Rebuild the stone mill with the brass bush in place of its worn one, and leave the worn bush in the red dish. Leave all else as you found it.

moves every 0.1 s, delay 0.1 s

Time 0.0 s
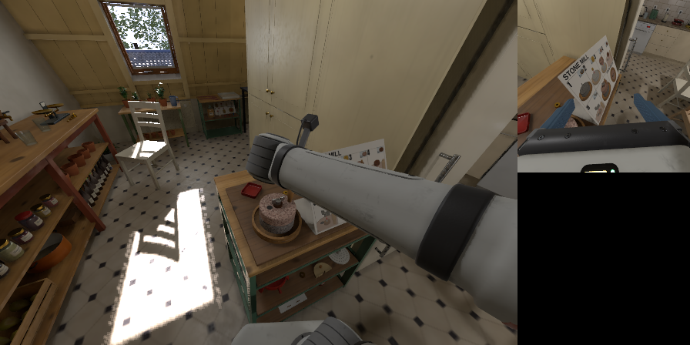C536 R543567345567550556571480433110e555528236 E498535

hold
E510510
E533535
E564568
E589594
E598604
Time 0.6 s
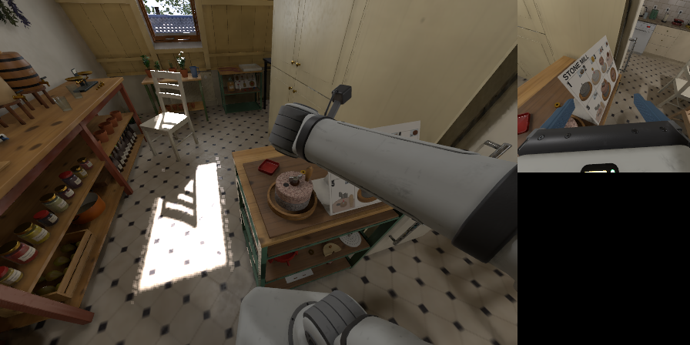C549 R567562335577550540555480419110e555523225 E510548

E587592
E559562
hold
hold
hold
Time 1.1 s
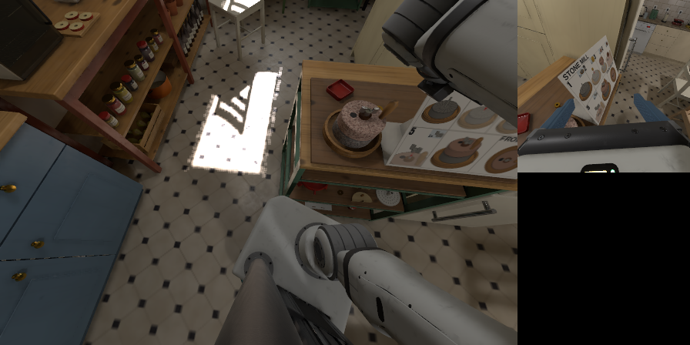C568 R595557313586550514527480406110e551518213 E528567

hold
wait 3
B499500503
B498500509
B497500519
B496500530
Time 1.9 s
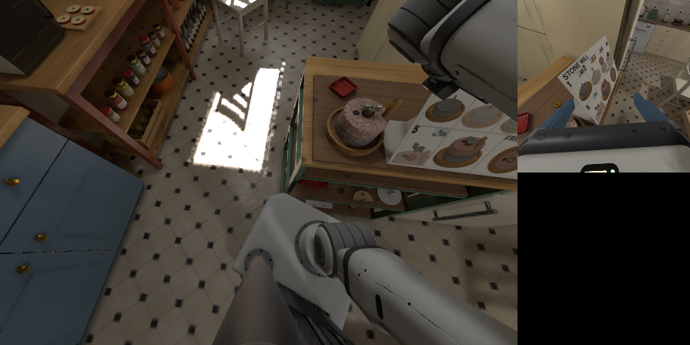C568 R596557313586550514527480406110e550518213 E529568

B494500540
R499500501 B493499550
B491499560
B491499570
B489498578
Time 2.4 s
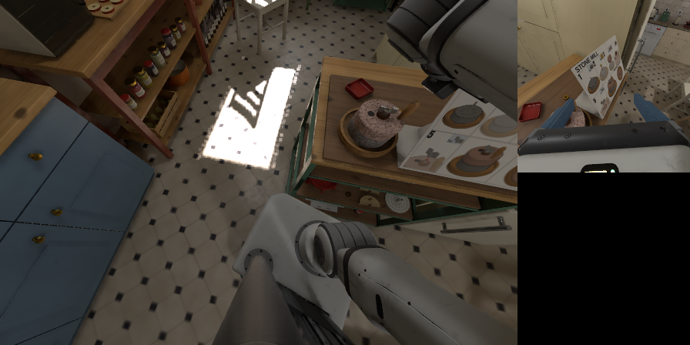C568 R595557313586550514527480406110e551517212 E529568

B489498587
B487497595
B486496601
R499500500 B486496606
R499500501500499500500 B485495610
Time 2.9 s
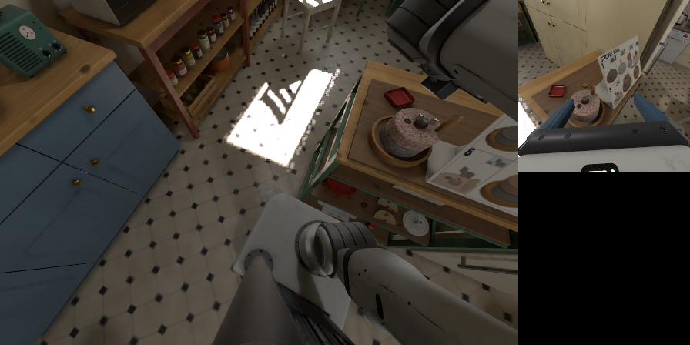C568 R595557313586550514527480406110e551517213 E529568

B483492610
B484493611
B486494610
B484489603
B483488596
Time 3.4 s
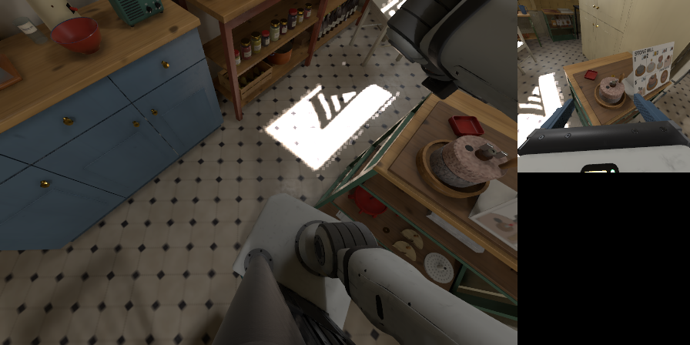C568 R595557313586550514528479406110e552517210 E529567

B486492593
B483487589
R503499494 B481485580
B485490570
B483486566
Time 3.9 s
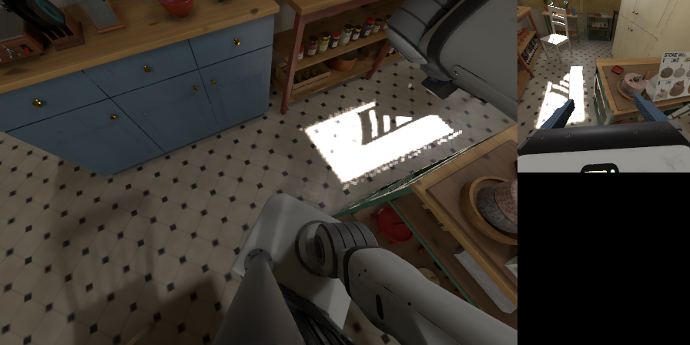C568 R595557313586550515528479406110e551517211 E529568

B483484560
B488488553
B489486551
R502499497500501500500 B490484544
R502499496 B492485542
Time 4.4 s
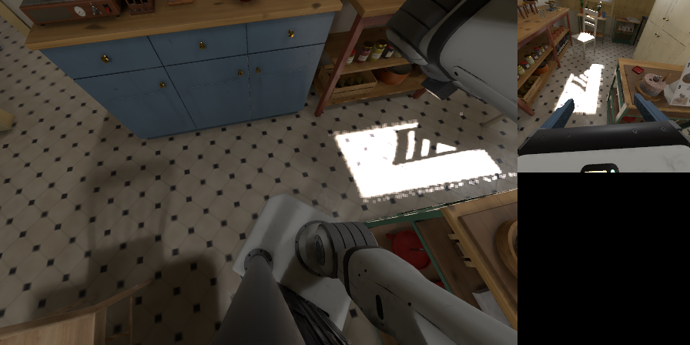C568 R595557313586550514527480406110e550518213 E529568

B493484538
B495483529
B498483523
B499483517
R501500499 B501482510
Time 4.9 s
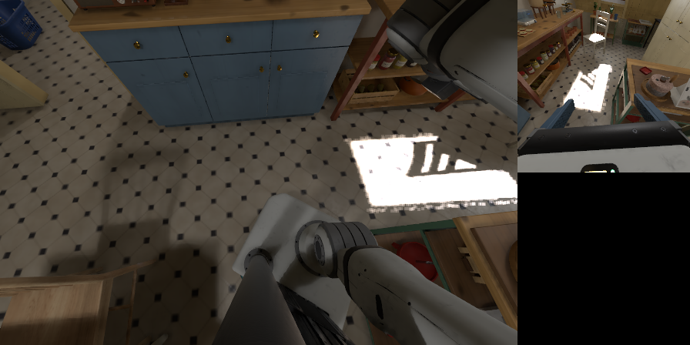C568 R596557313586550514527480406110e551517212 E529568

B506482506
B511482506
B517483509
B522483514
B527484519
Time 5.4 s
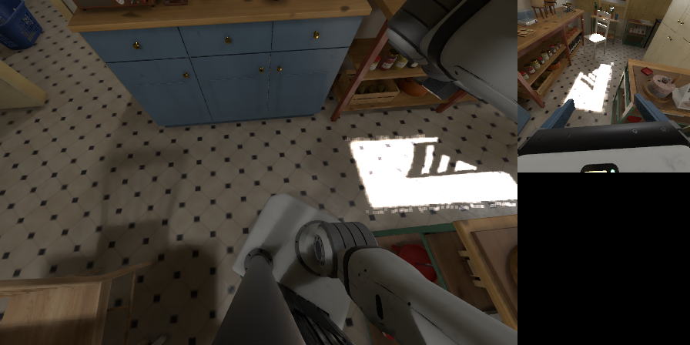C568 R596557313586550514527480406110e551518214 E529568

B532485523
B537486526
B542487530
B547488533
B550489537
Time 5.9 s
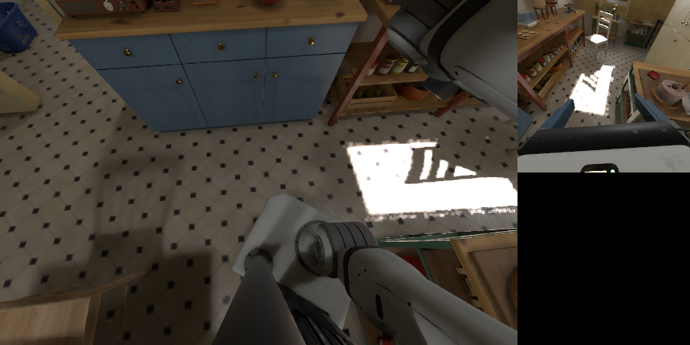C568 R596557313586550514527480406110e552517215 E529568

B553490541
R500500501 B557492543
B559493544
B561495546
B562496547
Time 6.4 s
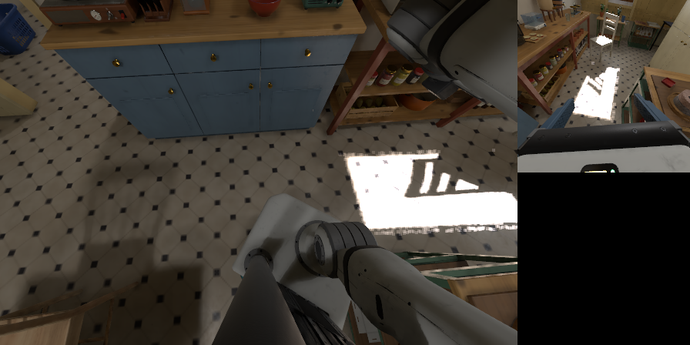C568 R595557313586550514527480406110e552517216 E529568

B563498547
B564499547
B564501545
B562502543
B560502539
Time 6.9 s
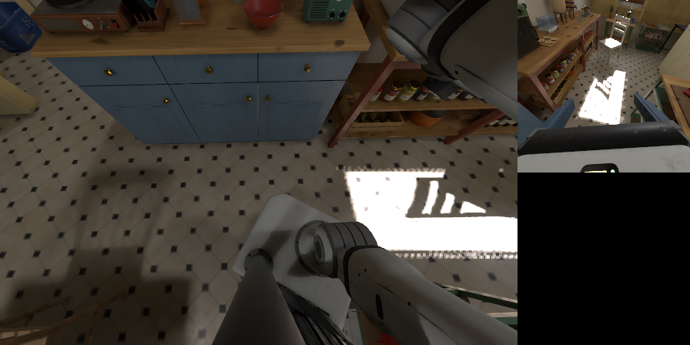C568 R595557313586550514527480406110e552517215 E529568

B559503535
B556504533
B552504530
B548505526
B544505521
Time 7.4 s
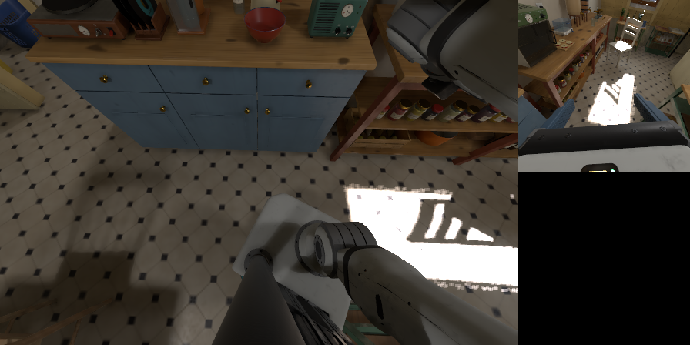C568 R595557313586550514527480406110e552517215 E529568

B540505516
B535505512
B530505508
R500500499 B524505504
B519505498
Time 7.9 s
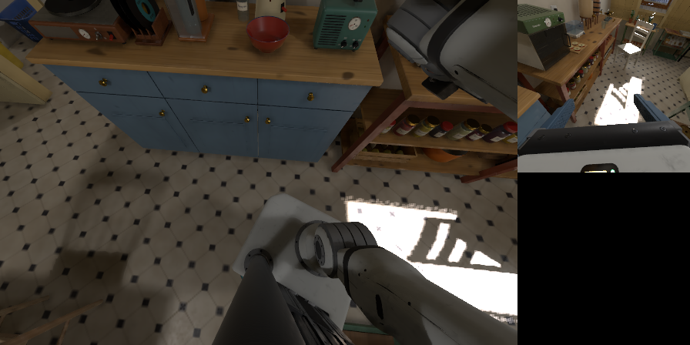C568 R595557313586550514527480406110e551517214 E529568

B514505496
B508505495
hold
B501505492
B500505487
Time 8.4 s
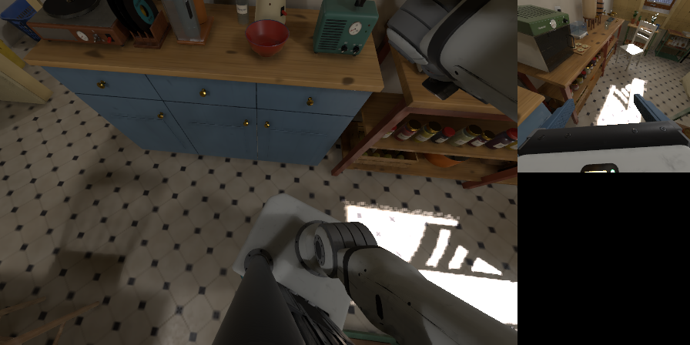C568 R596557313586550514527480406110e551517213 E529568

B500505480
B500505475
B501505468
B501505462
B501506454
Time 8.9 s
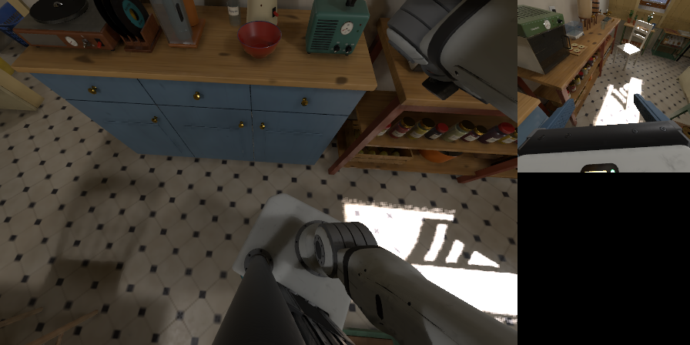C568 R596557313586550514527480406110e550517213 E529568

B502506447
R501500499 B503506441
B504506433
B504506425
B504506417
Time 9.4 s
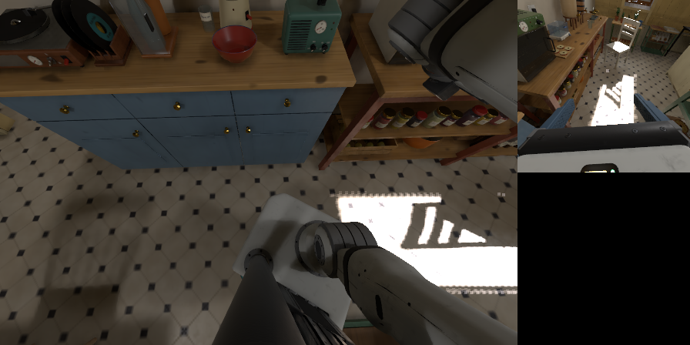C568 R596557313586550514527480406110e550518213 E529568

B505507411
B505507405
R501500500 B505507398
R500500500500501500500 B506507393
R501500500 B506507390
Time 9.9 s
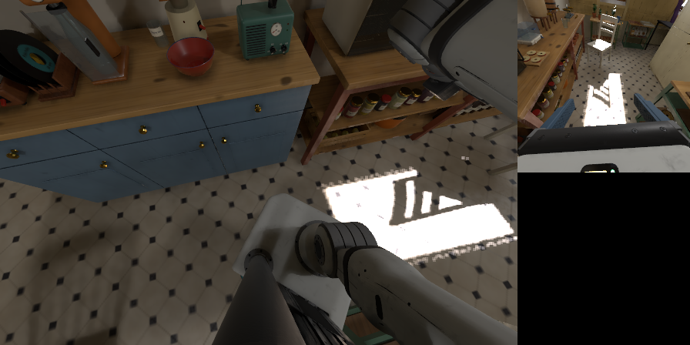C568 R596557313586550514527480406110e550517213 E529568

B507508387
B508507383
B510507376
B508510377
B510508375
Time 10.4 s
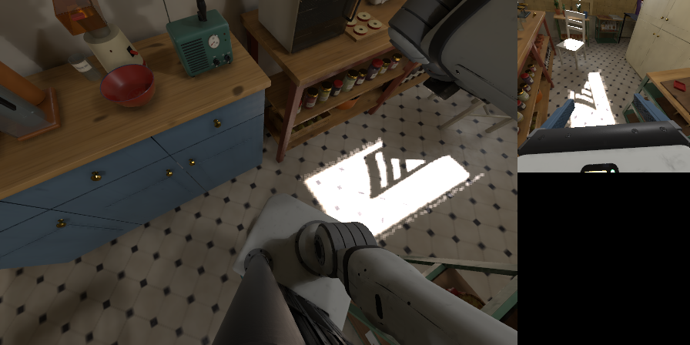C568 R596557313586550513526480406110e549518213 E529568

B512506372
B511510374
B511510374
B514507374
B510512376
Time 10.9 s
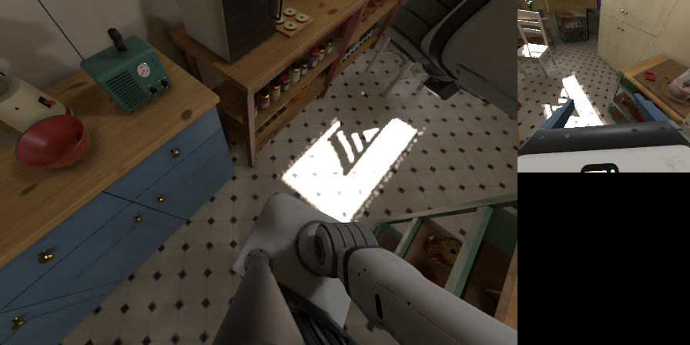C568 R596557313586550513526480406110e549517213 E529568

B511511379
B515506385
B513511383
B513512380
B515508379
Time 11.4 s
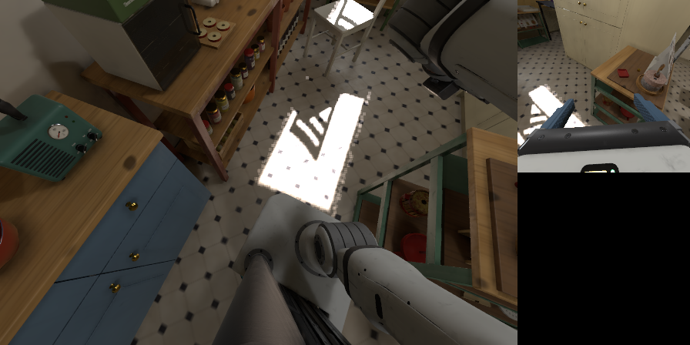C568 R597556313586549513526480406110e553517214 E529568

B511513380
B508513381
B509507388
B505511391
B505512395
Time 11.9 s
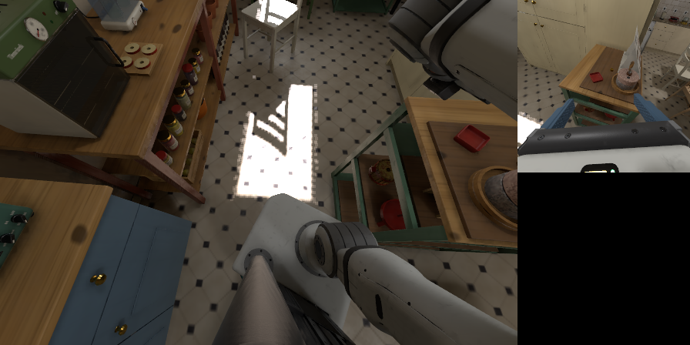C568 R595558313585551513527480406110e546518212 E529567

B507507404
B506510406
B504511408
B506507411
B503510414
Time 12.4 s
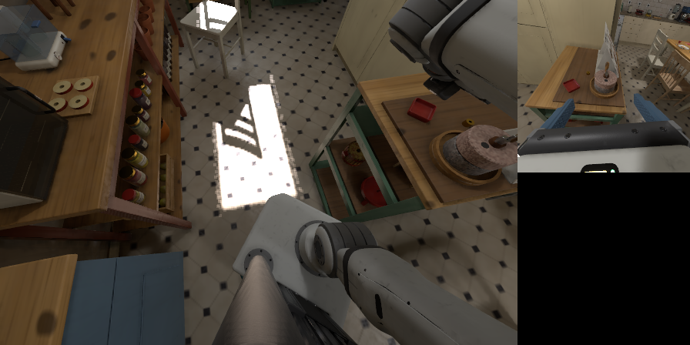C568 R596556313586549513526480406110e550517213 E529568

R493498499 B502510423
B505506434
B504508435
B504509439
B505507445
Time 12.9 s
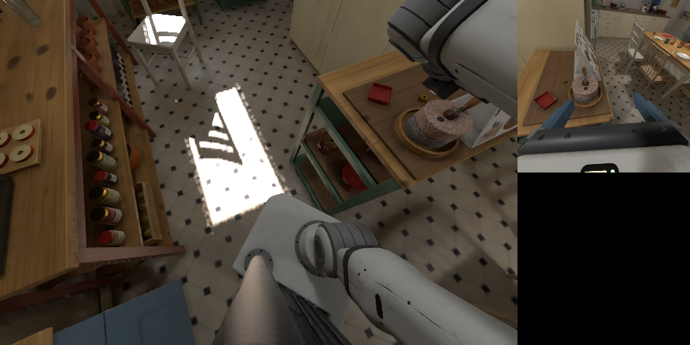C568 R596556313586550513526480406110e551517213 E529568

B504508448
B503509453
B504507460
R503501501 B504508467
R498500500500499500500 B503509475
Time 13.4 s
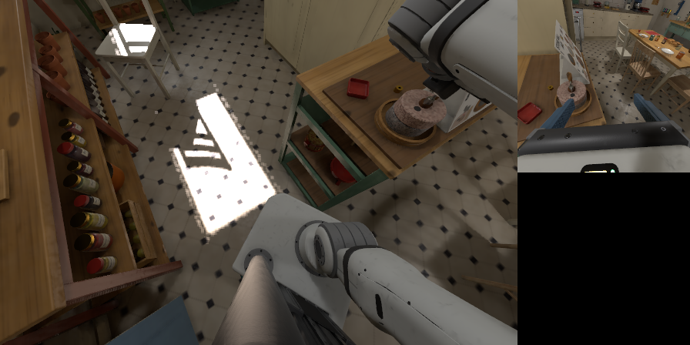C568 R596557313586550513526480406110e549517213 E529568

B502508481
hold
hold
hold
hold
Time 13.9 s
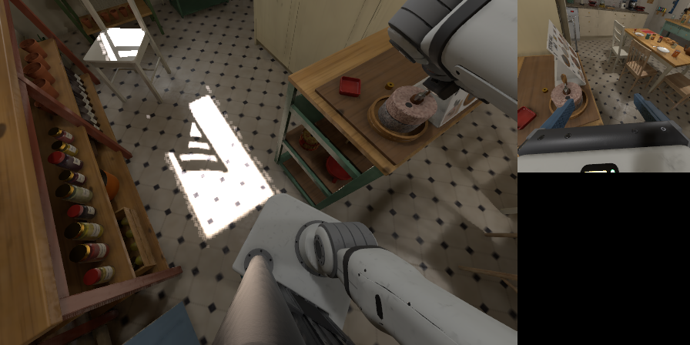C568 R596557313586550514527480406110e550517213 E529568

hold
hold
hold
B500500500 E499500
E484490
E456472
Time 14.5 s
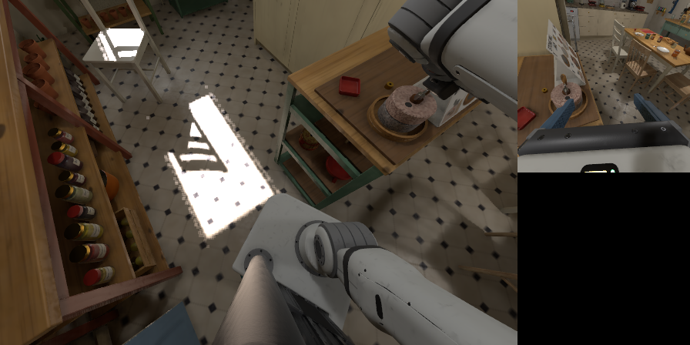C568 R595557313585550514528480406110e550518213 E528567

E421449
E392430
E378421
E381423
E401436
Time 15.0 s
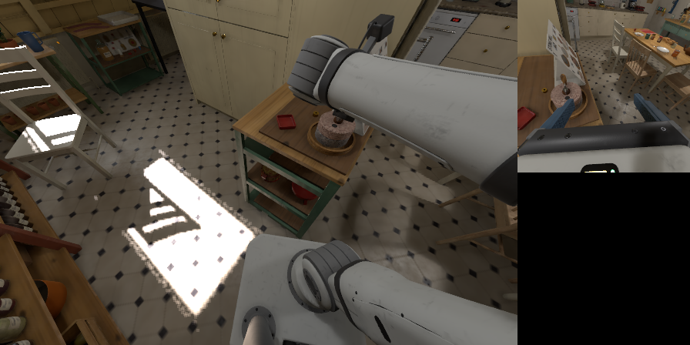C550 R549562345569550552568480429110e555523235 E501550

E435458
hold
hold
hold
hold
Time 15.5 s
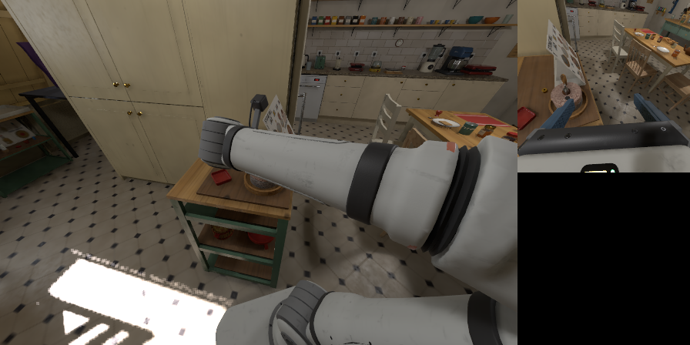C539 R514565352552550570585480451110e552526249 E484539

hold
hold
R498502503502507507460
R497505508504515516460
R494508513506523523460
R493509515507529528460
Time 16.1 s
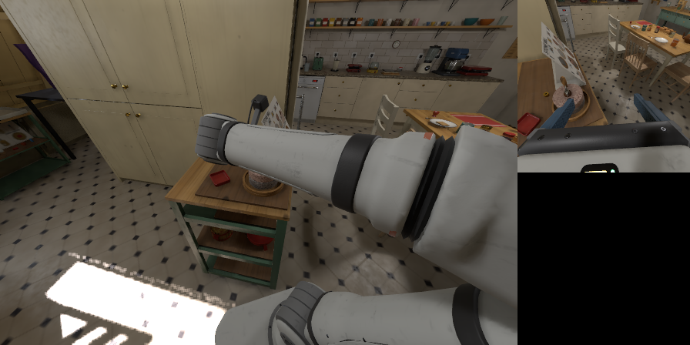C539 R513567355553556564579495439101e545524253 E484539

R492511517508532529460
R492511518509534527460
R492512520509535526460
R491513521509536525466
R492513522509537524500
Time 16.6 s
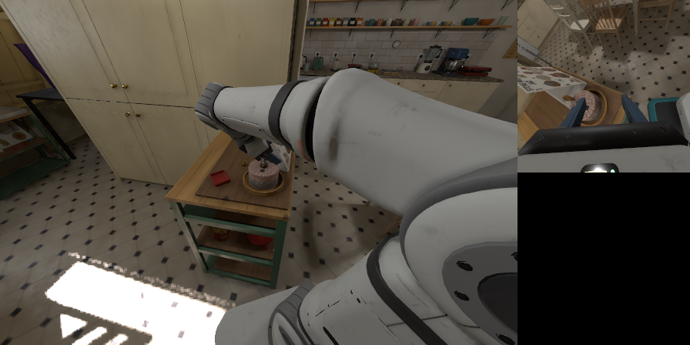C539 R509573365551576540519536409056e530520267 E484539

R492513523509538522500
R493513524509539521500
R493514526508539520500
R494514527507539519500
R495514528507540518500
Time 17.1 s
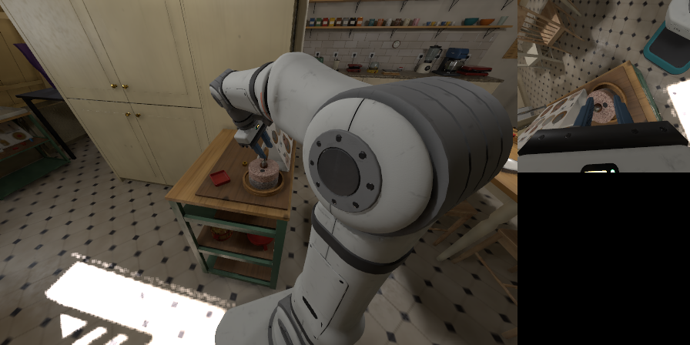C539 R504581378539590519440541431036e520521285 E484539

R497514529506541517500
R498514530505541516500
R499515532504542516500
R500514532503542515500
R503514533502541514500
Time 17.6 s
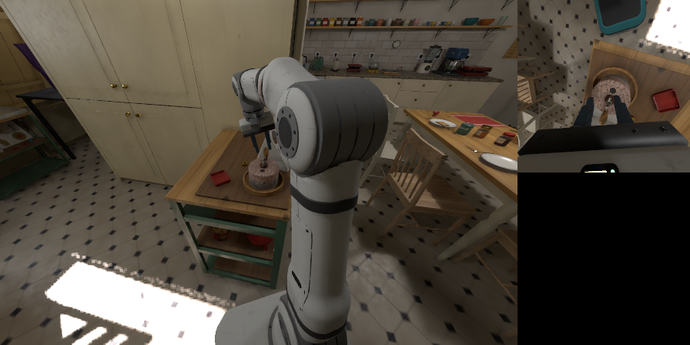C539 R503589394518598505402518500036e518526304 E484539

R504513532501539513500
R504510525500531511500
R503507516500521507500
R502503507500510503500
R501501502501503501500
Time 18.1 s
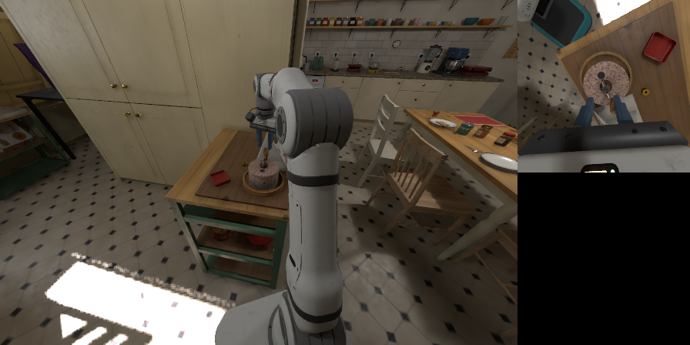C539 R504594408500600500416501554036e519530316 E484539

hold
hold
R498511500
R498522501
R498527501
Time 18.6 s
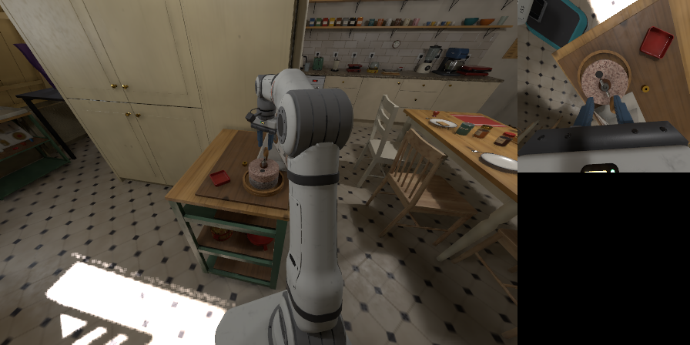C539 R504598408500600500416500555036e519530317 E484539

R499527500
R500526499
R500524500500500500500
R500522500
R500519500
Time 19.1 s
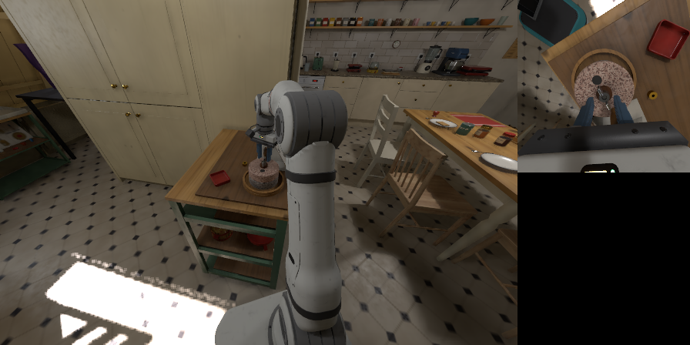C539 R504612408500600500416500555036e518532319 E484539

R500510500
hold
R500500499
R500500499500500500464
hold
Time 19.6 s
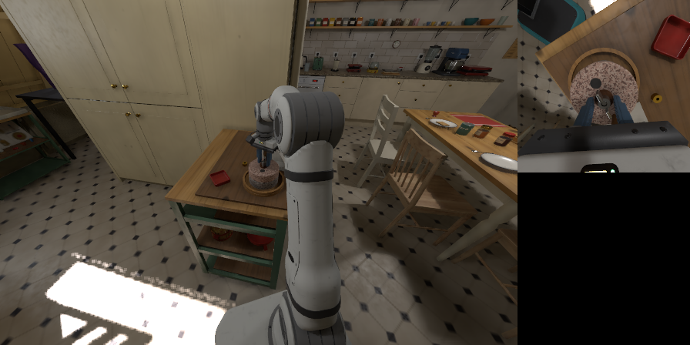C539 R504616408500600500416500555036e518532320 E484539

hold
hold
hold
hold
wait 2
R501499500500478500500
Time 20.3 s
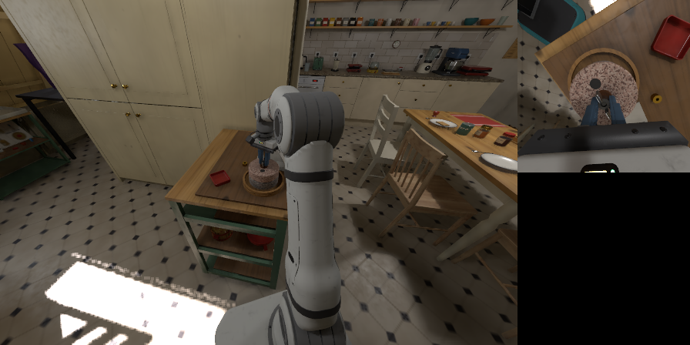C539 R503616408500600500416500555020e518532320 E484539

R501499500500456500500
R501499500500448500500
R501499500500452500500
R501499500500470500500
R501499500500489500500
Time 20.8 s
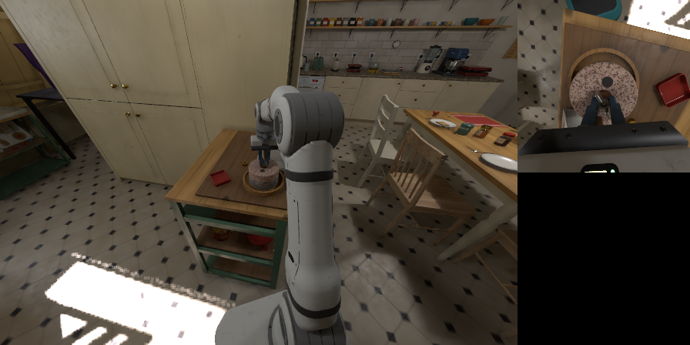C539 R504616408500600500402500481020e518532320 E484539

hold
hold
R501499500500500500514
R501499500500500500511
hold
hold
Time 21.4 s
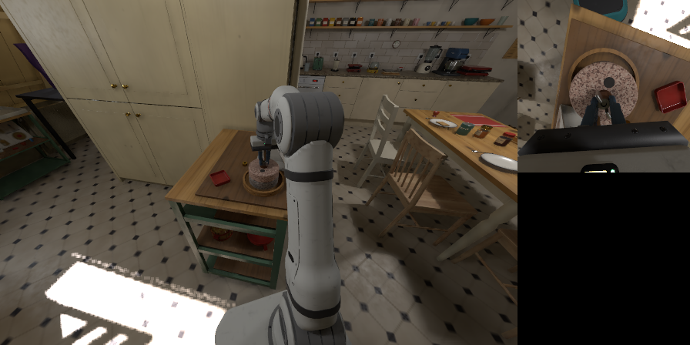C539 R504616408500600500402500479025e518532320 E484539

R499500499500501500500
hold
R500498500
R500489500
R500481500
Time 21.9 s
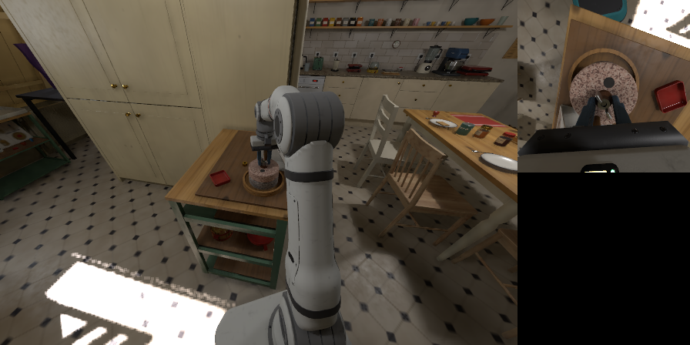C539 R504615408500600500402500479031e518532319 E484539

R500482500
R499488500500501500469
R495495497500505500500
R490499494500510500500
R488501492500513500500
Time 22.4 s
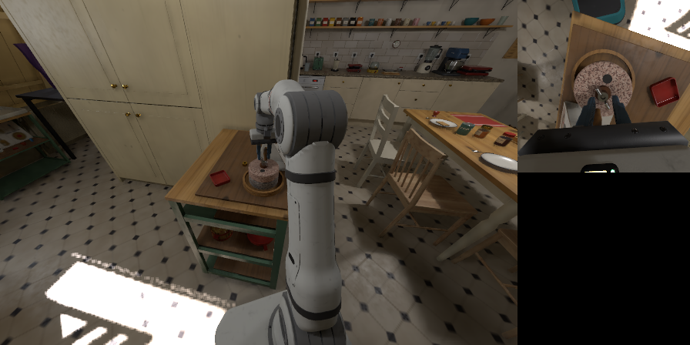C539 R502608407500600500401500485022e518531317 E484539

R489501492500512500500
R493500495500508500500
R498501498
R500505500
R500508500
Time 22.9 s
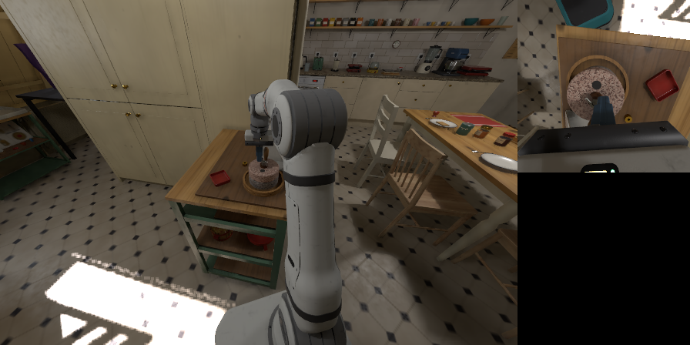C539 R498610405500600500400500499000e517530316 E484539

R503508497
R507505494
R512501493
R516500495
R519500501
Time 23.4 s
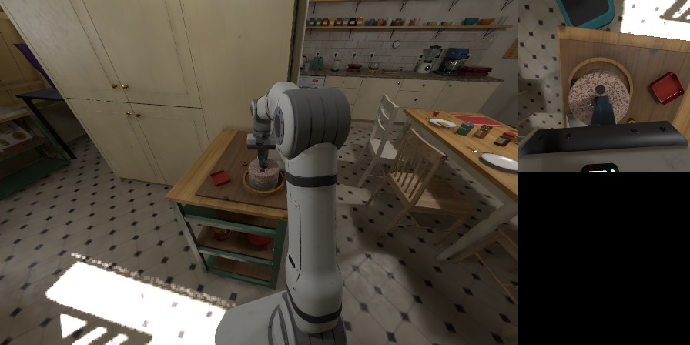C539 R502612403500600500400500499000e519529314 E484539

R520500506
R516500514
R510499519
R501500522
R493500521
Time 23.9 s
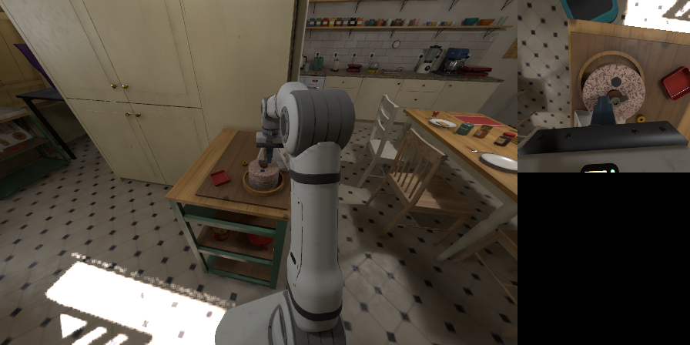C539 R510612409500600500400500499000e520532320 E484539

R485500516
R480500509
R479499500
R479499493
R484499485
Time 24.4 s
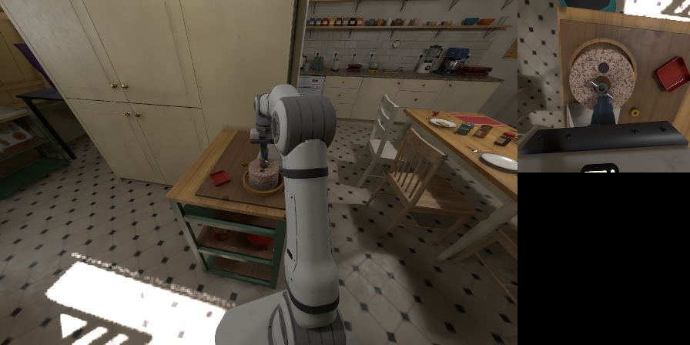C539 R501612413500600500400500499000e517534323 E484539

R491499480
R500499478
R507499479
R515500484
R520500491
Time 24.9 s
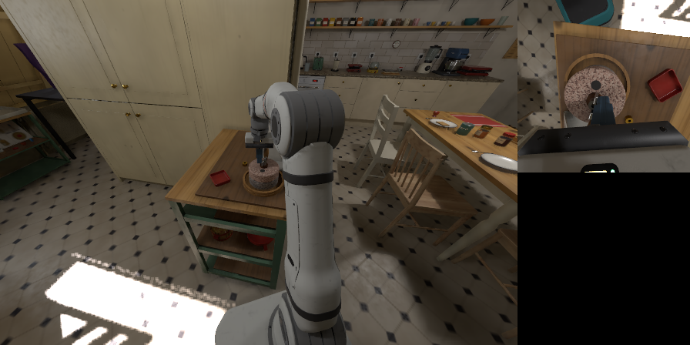C539 R500612404500600500400500499000e518530315 E484539

R522499500
R521499508
R516500515
R509500520
R499500521
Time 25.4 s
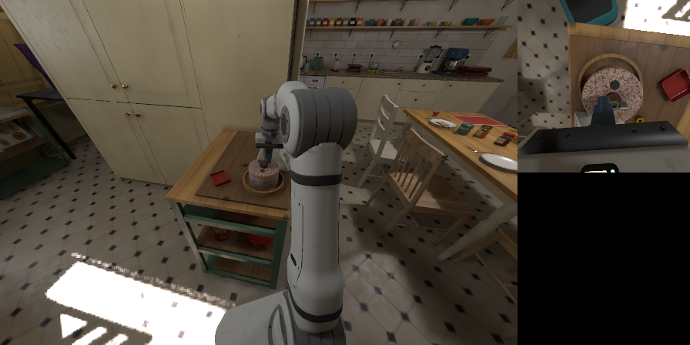C539 R509612407500600500400500499000e521531319 E484539

R491500520
R484500515
R480500508
R479499499
R479500491
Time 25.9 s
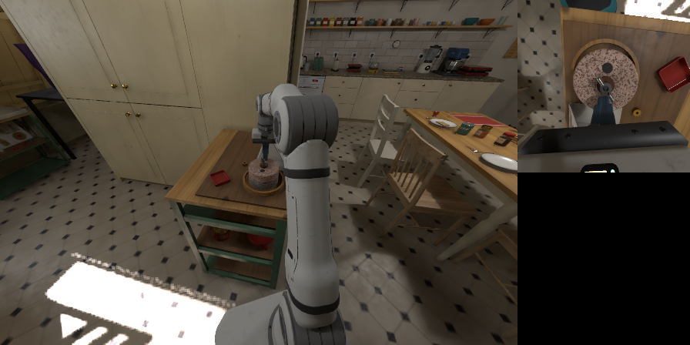C539 R503611414500600500400500499000e517535324 E484539

R485499484
R493499480
R501499478
R509499479
R517499485
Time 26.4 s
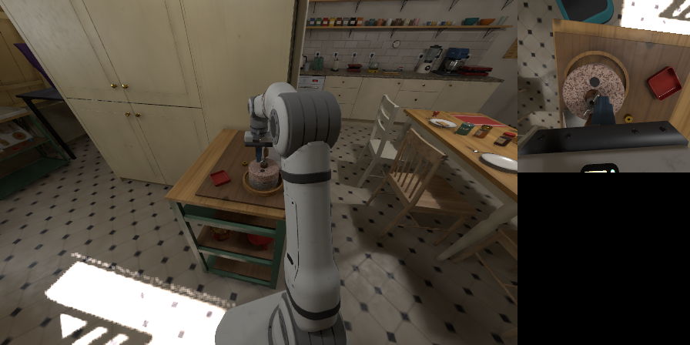C539 R499611405500600500400500499000e517530316 E484539

R521499493
R522499502
R520500510
R514500517
R507500521
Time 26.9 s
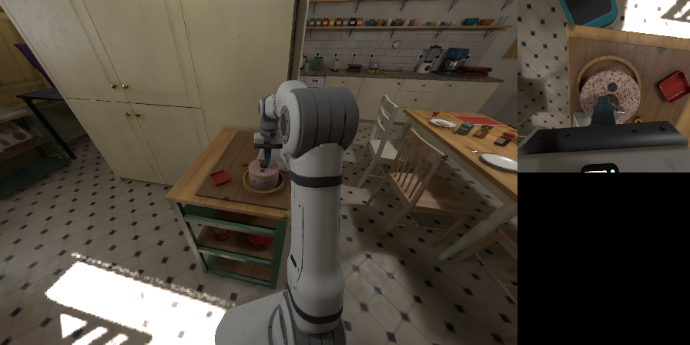C539 R509611405499600500400499499000e521530317 E484539

R498500521
R490500520
R482500513
R479500506
R479499499
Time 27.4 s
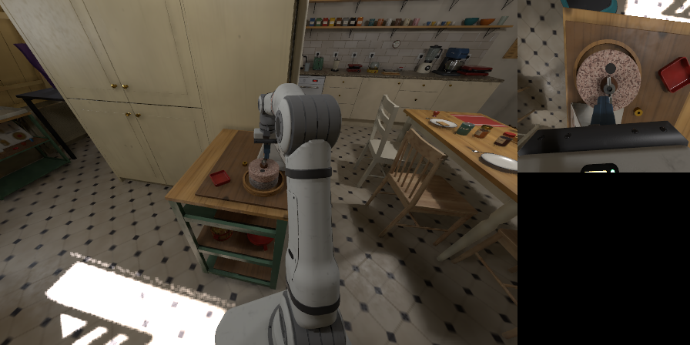C539 R504611414500600500400500499000e518535324 E484539

R482500492
R487500488
R492498488
R496492493
R499486498500501500533
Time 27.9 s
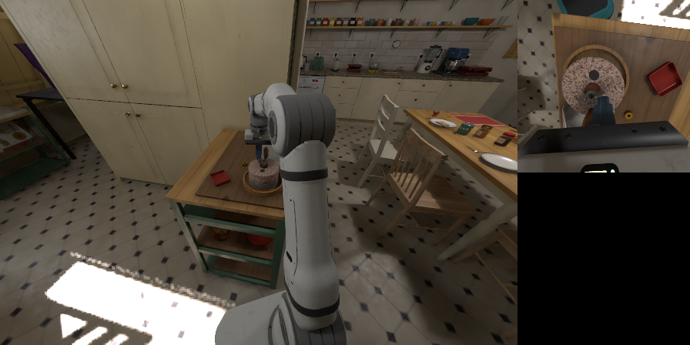C539 R497611410500600500400500499000e516533320 E484539

R503489500500507500500
R505497499500513500500
R505500499500516500500
R505500499500517500500
R505500499500517500500
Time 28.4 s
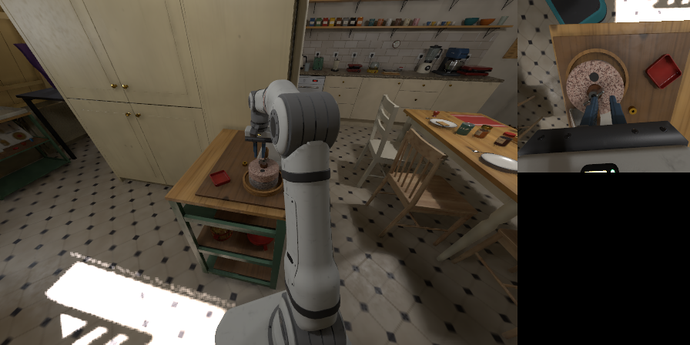C539 R499607410500600500402500519030e517532320 E484539

R505500498500517500500
R504499498500517500500
R504499499500516500500
R505500499500516500500
R505500499500517500500
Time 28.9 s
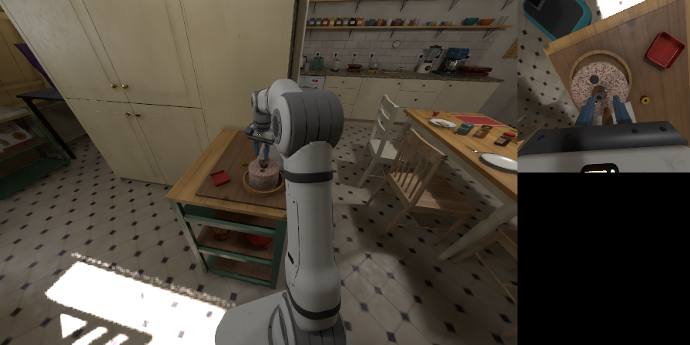C539 R502607409500600500414500551033e518532319 E484539

R505500498500517500500
R504500498500515500500
R503500499500509500500
hold
hold
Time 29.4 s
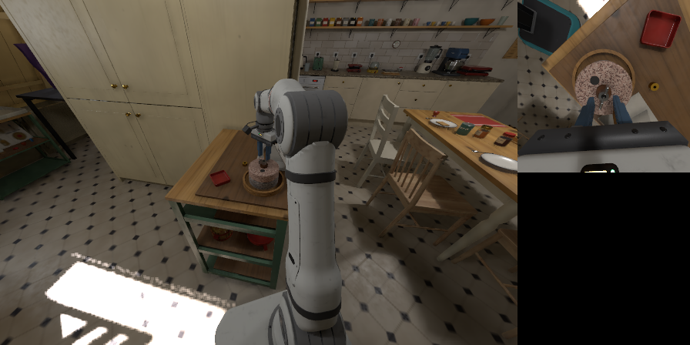C539 R504607408500600500427500568033e518531318 E484539

hold
R500502500500501500500
R500505500
R500510500
R500515500
R500515499
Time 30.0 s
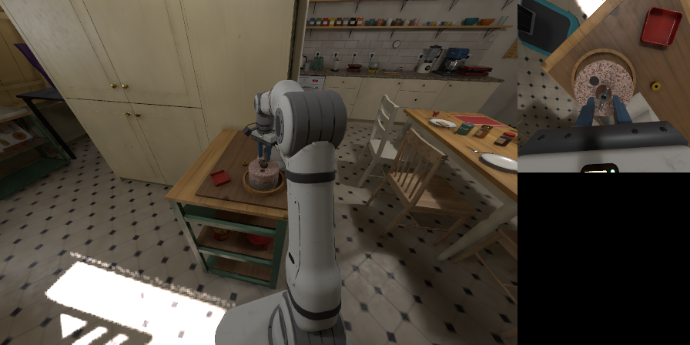C539 R504610408500600500428500569033e518532319 E484539

R500512499
R500506500
hold
R500500500
R500499499500500500467
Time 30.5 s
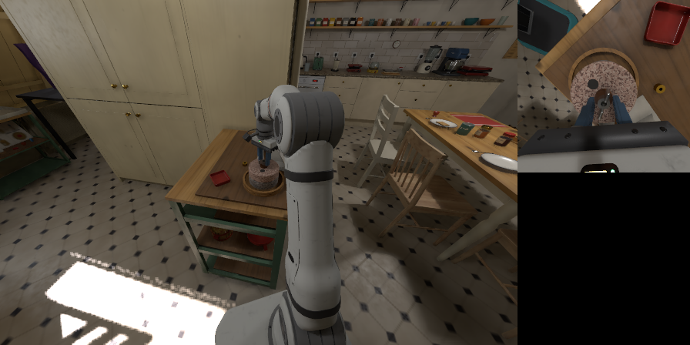C539 R503615408500600500428500569033e518532320 E484539

hold
R500500500
hold
hold
hold
R500500500500498500500
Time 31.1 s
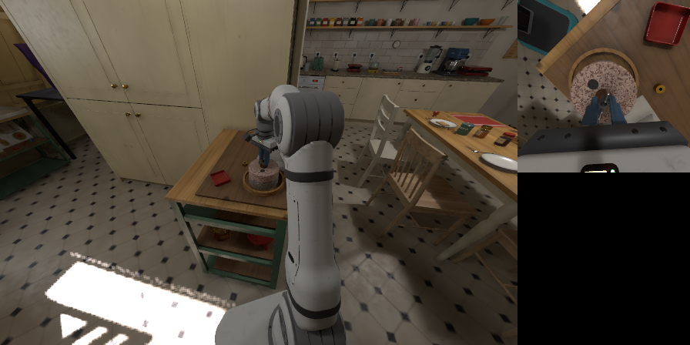C539 R503615408500600500428500569020e518532320 E484539

R500500500500486500500
R500500500500471500500
R500500500500461500500
R500500500500456500500
R500500500500454500500
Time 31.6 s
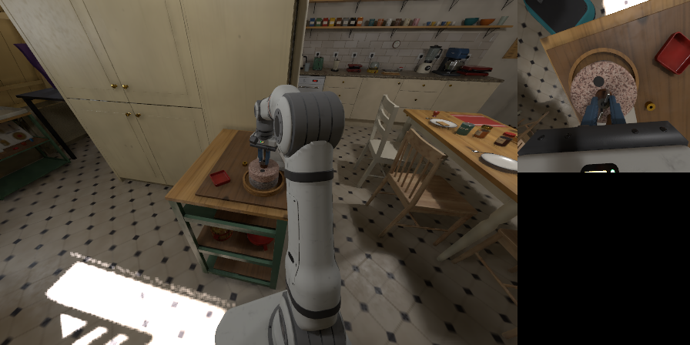C539 R503615408500600500402500521020e518532320 E484539

R500500500500454500500
R500500500500459500500
R500500500500465500500
R500498500500479500500
R500495500
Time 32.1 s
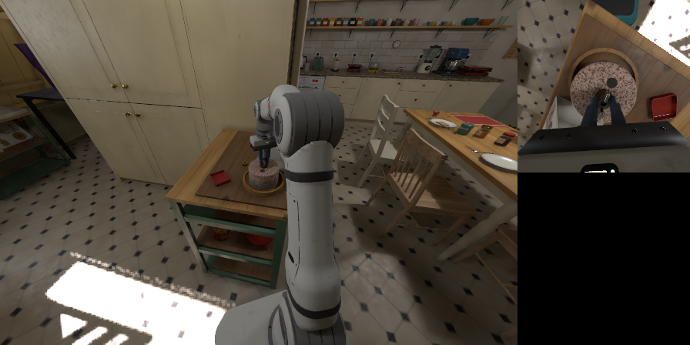C539 R503614408500600500411500455020e518532320 E484539

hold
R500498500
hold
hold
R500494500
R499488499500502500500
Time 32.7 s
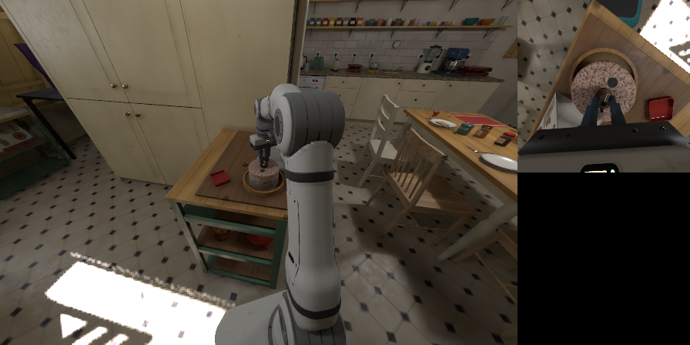C539 R503613408500600500411500455020e518532319 E484539

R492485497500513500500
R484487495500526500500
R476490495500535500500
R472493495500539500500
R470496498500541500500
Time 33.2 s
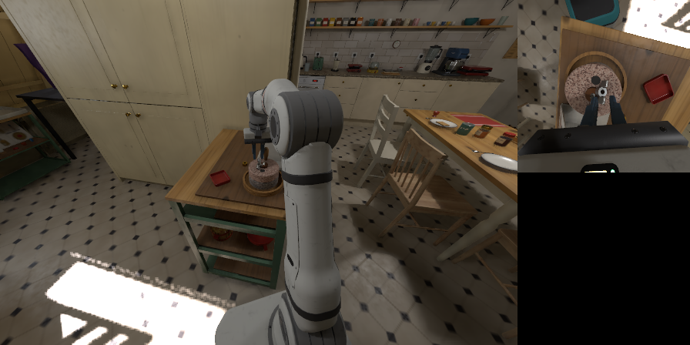C539 R494606406501600500400501503013e515531317 E484539

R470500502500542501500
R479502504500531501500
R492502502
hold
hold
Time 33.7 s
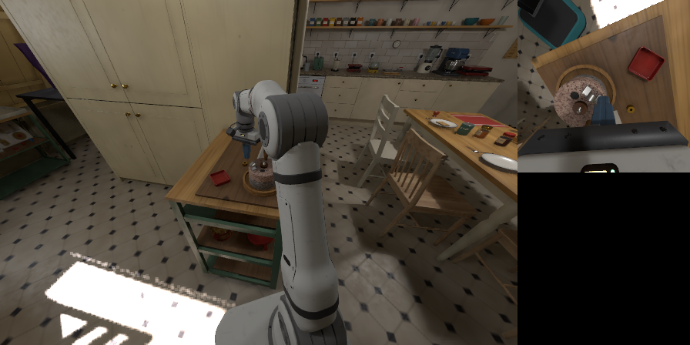C539 R485607407500600500410500544000e512533319 E484539

R500496501505503497540
R501493502510507494540
R502492501515510491540
R504494502517513489540
R504495501517514487540
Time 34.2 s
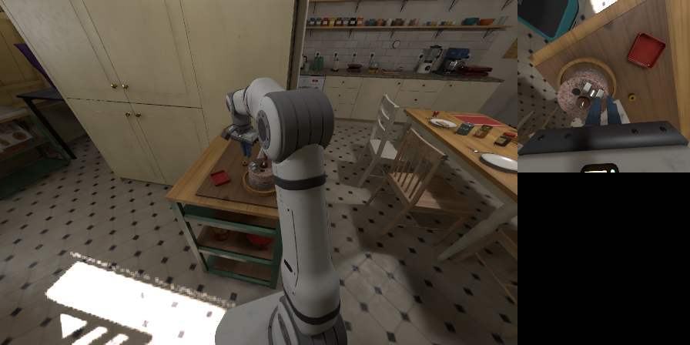C539 R486604408514597519418500557019e511529312 E484539

R505496501517513486540
R505497500516512486538
R505498500515513485500
R505499499515513484500
R504500499514513484500
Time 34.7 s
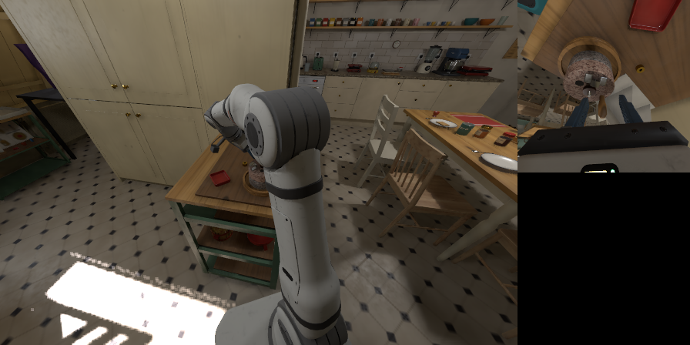C539 R489603408546580539435500576064e506528308 E484539

R505499498512512484500
R505500498511512483500
R504502498511512482500
R504504497510512482500
R504506497509512483500
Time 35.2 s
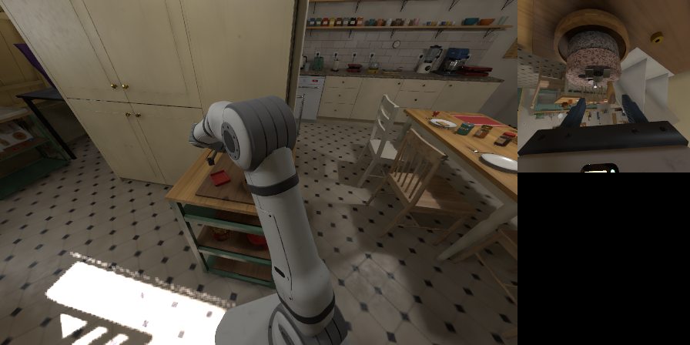C539 R491603407576551540454500589066e496534315 E484539

R504508497507512483500
R503510497505509486500
R502511498504506490500
R502506499502504494500
hold
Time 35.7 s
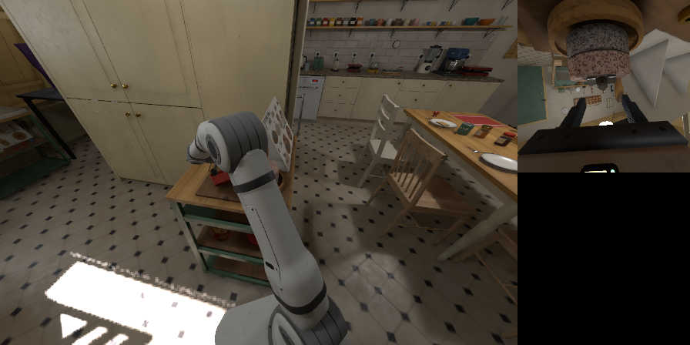C539 R492608406591529531468500595066e488543324 E484539

R500500500500500500500
hold
R500501499
R500509500
R500517499
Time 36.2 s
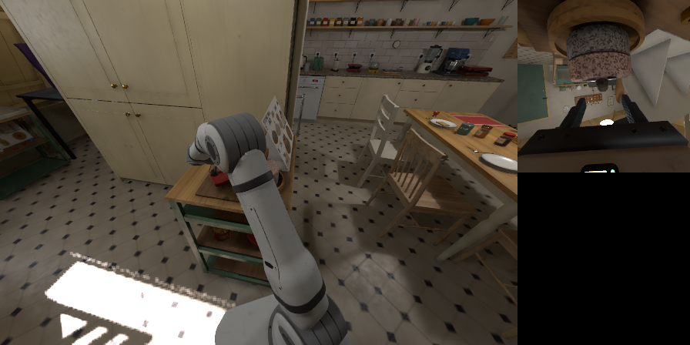C539 R492609406591529531468500595066e487544325 E484539

R500518500
R501514500
R501508499
hold
hold
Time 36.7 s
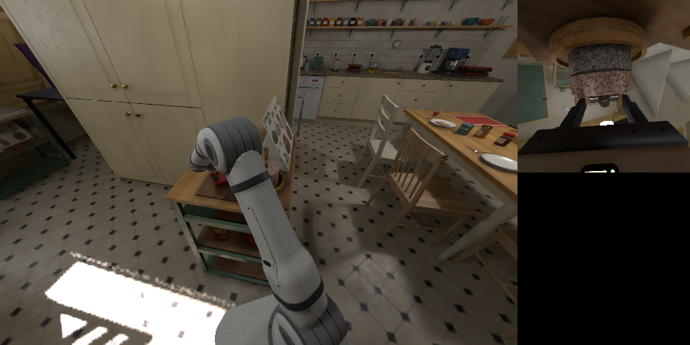C539 R493616405591529531468500595066e486546326 E484539

R500499500500500500460
R500499500500500500460
R500500500500500500460
R500500500500500500460
R500500500500500500460
R500500500500500500490
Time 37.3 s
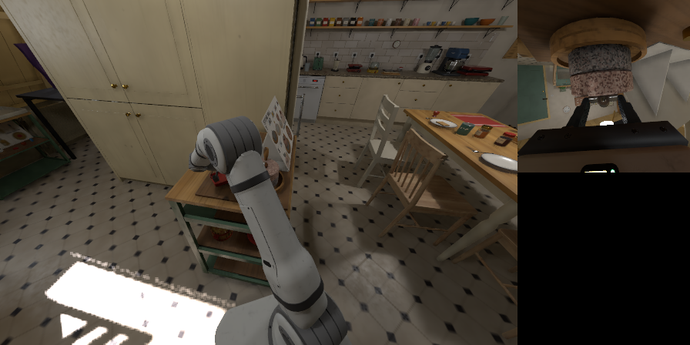C539 R492616405591529531468500595051e486546326 E484539

R500500500500500500490
R500500500500500500490
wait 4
R500493500
R500487500500501501500
R498485498498503507500
R496488496496506513500
R495492494496508517500
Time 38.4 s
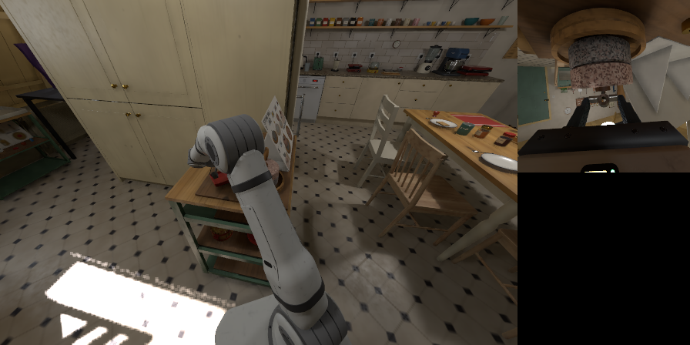C539 R492611405589536527471500596051e488543324 E484539

R493496493496509518500
R491498492496509519500
R490500492497509520500
R490501492497509520500
R489502492498509520500
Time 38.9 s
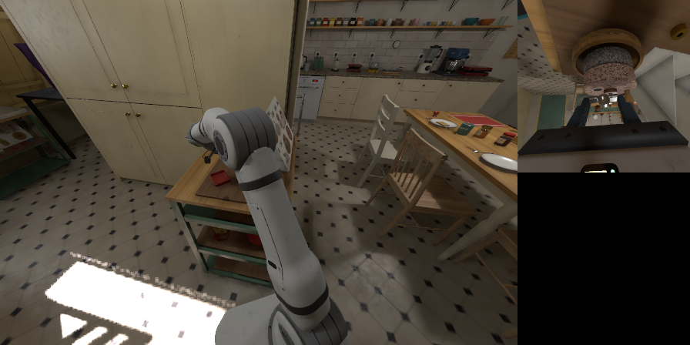C539 R488610401574567510487499599051e494539322 E484539

R488503491499510521500
R488503491499510521500
R488504492500510521500
R487505493501510521500
R487505492502510521500
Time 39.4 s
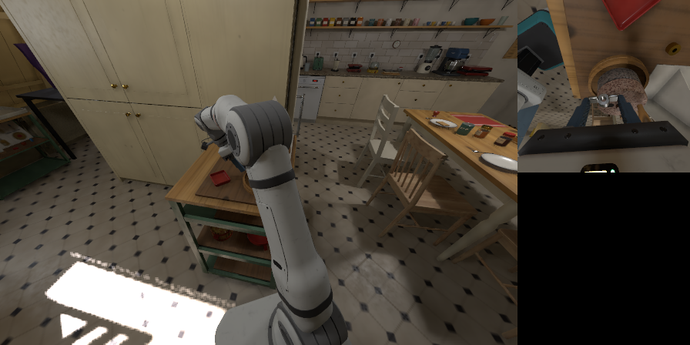C539 R481612396543590498505500600051e501535319 E484539

R487506493503509521500
R487506493504509521500
R487507493504510521500
R487507494505510521500
R487508495506510521500
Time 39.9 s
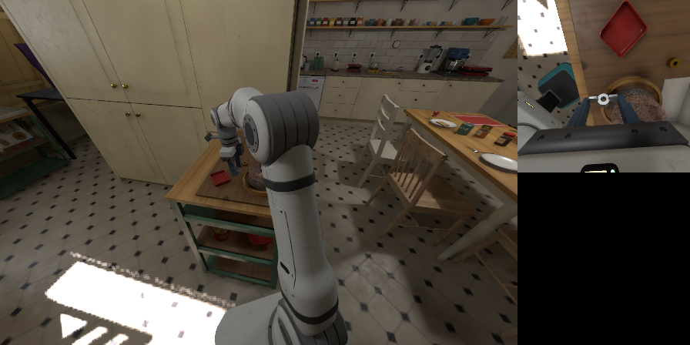C539 R474616392505600499523499597051e509529311 E484539

R487509495506510521500
R487510495507509520500
R488511495508509520500
R488512495509510519500
R489515496509510519500
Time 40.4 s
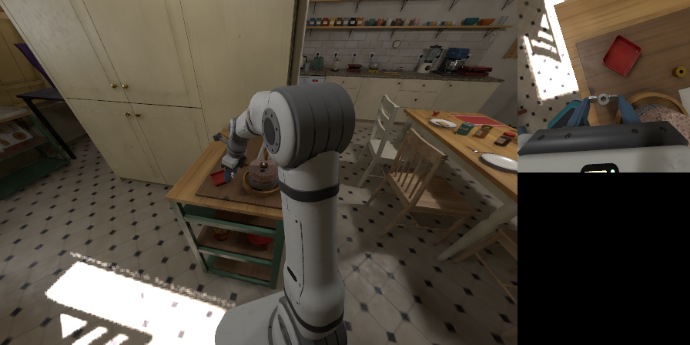C539 R466621390468594514541500591051e515525303 E484539

R490517497509509518500
R494516498508507514500
R496514498507506510500
R496514499506505508500
R496514499505504508500
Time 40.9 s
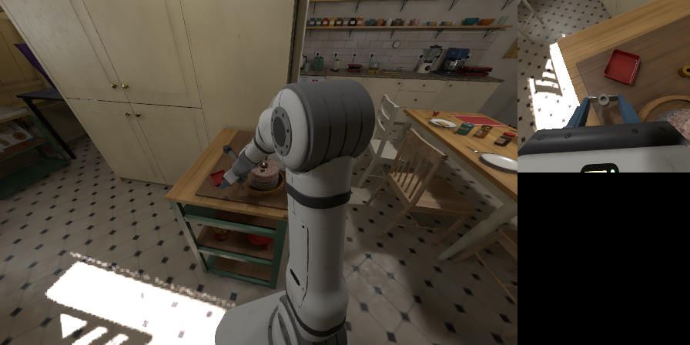C539 R462630389447578533553500585051e516525302 E484539

R497515499504504507500
R498516499504504506500
R498516499504503505500
R499516500504502505500
R500514500
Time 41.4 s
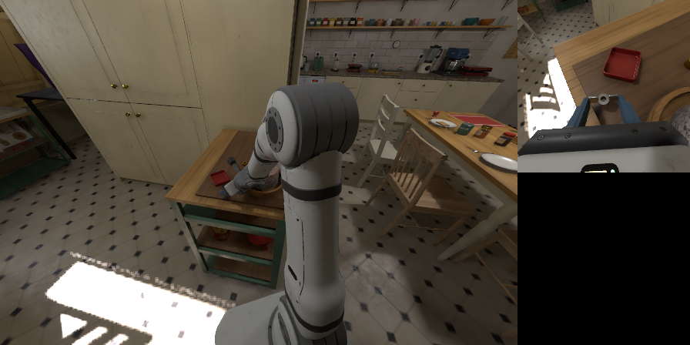C539 R460638388441569543559500581051e514527308 E484539

R500510501501501501500
R500505500
hold
hold
R500500500499500500514
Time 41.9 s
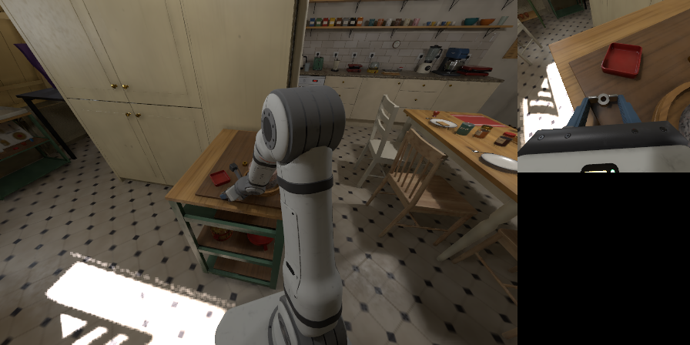C539 R460642389440567545560500580051e513528310 E484539

R500500500500500500511
hold
hold
hold
hold
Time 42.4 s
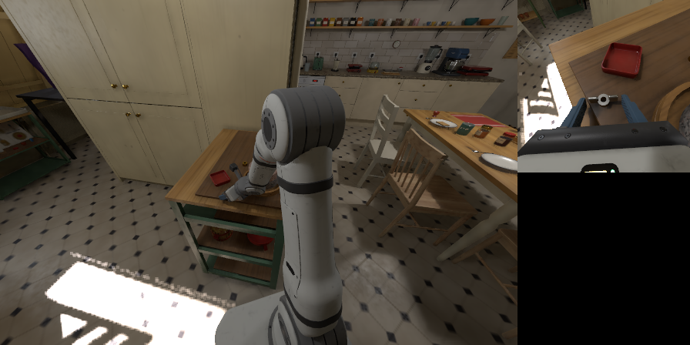C539 R460642389440567545560500580065e513528310 E484539

hold
hold
hold
hold
R500485500
R501470501500500500484
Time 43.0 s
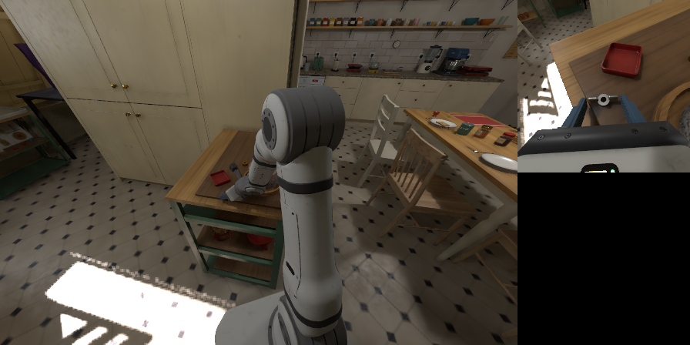C539 R460640389440567545560500580062e514527308 E484539

R508461503500502500500
R516458509499504499500
R524456513499504499500
R529457515499505499500
R533460517498505498500
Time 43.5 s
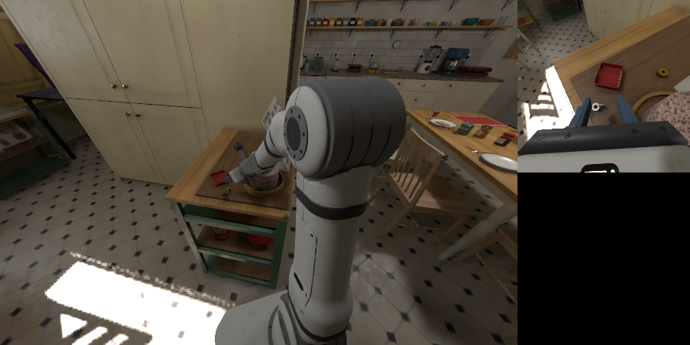C539 R470617394444568547564500576046e521522293 E484539

R535462518498506498500
R537465519499506499500
R539469519499506499500
R542477521498507498500
R542488521498507498500
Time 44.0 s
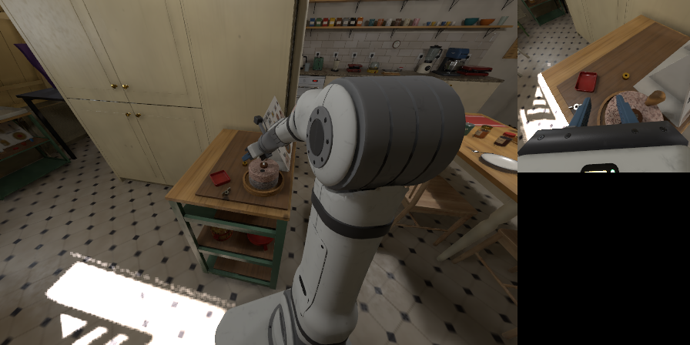C539 R491600404452572551573500569046e525521289 E484539

R533507517498506498500
R523522511499504498500
R512524506500503499500
R504519501
R501510500
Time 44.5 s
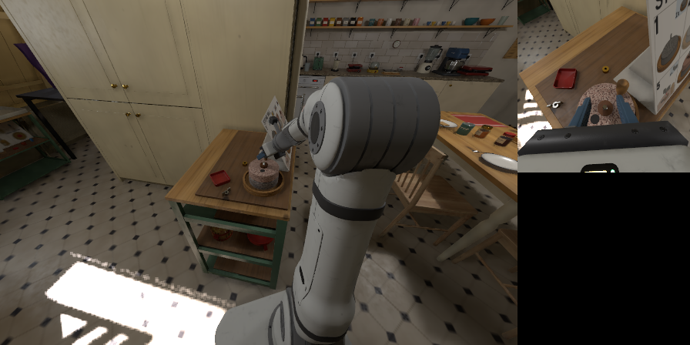C539 R502608410457573553577500563046e526523296 E484539

hold
hold
hold
R499510500
R498520500
R498521501499500500500
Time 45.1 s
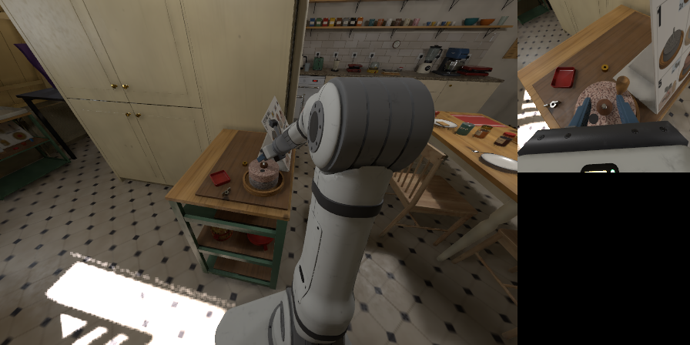C539 R502611410457573553577500563046e526523298 E484539

R499515500
R500508499
hold
hold
R500500500500500500460
R500500500500500500460
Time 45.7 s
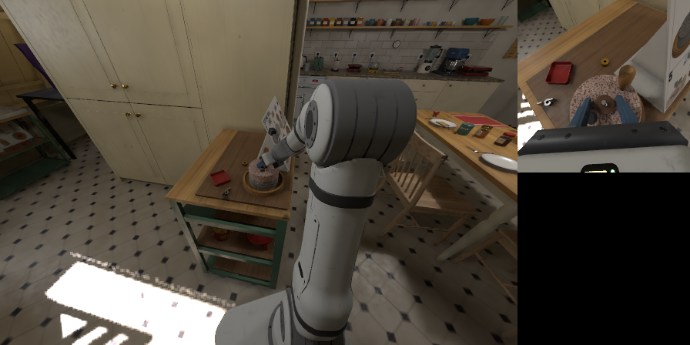C539 R502617410457574552577500563046e526524301 E484539

R500500500500500500460
R500499500500500500460
hold
hold
R500500500
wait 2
R500492500
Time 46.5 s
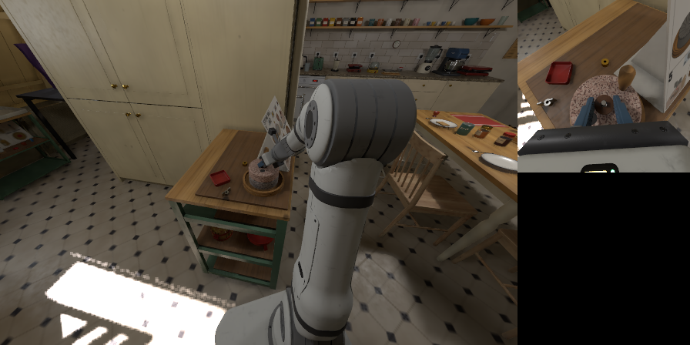C539 R502617410457574552577500563034e526524301 E484539

R500485500
R500481500
R501481499
R506481491500498500500
R512483480500497500500
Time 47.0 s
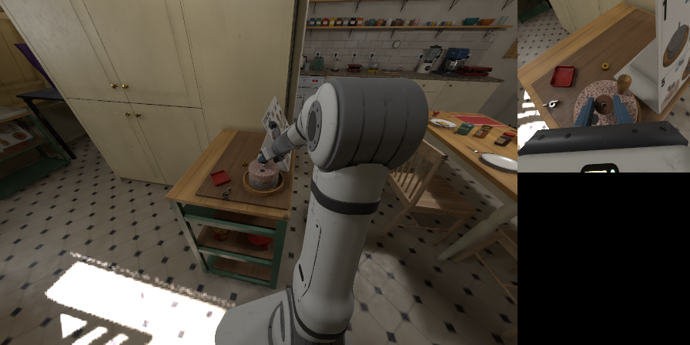C539 R502609409457574552577500564034e527523295 E484539

R519491468500496500500
R523499461500495500500
R525511459500496500500
R523522461500496500500
R519533467499496500500
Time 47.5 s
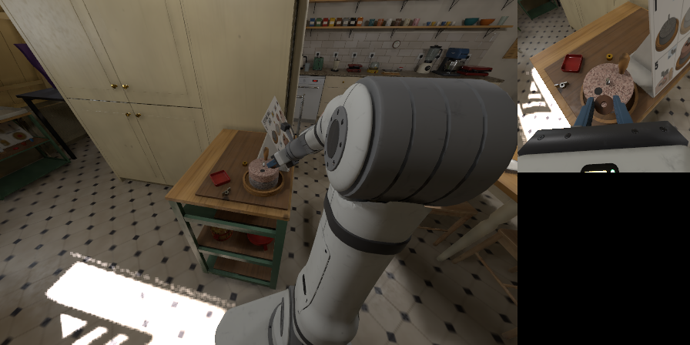C539 R514608391453573549572500569034e528520281 E484539

R516541474499497499500
R512547481499498499500
R508549486499498500500
R504547492
R502541496
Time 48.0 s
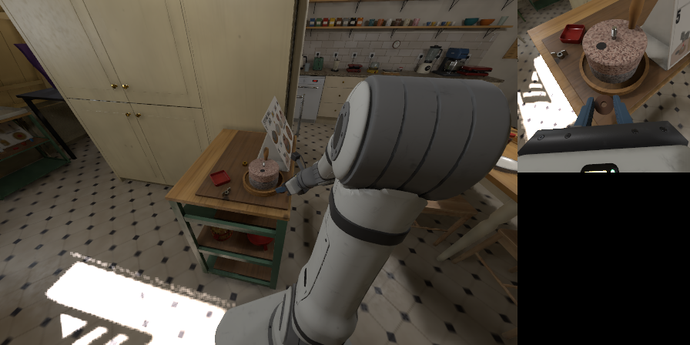C539 R521632380450573546569500573034e532522293 E484539

R501528498500500499500
R501515499
R500506499
hold
hold
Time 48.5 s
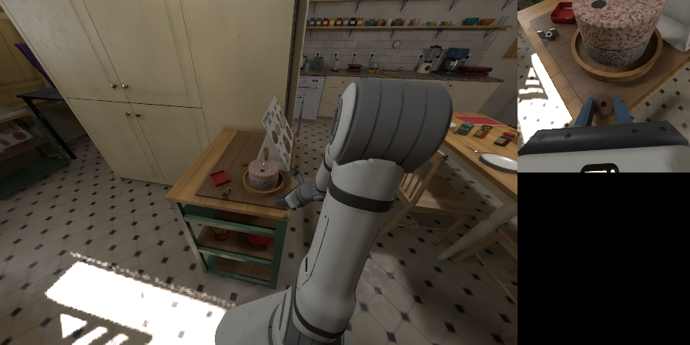C539 R521642379451574547569500573034e534524300 E484539

R500500500500500500518
hold
hold
hold
hold
hold
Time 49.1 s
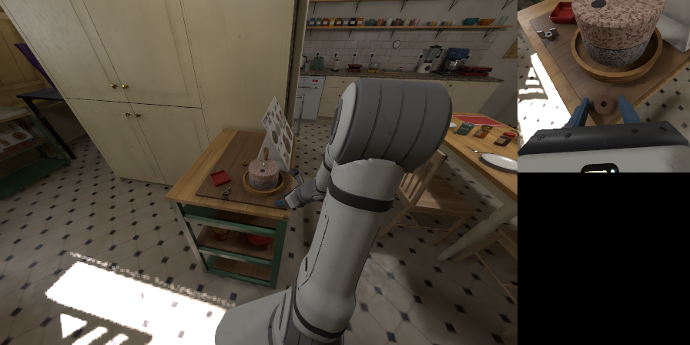C539 R521643379451574547569500573052e534524300 E484539

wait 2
R500494500
R500486501500499500494
R501472507500497500500
R502462514499494499500
R503458523499492498500
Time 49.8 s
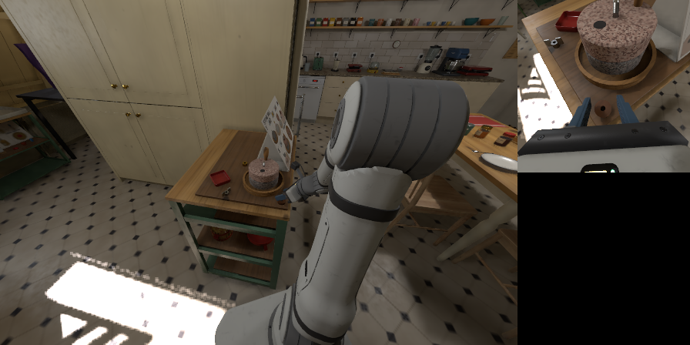C539 R521631382449574544565500576046e532522293 E484539

R503459530498490498500
R501461535498489499500
R498463537499489498500
R493466537499488498500
R488467537499488498500
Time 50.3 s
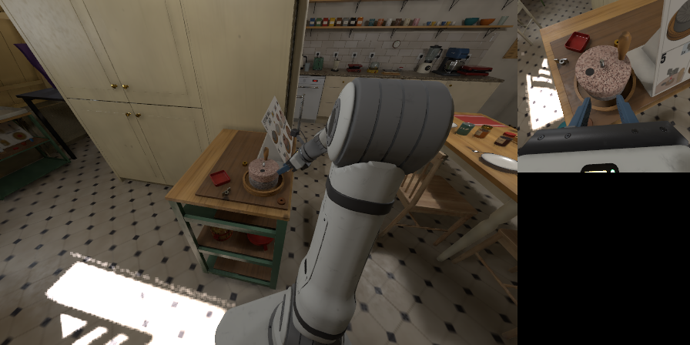C539 R521610400445578530548500588046e533524301 E484539

R482470538499487498500
R476472536499487497500
R471478534499487497500
R468484530499487497500
R474496521500489498500
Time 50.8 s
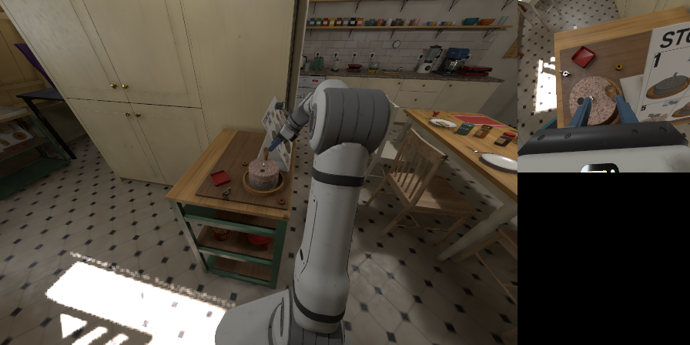C539 R507597418445582514525500597046e531532319 E484539

R483505512500492499500
R492505505500496500500
hold
hold
R500500499501500500500
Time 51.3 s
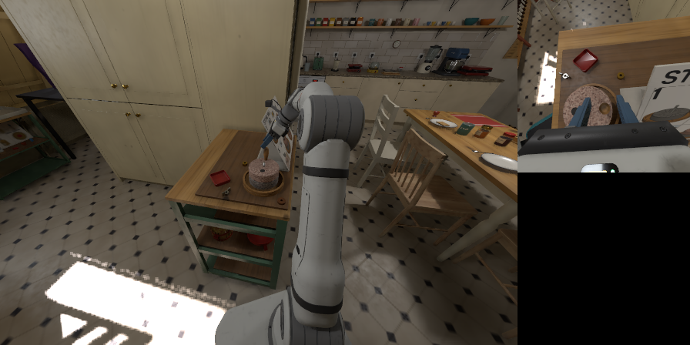C539 R503599422445583510518500598046e529534324 E484539

R500500500
R500501500
R502509500
R502519499
R502524499
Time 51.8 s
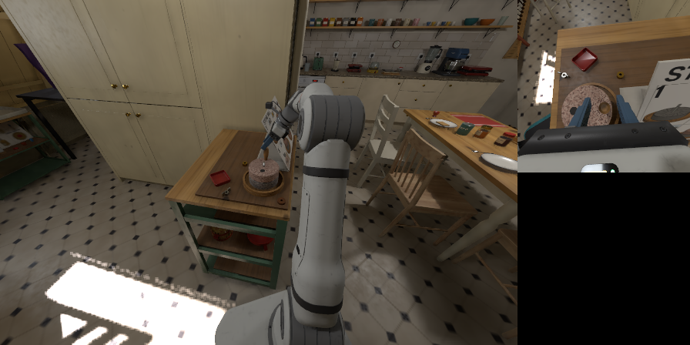C539 R503603421445583510518500598046e530535325 E484539

R501523500
R500521500
R500518500
R500510499
hold
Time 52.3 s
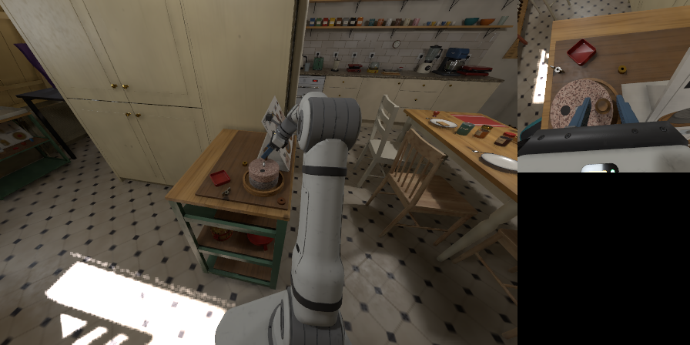C539 R503613422445583510518500598046e530536327 E484539

hold
R500500500500500500460
R500500500500500500460
R500500500500500500460
R500499500500500500461
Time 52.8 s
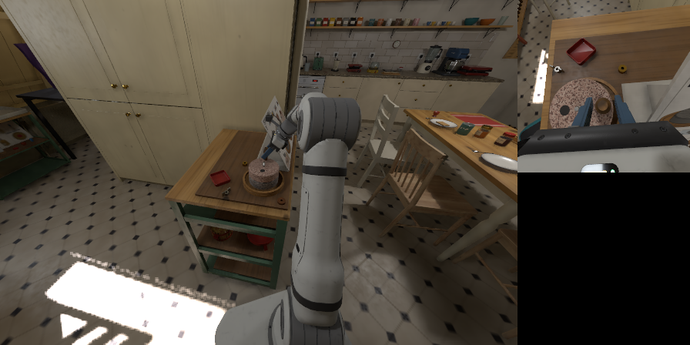C539 R503613422445583510518500598030e530536327 E484539

hold
hold
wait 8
R501489500
R500478500
R500468500
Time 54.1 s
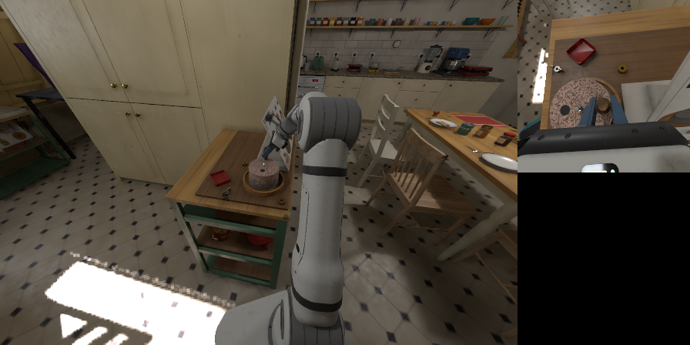C539 R503611421445583511518499598024e530535325 E484539

R501465500499500501500
R501466500
R503462500
R503463500
R501470498
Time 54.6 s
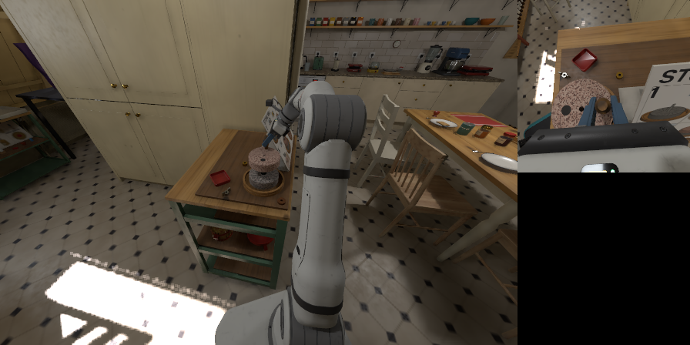C539 R504595422446583512518498598026e530534323 E484539

R500482498
hold
hold
hold
hold
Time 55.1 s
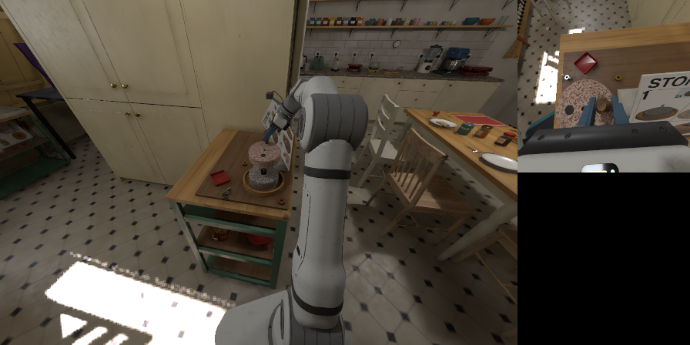C539 R504591422445583511518498598027e530533322 E484539

R501495498497500501500
R500490498
R499482499498501501500
R495474499498503501500
R490470500498505501500
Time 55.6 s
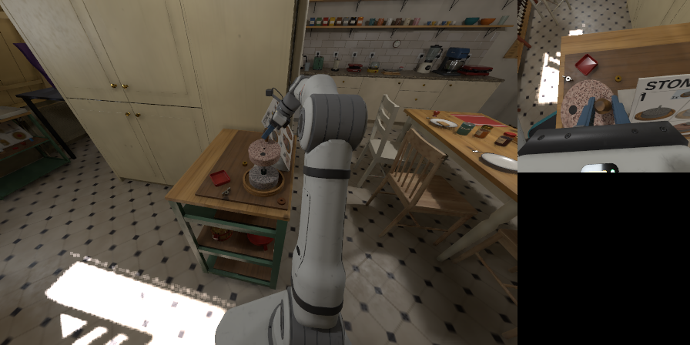C539 R502586422446583511520500598029e529533322 E484539

R482472504498507501500
R475478507499508501500
R469486510499509501500
R467492513499510501500
R467498515498511502500
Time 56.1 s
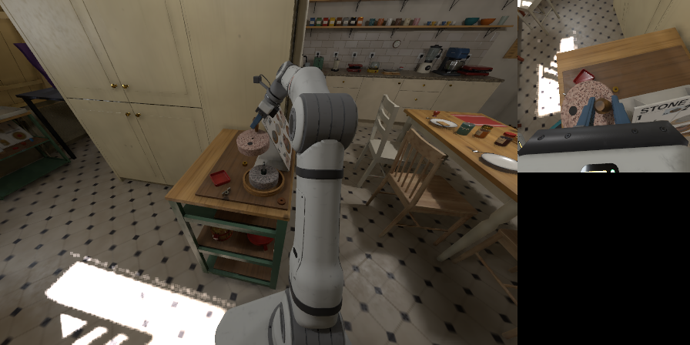C539 R488579427448583520535500594029e524534323 E484539

R468503517498511502500
R471508519499510501500
R473511521499509501500
R476513522499509501500
R479515522499509502500
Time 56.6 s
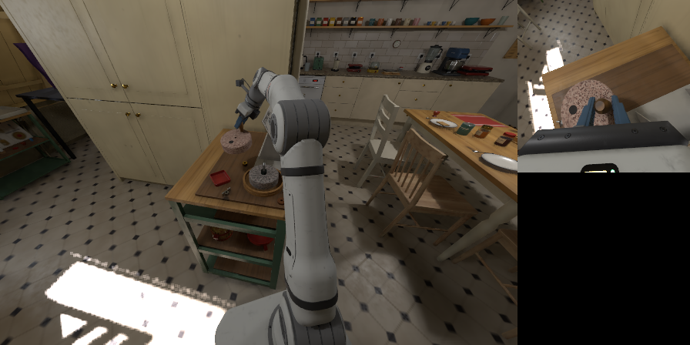C539 R472586439453583529552500585029e516539330 E484539

R482516522499509502500
R484518523499509502500
R486520523499508501500
R488522522499508501500
R490523521499508502500
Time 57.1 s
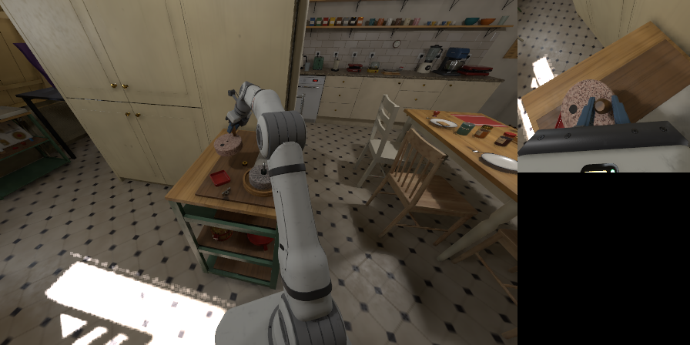C539 R462599452459584536565500576029e509549340 E484539

R492525520499507502500
R494526517499506502500
R496528514499505502500
R498526509500504502500
R500522504500503502500
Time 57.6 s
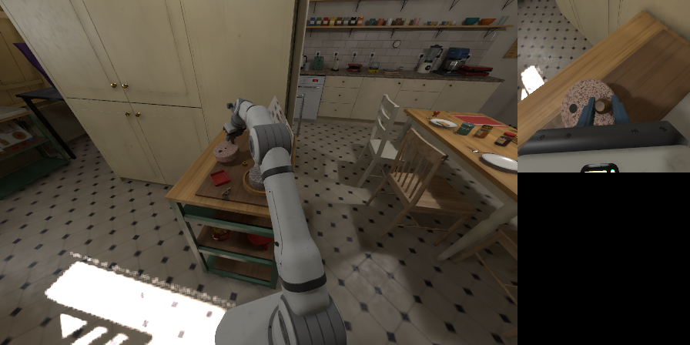C539 R458617462462583540573500568029e505559349 E484539

R501514499499502501500
R501507497
R501504497
R500507497499500502500
R500508498
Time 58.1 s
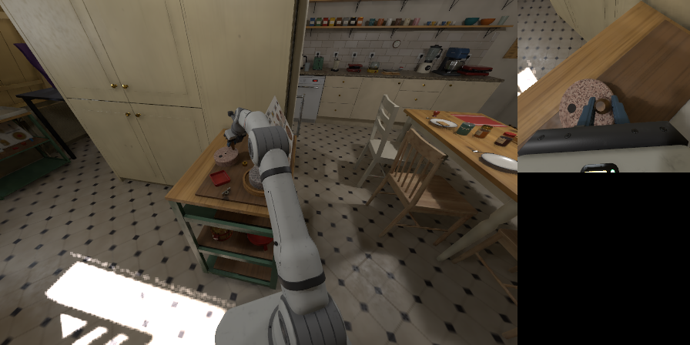C539 R458624463463583541575500567026e505560350 E484539

R500507497
R501504497
R500501497
hold
hold
R500502499501500500522
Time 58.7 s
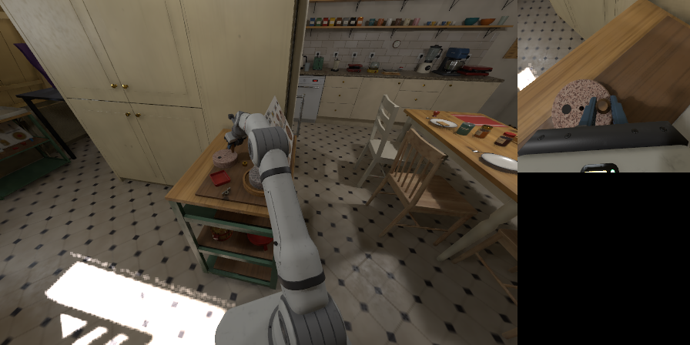C539 R458627463463583542575500566024e505561350 E484539

R500500500
R500499500
hold
hold
hold
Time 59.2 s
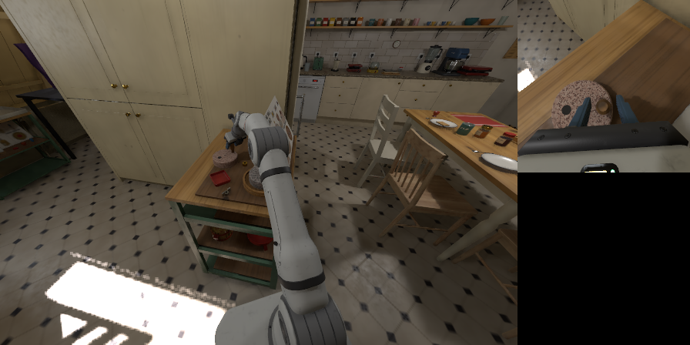C539 R458626463463583542575500566046e504561351 E484539

hold
hold
R500492499
R500483499
R500475500
R500473498
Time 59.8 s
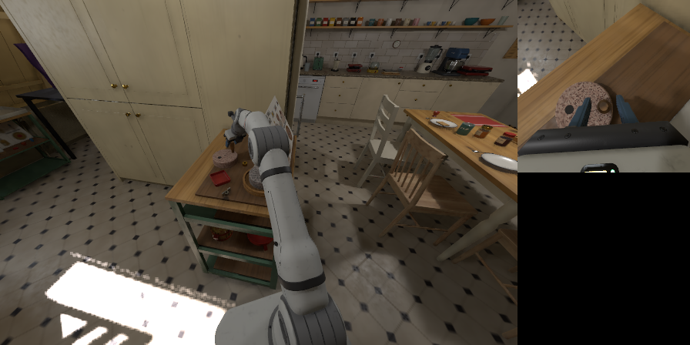C539 R458620463463583542575500566046e505560350 E484539

R502474491500500501500
R505476480501500502500
R510479467502500502500
R515482459503501502500
R519486455503501502500
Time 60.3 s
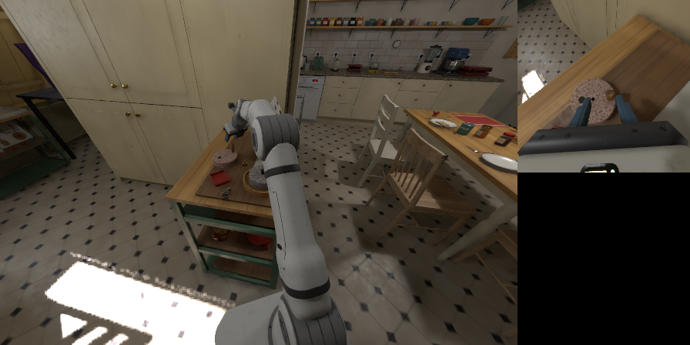C539 R462608450461580545575500566046e509544336 E484539

R521490456502501502500
R524492458501501502500
R527493459502501502500
R532495461502500501500
R534497463502500501500
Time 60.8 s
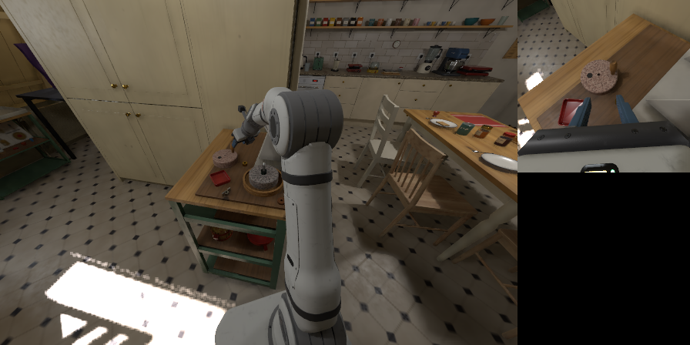C539 R476604428458576549576500565046e518529313 E484539

R536500467502501502500
R539502469502501502500
R540505473502501502500
R538509477502501502500
R529512484
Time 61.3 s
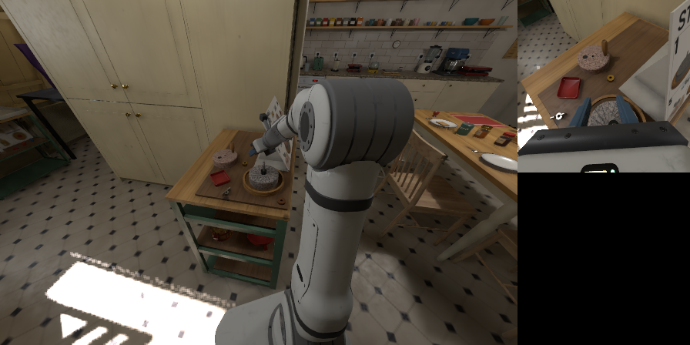C539 R497606412456572554577500563046e525523297 E484539

R518513491501500500500
R508509497
hold
hold
R500500500
hold
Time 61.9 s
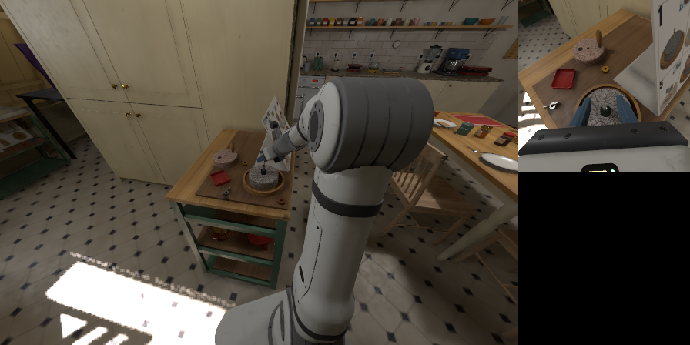C539 R502610410456571555577500564046e526523297 E484539

hold
R500512500500500500493
R500524500
R500531500
R500531500
R500527500
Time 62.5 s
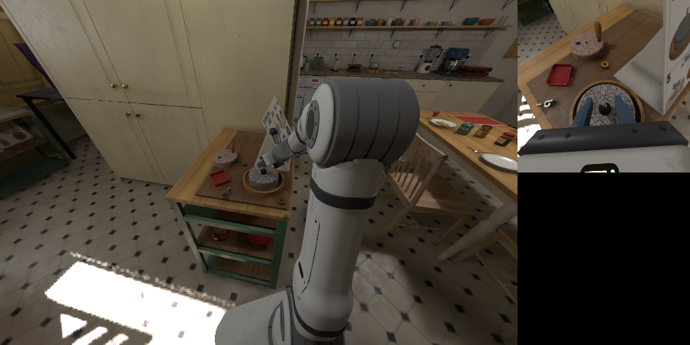C539 R502620410455571555577500564039e527525303 E484539

R500519500
R500509499
hold
hold
R500500500500500500461
hold
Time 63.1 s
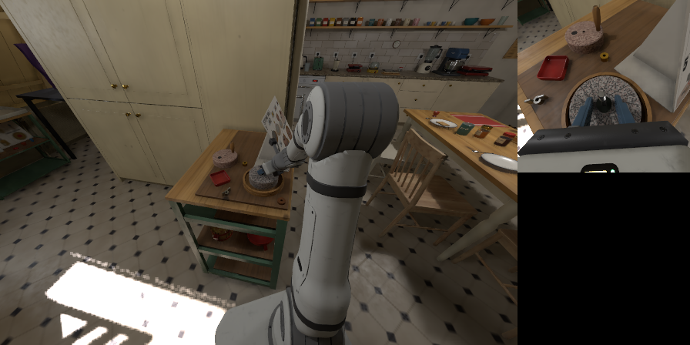C539 R502627410455571555577500564039e527526306 E484539

hold
hold
hold
hold
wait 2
R500489500
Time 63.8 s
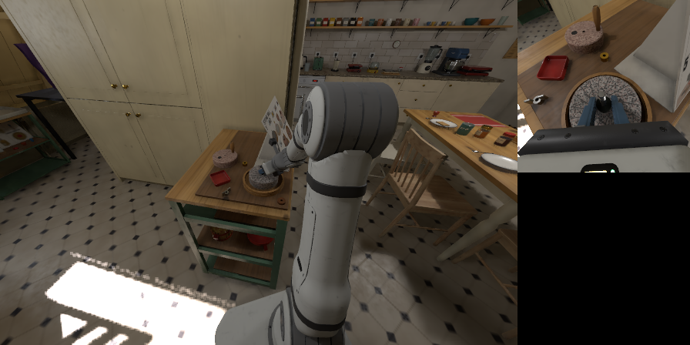C539 R502627410455571555577500564027e527526307 E484539

R500478500
R500472500
R500470500
R500469501
R499470500
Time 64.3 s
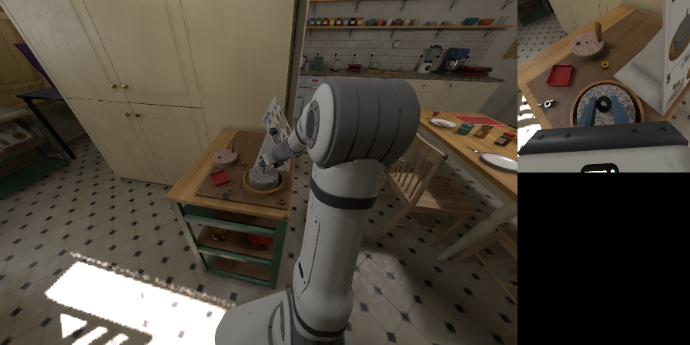C539 R502613410456571555577499564027e527523298 E484539

R491476501500498501500
R481484502500496501500
R468496503500494500500
R457505504500492500500
R453511504500492500500
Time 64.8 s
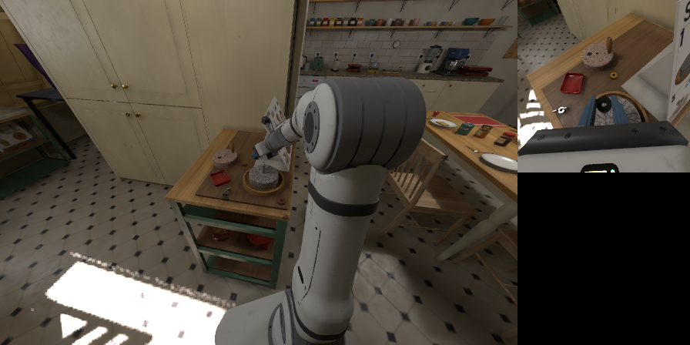C539 R489607411451571550572500570027e524523299 E484539

R453515504500492500500
R454518503500492501500
R455521503500493501500
R456523503501493500500
R457524503501493500500
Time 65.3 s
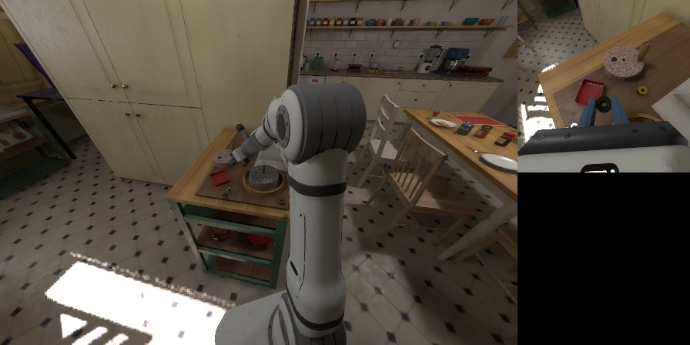C539 R464617413444571543561500579027e516528310 E484539

R460527503500493500500
R464529503500493500500
R475526501500495501500
R487520500500497501500
R496511500500498500500
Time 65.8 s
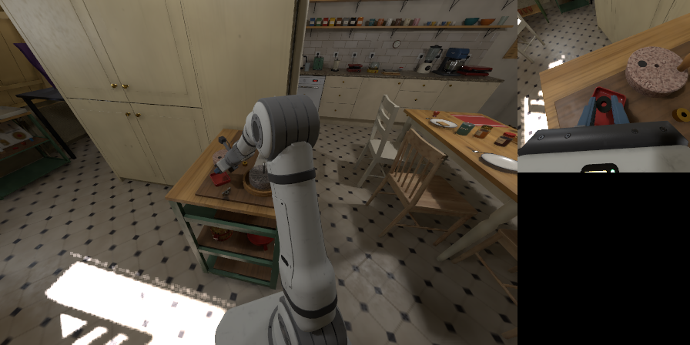C539 R447631414440571537552500585027e508535321 E484539

hold
hold
hold
hold
R501507501
R502513502
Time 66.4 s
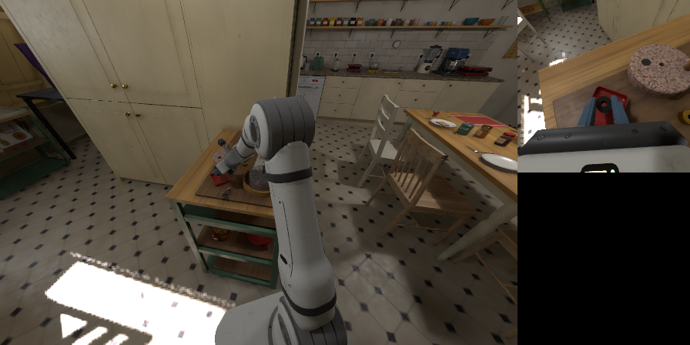C539 R447633414440571537552500586027e508535323 E484539

R502515502
R501513500
R500512499
R500510500
R500505500
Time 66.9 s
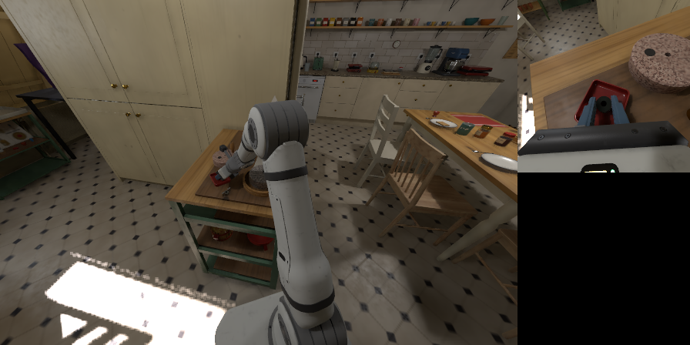C539 R448640415440571537552500586027e507538327 E484539

hold
hold
R500500500500500500514
R500500500500500500513
hold
hold
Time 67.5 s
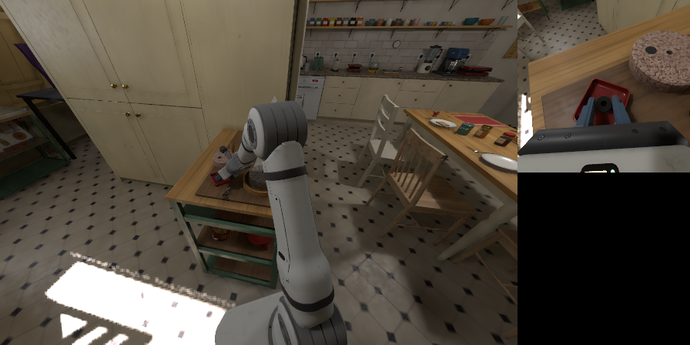C539 R448641415440571537552500586039e507538327 E484539

hold
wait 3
R500488500
R501476501500501500508
R507471507500503499500
R515472516499505498500
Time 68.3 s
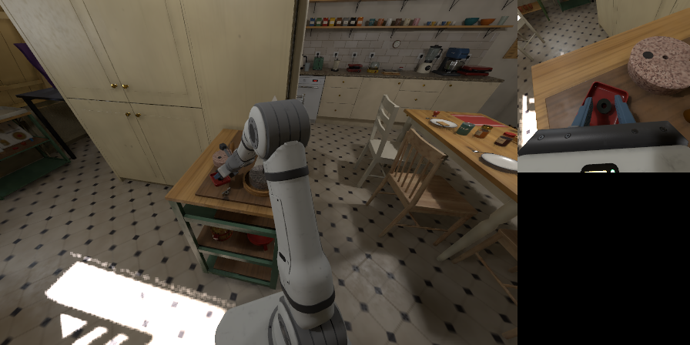C539 R448634415440571537553500585041e508536324 E484539

R524478527498508497500
R532484534497510497500
R535491538497510497500
R536496539497510497500
R535504537497510497500
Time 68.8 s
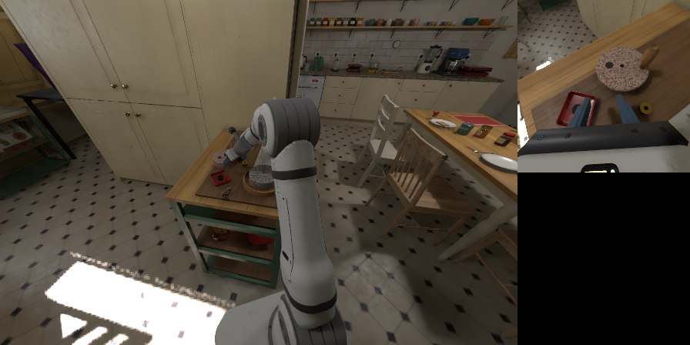C539 R463625432451576542565500576048e513538328 E484539

R532511534497510497500
R523516524498508497500
R513516513499505498500
R505510505500503499500
hold
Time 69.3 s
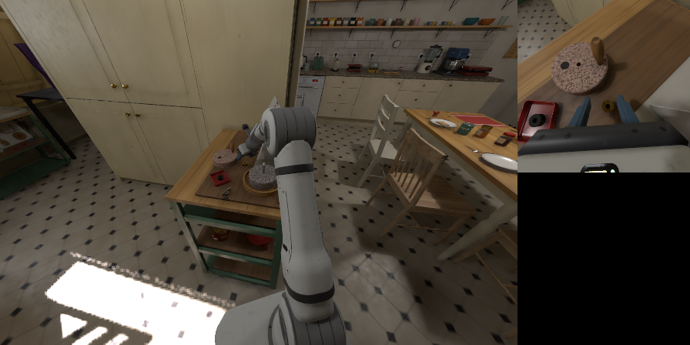C539 R476632445461580545575500566048e514544337 E484539

hold
hold
R500511501500500500493
R501522501
R501524501
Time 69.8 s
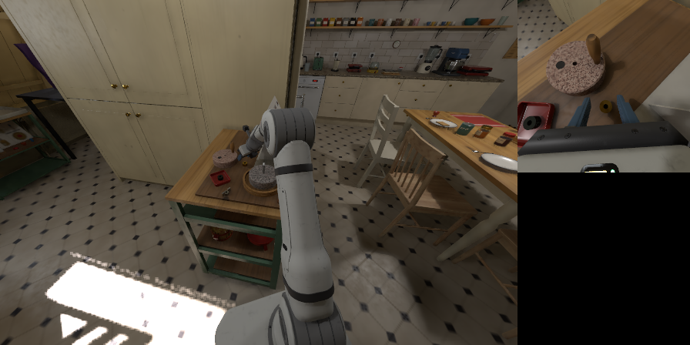C539 R476635446461580545576500565047e514546339 E484539

R501518500
R501510499
hold
R500499500
R500499500500500500460
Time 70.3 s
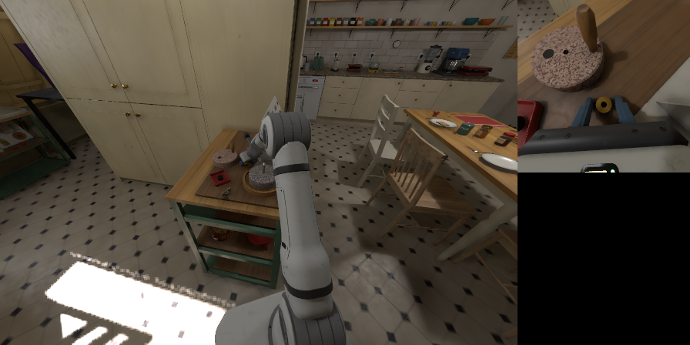C539 R476642446461580545576500565041e514547341 E484539

hold
hold
hold
hold
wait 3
R500493500
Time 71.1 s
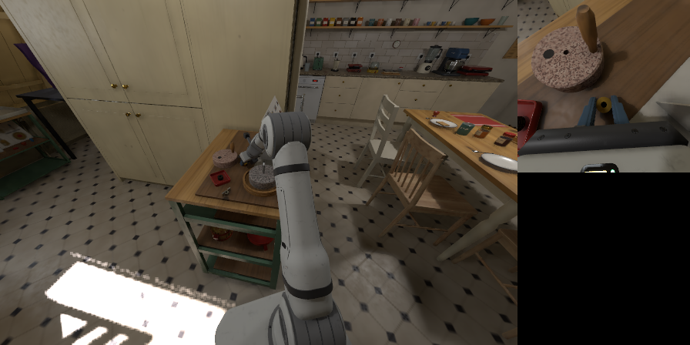C539 R476642446461580545576500565027e514547341 E484539

R500486498
R499475490
R500467480
R502463470
R505464463
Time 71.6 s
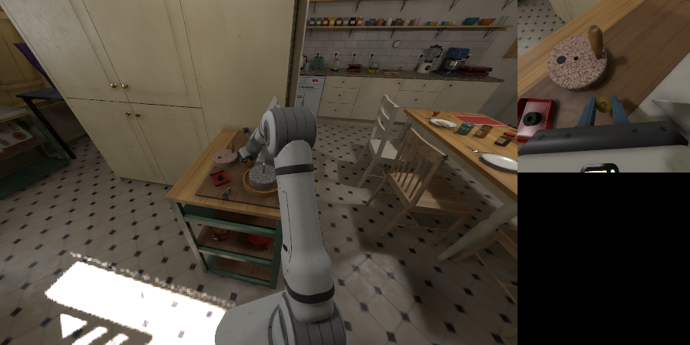C539 R477630440461580546576500565027e515539330 E484539

R510466461500501500500
R515468461
R522470463
R529472467499501500500
R536477471
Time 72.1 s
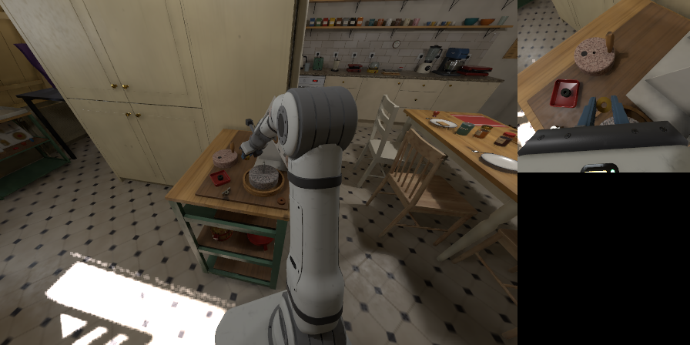C539 R487611418462580547577500564027e521526307 E484539

R539483476
R534495484
R524506491
R512509496
R504505499
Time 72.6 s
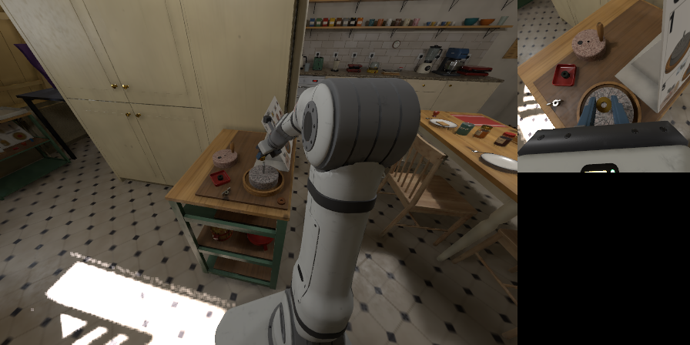C539 R501609410462580546577500564027e526523298 E484539

R501502500500501500500
hold
hold
hold
R501503500
R501507499
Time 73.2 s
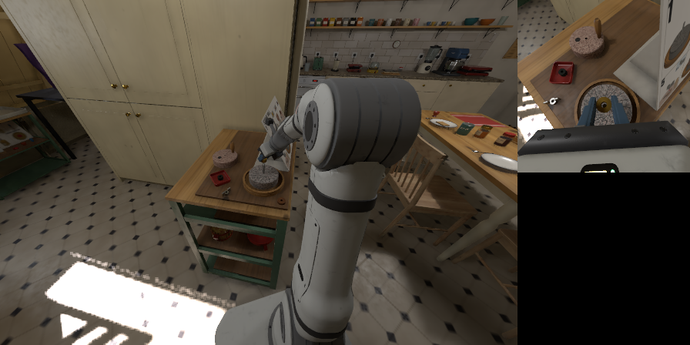C539 R502610410462580546578500563027e526524299 E484539

R501510499
R501512500
R500517500
R500521500
R500523499
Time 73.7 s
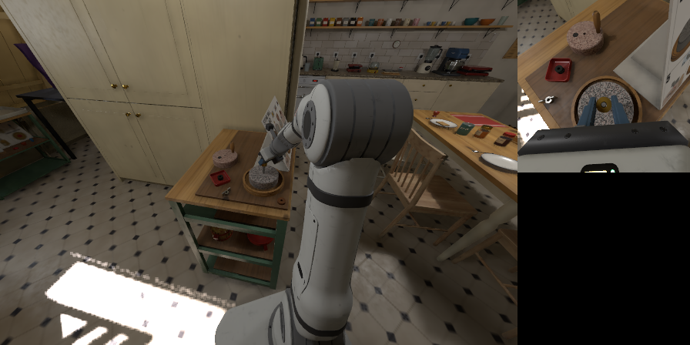C539 R502617410462580546577500563027e526525303 E484539

R501523499
R501518499
R500512500
R500505499
R500501499
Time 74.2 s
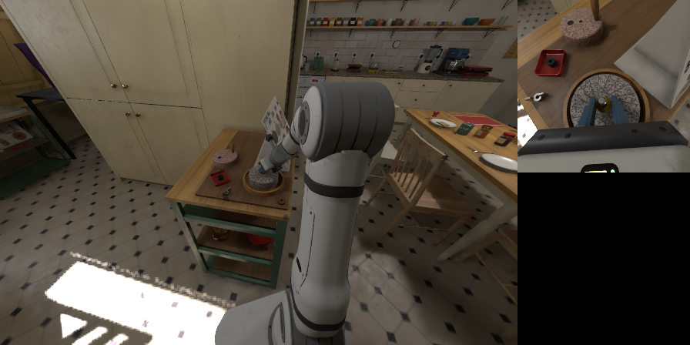C539 R502627410462580547577500563027e526526307 E484539

R500500500500500499500
hold
hold
R500500500500500500519
hold
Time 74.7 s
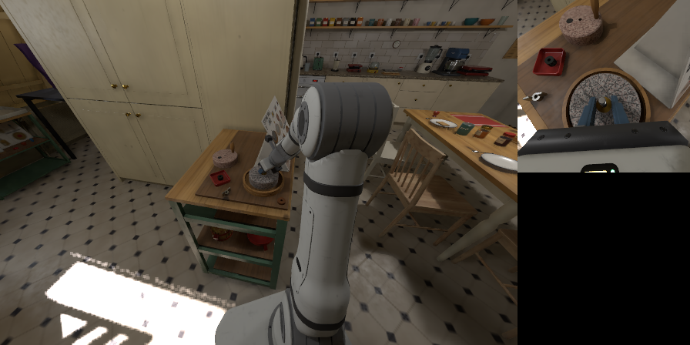C539 R502627410462580547577500563027e525526307 E484539

hold
hold
hold
hold
R500487500
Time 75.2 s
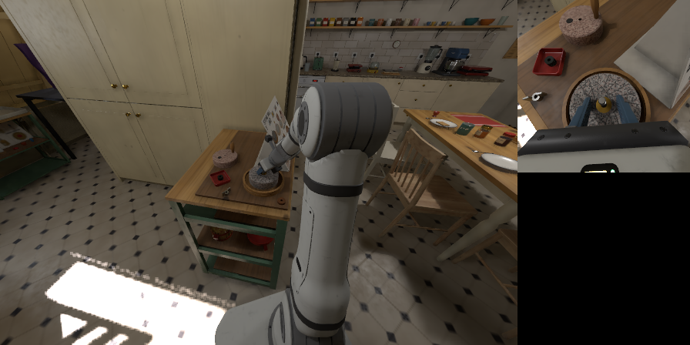C539 R502627410462580547577500563046e525526307 E484539

R500473500
R500465499
R499464501
R491470505
R481477510
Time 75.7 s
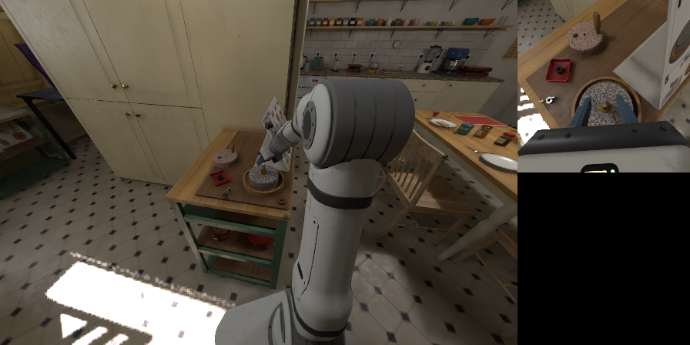C539 R499610411463580547578499563046e525524300 E484539

R470484517499499500500
R463489523
R460493528
R460495531500500500500
R463497533499500500500
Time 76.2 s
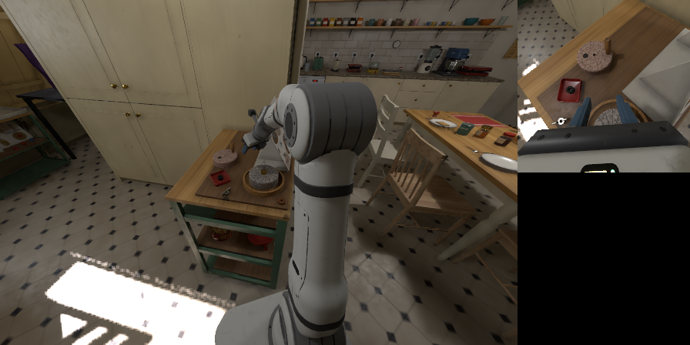C539 R481605423463581545577500564046e519528310 E484539

R466499536
R470502539500499500500
R472503541
R476505543500500500500
R479507544500500500500
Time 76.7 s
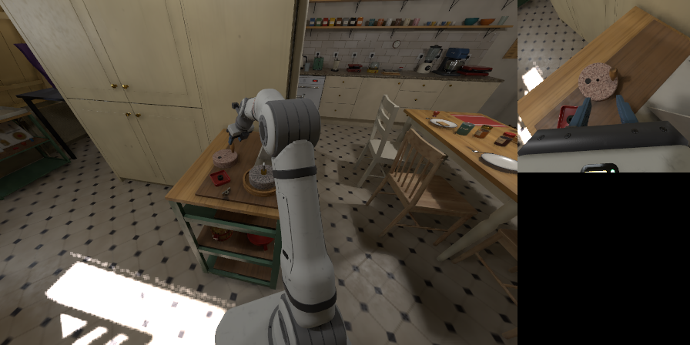C539 R465606444464582543577500564046e510540331 E484539

R483511545
R486514542500500500500
R491515531
R495514518
R499508507
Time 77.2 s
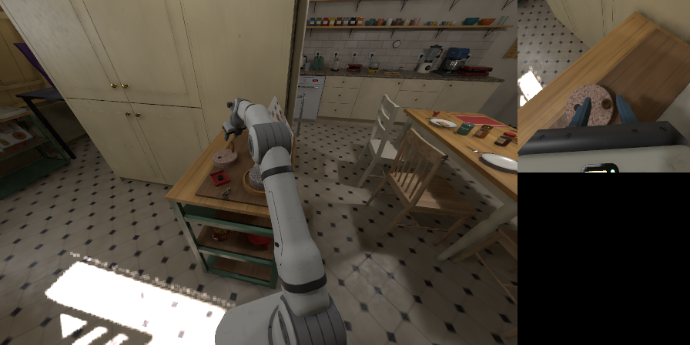C539 R458613463464583543577500564046e505558348 E484539

hold
hold
R500499500
hold
R500502500
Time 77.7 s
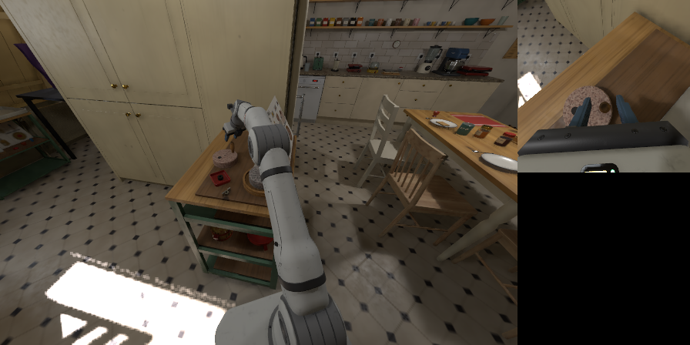C539 R458614463464583543577500564046e505559349 E484539

R500509499500499500500
R500518499
R501523500
R501523500
R500520500
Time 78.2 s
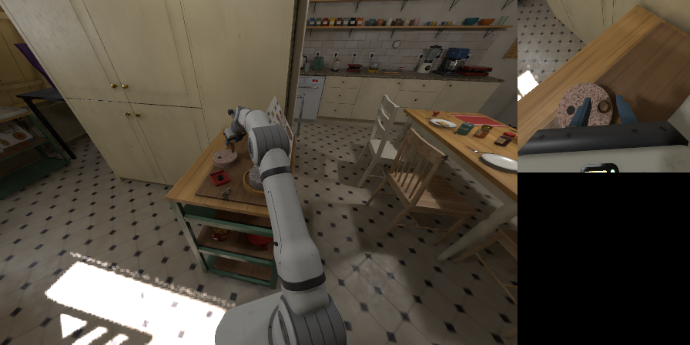C539 R458623463463583543576500565046e505560350 E484539

R500517500
R500510500
hold
hold
R500499499500500499460
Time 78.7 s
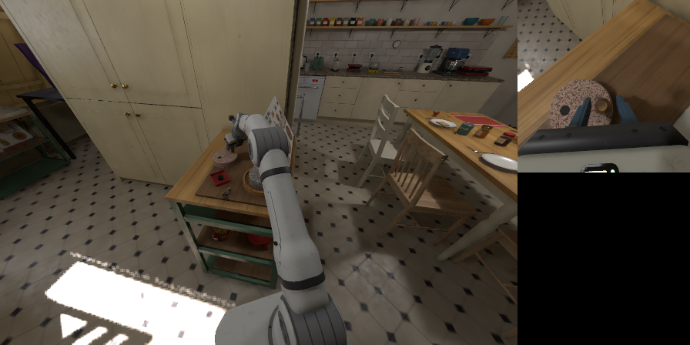C539 R458628464463583543576500565046e504561351 E484539

R500500500500500499460
R500499500500500500460
R500500500500500501465
hold
hold
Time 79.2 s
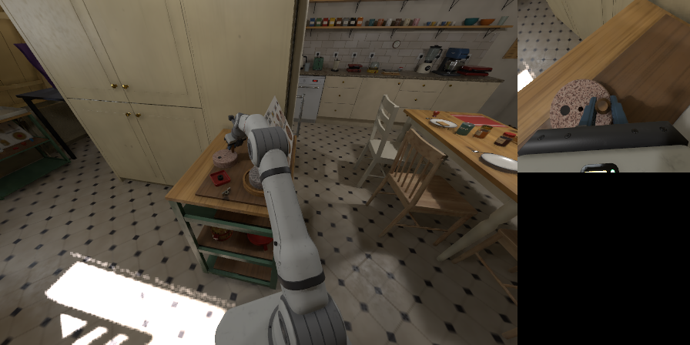C539 R458628463464583543576500565024e504561351 E484539

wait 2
R501492500
R501483500
R501474500
R500466498
R501460495499499503500
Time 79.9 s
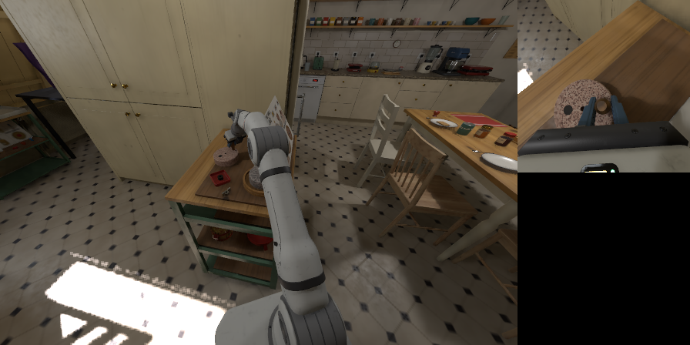C539 R458621463465583543576498565027e504560349 E484539

R502458492499497503500
R503456487499496502500
R505459483499495502500
R508462481499494502500
R510465478499493502500
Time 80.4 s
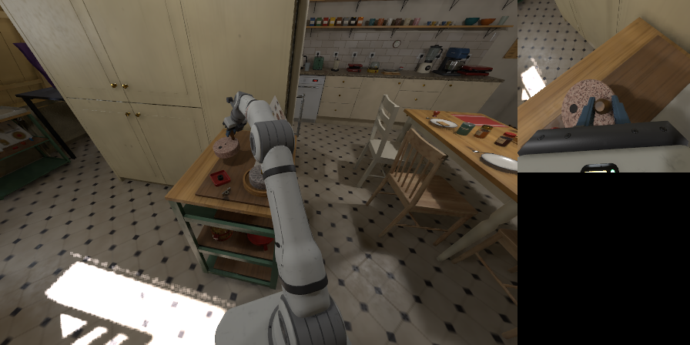C539 R461603457461583540571499571029e507552344 E484539

R511466475500493502500
R512468473500492502500
R515469473499492501500
R518471474499492501500
R519473473499492502500
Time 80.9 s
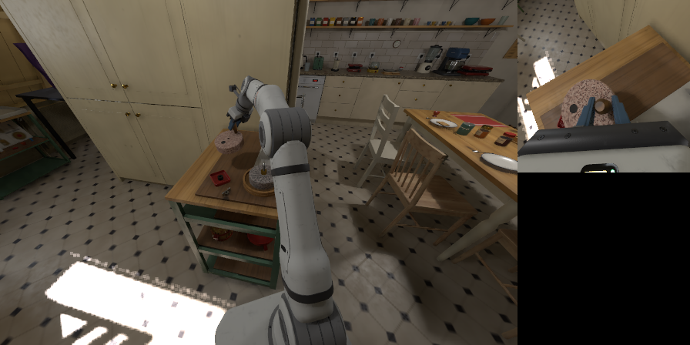C539 R468588444456583534559499581029e513542333 E484539

R521475473499491502500
R524477474499491501500
R526480475498490501500
R529482476498490501500
R531485477499490501500
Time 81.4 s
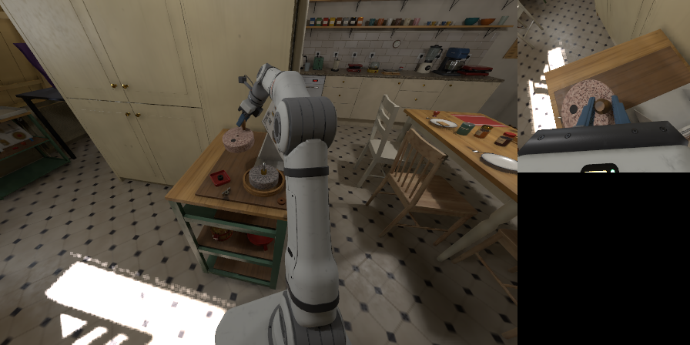C539 R480579432450583525544499590029e520535324 E484539

R533490479499490501500
R534494481498490501500
R533501484498490501500
R531508486498490501500
R526515489498492500500
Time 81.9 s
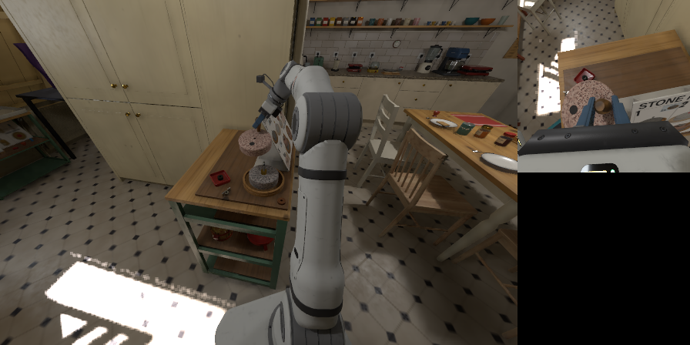C539 R497580423446583515526499597029e527533321 E484539

R520519493498493500500
R512520495498495501500
R507518496498497501500
R503510497
R501502498
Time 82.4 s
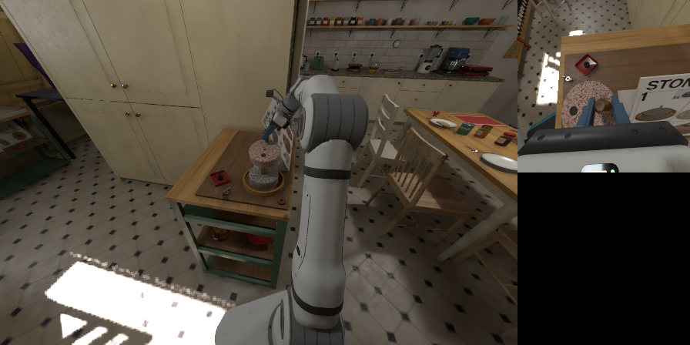C539 R503591421445583511518499598029e530534322 E484539

hold
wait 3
R501495497
R501495496497500501500
hold
hold
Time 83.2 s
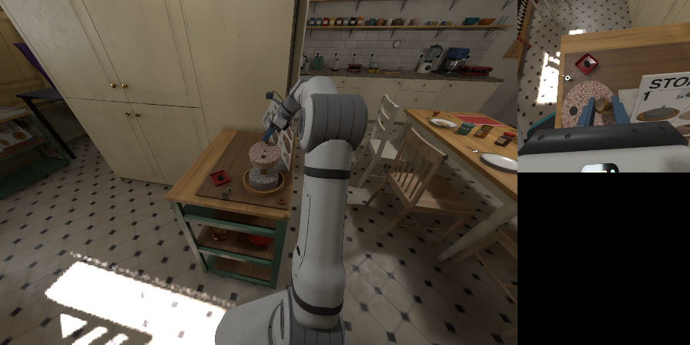C539 R503591421445583510518500598029e530534323 E484539

hold
hold
R500498493
R498502489497500501500
R498505489496500501500
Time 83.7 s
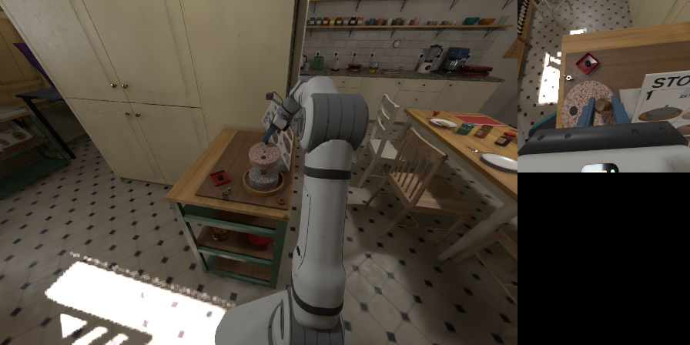C539 R503593419445583509518501598029e529533321 E484539

R499507492
R501508496498500501500
R501506497
R502505499
R501504500
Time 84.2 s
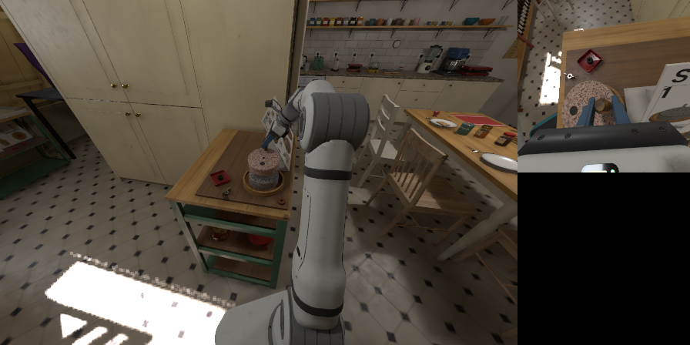C539 R502599418444583509518502598029e529533321 E484539

R502503502
R502502504
R503502506
R503502505
R502499503
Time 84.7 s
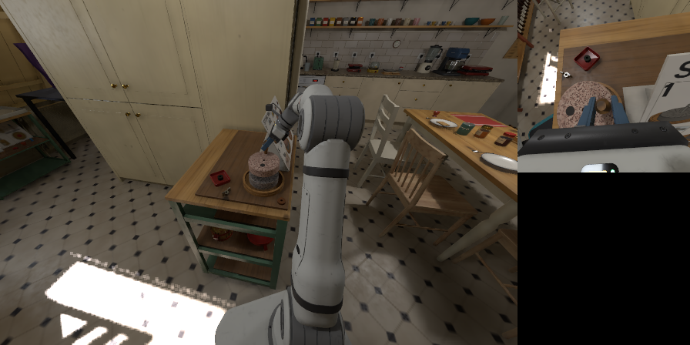C539 R503603421444583508518502598026e530535325 E484539

hold
hold
hold
R501501499
R501508499
R501511498
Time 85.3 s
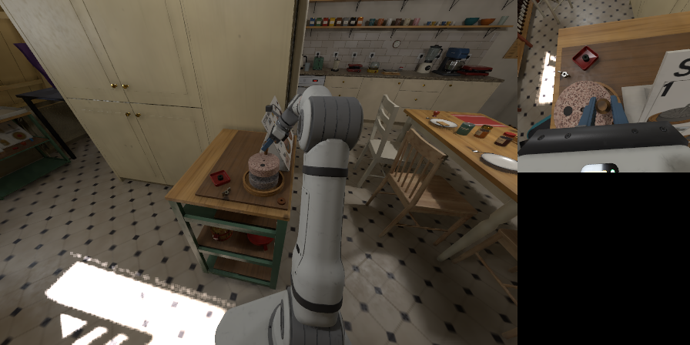C539 R503605421444583508518502598025e530536326 E484539

R501509498
R501506498
R501504498
hold
R501497498
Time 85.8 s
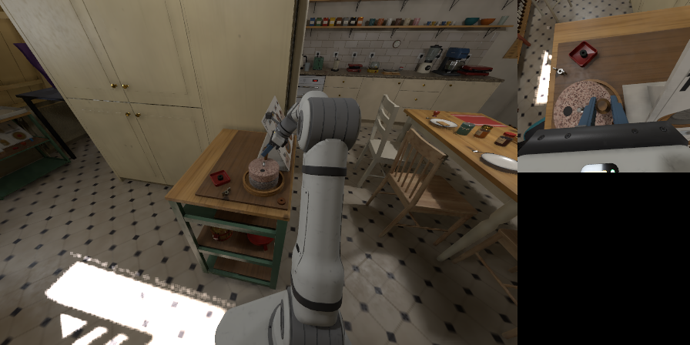C539 R503611421444582508518502598025e530536327 E484539

hold
hold
R500500499500500500521
hold
R500500498
hold
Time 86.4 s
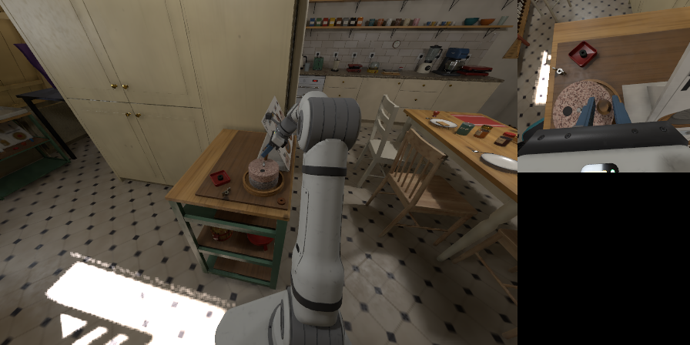C539 R503611421444582509518501598039e530536327 E484539

hold
hold
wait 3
R500500500
R500501501
hold
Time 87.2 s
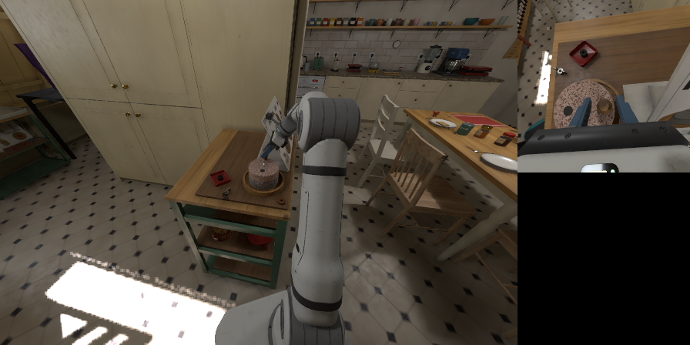C539 R503612421444582508518502598046e530536328 E484539

hold
hold
R500491500
R500482500
R500476500
R500473499500501500508
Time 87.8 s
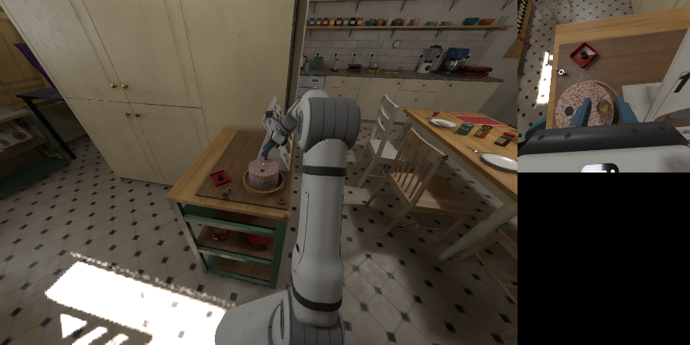C539 R503607421444582508518502598046e530536326 E484539

R503472493500504501500
R506474484501507502500
R511487472501512503500
R516503461501515503500
R518517457502515503500
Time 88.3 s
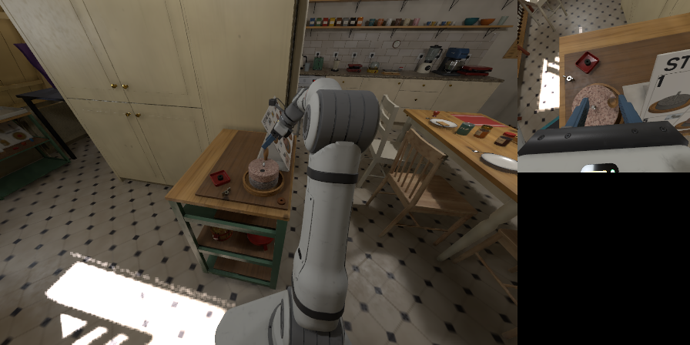C539 R506596413443580517532502595054e530527309 E484539

R517525458502514503500
R516530460502513502500
R516533462502513502500
R515536464501512502500
R514540467501511501500
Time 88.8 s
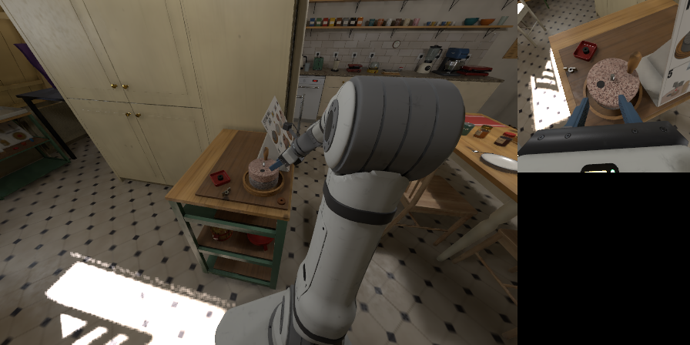C539 R516612391445576536555500584054e530522290 E484539

R512542472501510501500
R510542477501510501500
R506535485501507500500
R503525493500504500500
R501513498
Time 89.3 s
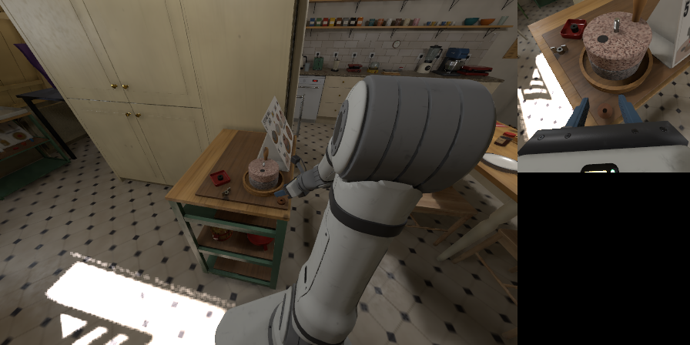C539 R521632379451574546568500573054e532522291 E484539

hold
hold
hold
R500500500
hold
R500505500500500500493
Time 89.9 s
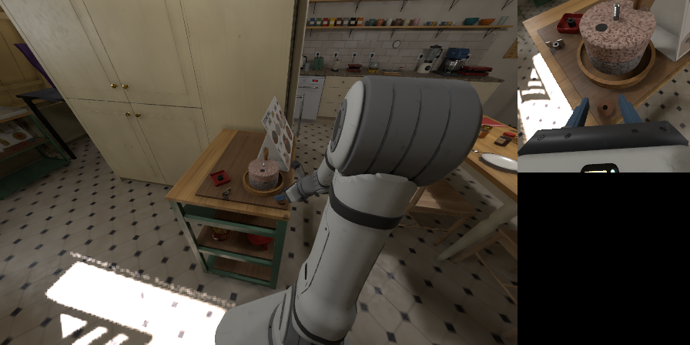C539 R521634379451574546569500573054e532522292 E484539

R500513500
R499518500
R499517500
R500512499
hold
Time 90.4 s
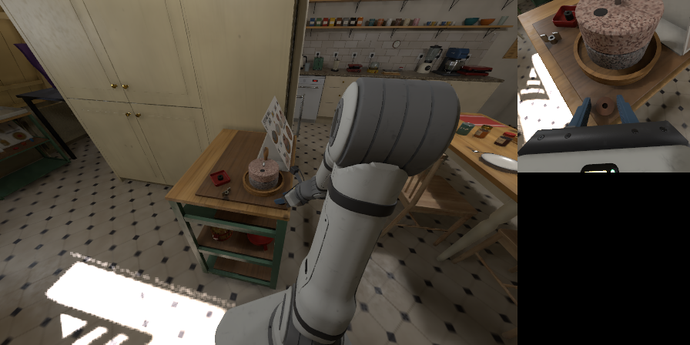C539 R521642379451574546569500573047e534524299 E484539

hold
hold
R500500501500500500460
R500500501500500500460
R500500500500500500460
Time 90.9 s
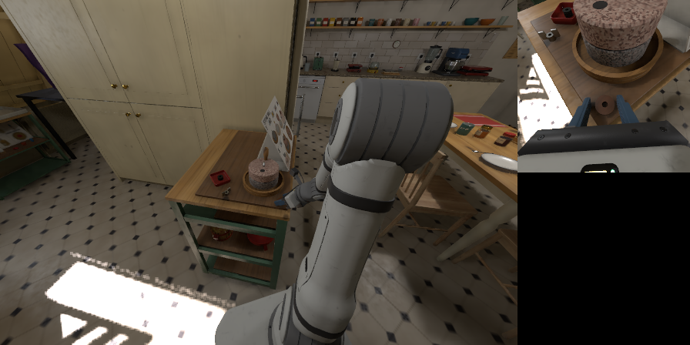C539 R521642379451574546569500573047e534524299 E484539

R500499499500500500460
R500499500500500500465
R500500500
hold
hold
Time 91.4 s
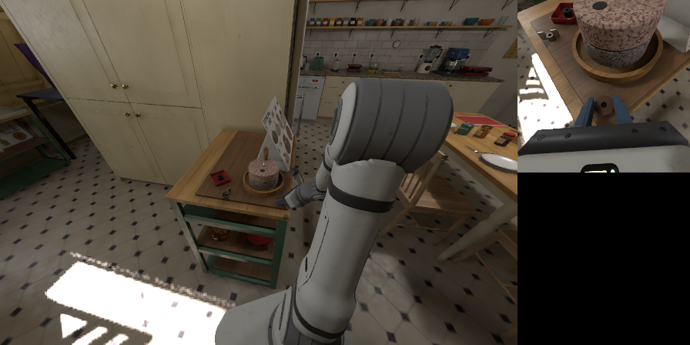C539 R521642379451574546569500573034e534524299 E484539

hold
R500494500
R500485501
R498470503
R496457506500501500500
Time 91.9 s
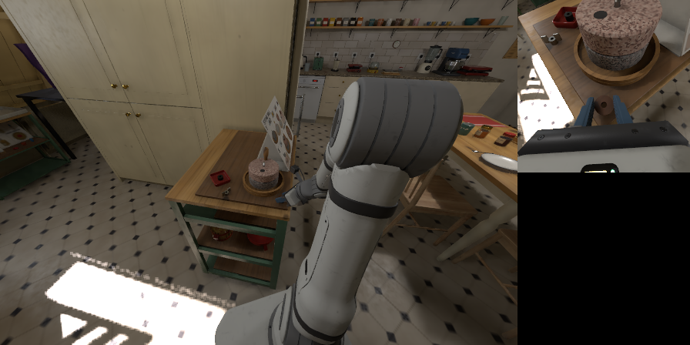C539 R520635379451574546569500573034e532522293 E484539

R493451512500502500500
R490451518500502500500
R486454525501502500500
R483457529501503501500
R480463534500504501500
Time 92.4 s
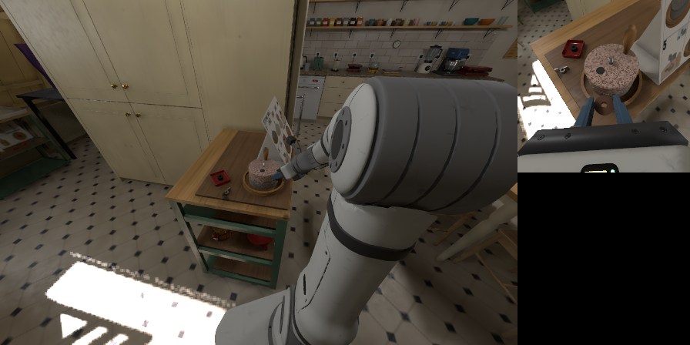C539 R514610390453574548572500570034e528521282 E484539

R478471538500505500500
R477485540501505500500
R478499537501504501500
R485514526501503501500
R492523514500502500500
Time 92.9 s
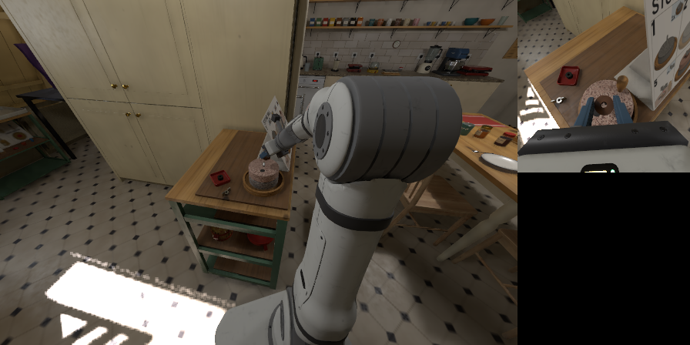C539 R503605408457574552577500564034e526522293 E484539

R497518505500501500500
R500509501
hold
R500501499
hold
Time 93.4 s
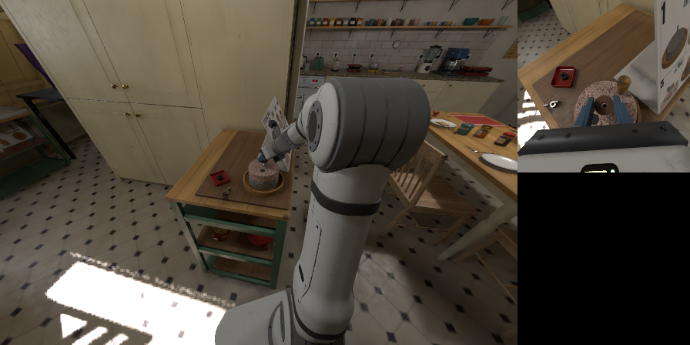C539 R502610410457574552577500564034e526523297 E484539

hold
R501504500
R501508500
R501511500
R500512500
R500512500500501500500
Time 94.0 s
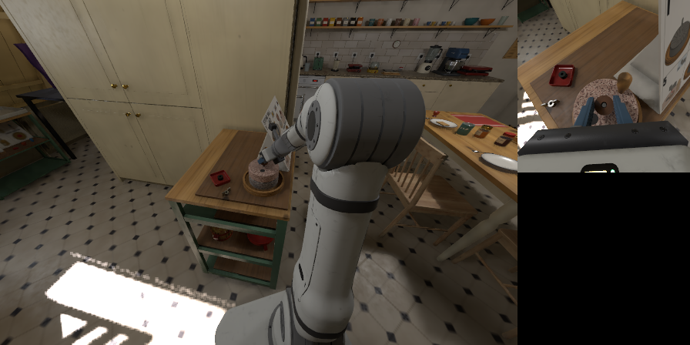C539 R502614410457574552577500564034e526524299 E484539

R500511500
R500506500
hold
hold
R500501500500500500514
R500501500500500500512
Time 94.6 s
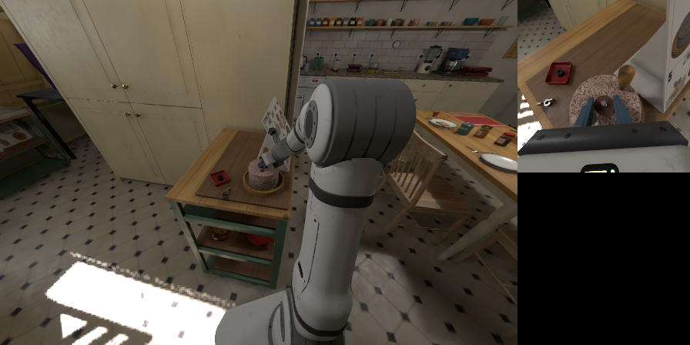C539 R502617410457574552578500563034e526524301 E484539

hold
hold
hold
hold
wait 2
R500488500
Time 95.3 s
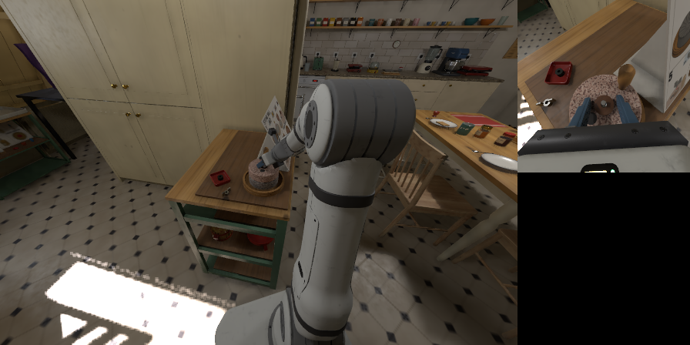C539 R502617410457574552578500563046e526524301 E484539

R499476500500498499492
R493472496498489498500
R488476494495479496500
R484485491494473493500
R480493488494471492500
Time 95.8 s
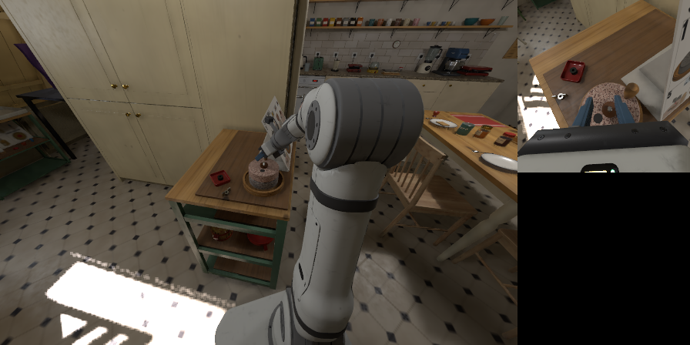C539 R497606407451579536558499581038e526524300 E484539

R476500487495470491500
R476505487496468490500
R475508486497466490500
R474511485498465489500
R473514485500463488500
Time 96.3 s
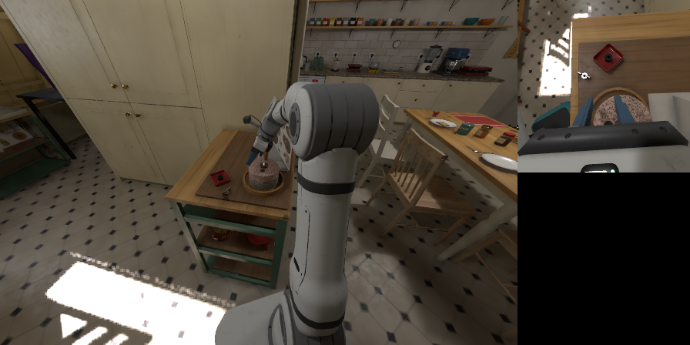C539 R484608399457590501500499600038e521528311 E484539

R473517485501462488500
R473519486503462488500
R474520487505462488500
R474522488507462489500
R475524490509463491500
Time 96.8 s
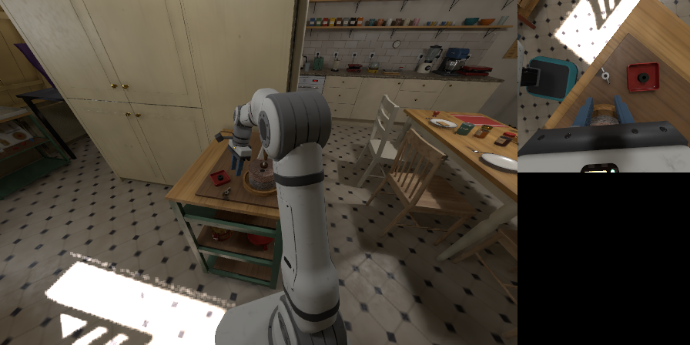C539 R469621392488598488429500570038e510532317 E484539

R476527491510463492500
R478527492510465494500
R484524495508472496500
R491519498506480498500
R497511499504490499500
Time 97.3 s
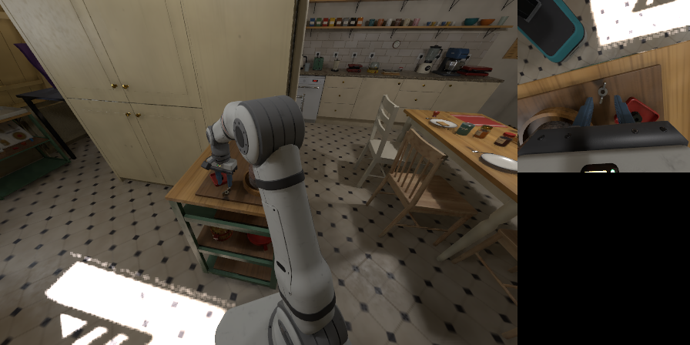C539 R460633389500600499404500527038e502534317 E484539

hold
R500499500500500500500
hold
hold
R502507498500500500495
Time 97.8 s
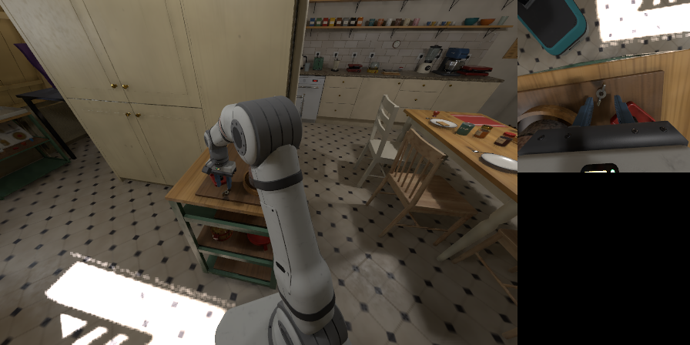C539 R460633389500600500403500524038e501534316 E484539

R504515498500499500500
R503518499
R501516499
R500514499
R500513499
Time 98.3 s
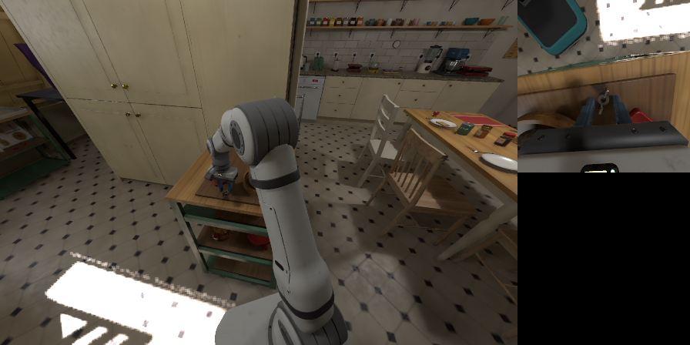C539 R461642388500600500403500523033e500535319 E484539

R500508500
hold
hold
R501499500500500500467
hold
hold
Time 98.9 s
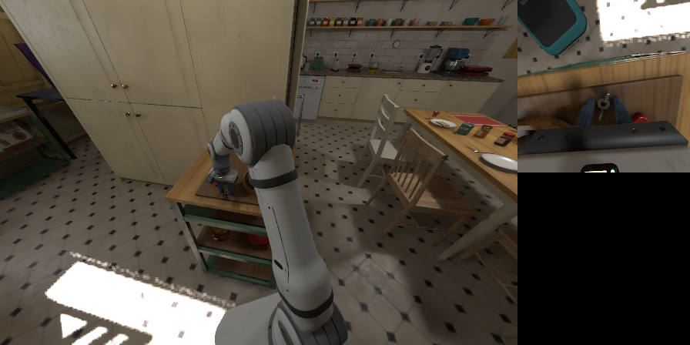C539 R461644388500600500403500523030e500536320 E484539

hold
hold
hold
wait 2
R499494500
R500486500500499500500
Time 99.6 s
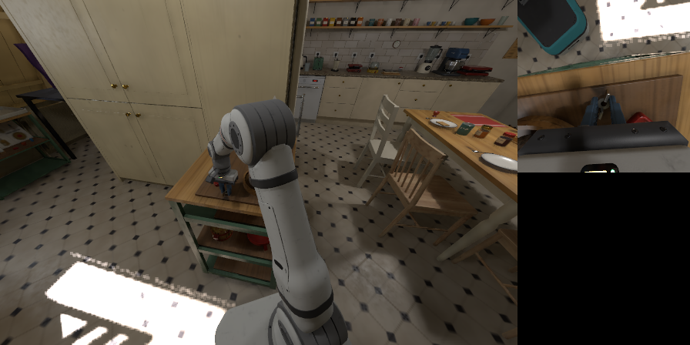C539 R461643388500600500403500523020e500536319 E484539

R504470501500496500500
R509457504500493500500
R517451508500490500500
R525454512500486500500
R533460515500483500500
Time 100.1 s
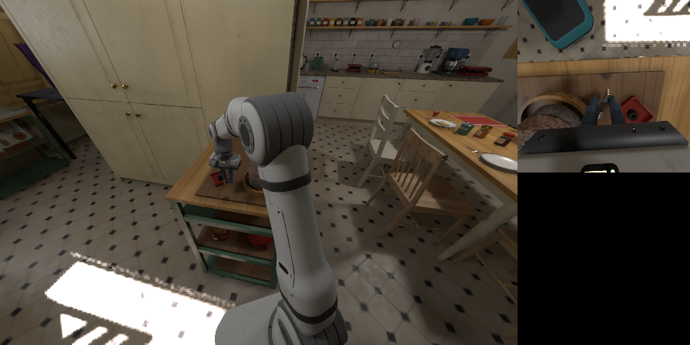C539 R468621392500600500400500508020e507531313 E484539

R538465517500482500500
R542471520500480500500
R546477522500478499500
R548486522500477499500
R547494522500477499500
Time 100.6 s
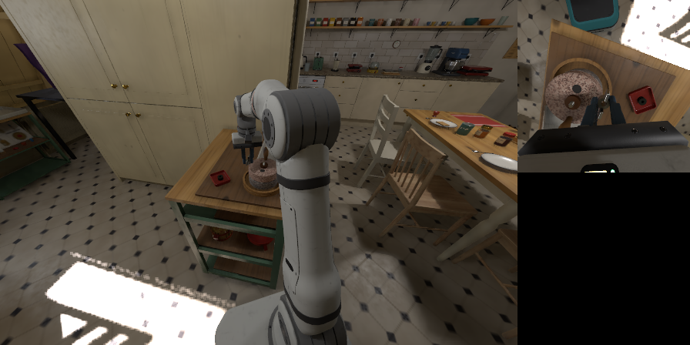C539 R491607403500600500405500469020e515530315 E484539

R538505517500479500500
R526514512501484500500
R513512506501491499500
R504506501
hold
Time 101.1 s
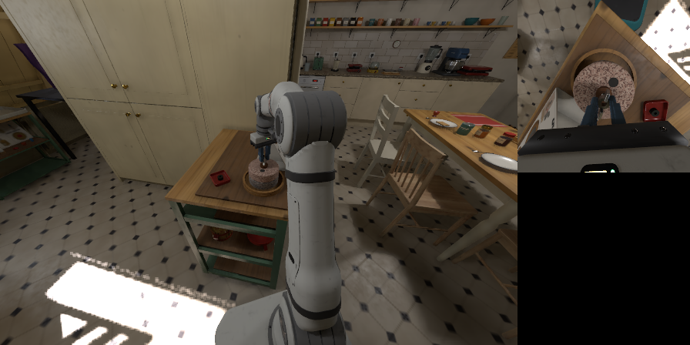C539 R504611408500600500415500447020e518532319 E484539

R499501499
hold
hold
R500503501
R500507501
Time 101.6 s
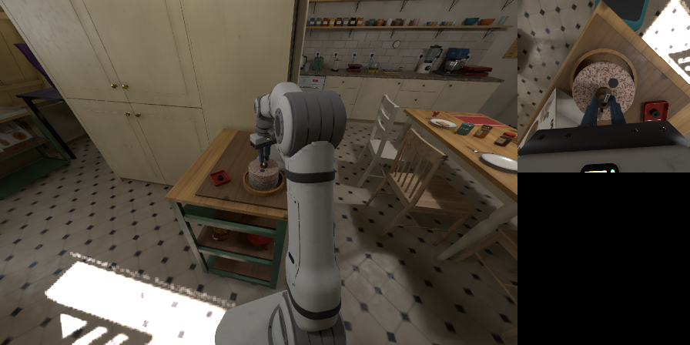C539 R503612408500600500415500447020e518532319 E484539

R500509500
R500507500
R500504500
hold
hold
R500502500500514500500
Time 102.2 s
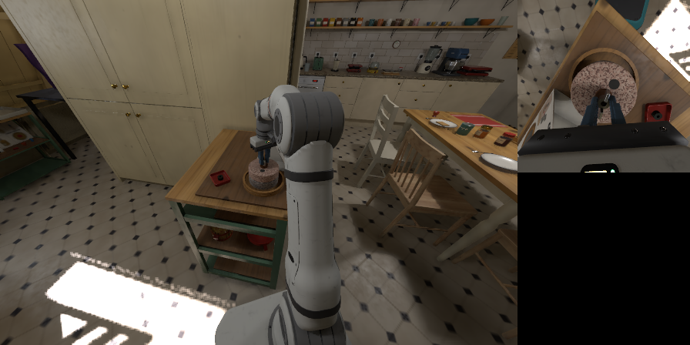C539 R503615408500600500415500447020e518532320 E484539

R500502500500530500500
R500502500500540501500
R500502500500544501500
R500502500500546500500
R500502500500546500500
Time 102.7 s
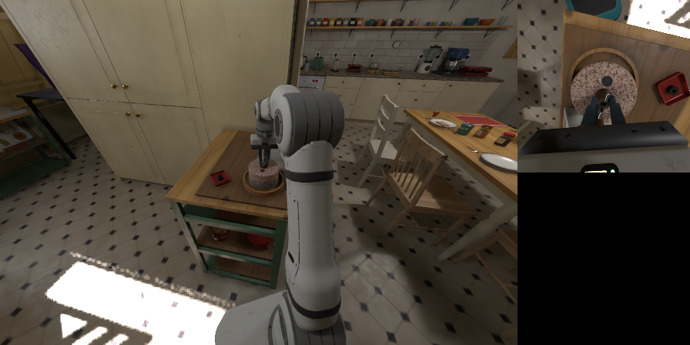C539 R503615408500600500400500507020e518532320 E484539

R500502500500542500500
R500502500500535500500
R500502500500521500500
R500502500500508500500
hold
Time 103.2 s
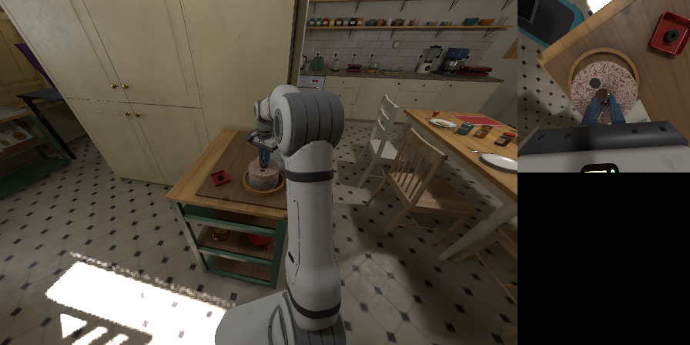C539 R503615408500600500421500561020e518532320 E484539

hold
R500502500500500500515
R500502500500500500511
hold
hold
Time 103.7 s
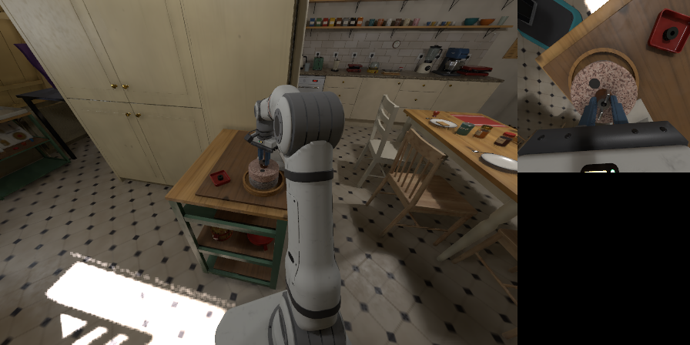C539 R503615408500600500421500561033e518532320 E484539

R500494500
R500484500
R500479500
R500482499
R501490498500497500469
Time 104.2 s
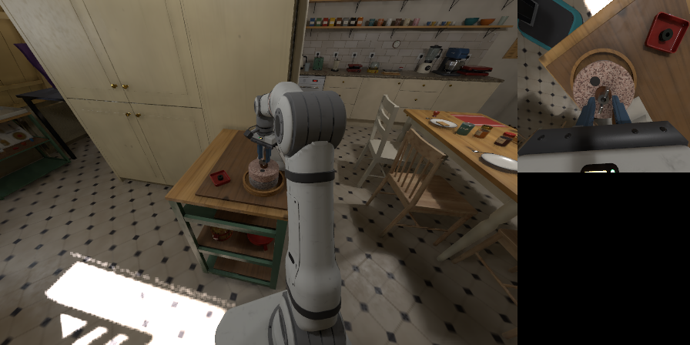C539 R503609408500600500421500561031e518531318 E484539

R503496494500492500500
R505499492500488500500
R505501491500487500500
R505502491500487500500
R504501491500487500500
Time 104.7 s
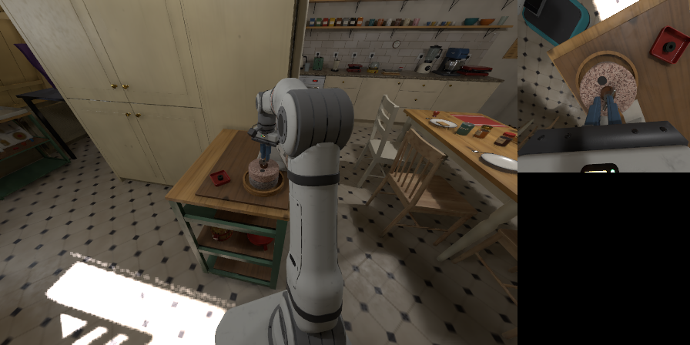C539 R505608405500600500411500546002e520529314 E484539

R503500493500490500500
R502500497
R501502500
R500506500
R498508499
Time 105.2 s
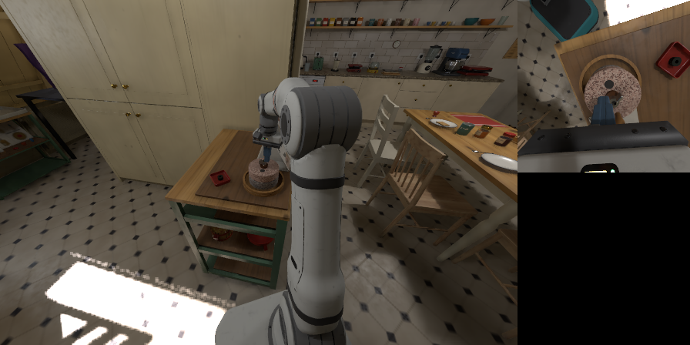C539 R507608403500600500407500536000e520529313 E484539

R494507498
R489504498
R485502500
R483501506
R484500513
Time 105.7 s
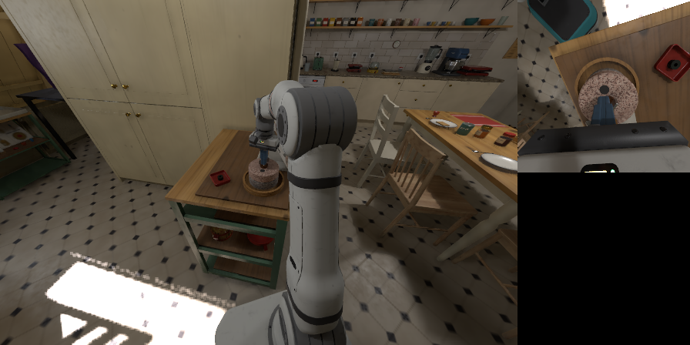C539 R501611403500600500407500536000e518530315 E484539

R489500518
R496500521
R505500520
R512500518
R518500512
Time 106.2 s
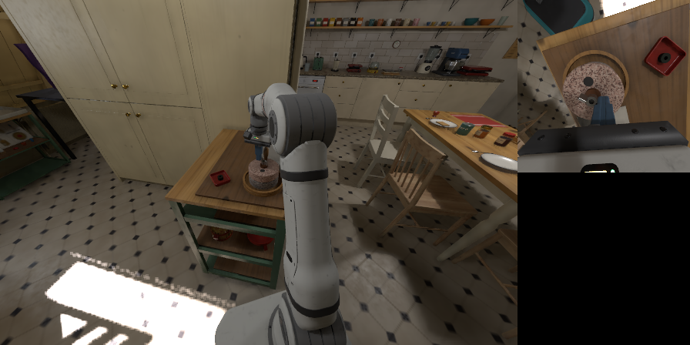C539 R499611412500600500407500536000e517534323 E484539

R521500504
R521500495
R519500487
R512500481
R504500478
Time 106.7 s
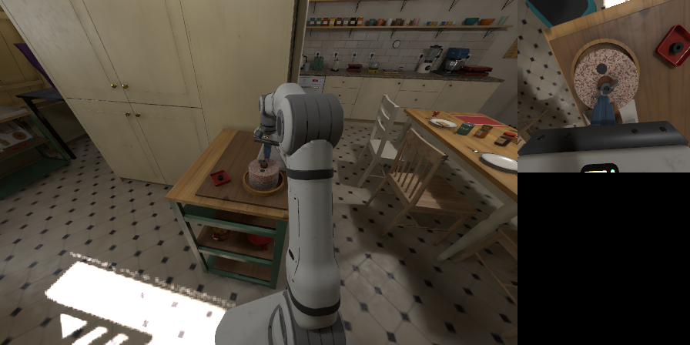C539 R509611411500600500407500536000e520532319 E484539

R495499479
R487499482
R481500488
R479500496
R480500505
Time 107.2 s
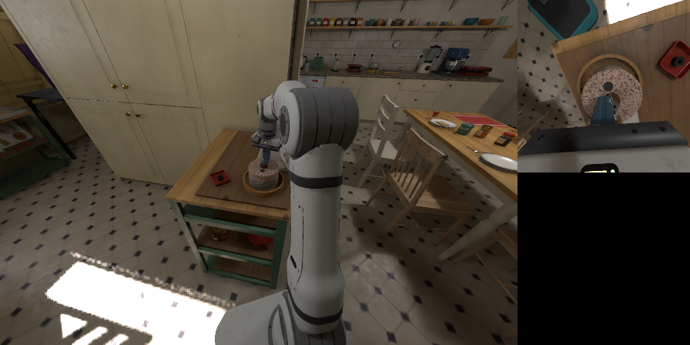C539 R504611402500600501407500536000e519529314 E484539

R482500513
R488501519
R497501521
R506500520
R513500518
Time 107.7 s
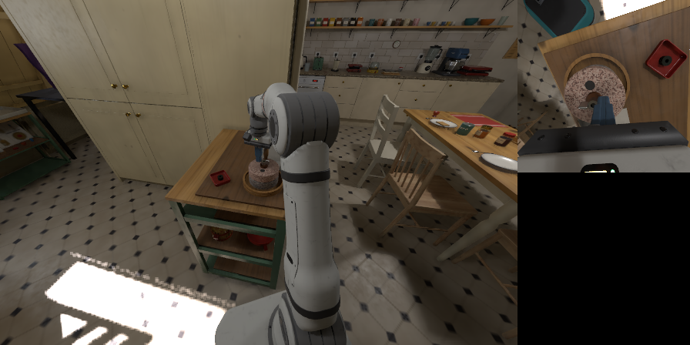C539 R498612410500600500407500536000e516534322 E484539

R519500511
R522500503
R521500494
R517500487
R511499481
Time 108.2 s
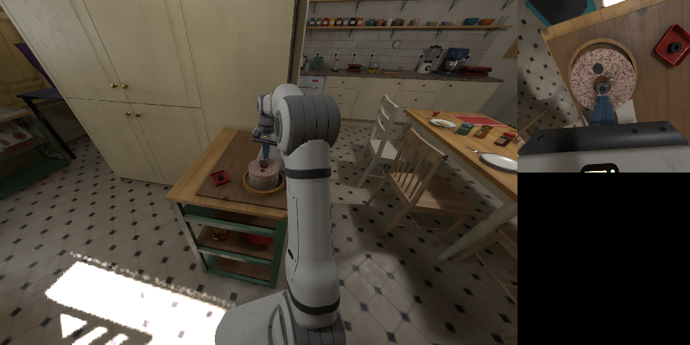C539 R508612412500600500407500536000e520533321 E484539

R502499478
R494500479
R486500482
R481500489
R479500497
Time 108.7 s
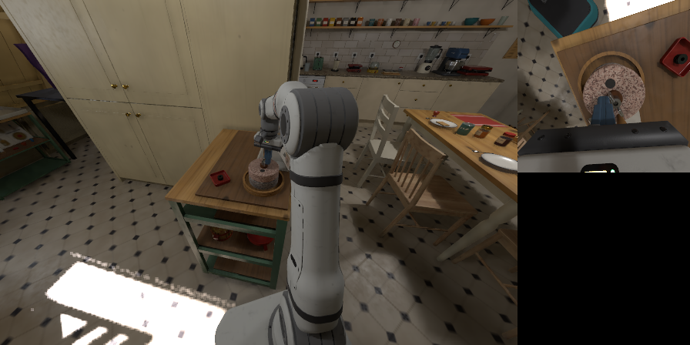C539 R506612403500600501407500536000e519529313 E484539

R480500506
R482500514
R489500520
R498501522
R507501520
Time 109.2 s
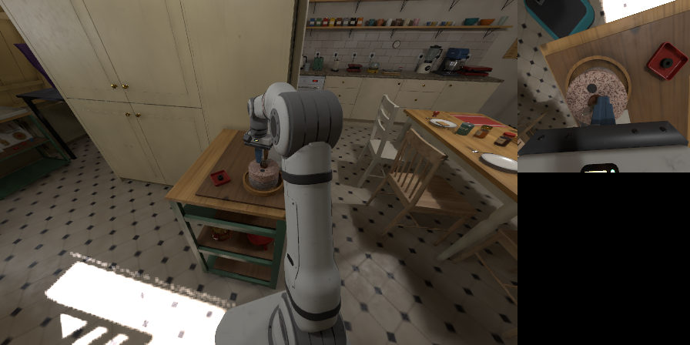C539 R497612408500600500407500536000e516533321 E484539

R515500517
R520500510
R522500501
R520500494
R517500488
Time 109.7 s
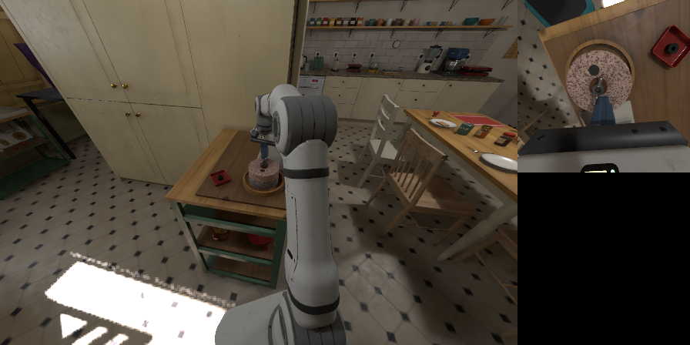C539 R506612414500600500407500536000e519534323 E484539

R511499485
R505499484
R501496489
R500489495
R498487500500496500533
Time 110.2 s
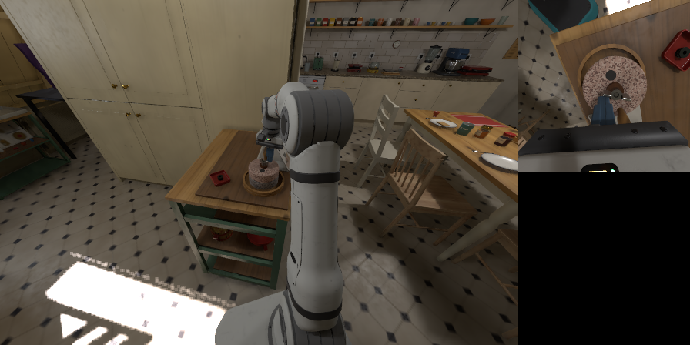C539 R510611407500600501407500536000e521531317 E484539

R497493501500489500500
R496499501499485500500
R495500501499484500500
R495500500500483500500
R495500500500483500500
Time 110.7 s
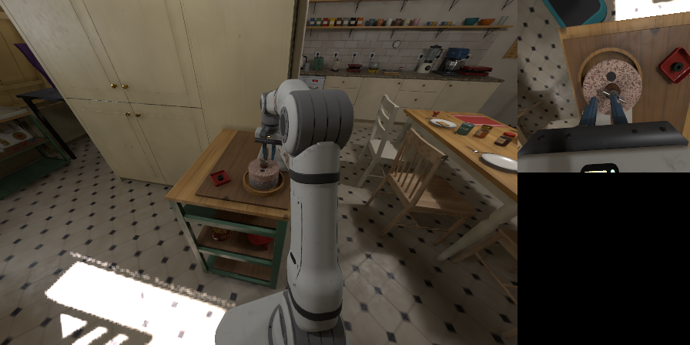C539 R508608408500600500401500514032e520531318 E484539

R495500500500484500500
R495500501500484500500
R496500501500484500500
R496499500500484500500
R495500500500484500500
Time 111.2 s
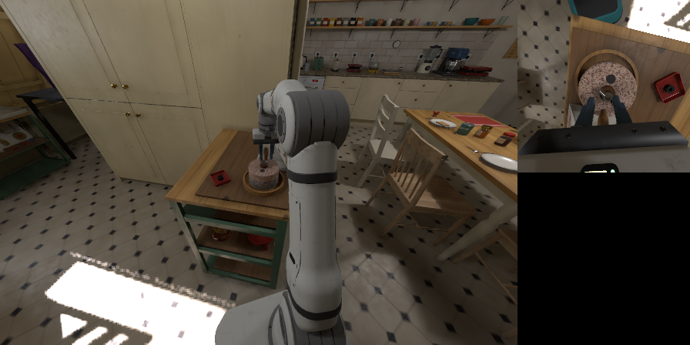C539 R505609408500600500402500483033e519531318 E484539

R495500501501483500500
R496500501500487500500
hold
R500500500500499500500
hold
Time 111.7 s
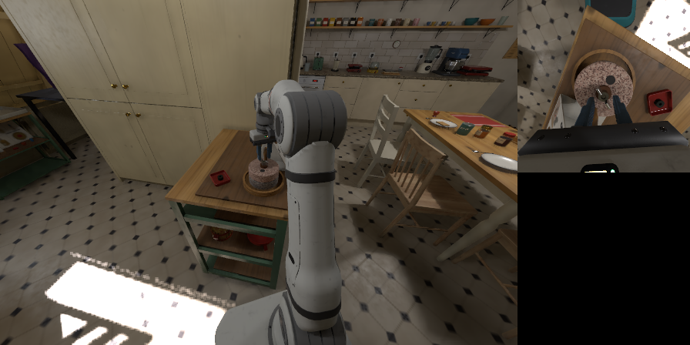C539 R503609408500600500407500462033e518531318 E484539

hold
R500501500500499500500
R500504500500497500500
R500510500
R500515499
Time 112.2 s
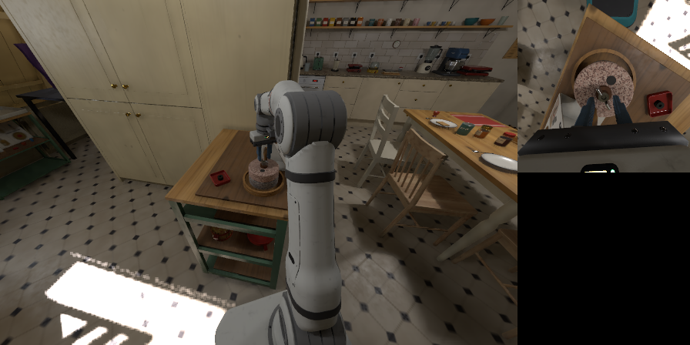C539 R504611408500600500408500460033e518532319 E484539

R500516499
R500512500
R500506500
hold
hold
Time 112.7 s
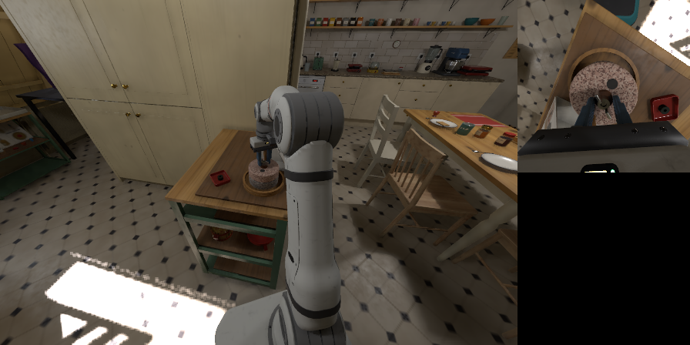C539 R504616408500600500408500460033e518532320 E484539

R500500500500500500467
hold
hold
hold
hold
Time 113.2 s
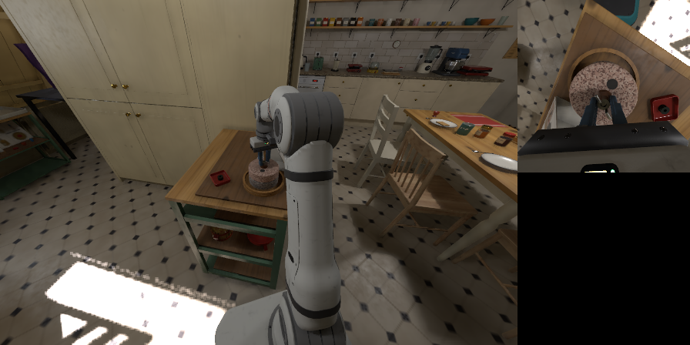C539 R504616408500600500408500460020e518532320 E484539

hold
R500499500500502500500
R500499500500513500500
R500499500500525500500
R500499500500531500500
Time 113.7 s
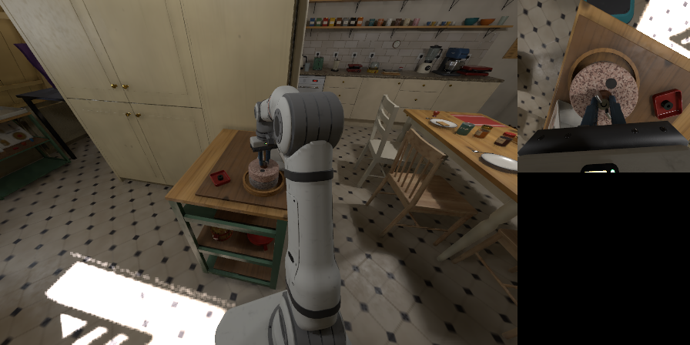C539 R504616408500600500402500478020e518532320 E484539

R500499500500532500500
R500499500500528500500
R500499500500523500500
R500499500500521500500
R500499500500521500500
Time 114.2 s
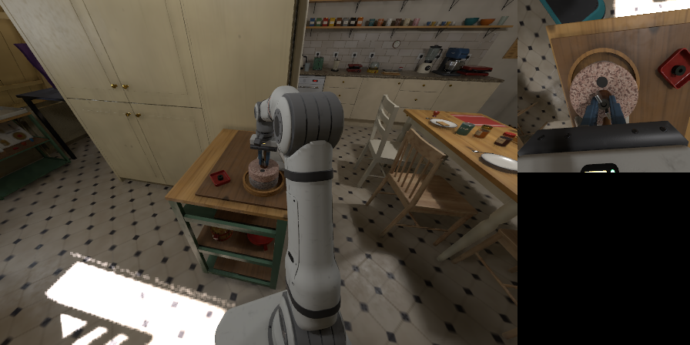C539 R503616408500600500404500527020e518532320 E484539

R500499500500521500500
R500499499500520500500
R500499499500513500500
hold
hold
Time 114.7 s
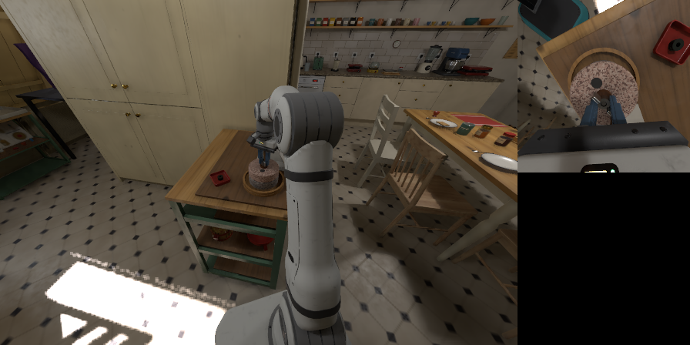C539 R503616408500600500413500549021e518532320 E484539

R500500499500503500515
hold
hold
hold
R500497500
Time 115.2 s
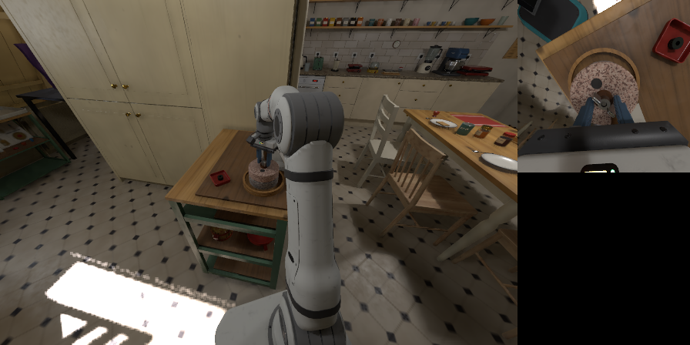C539 R503616408500600500414500551036e518532320 E484539

R500486500
R500473500
R500460499
R501452497500500500540
R502452486500500500540
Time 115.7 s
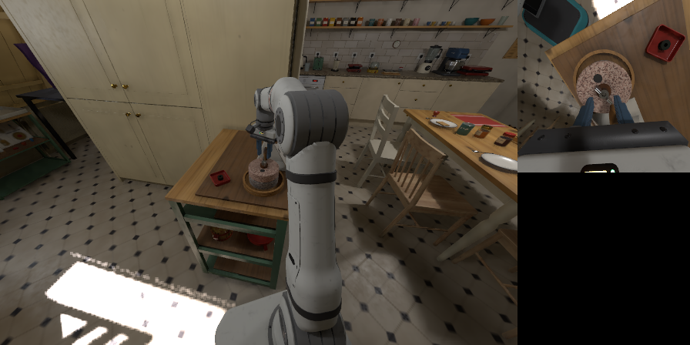C539 R504600407500600500414500552036e519530316 E484539

R504458476500500500540
R504468475500500500539
R503480480
R501491490
R500497496
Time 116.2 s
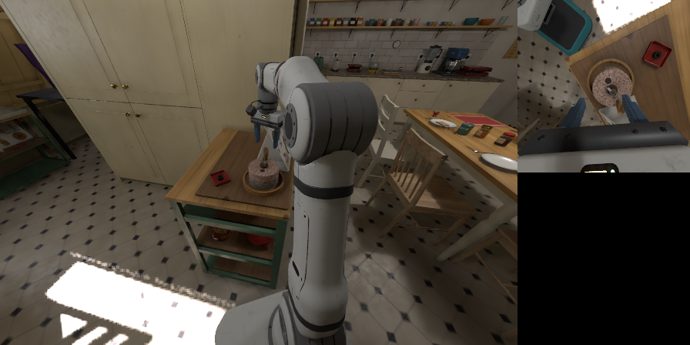C539 R505585397500600501414500552076e521526305 E484539

hold
hold
hold
hold
hold
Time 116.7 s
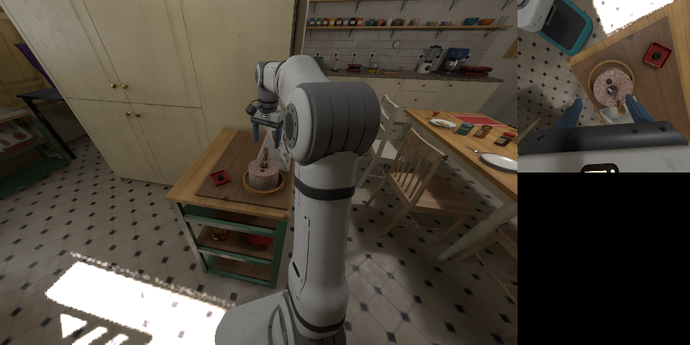C539 R505585397500600500414500552079e521526305 E484539

hold
hold
hold
hold
hold
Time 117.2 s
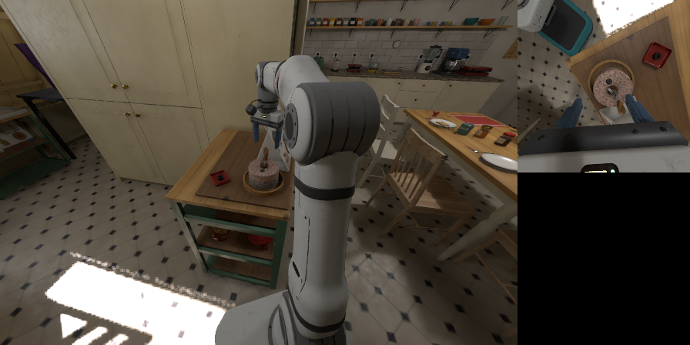C539 R505585397500600500414500552079e521526305 E484539

done
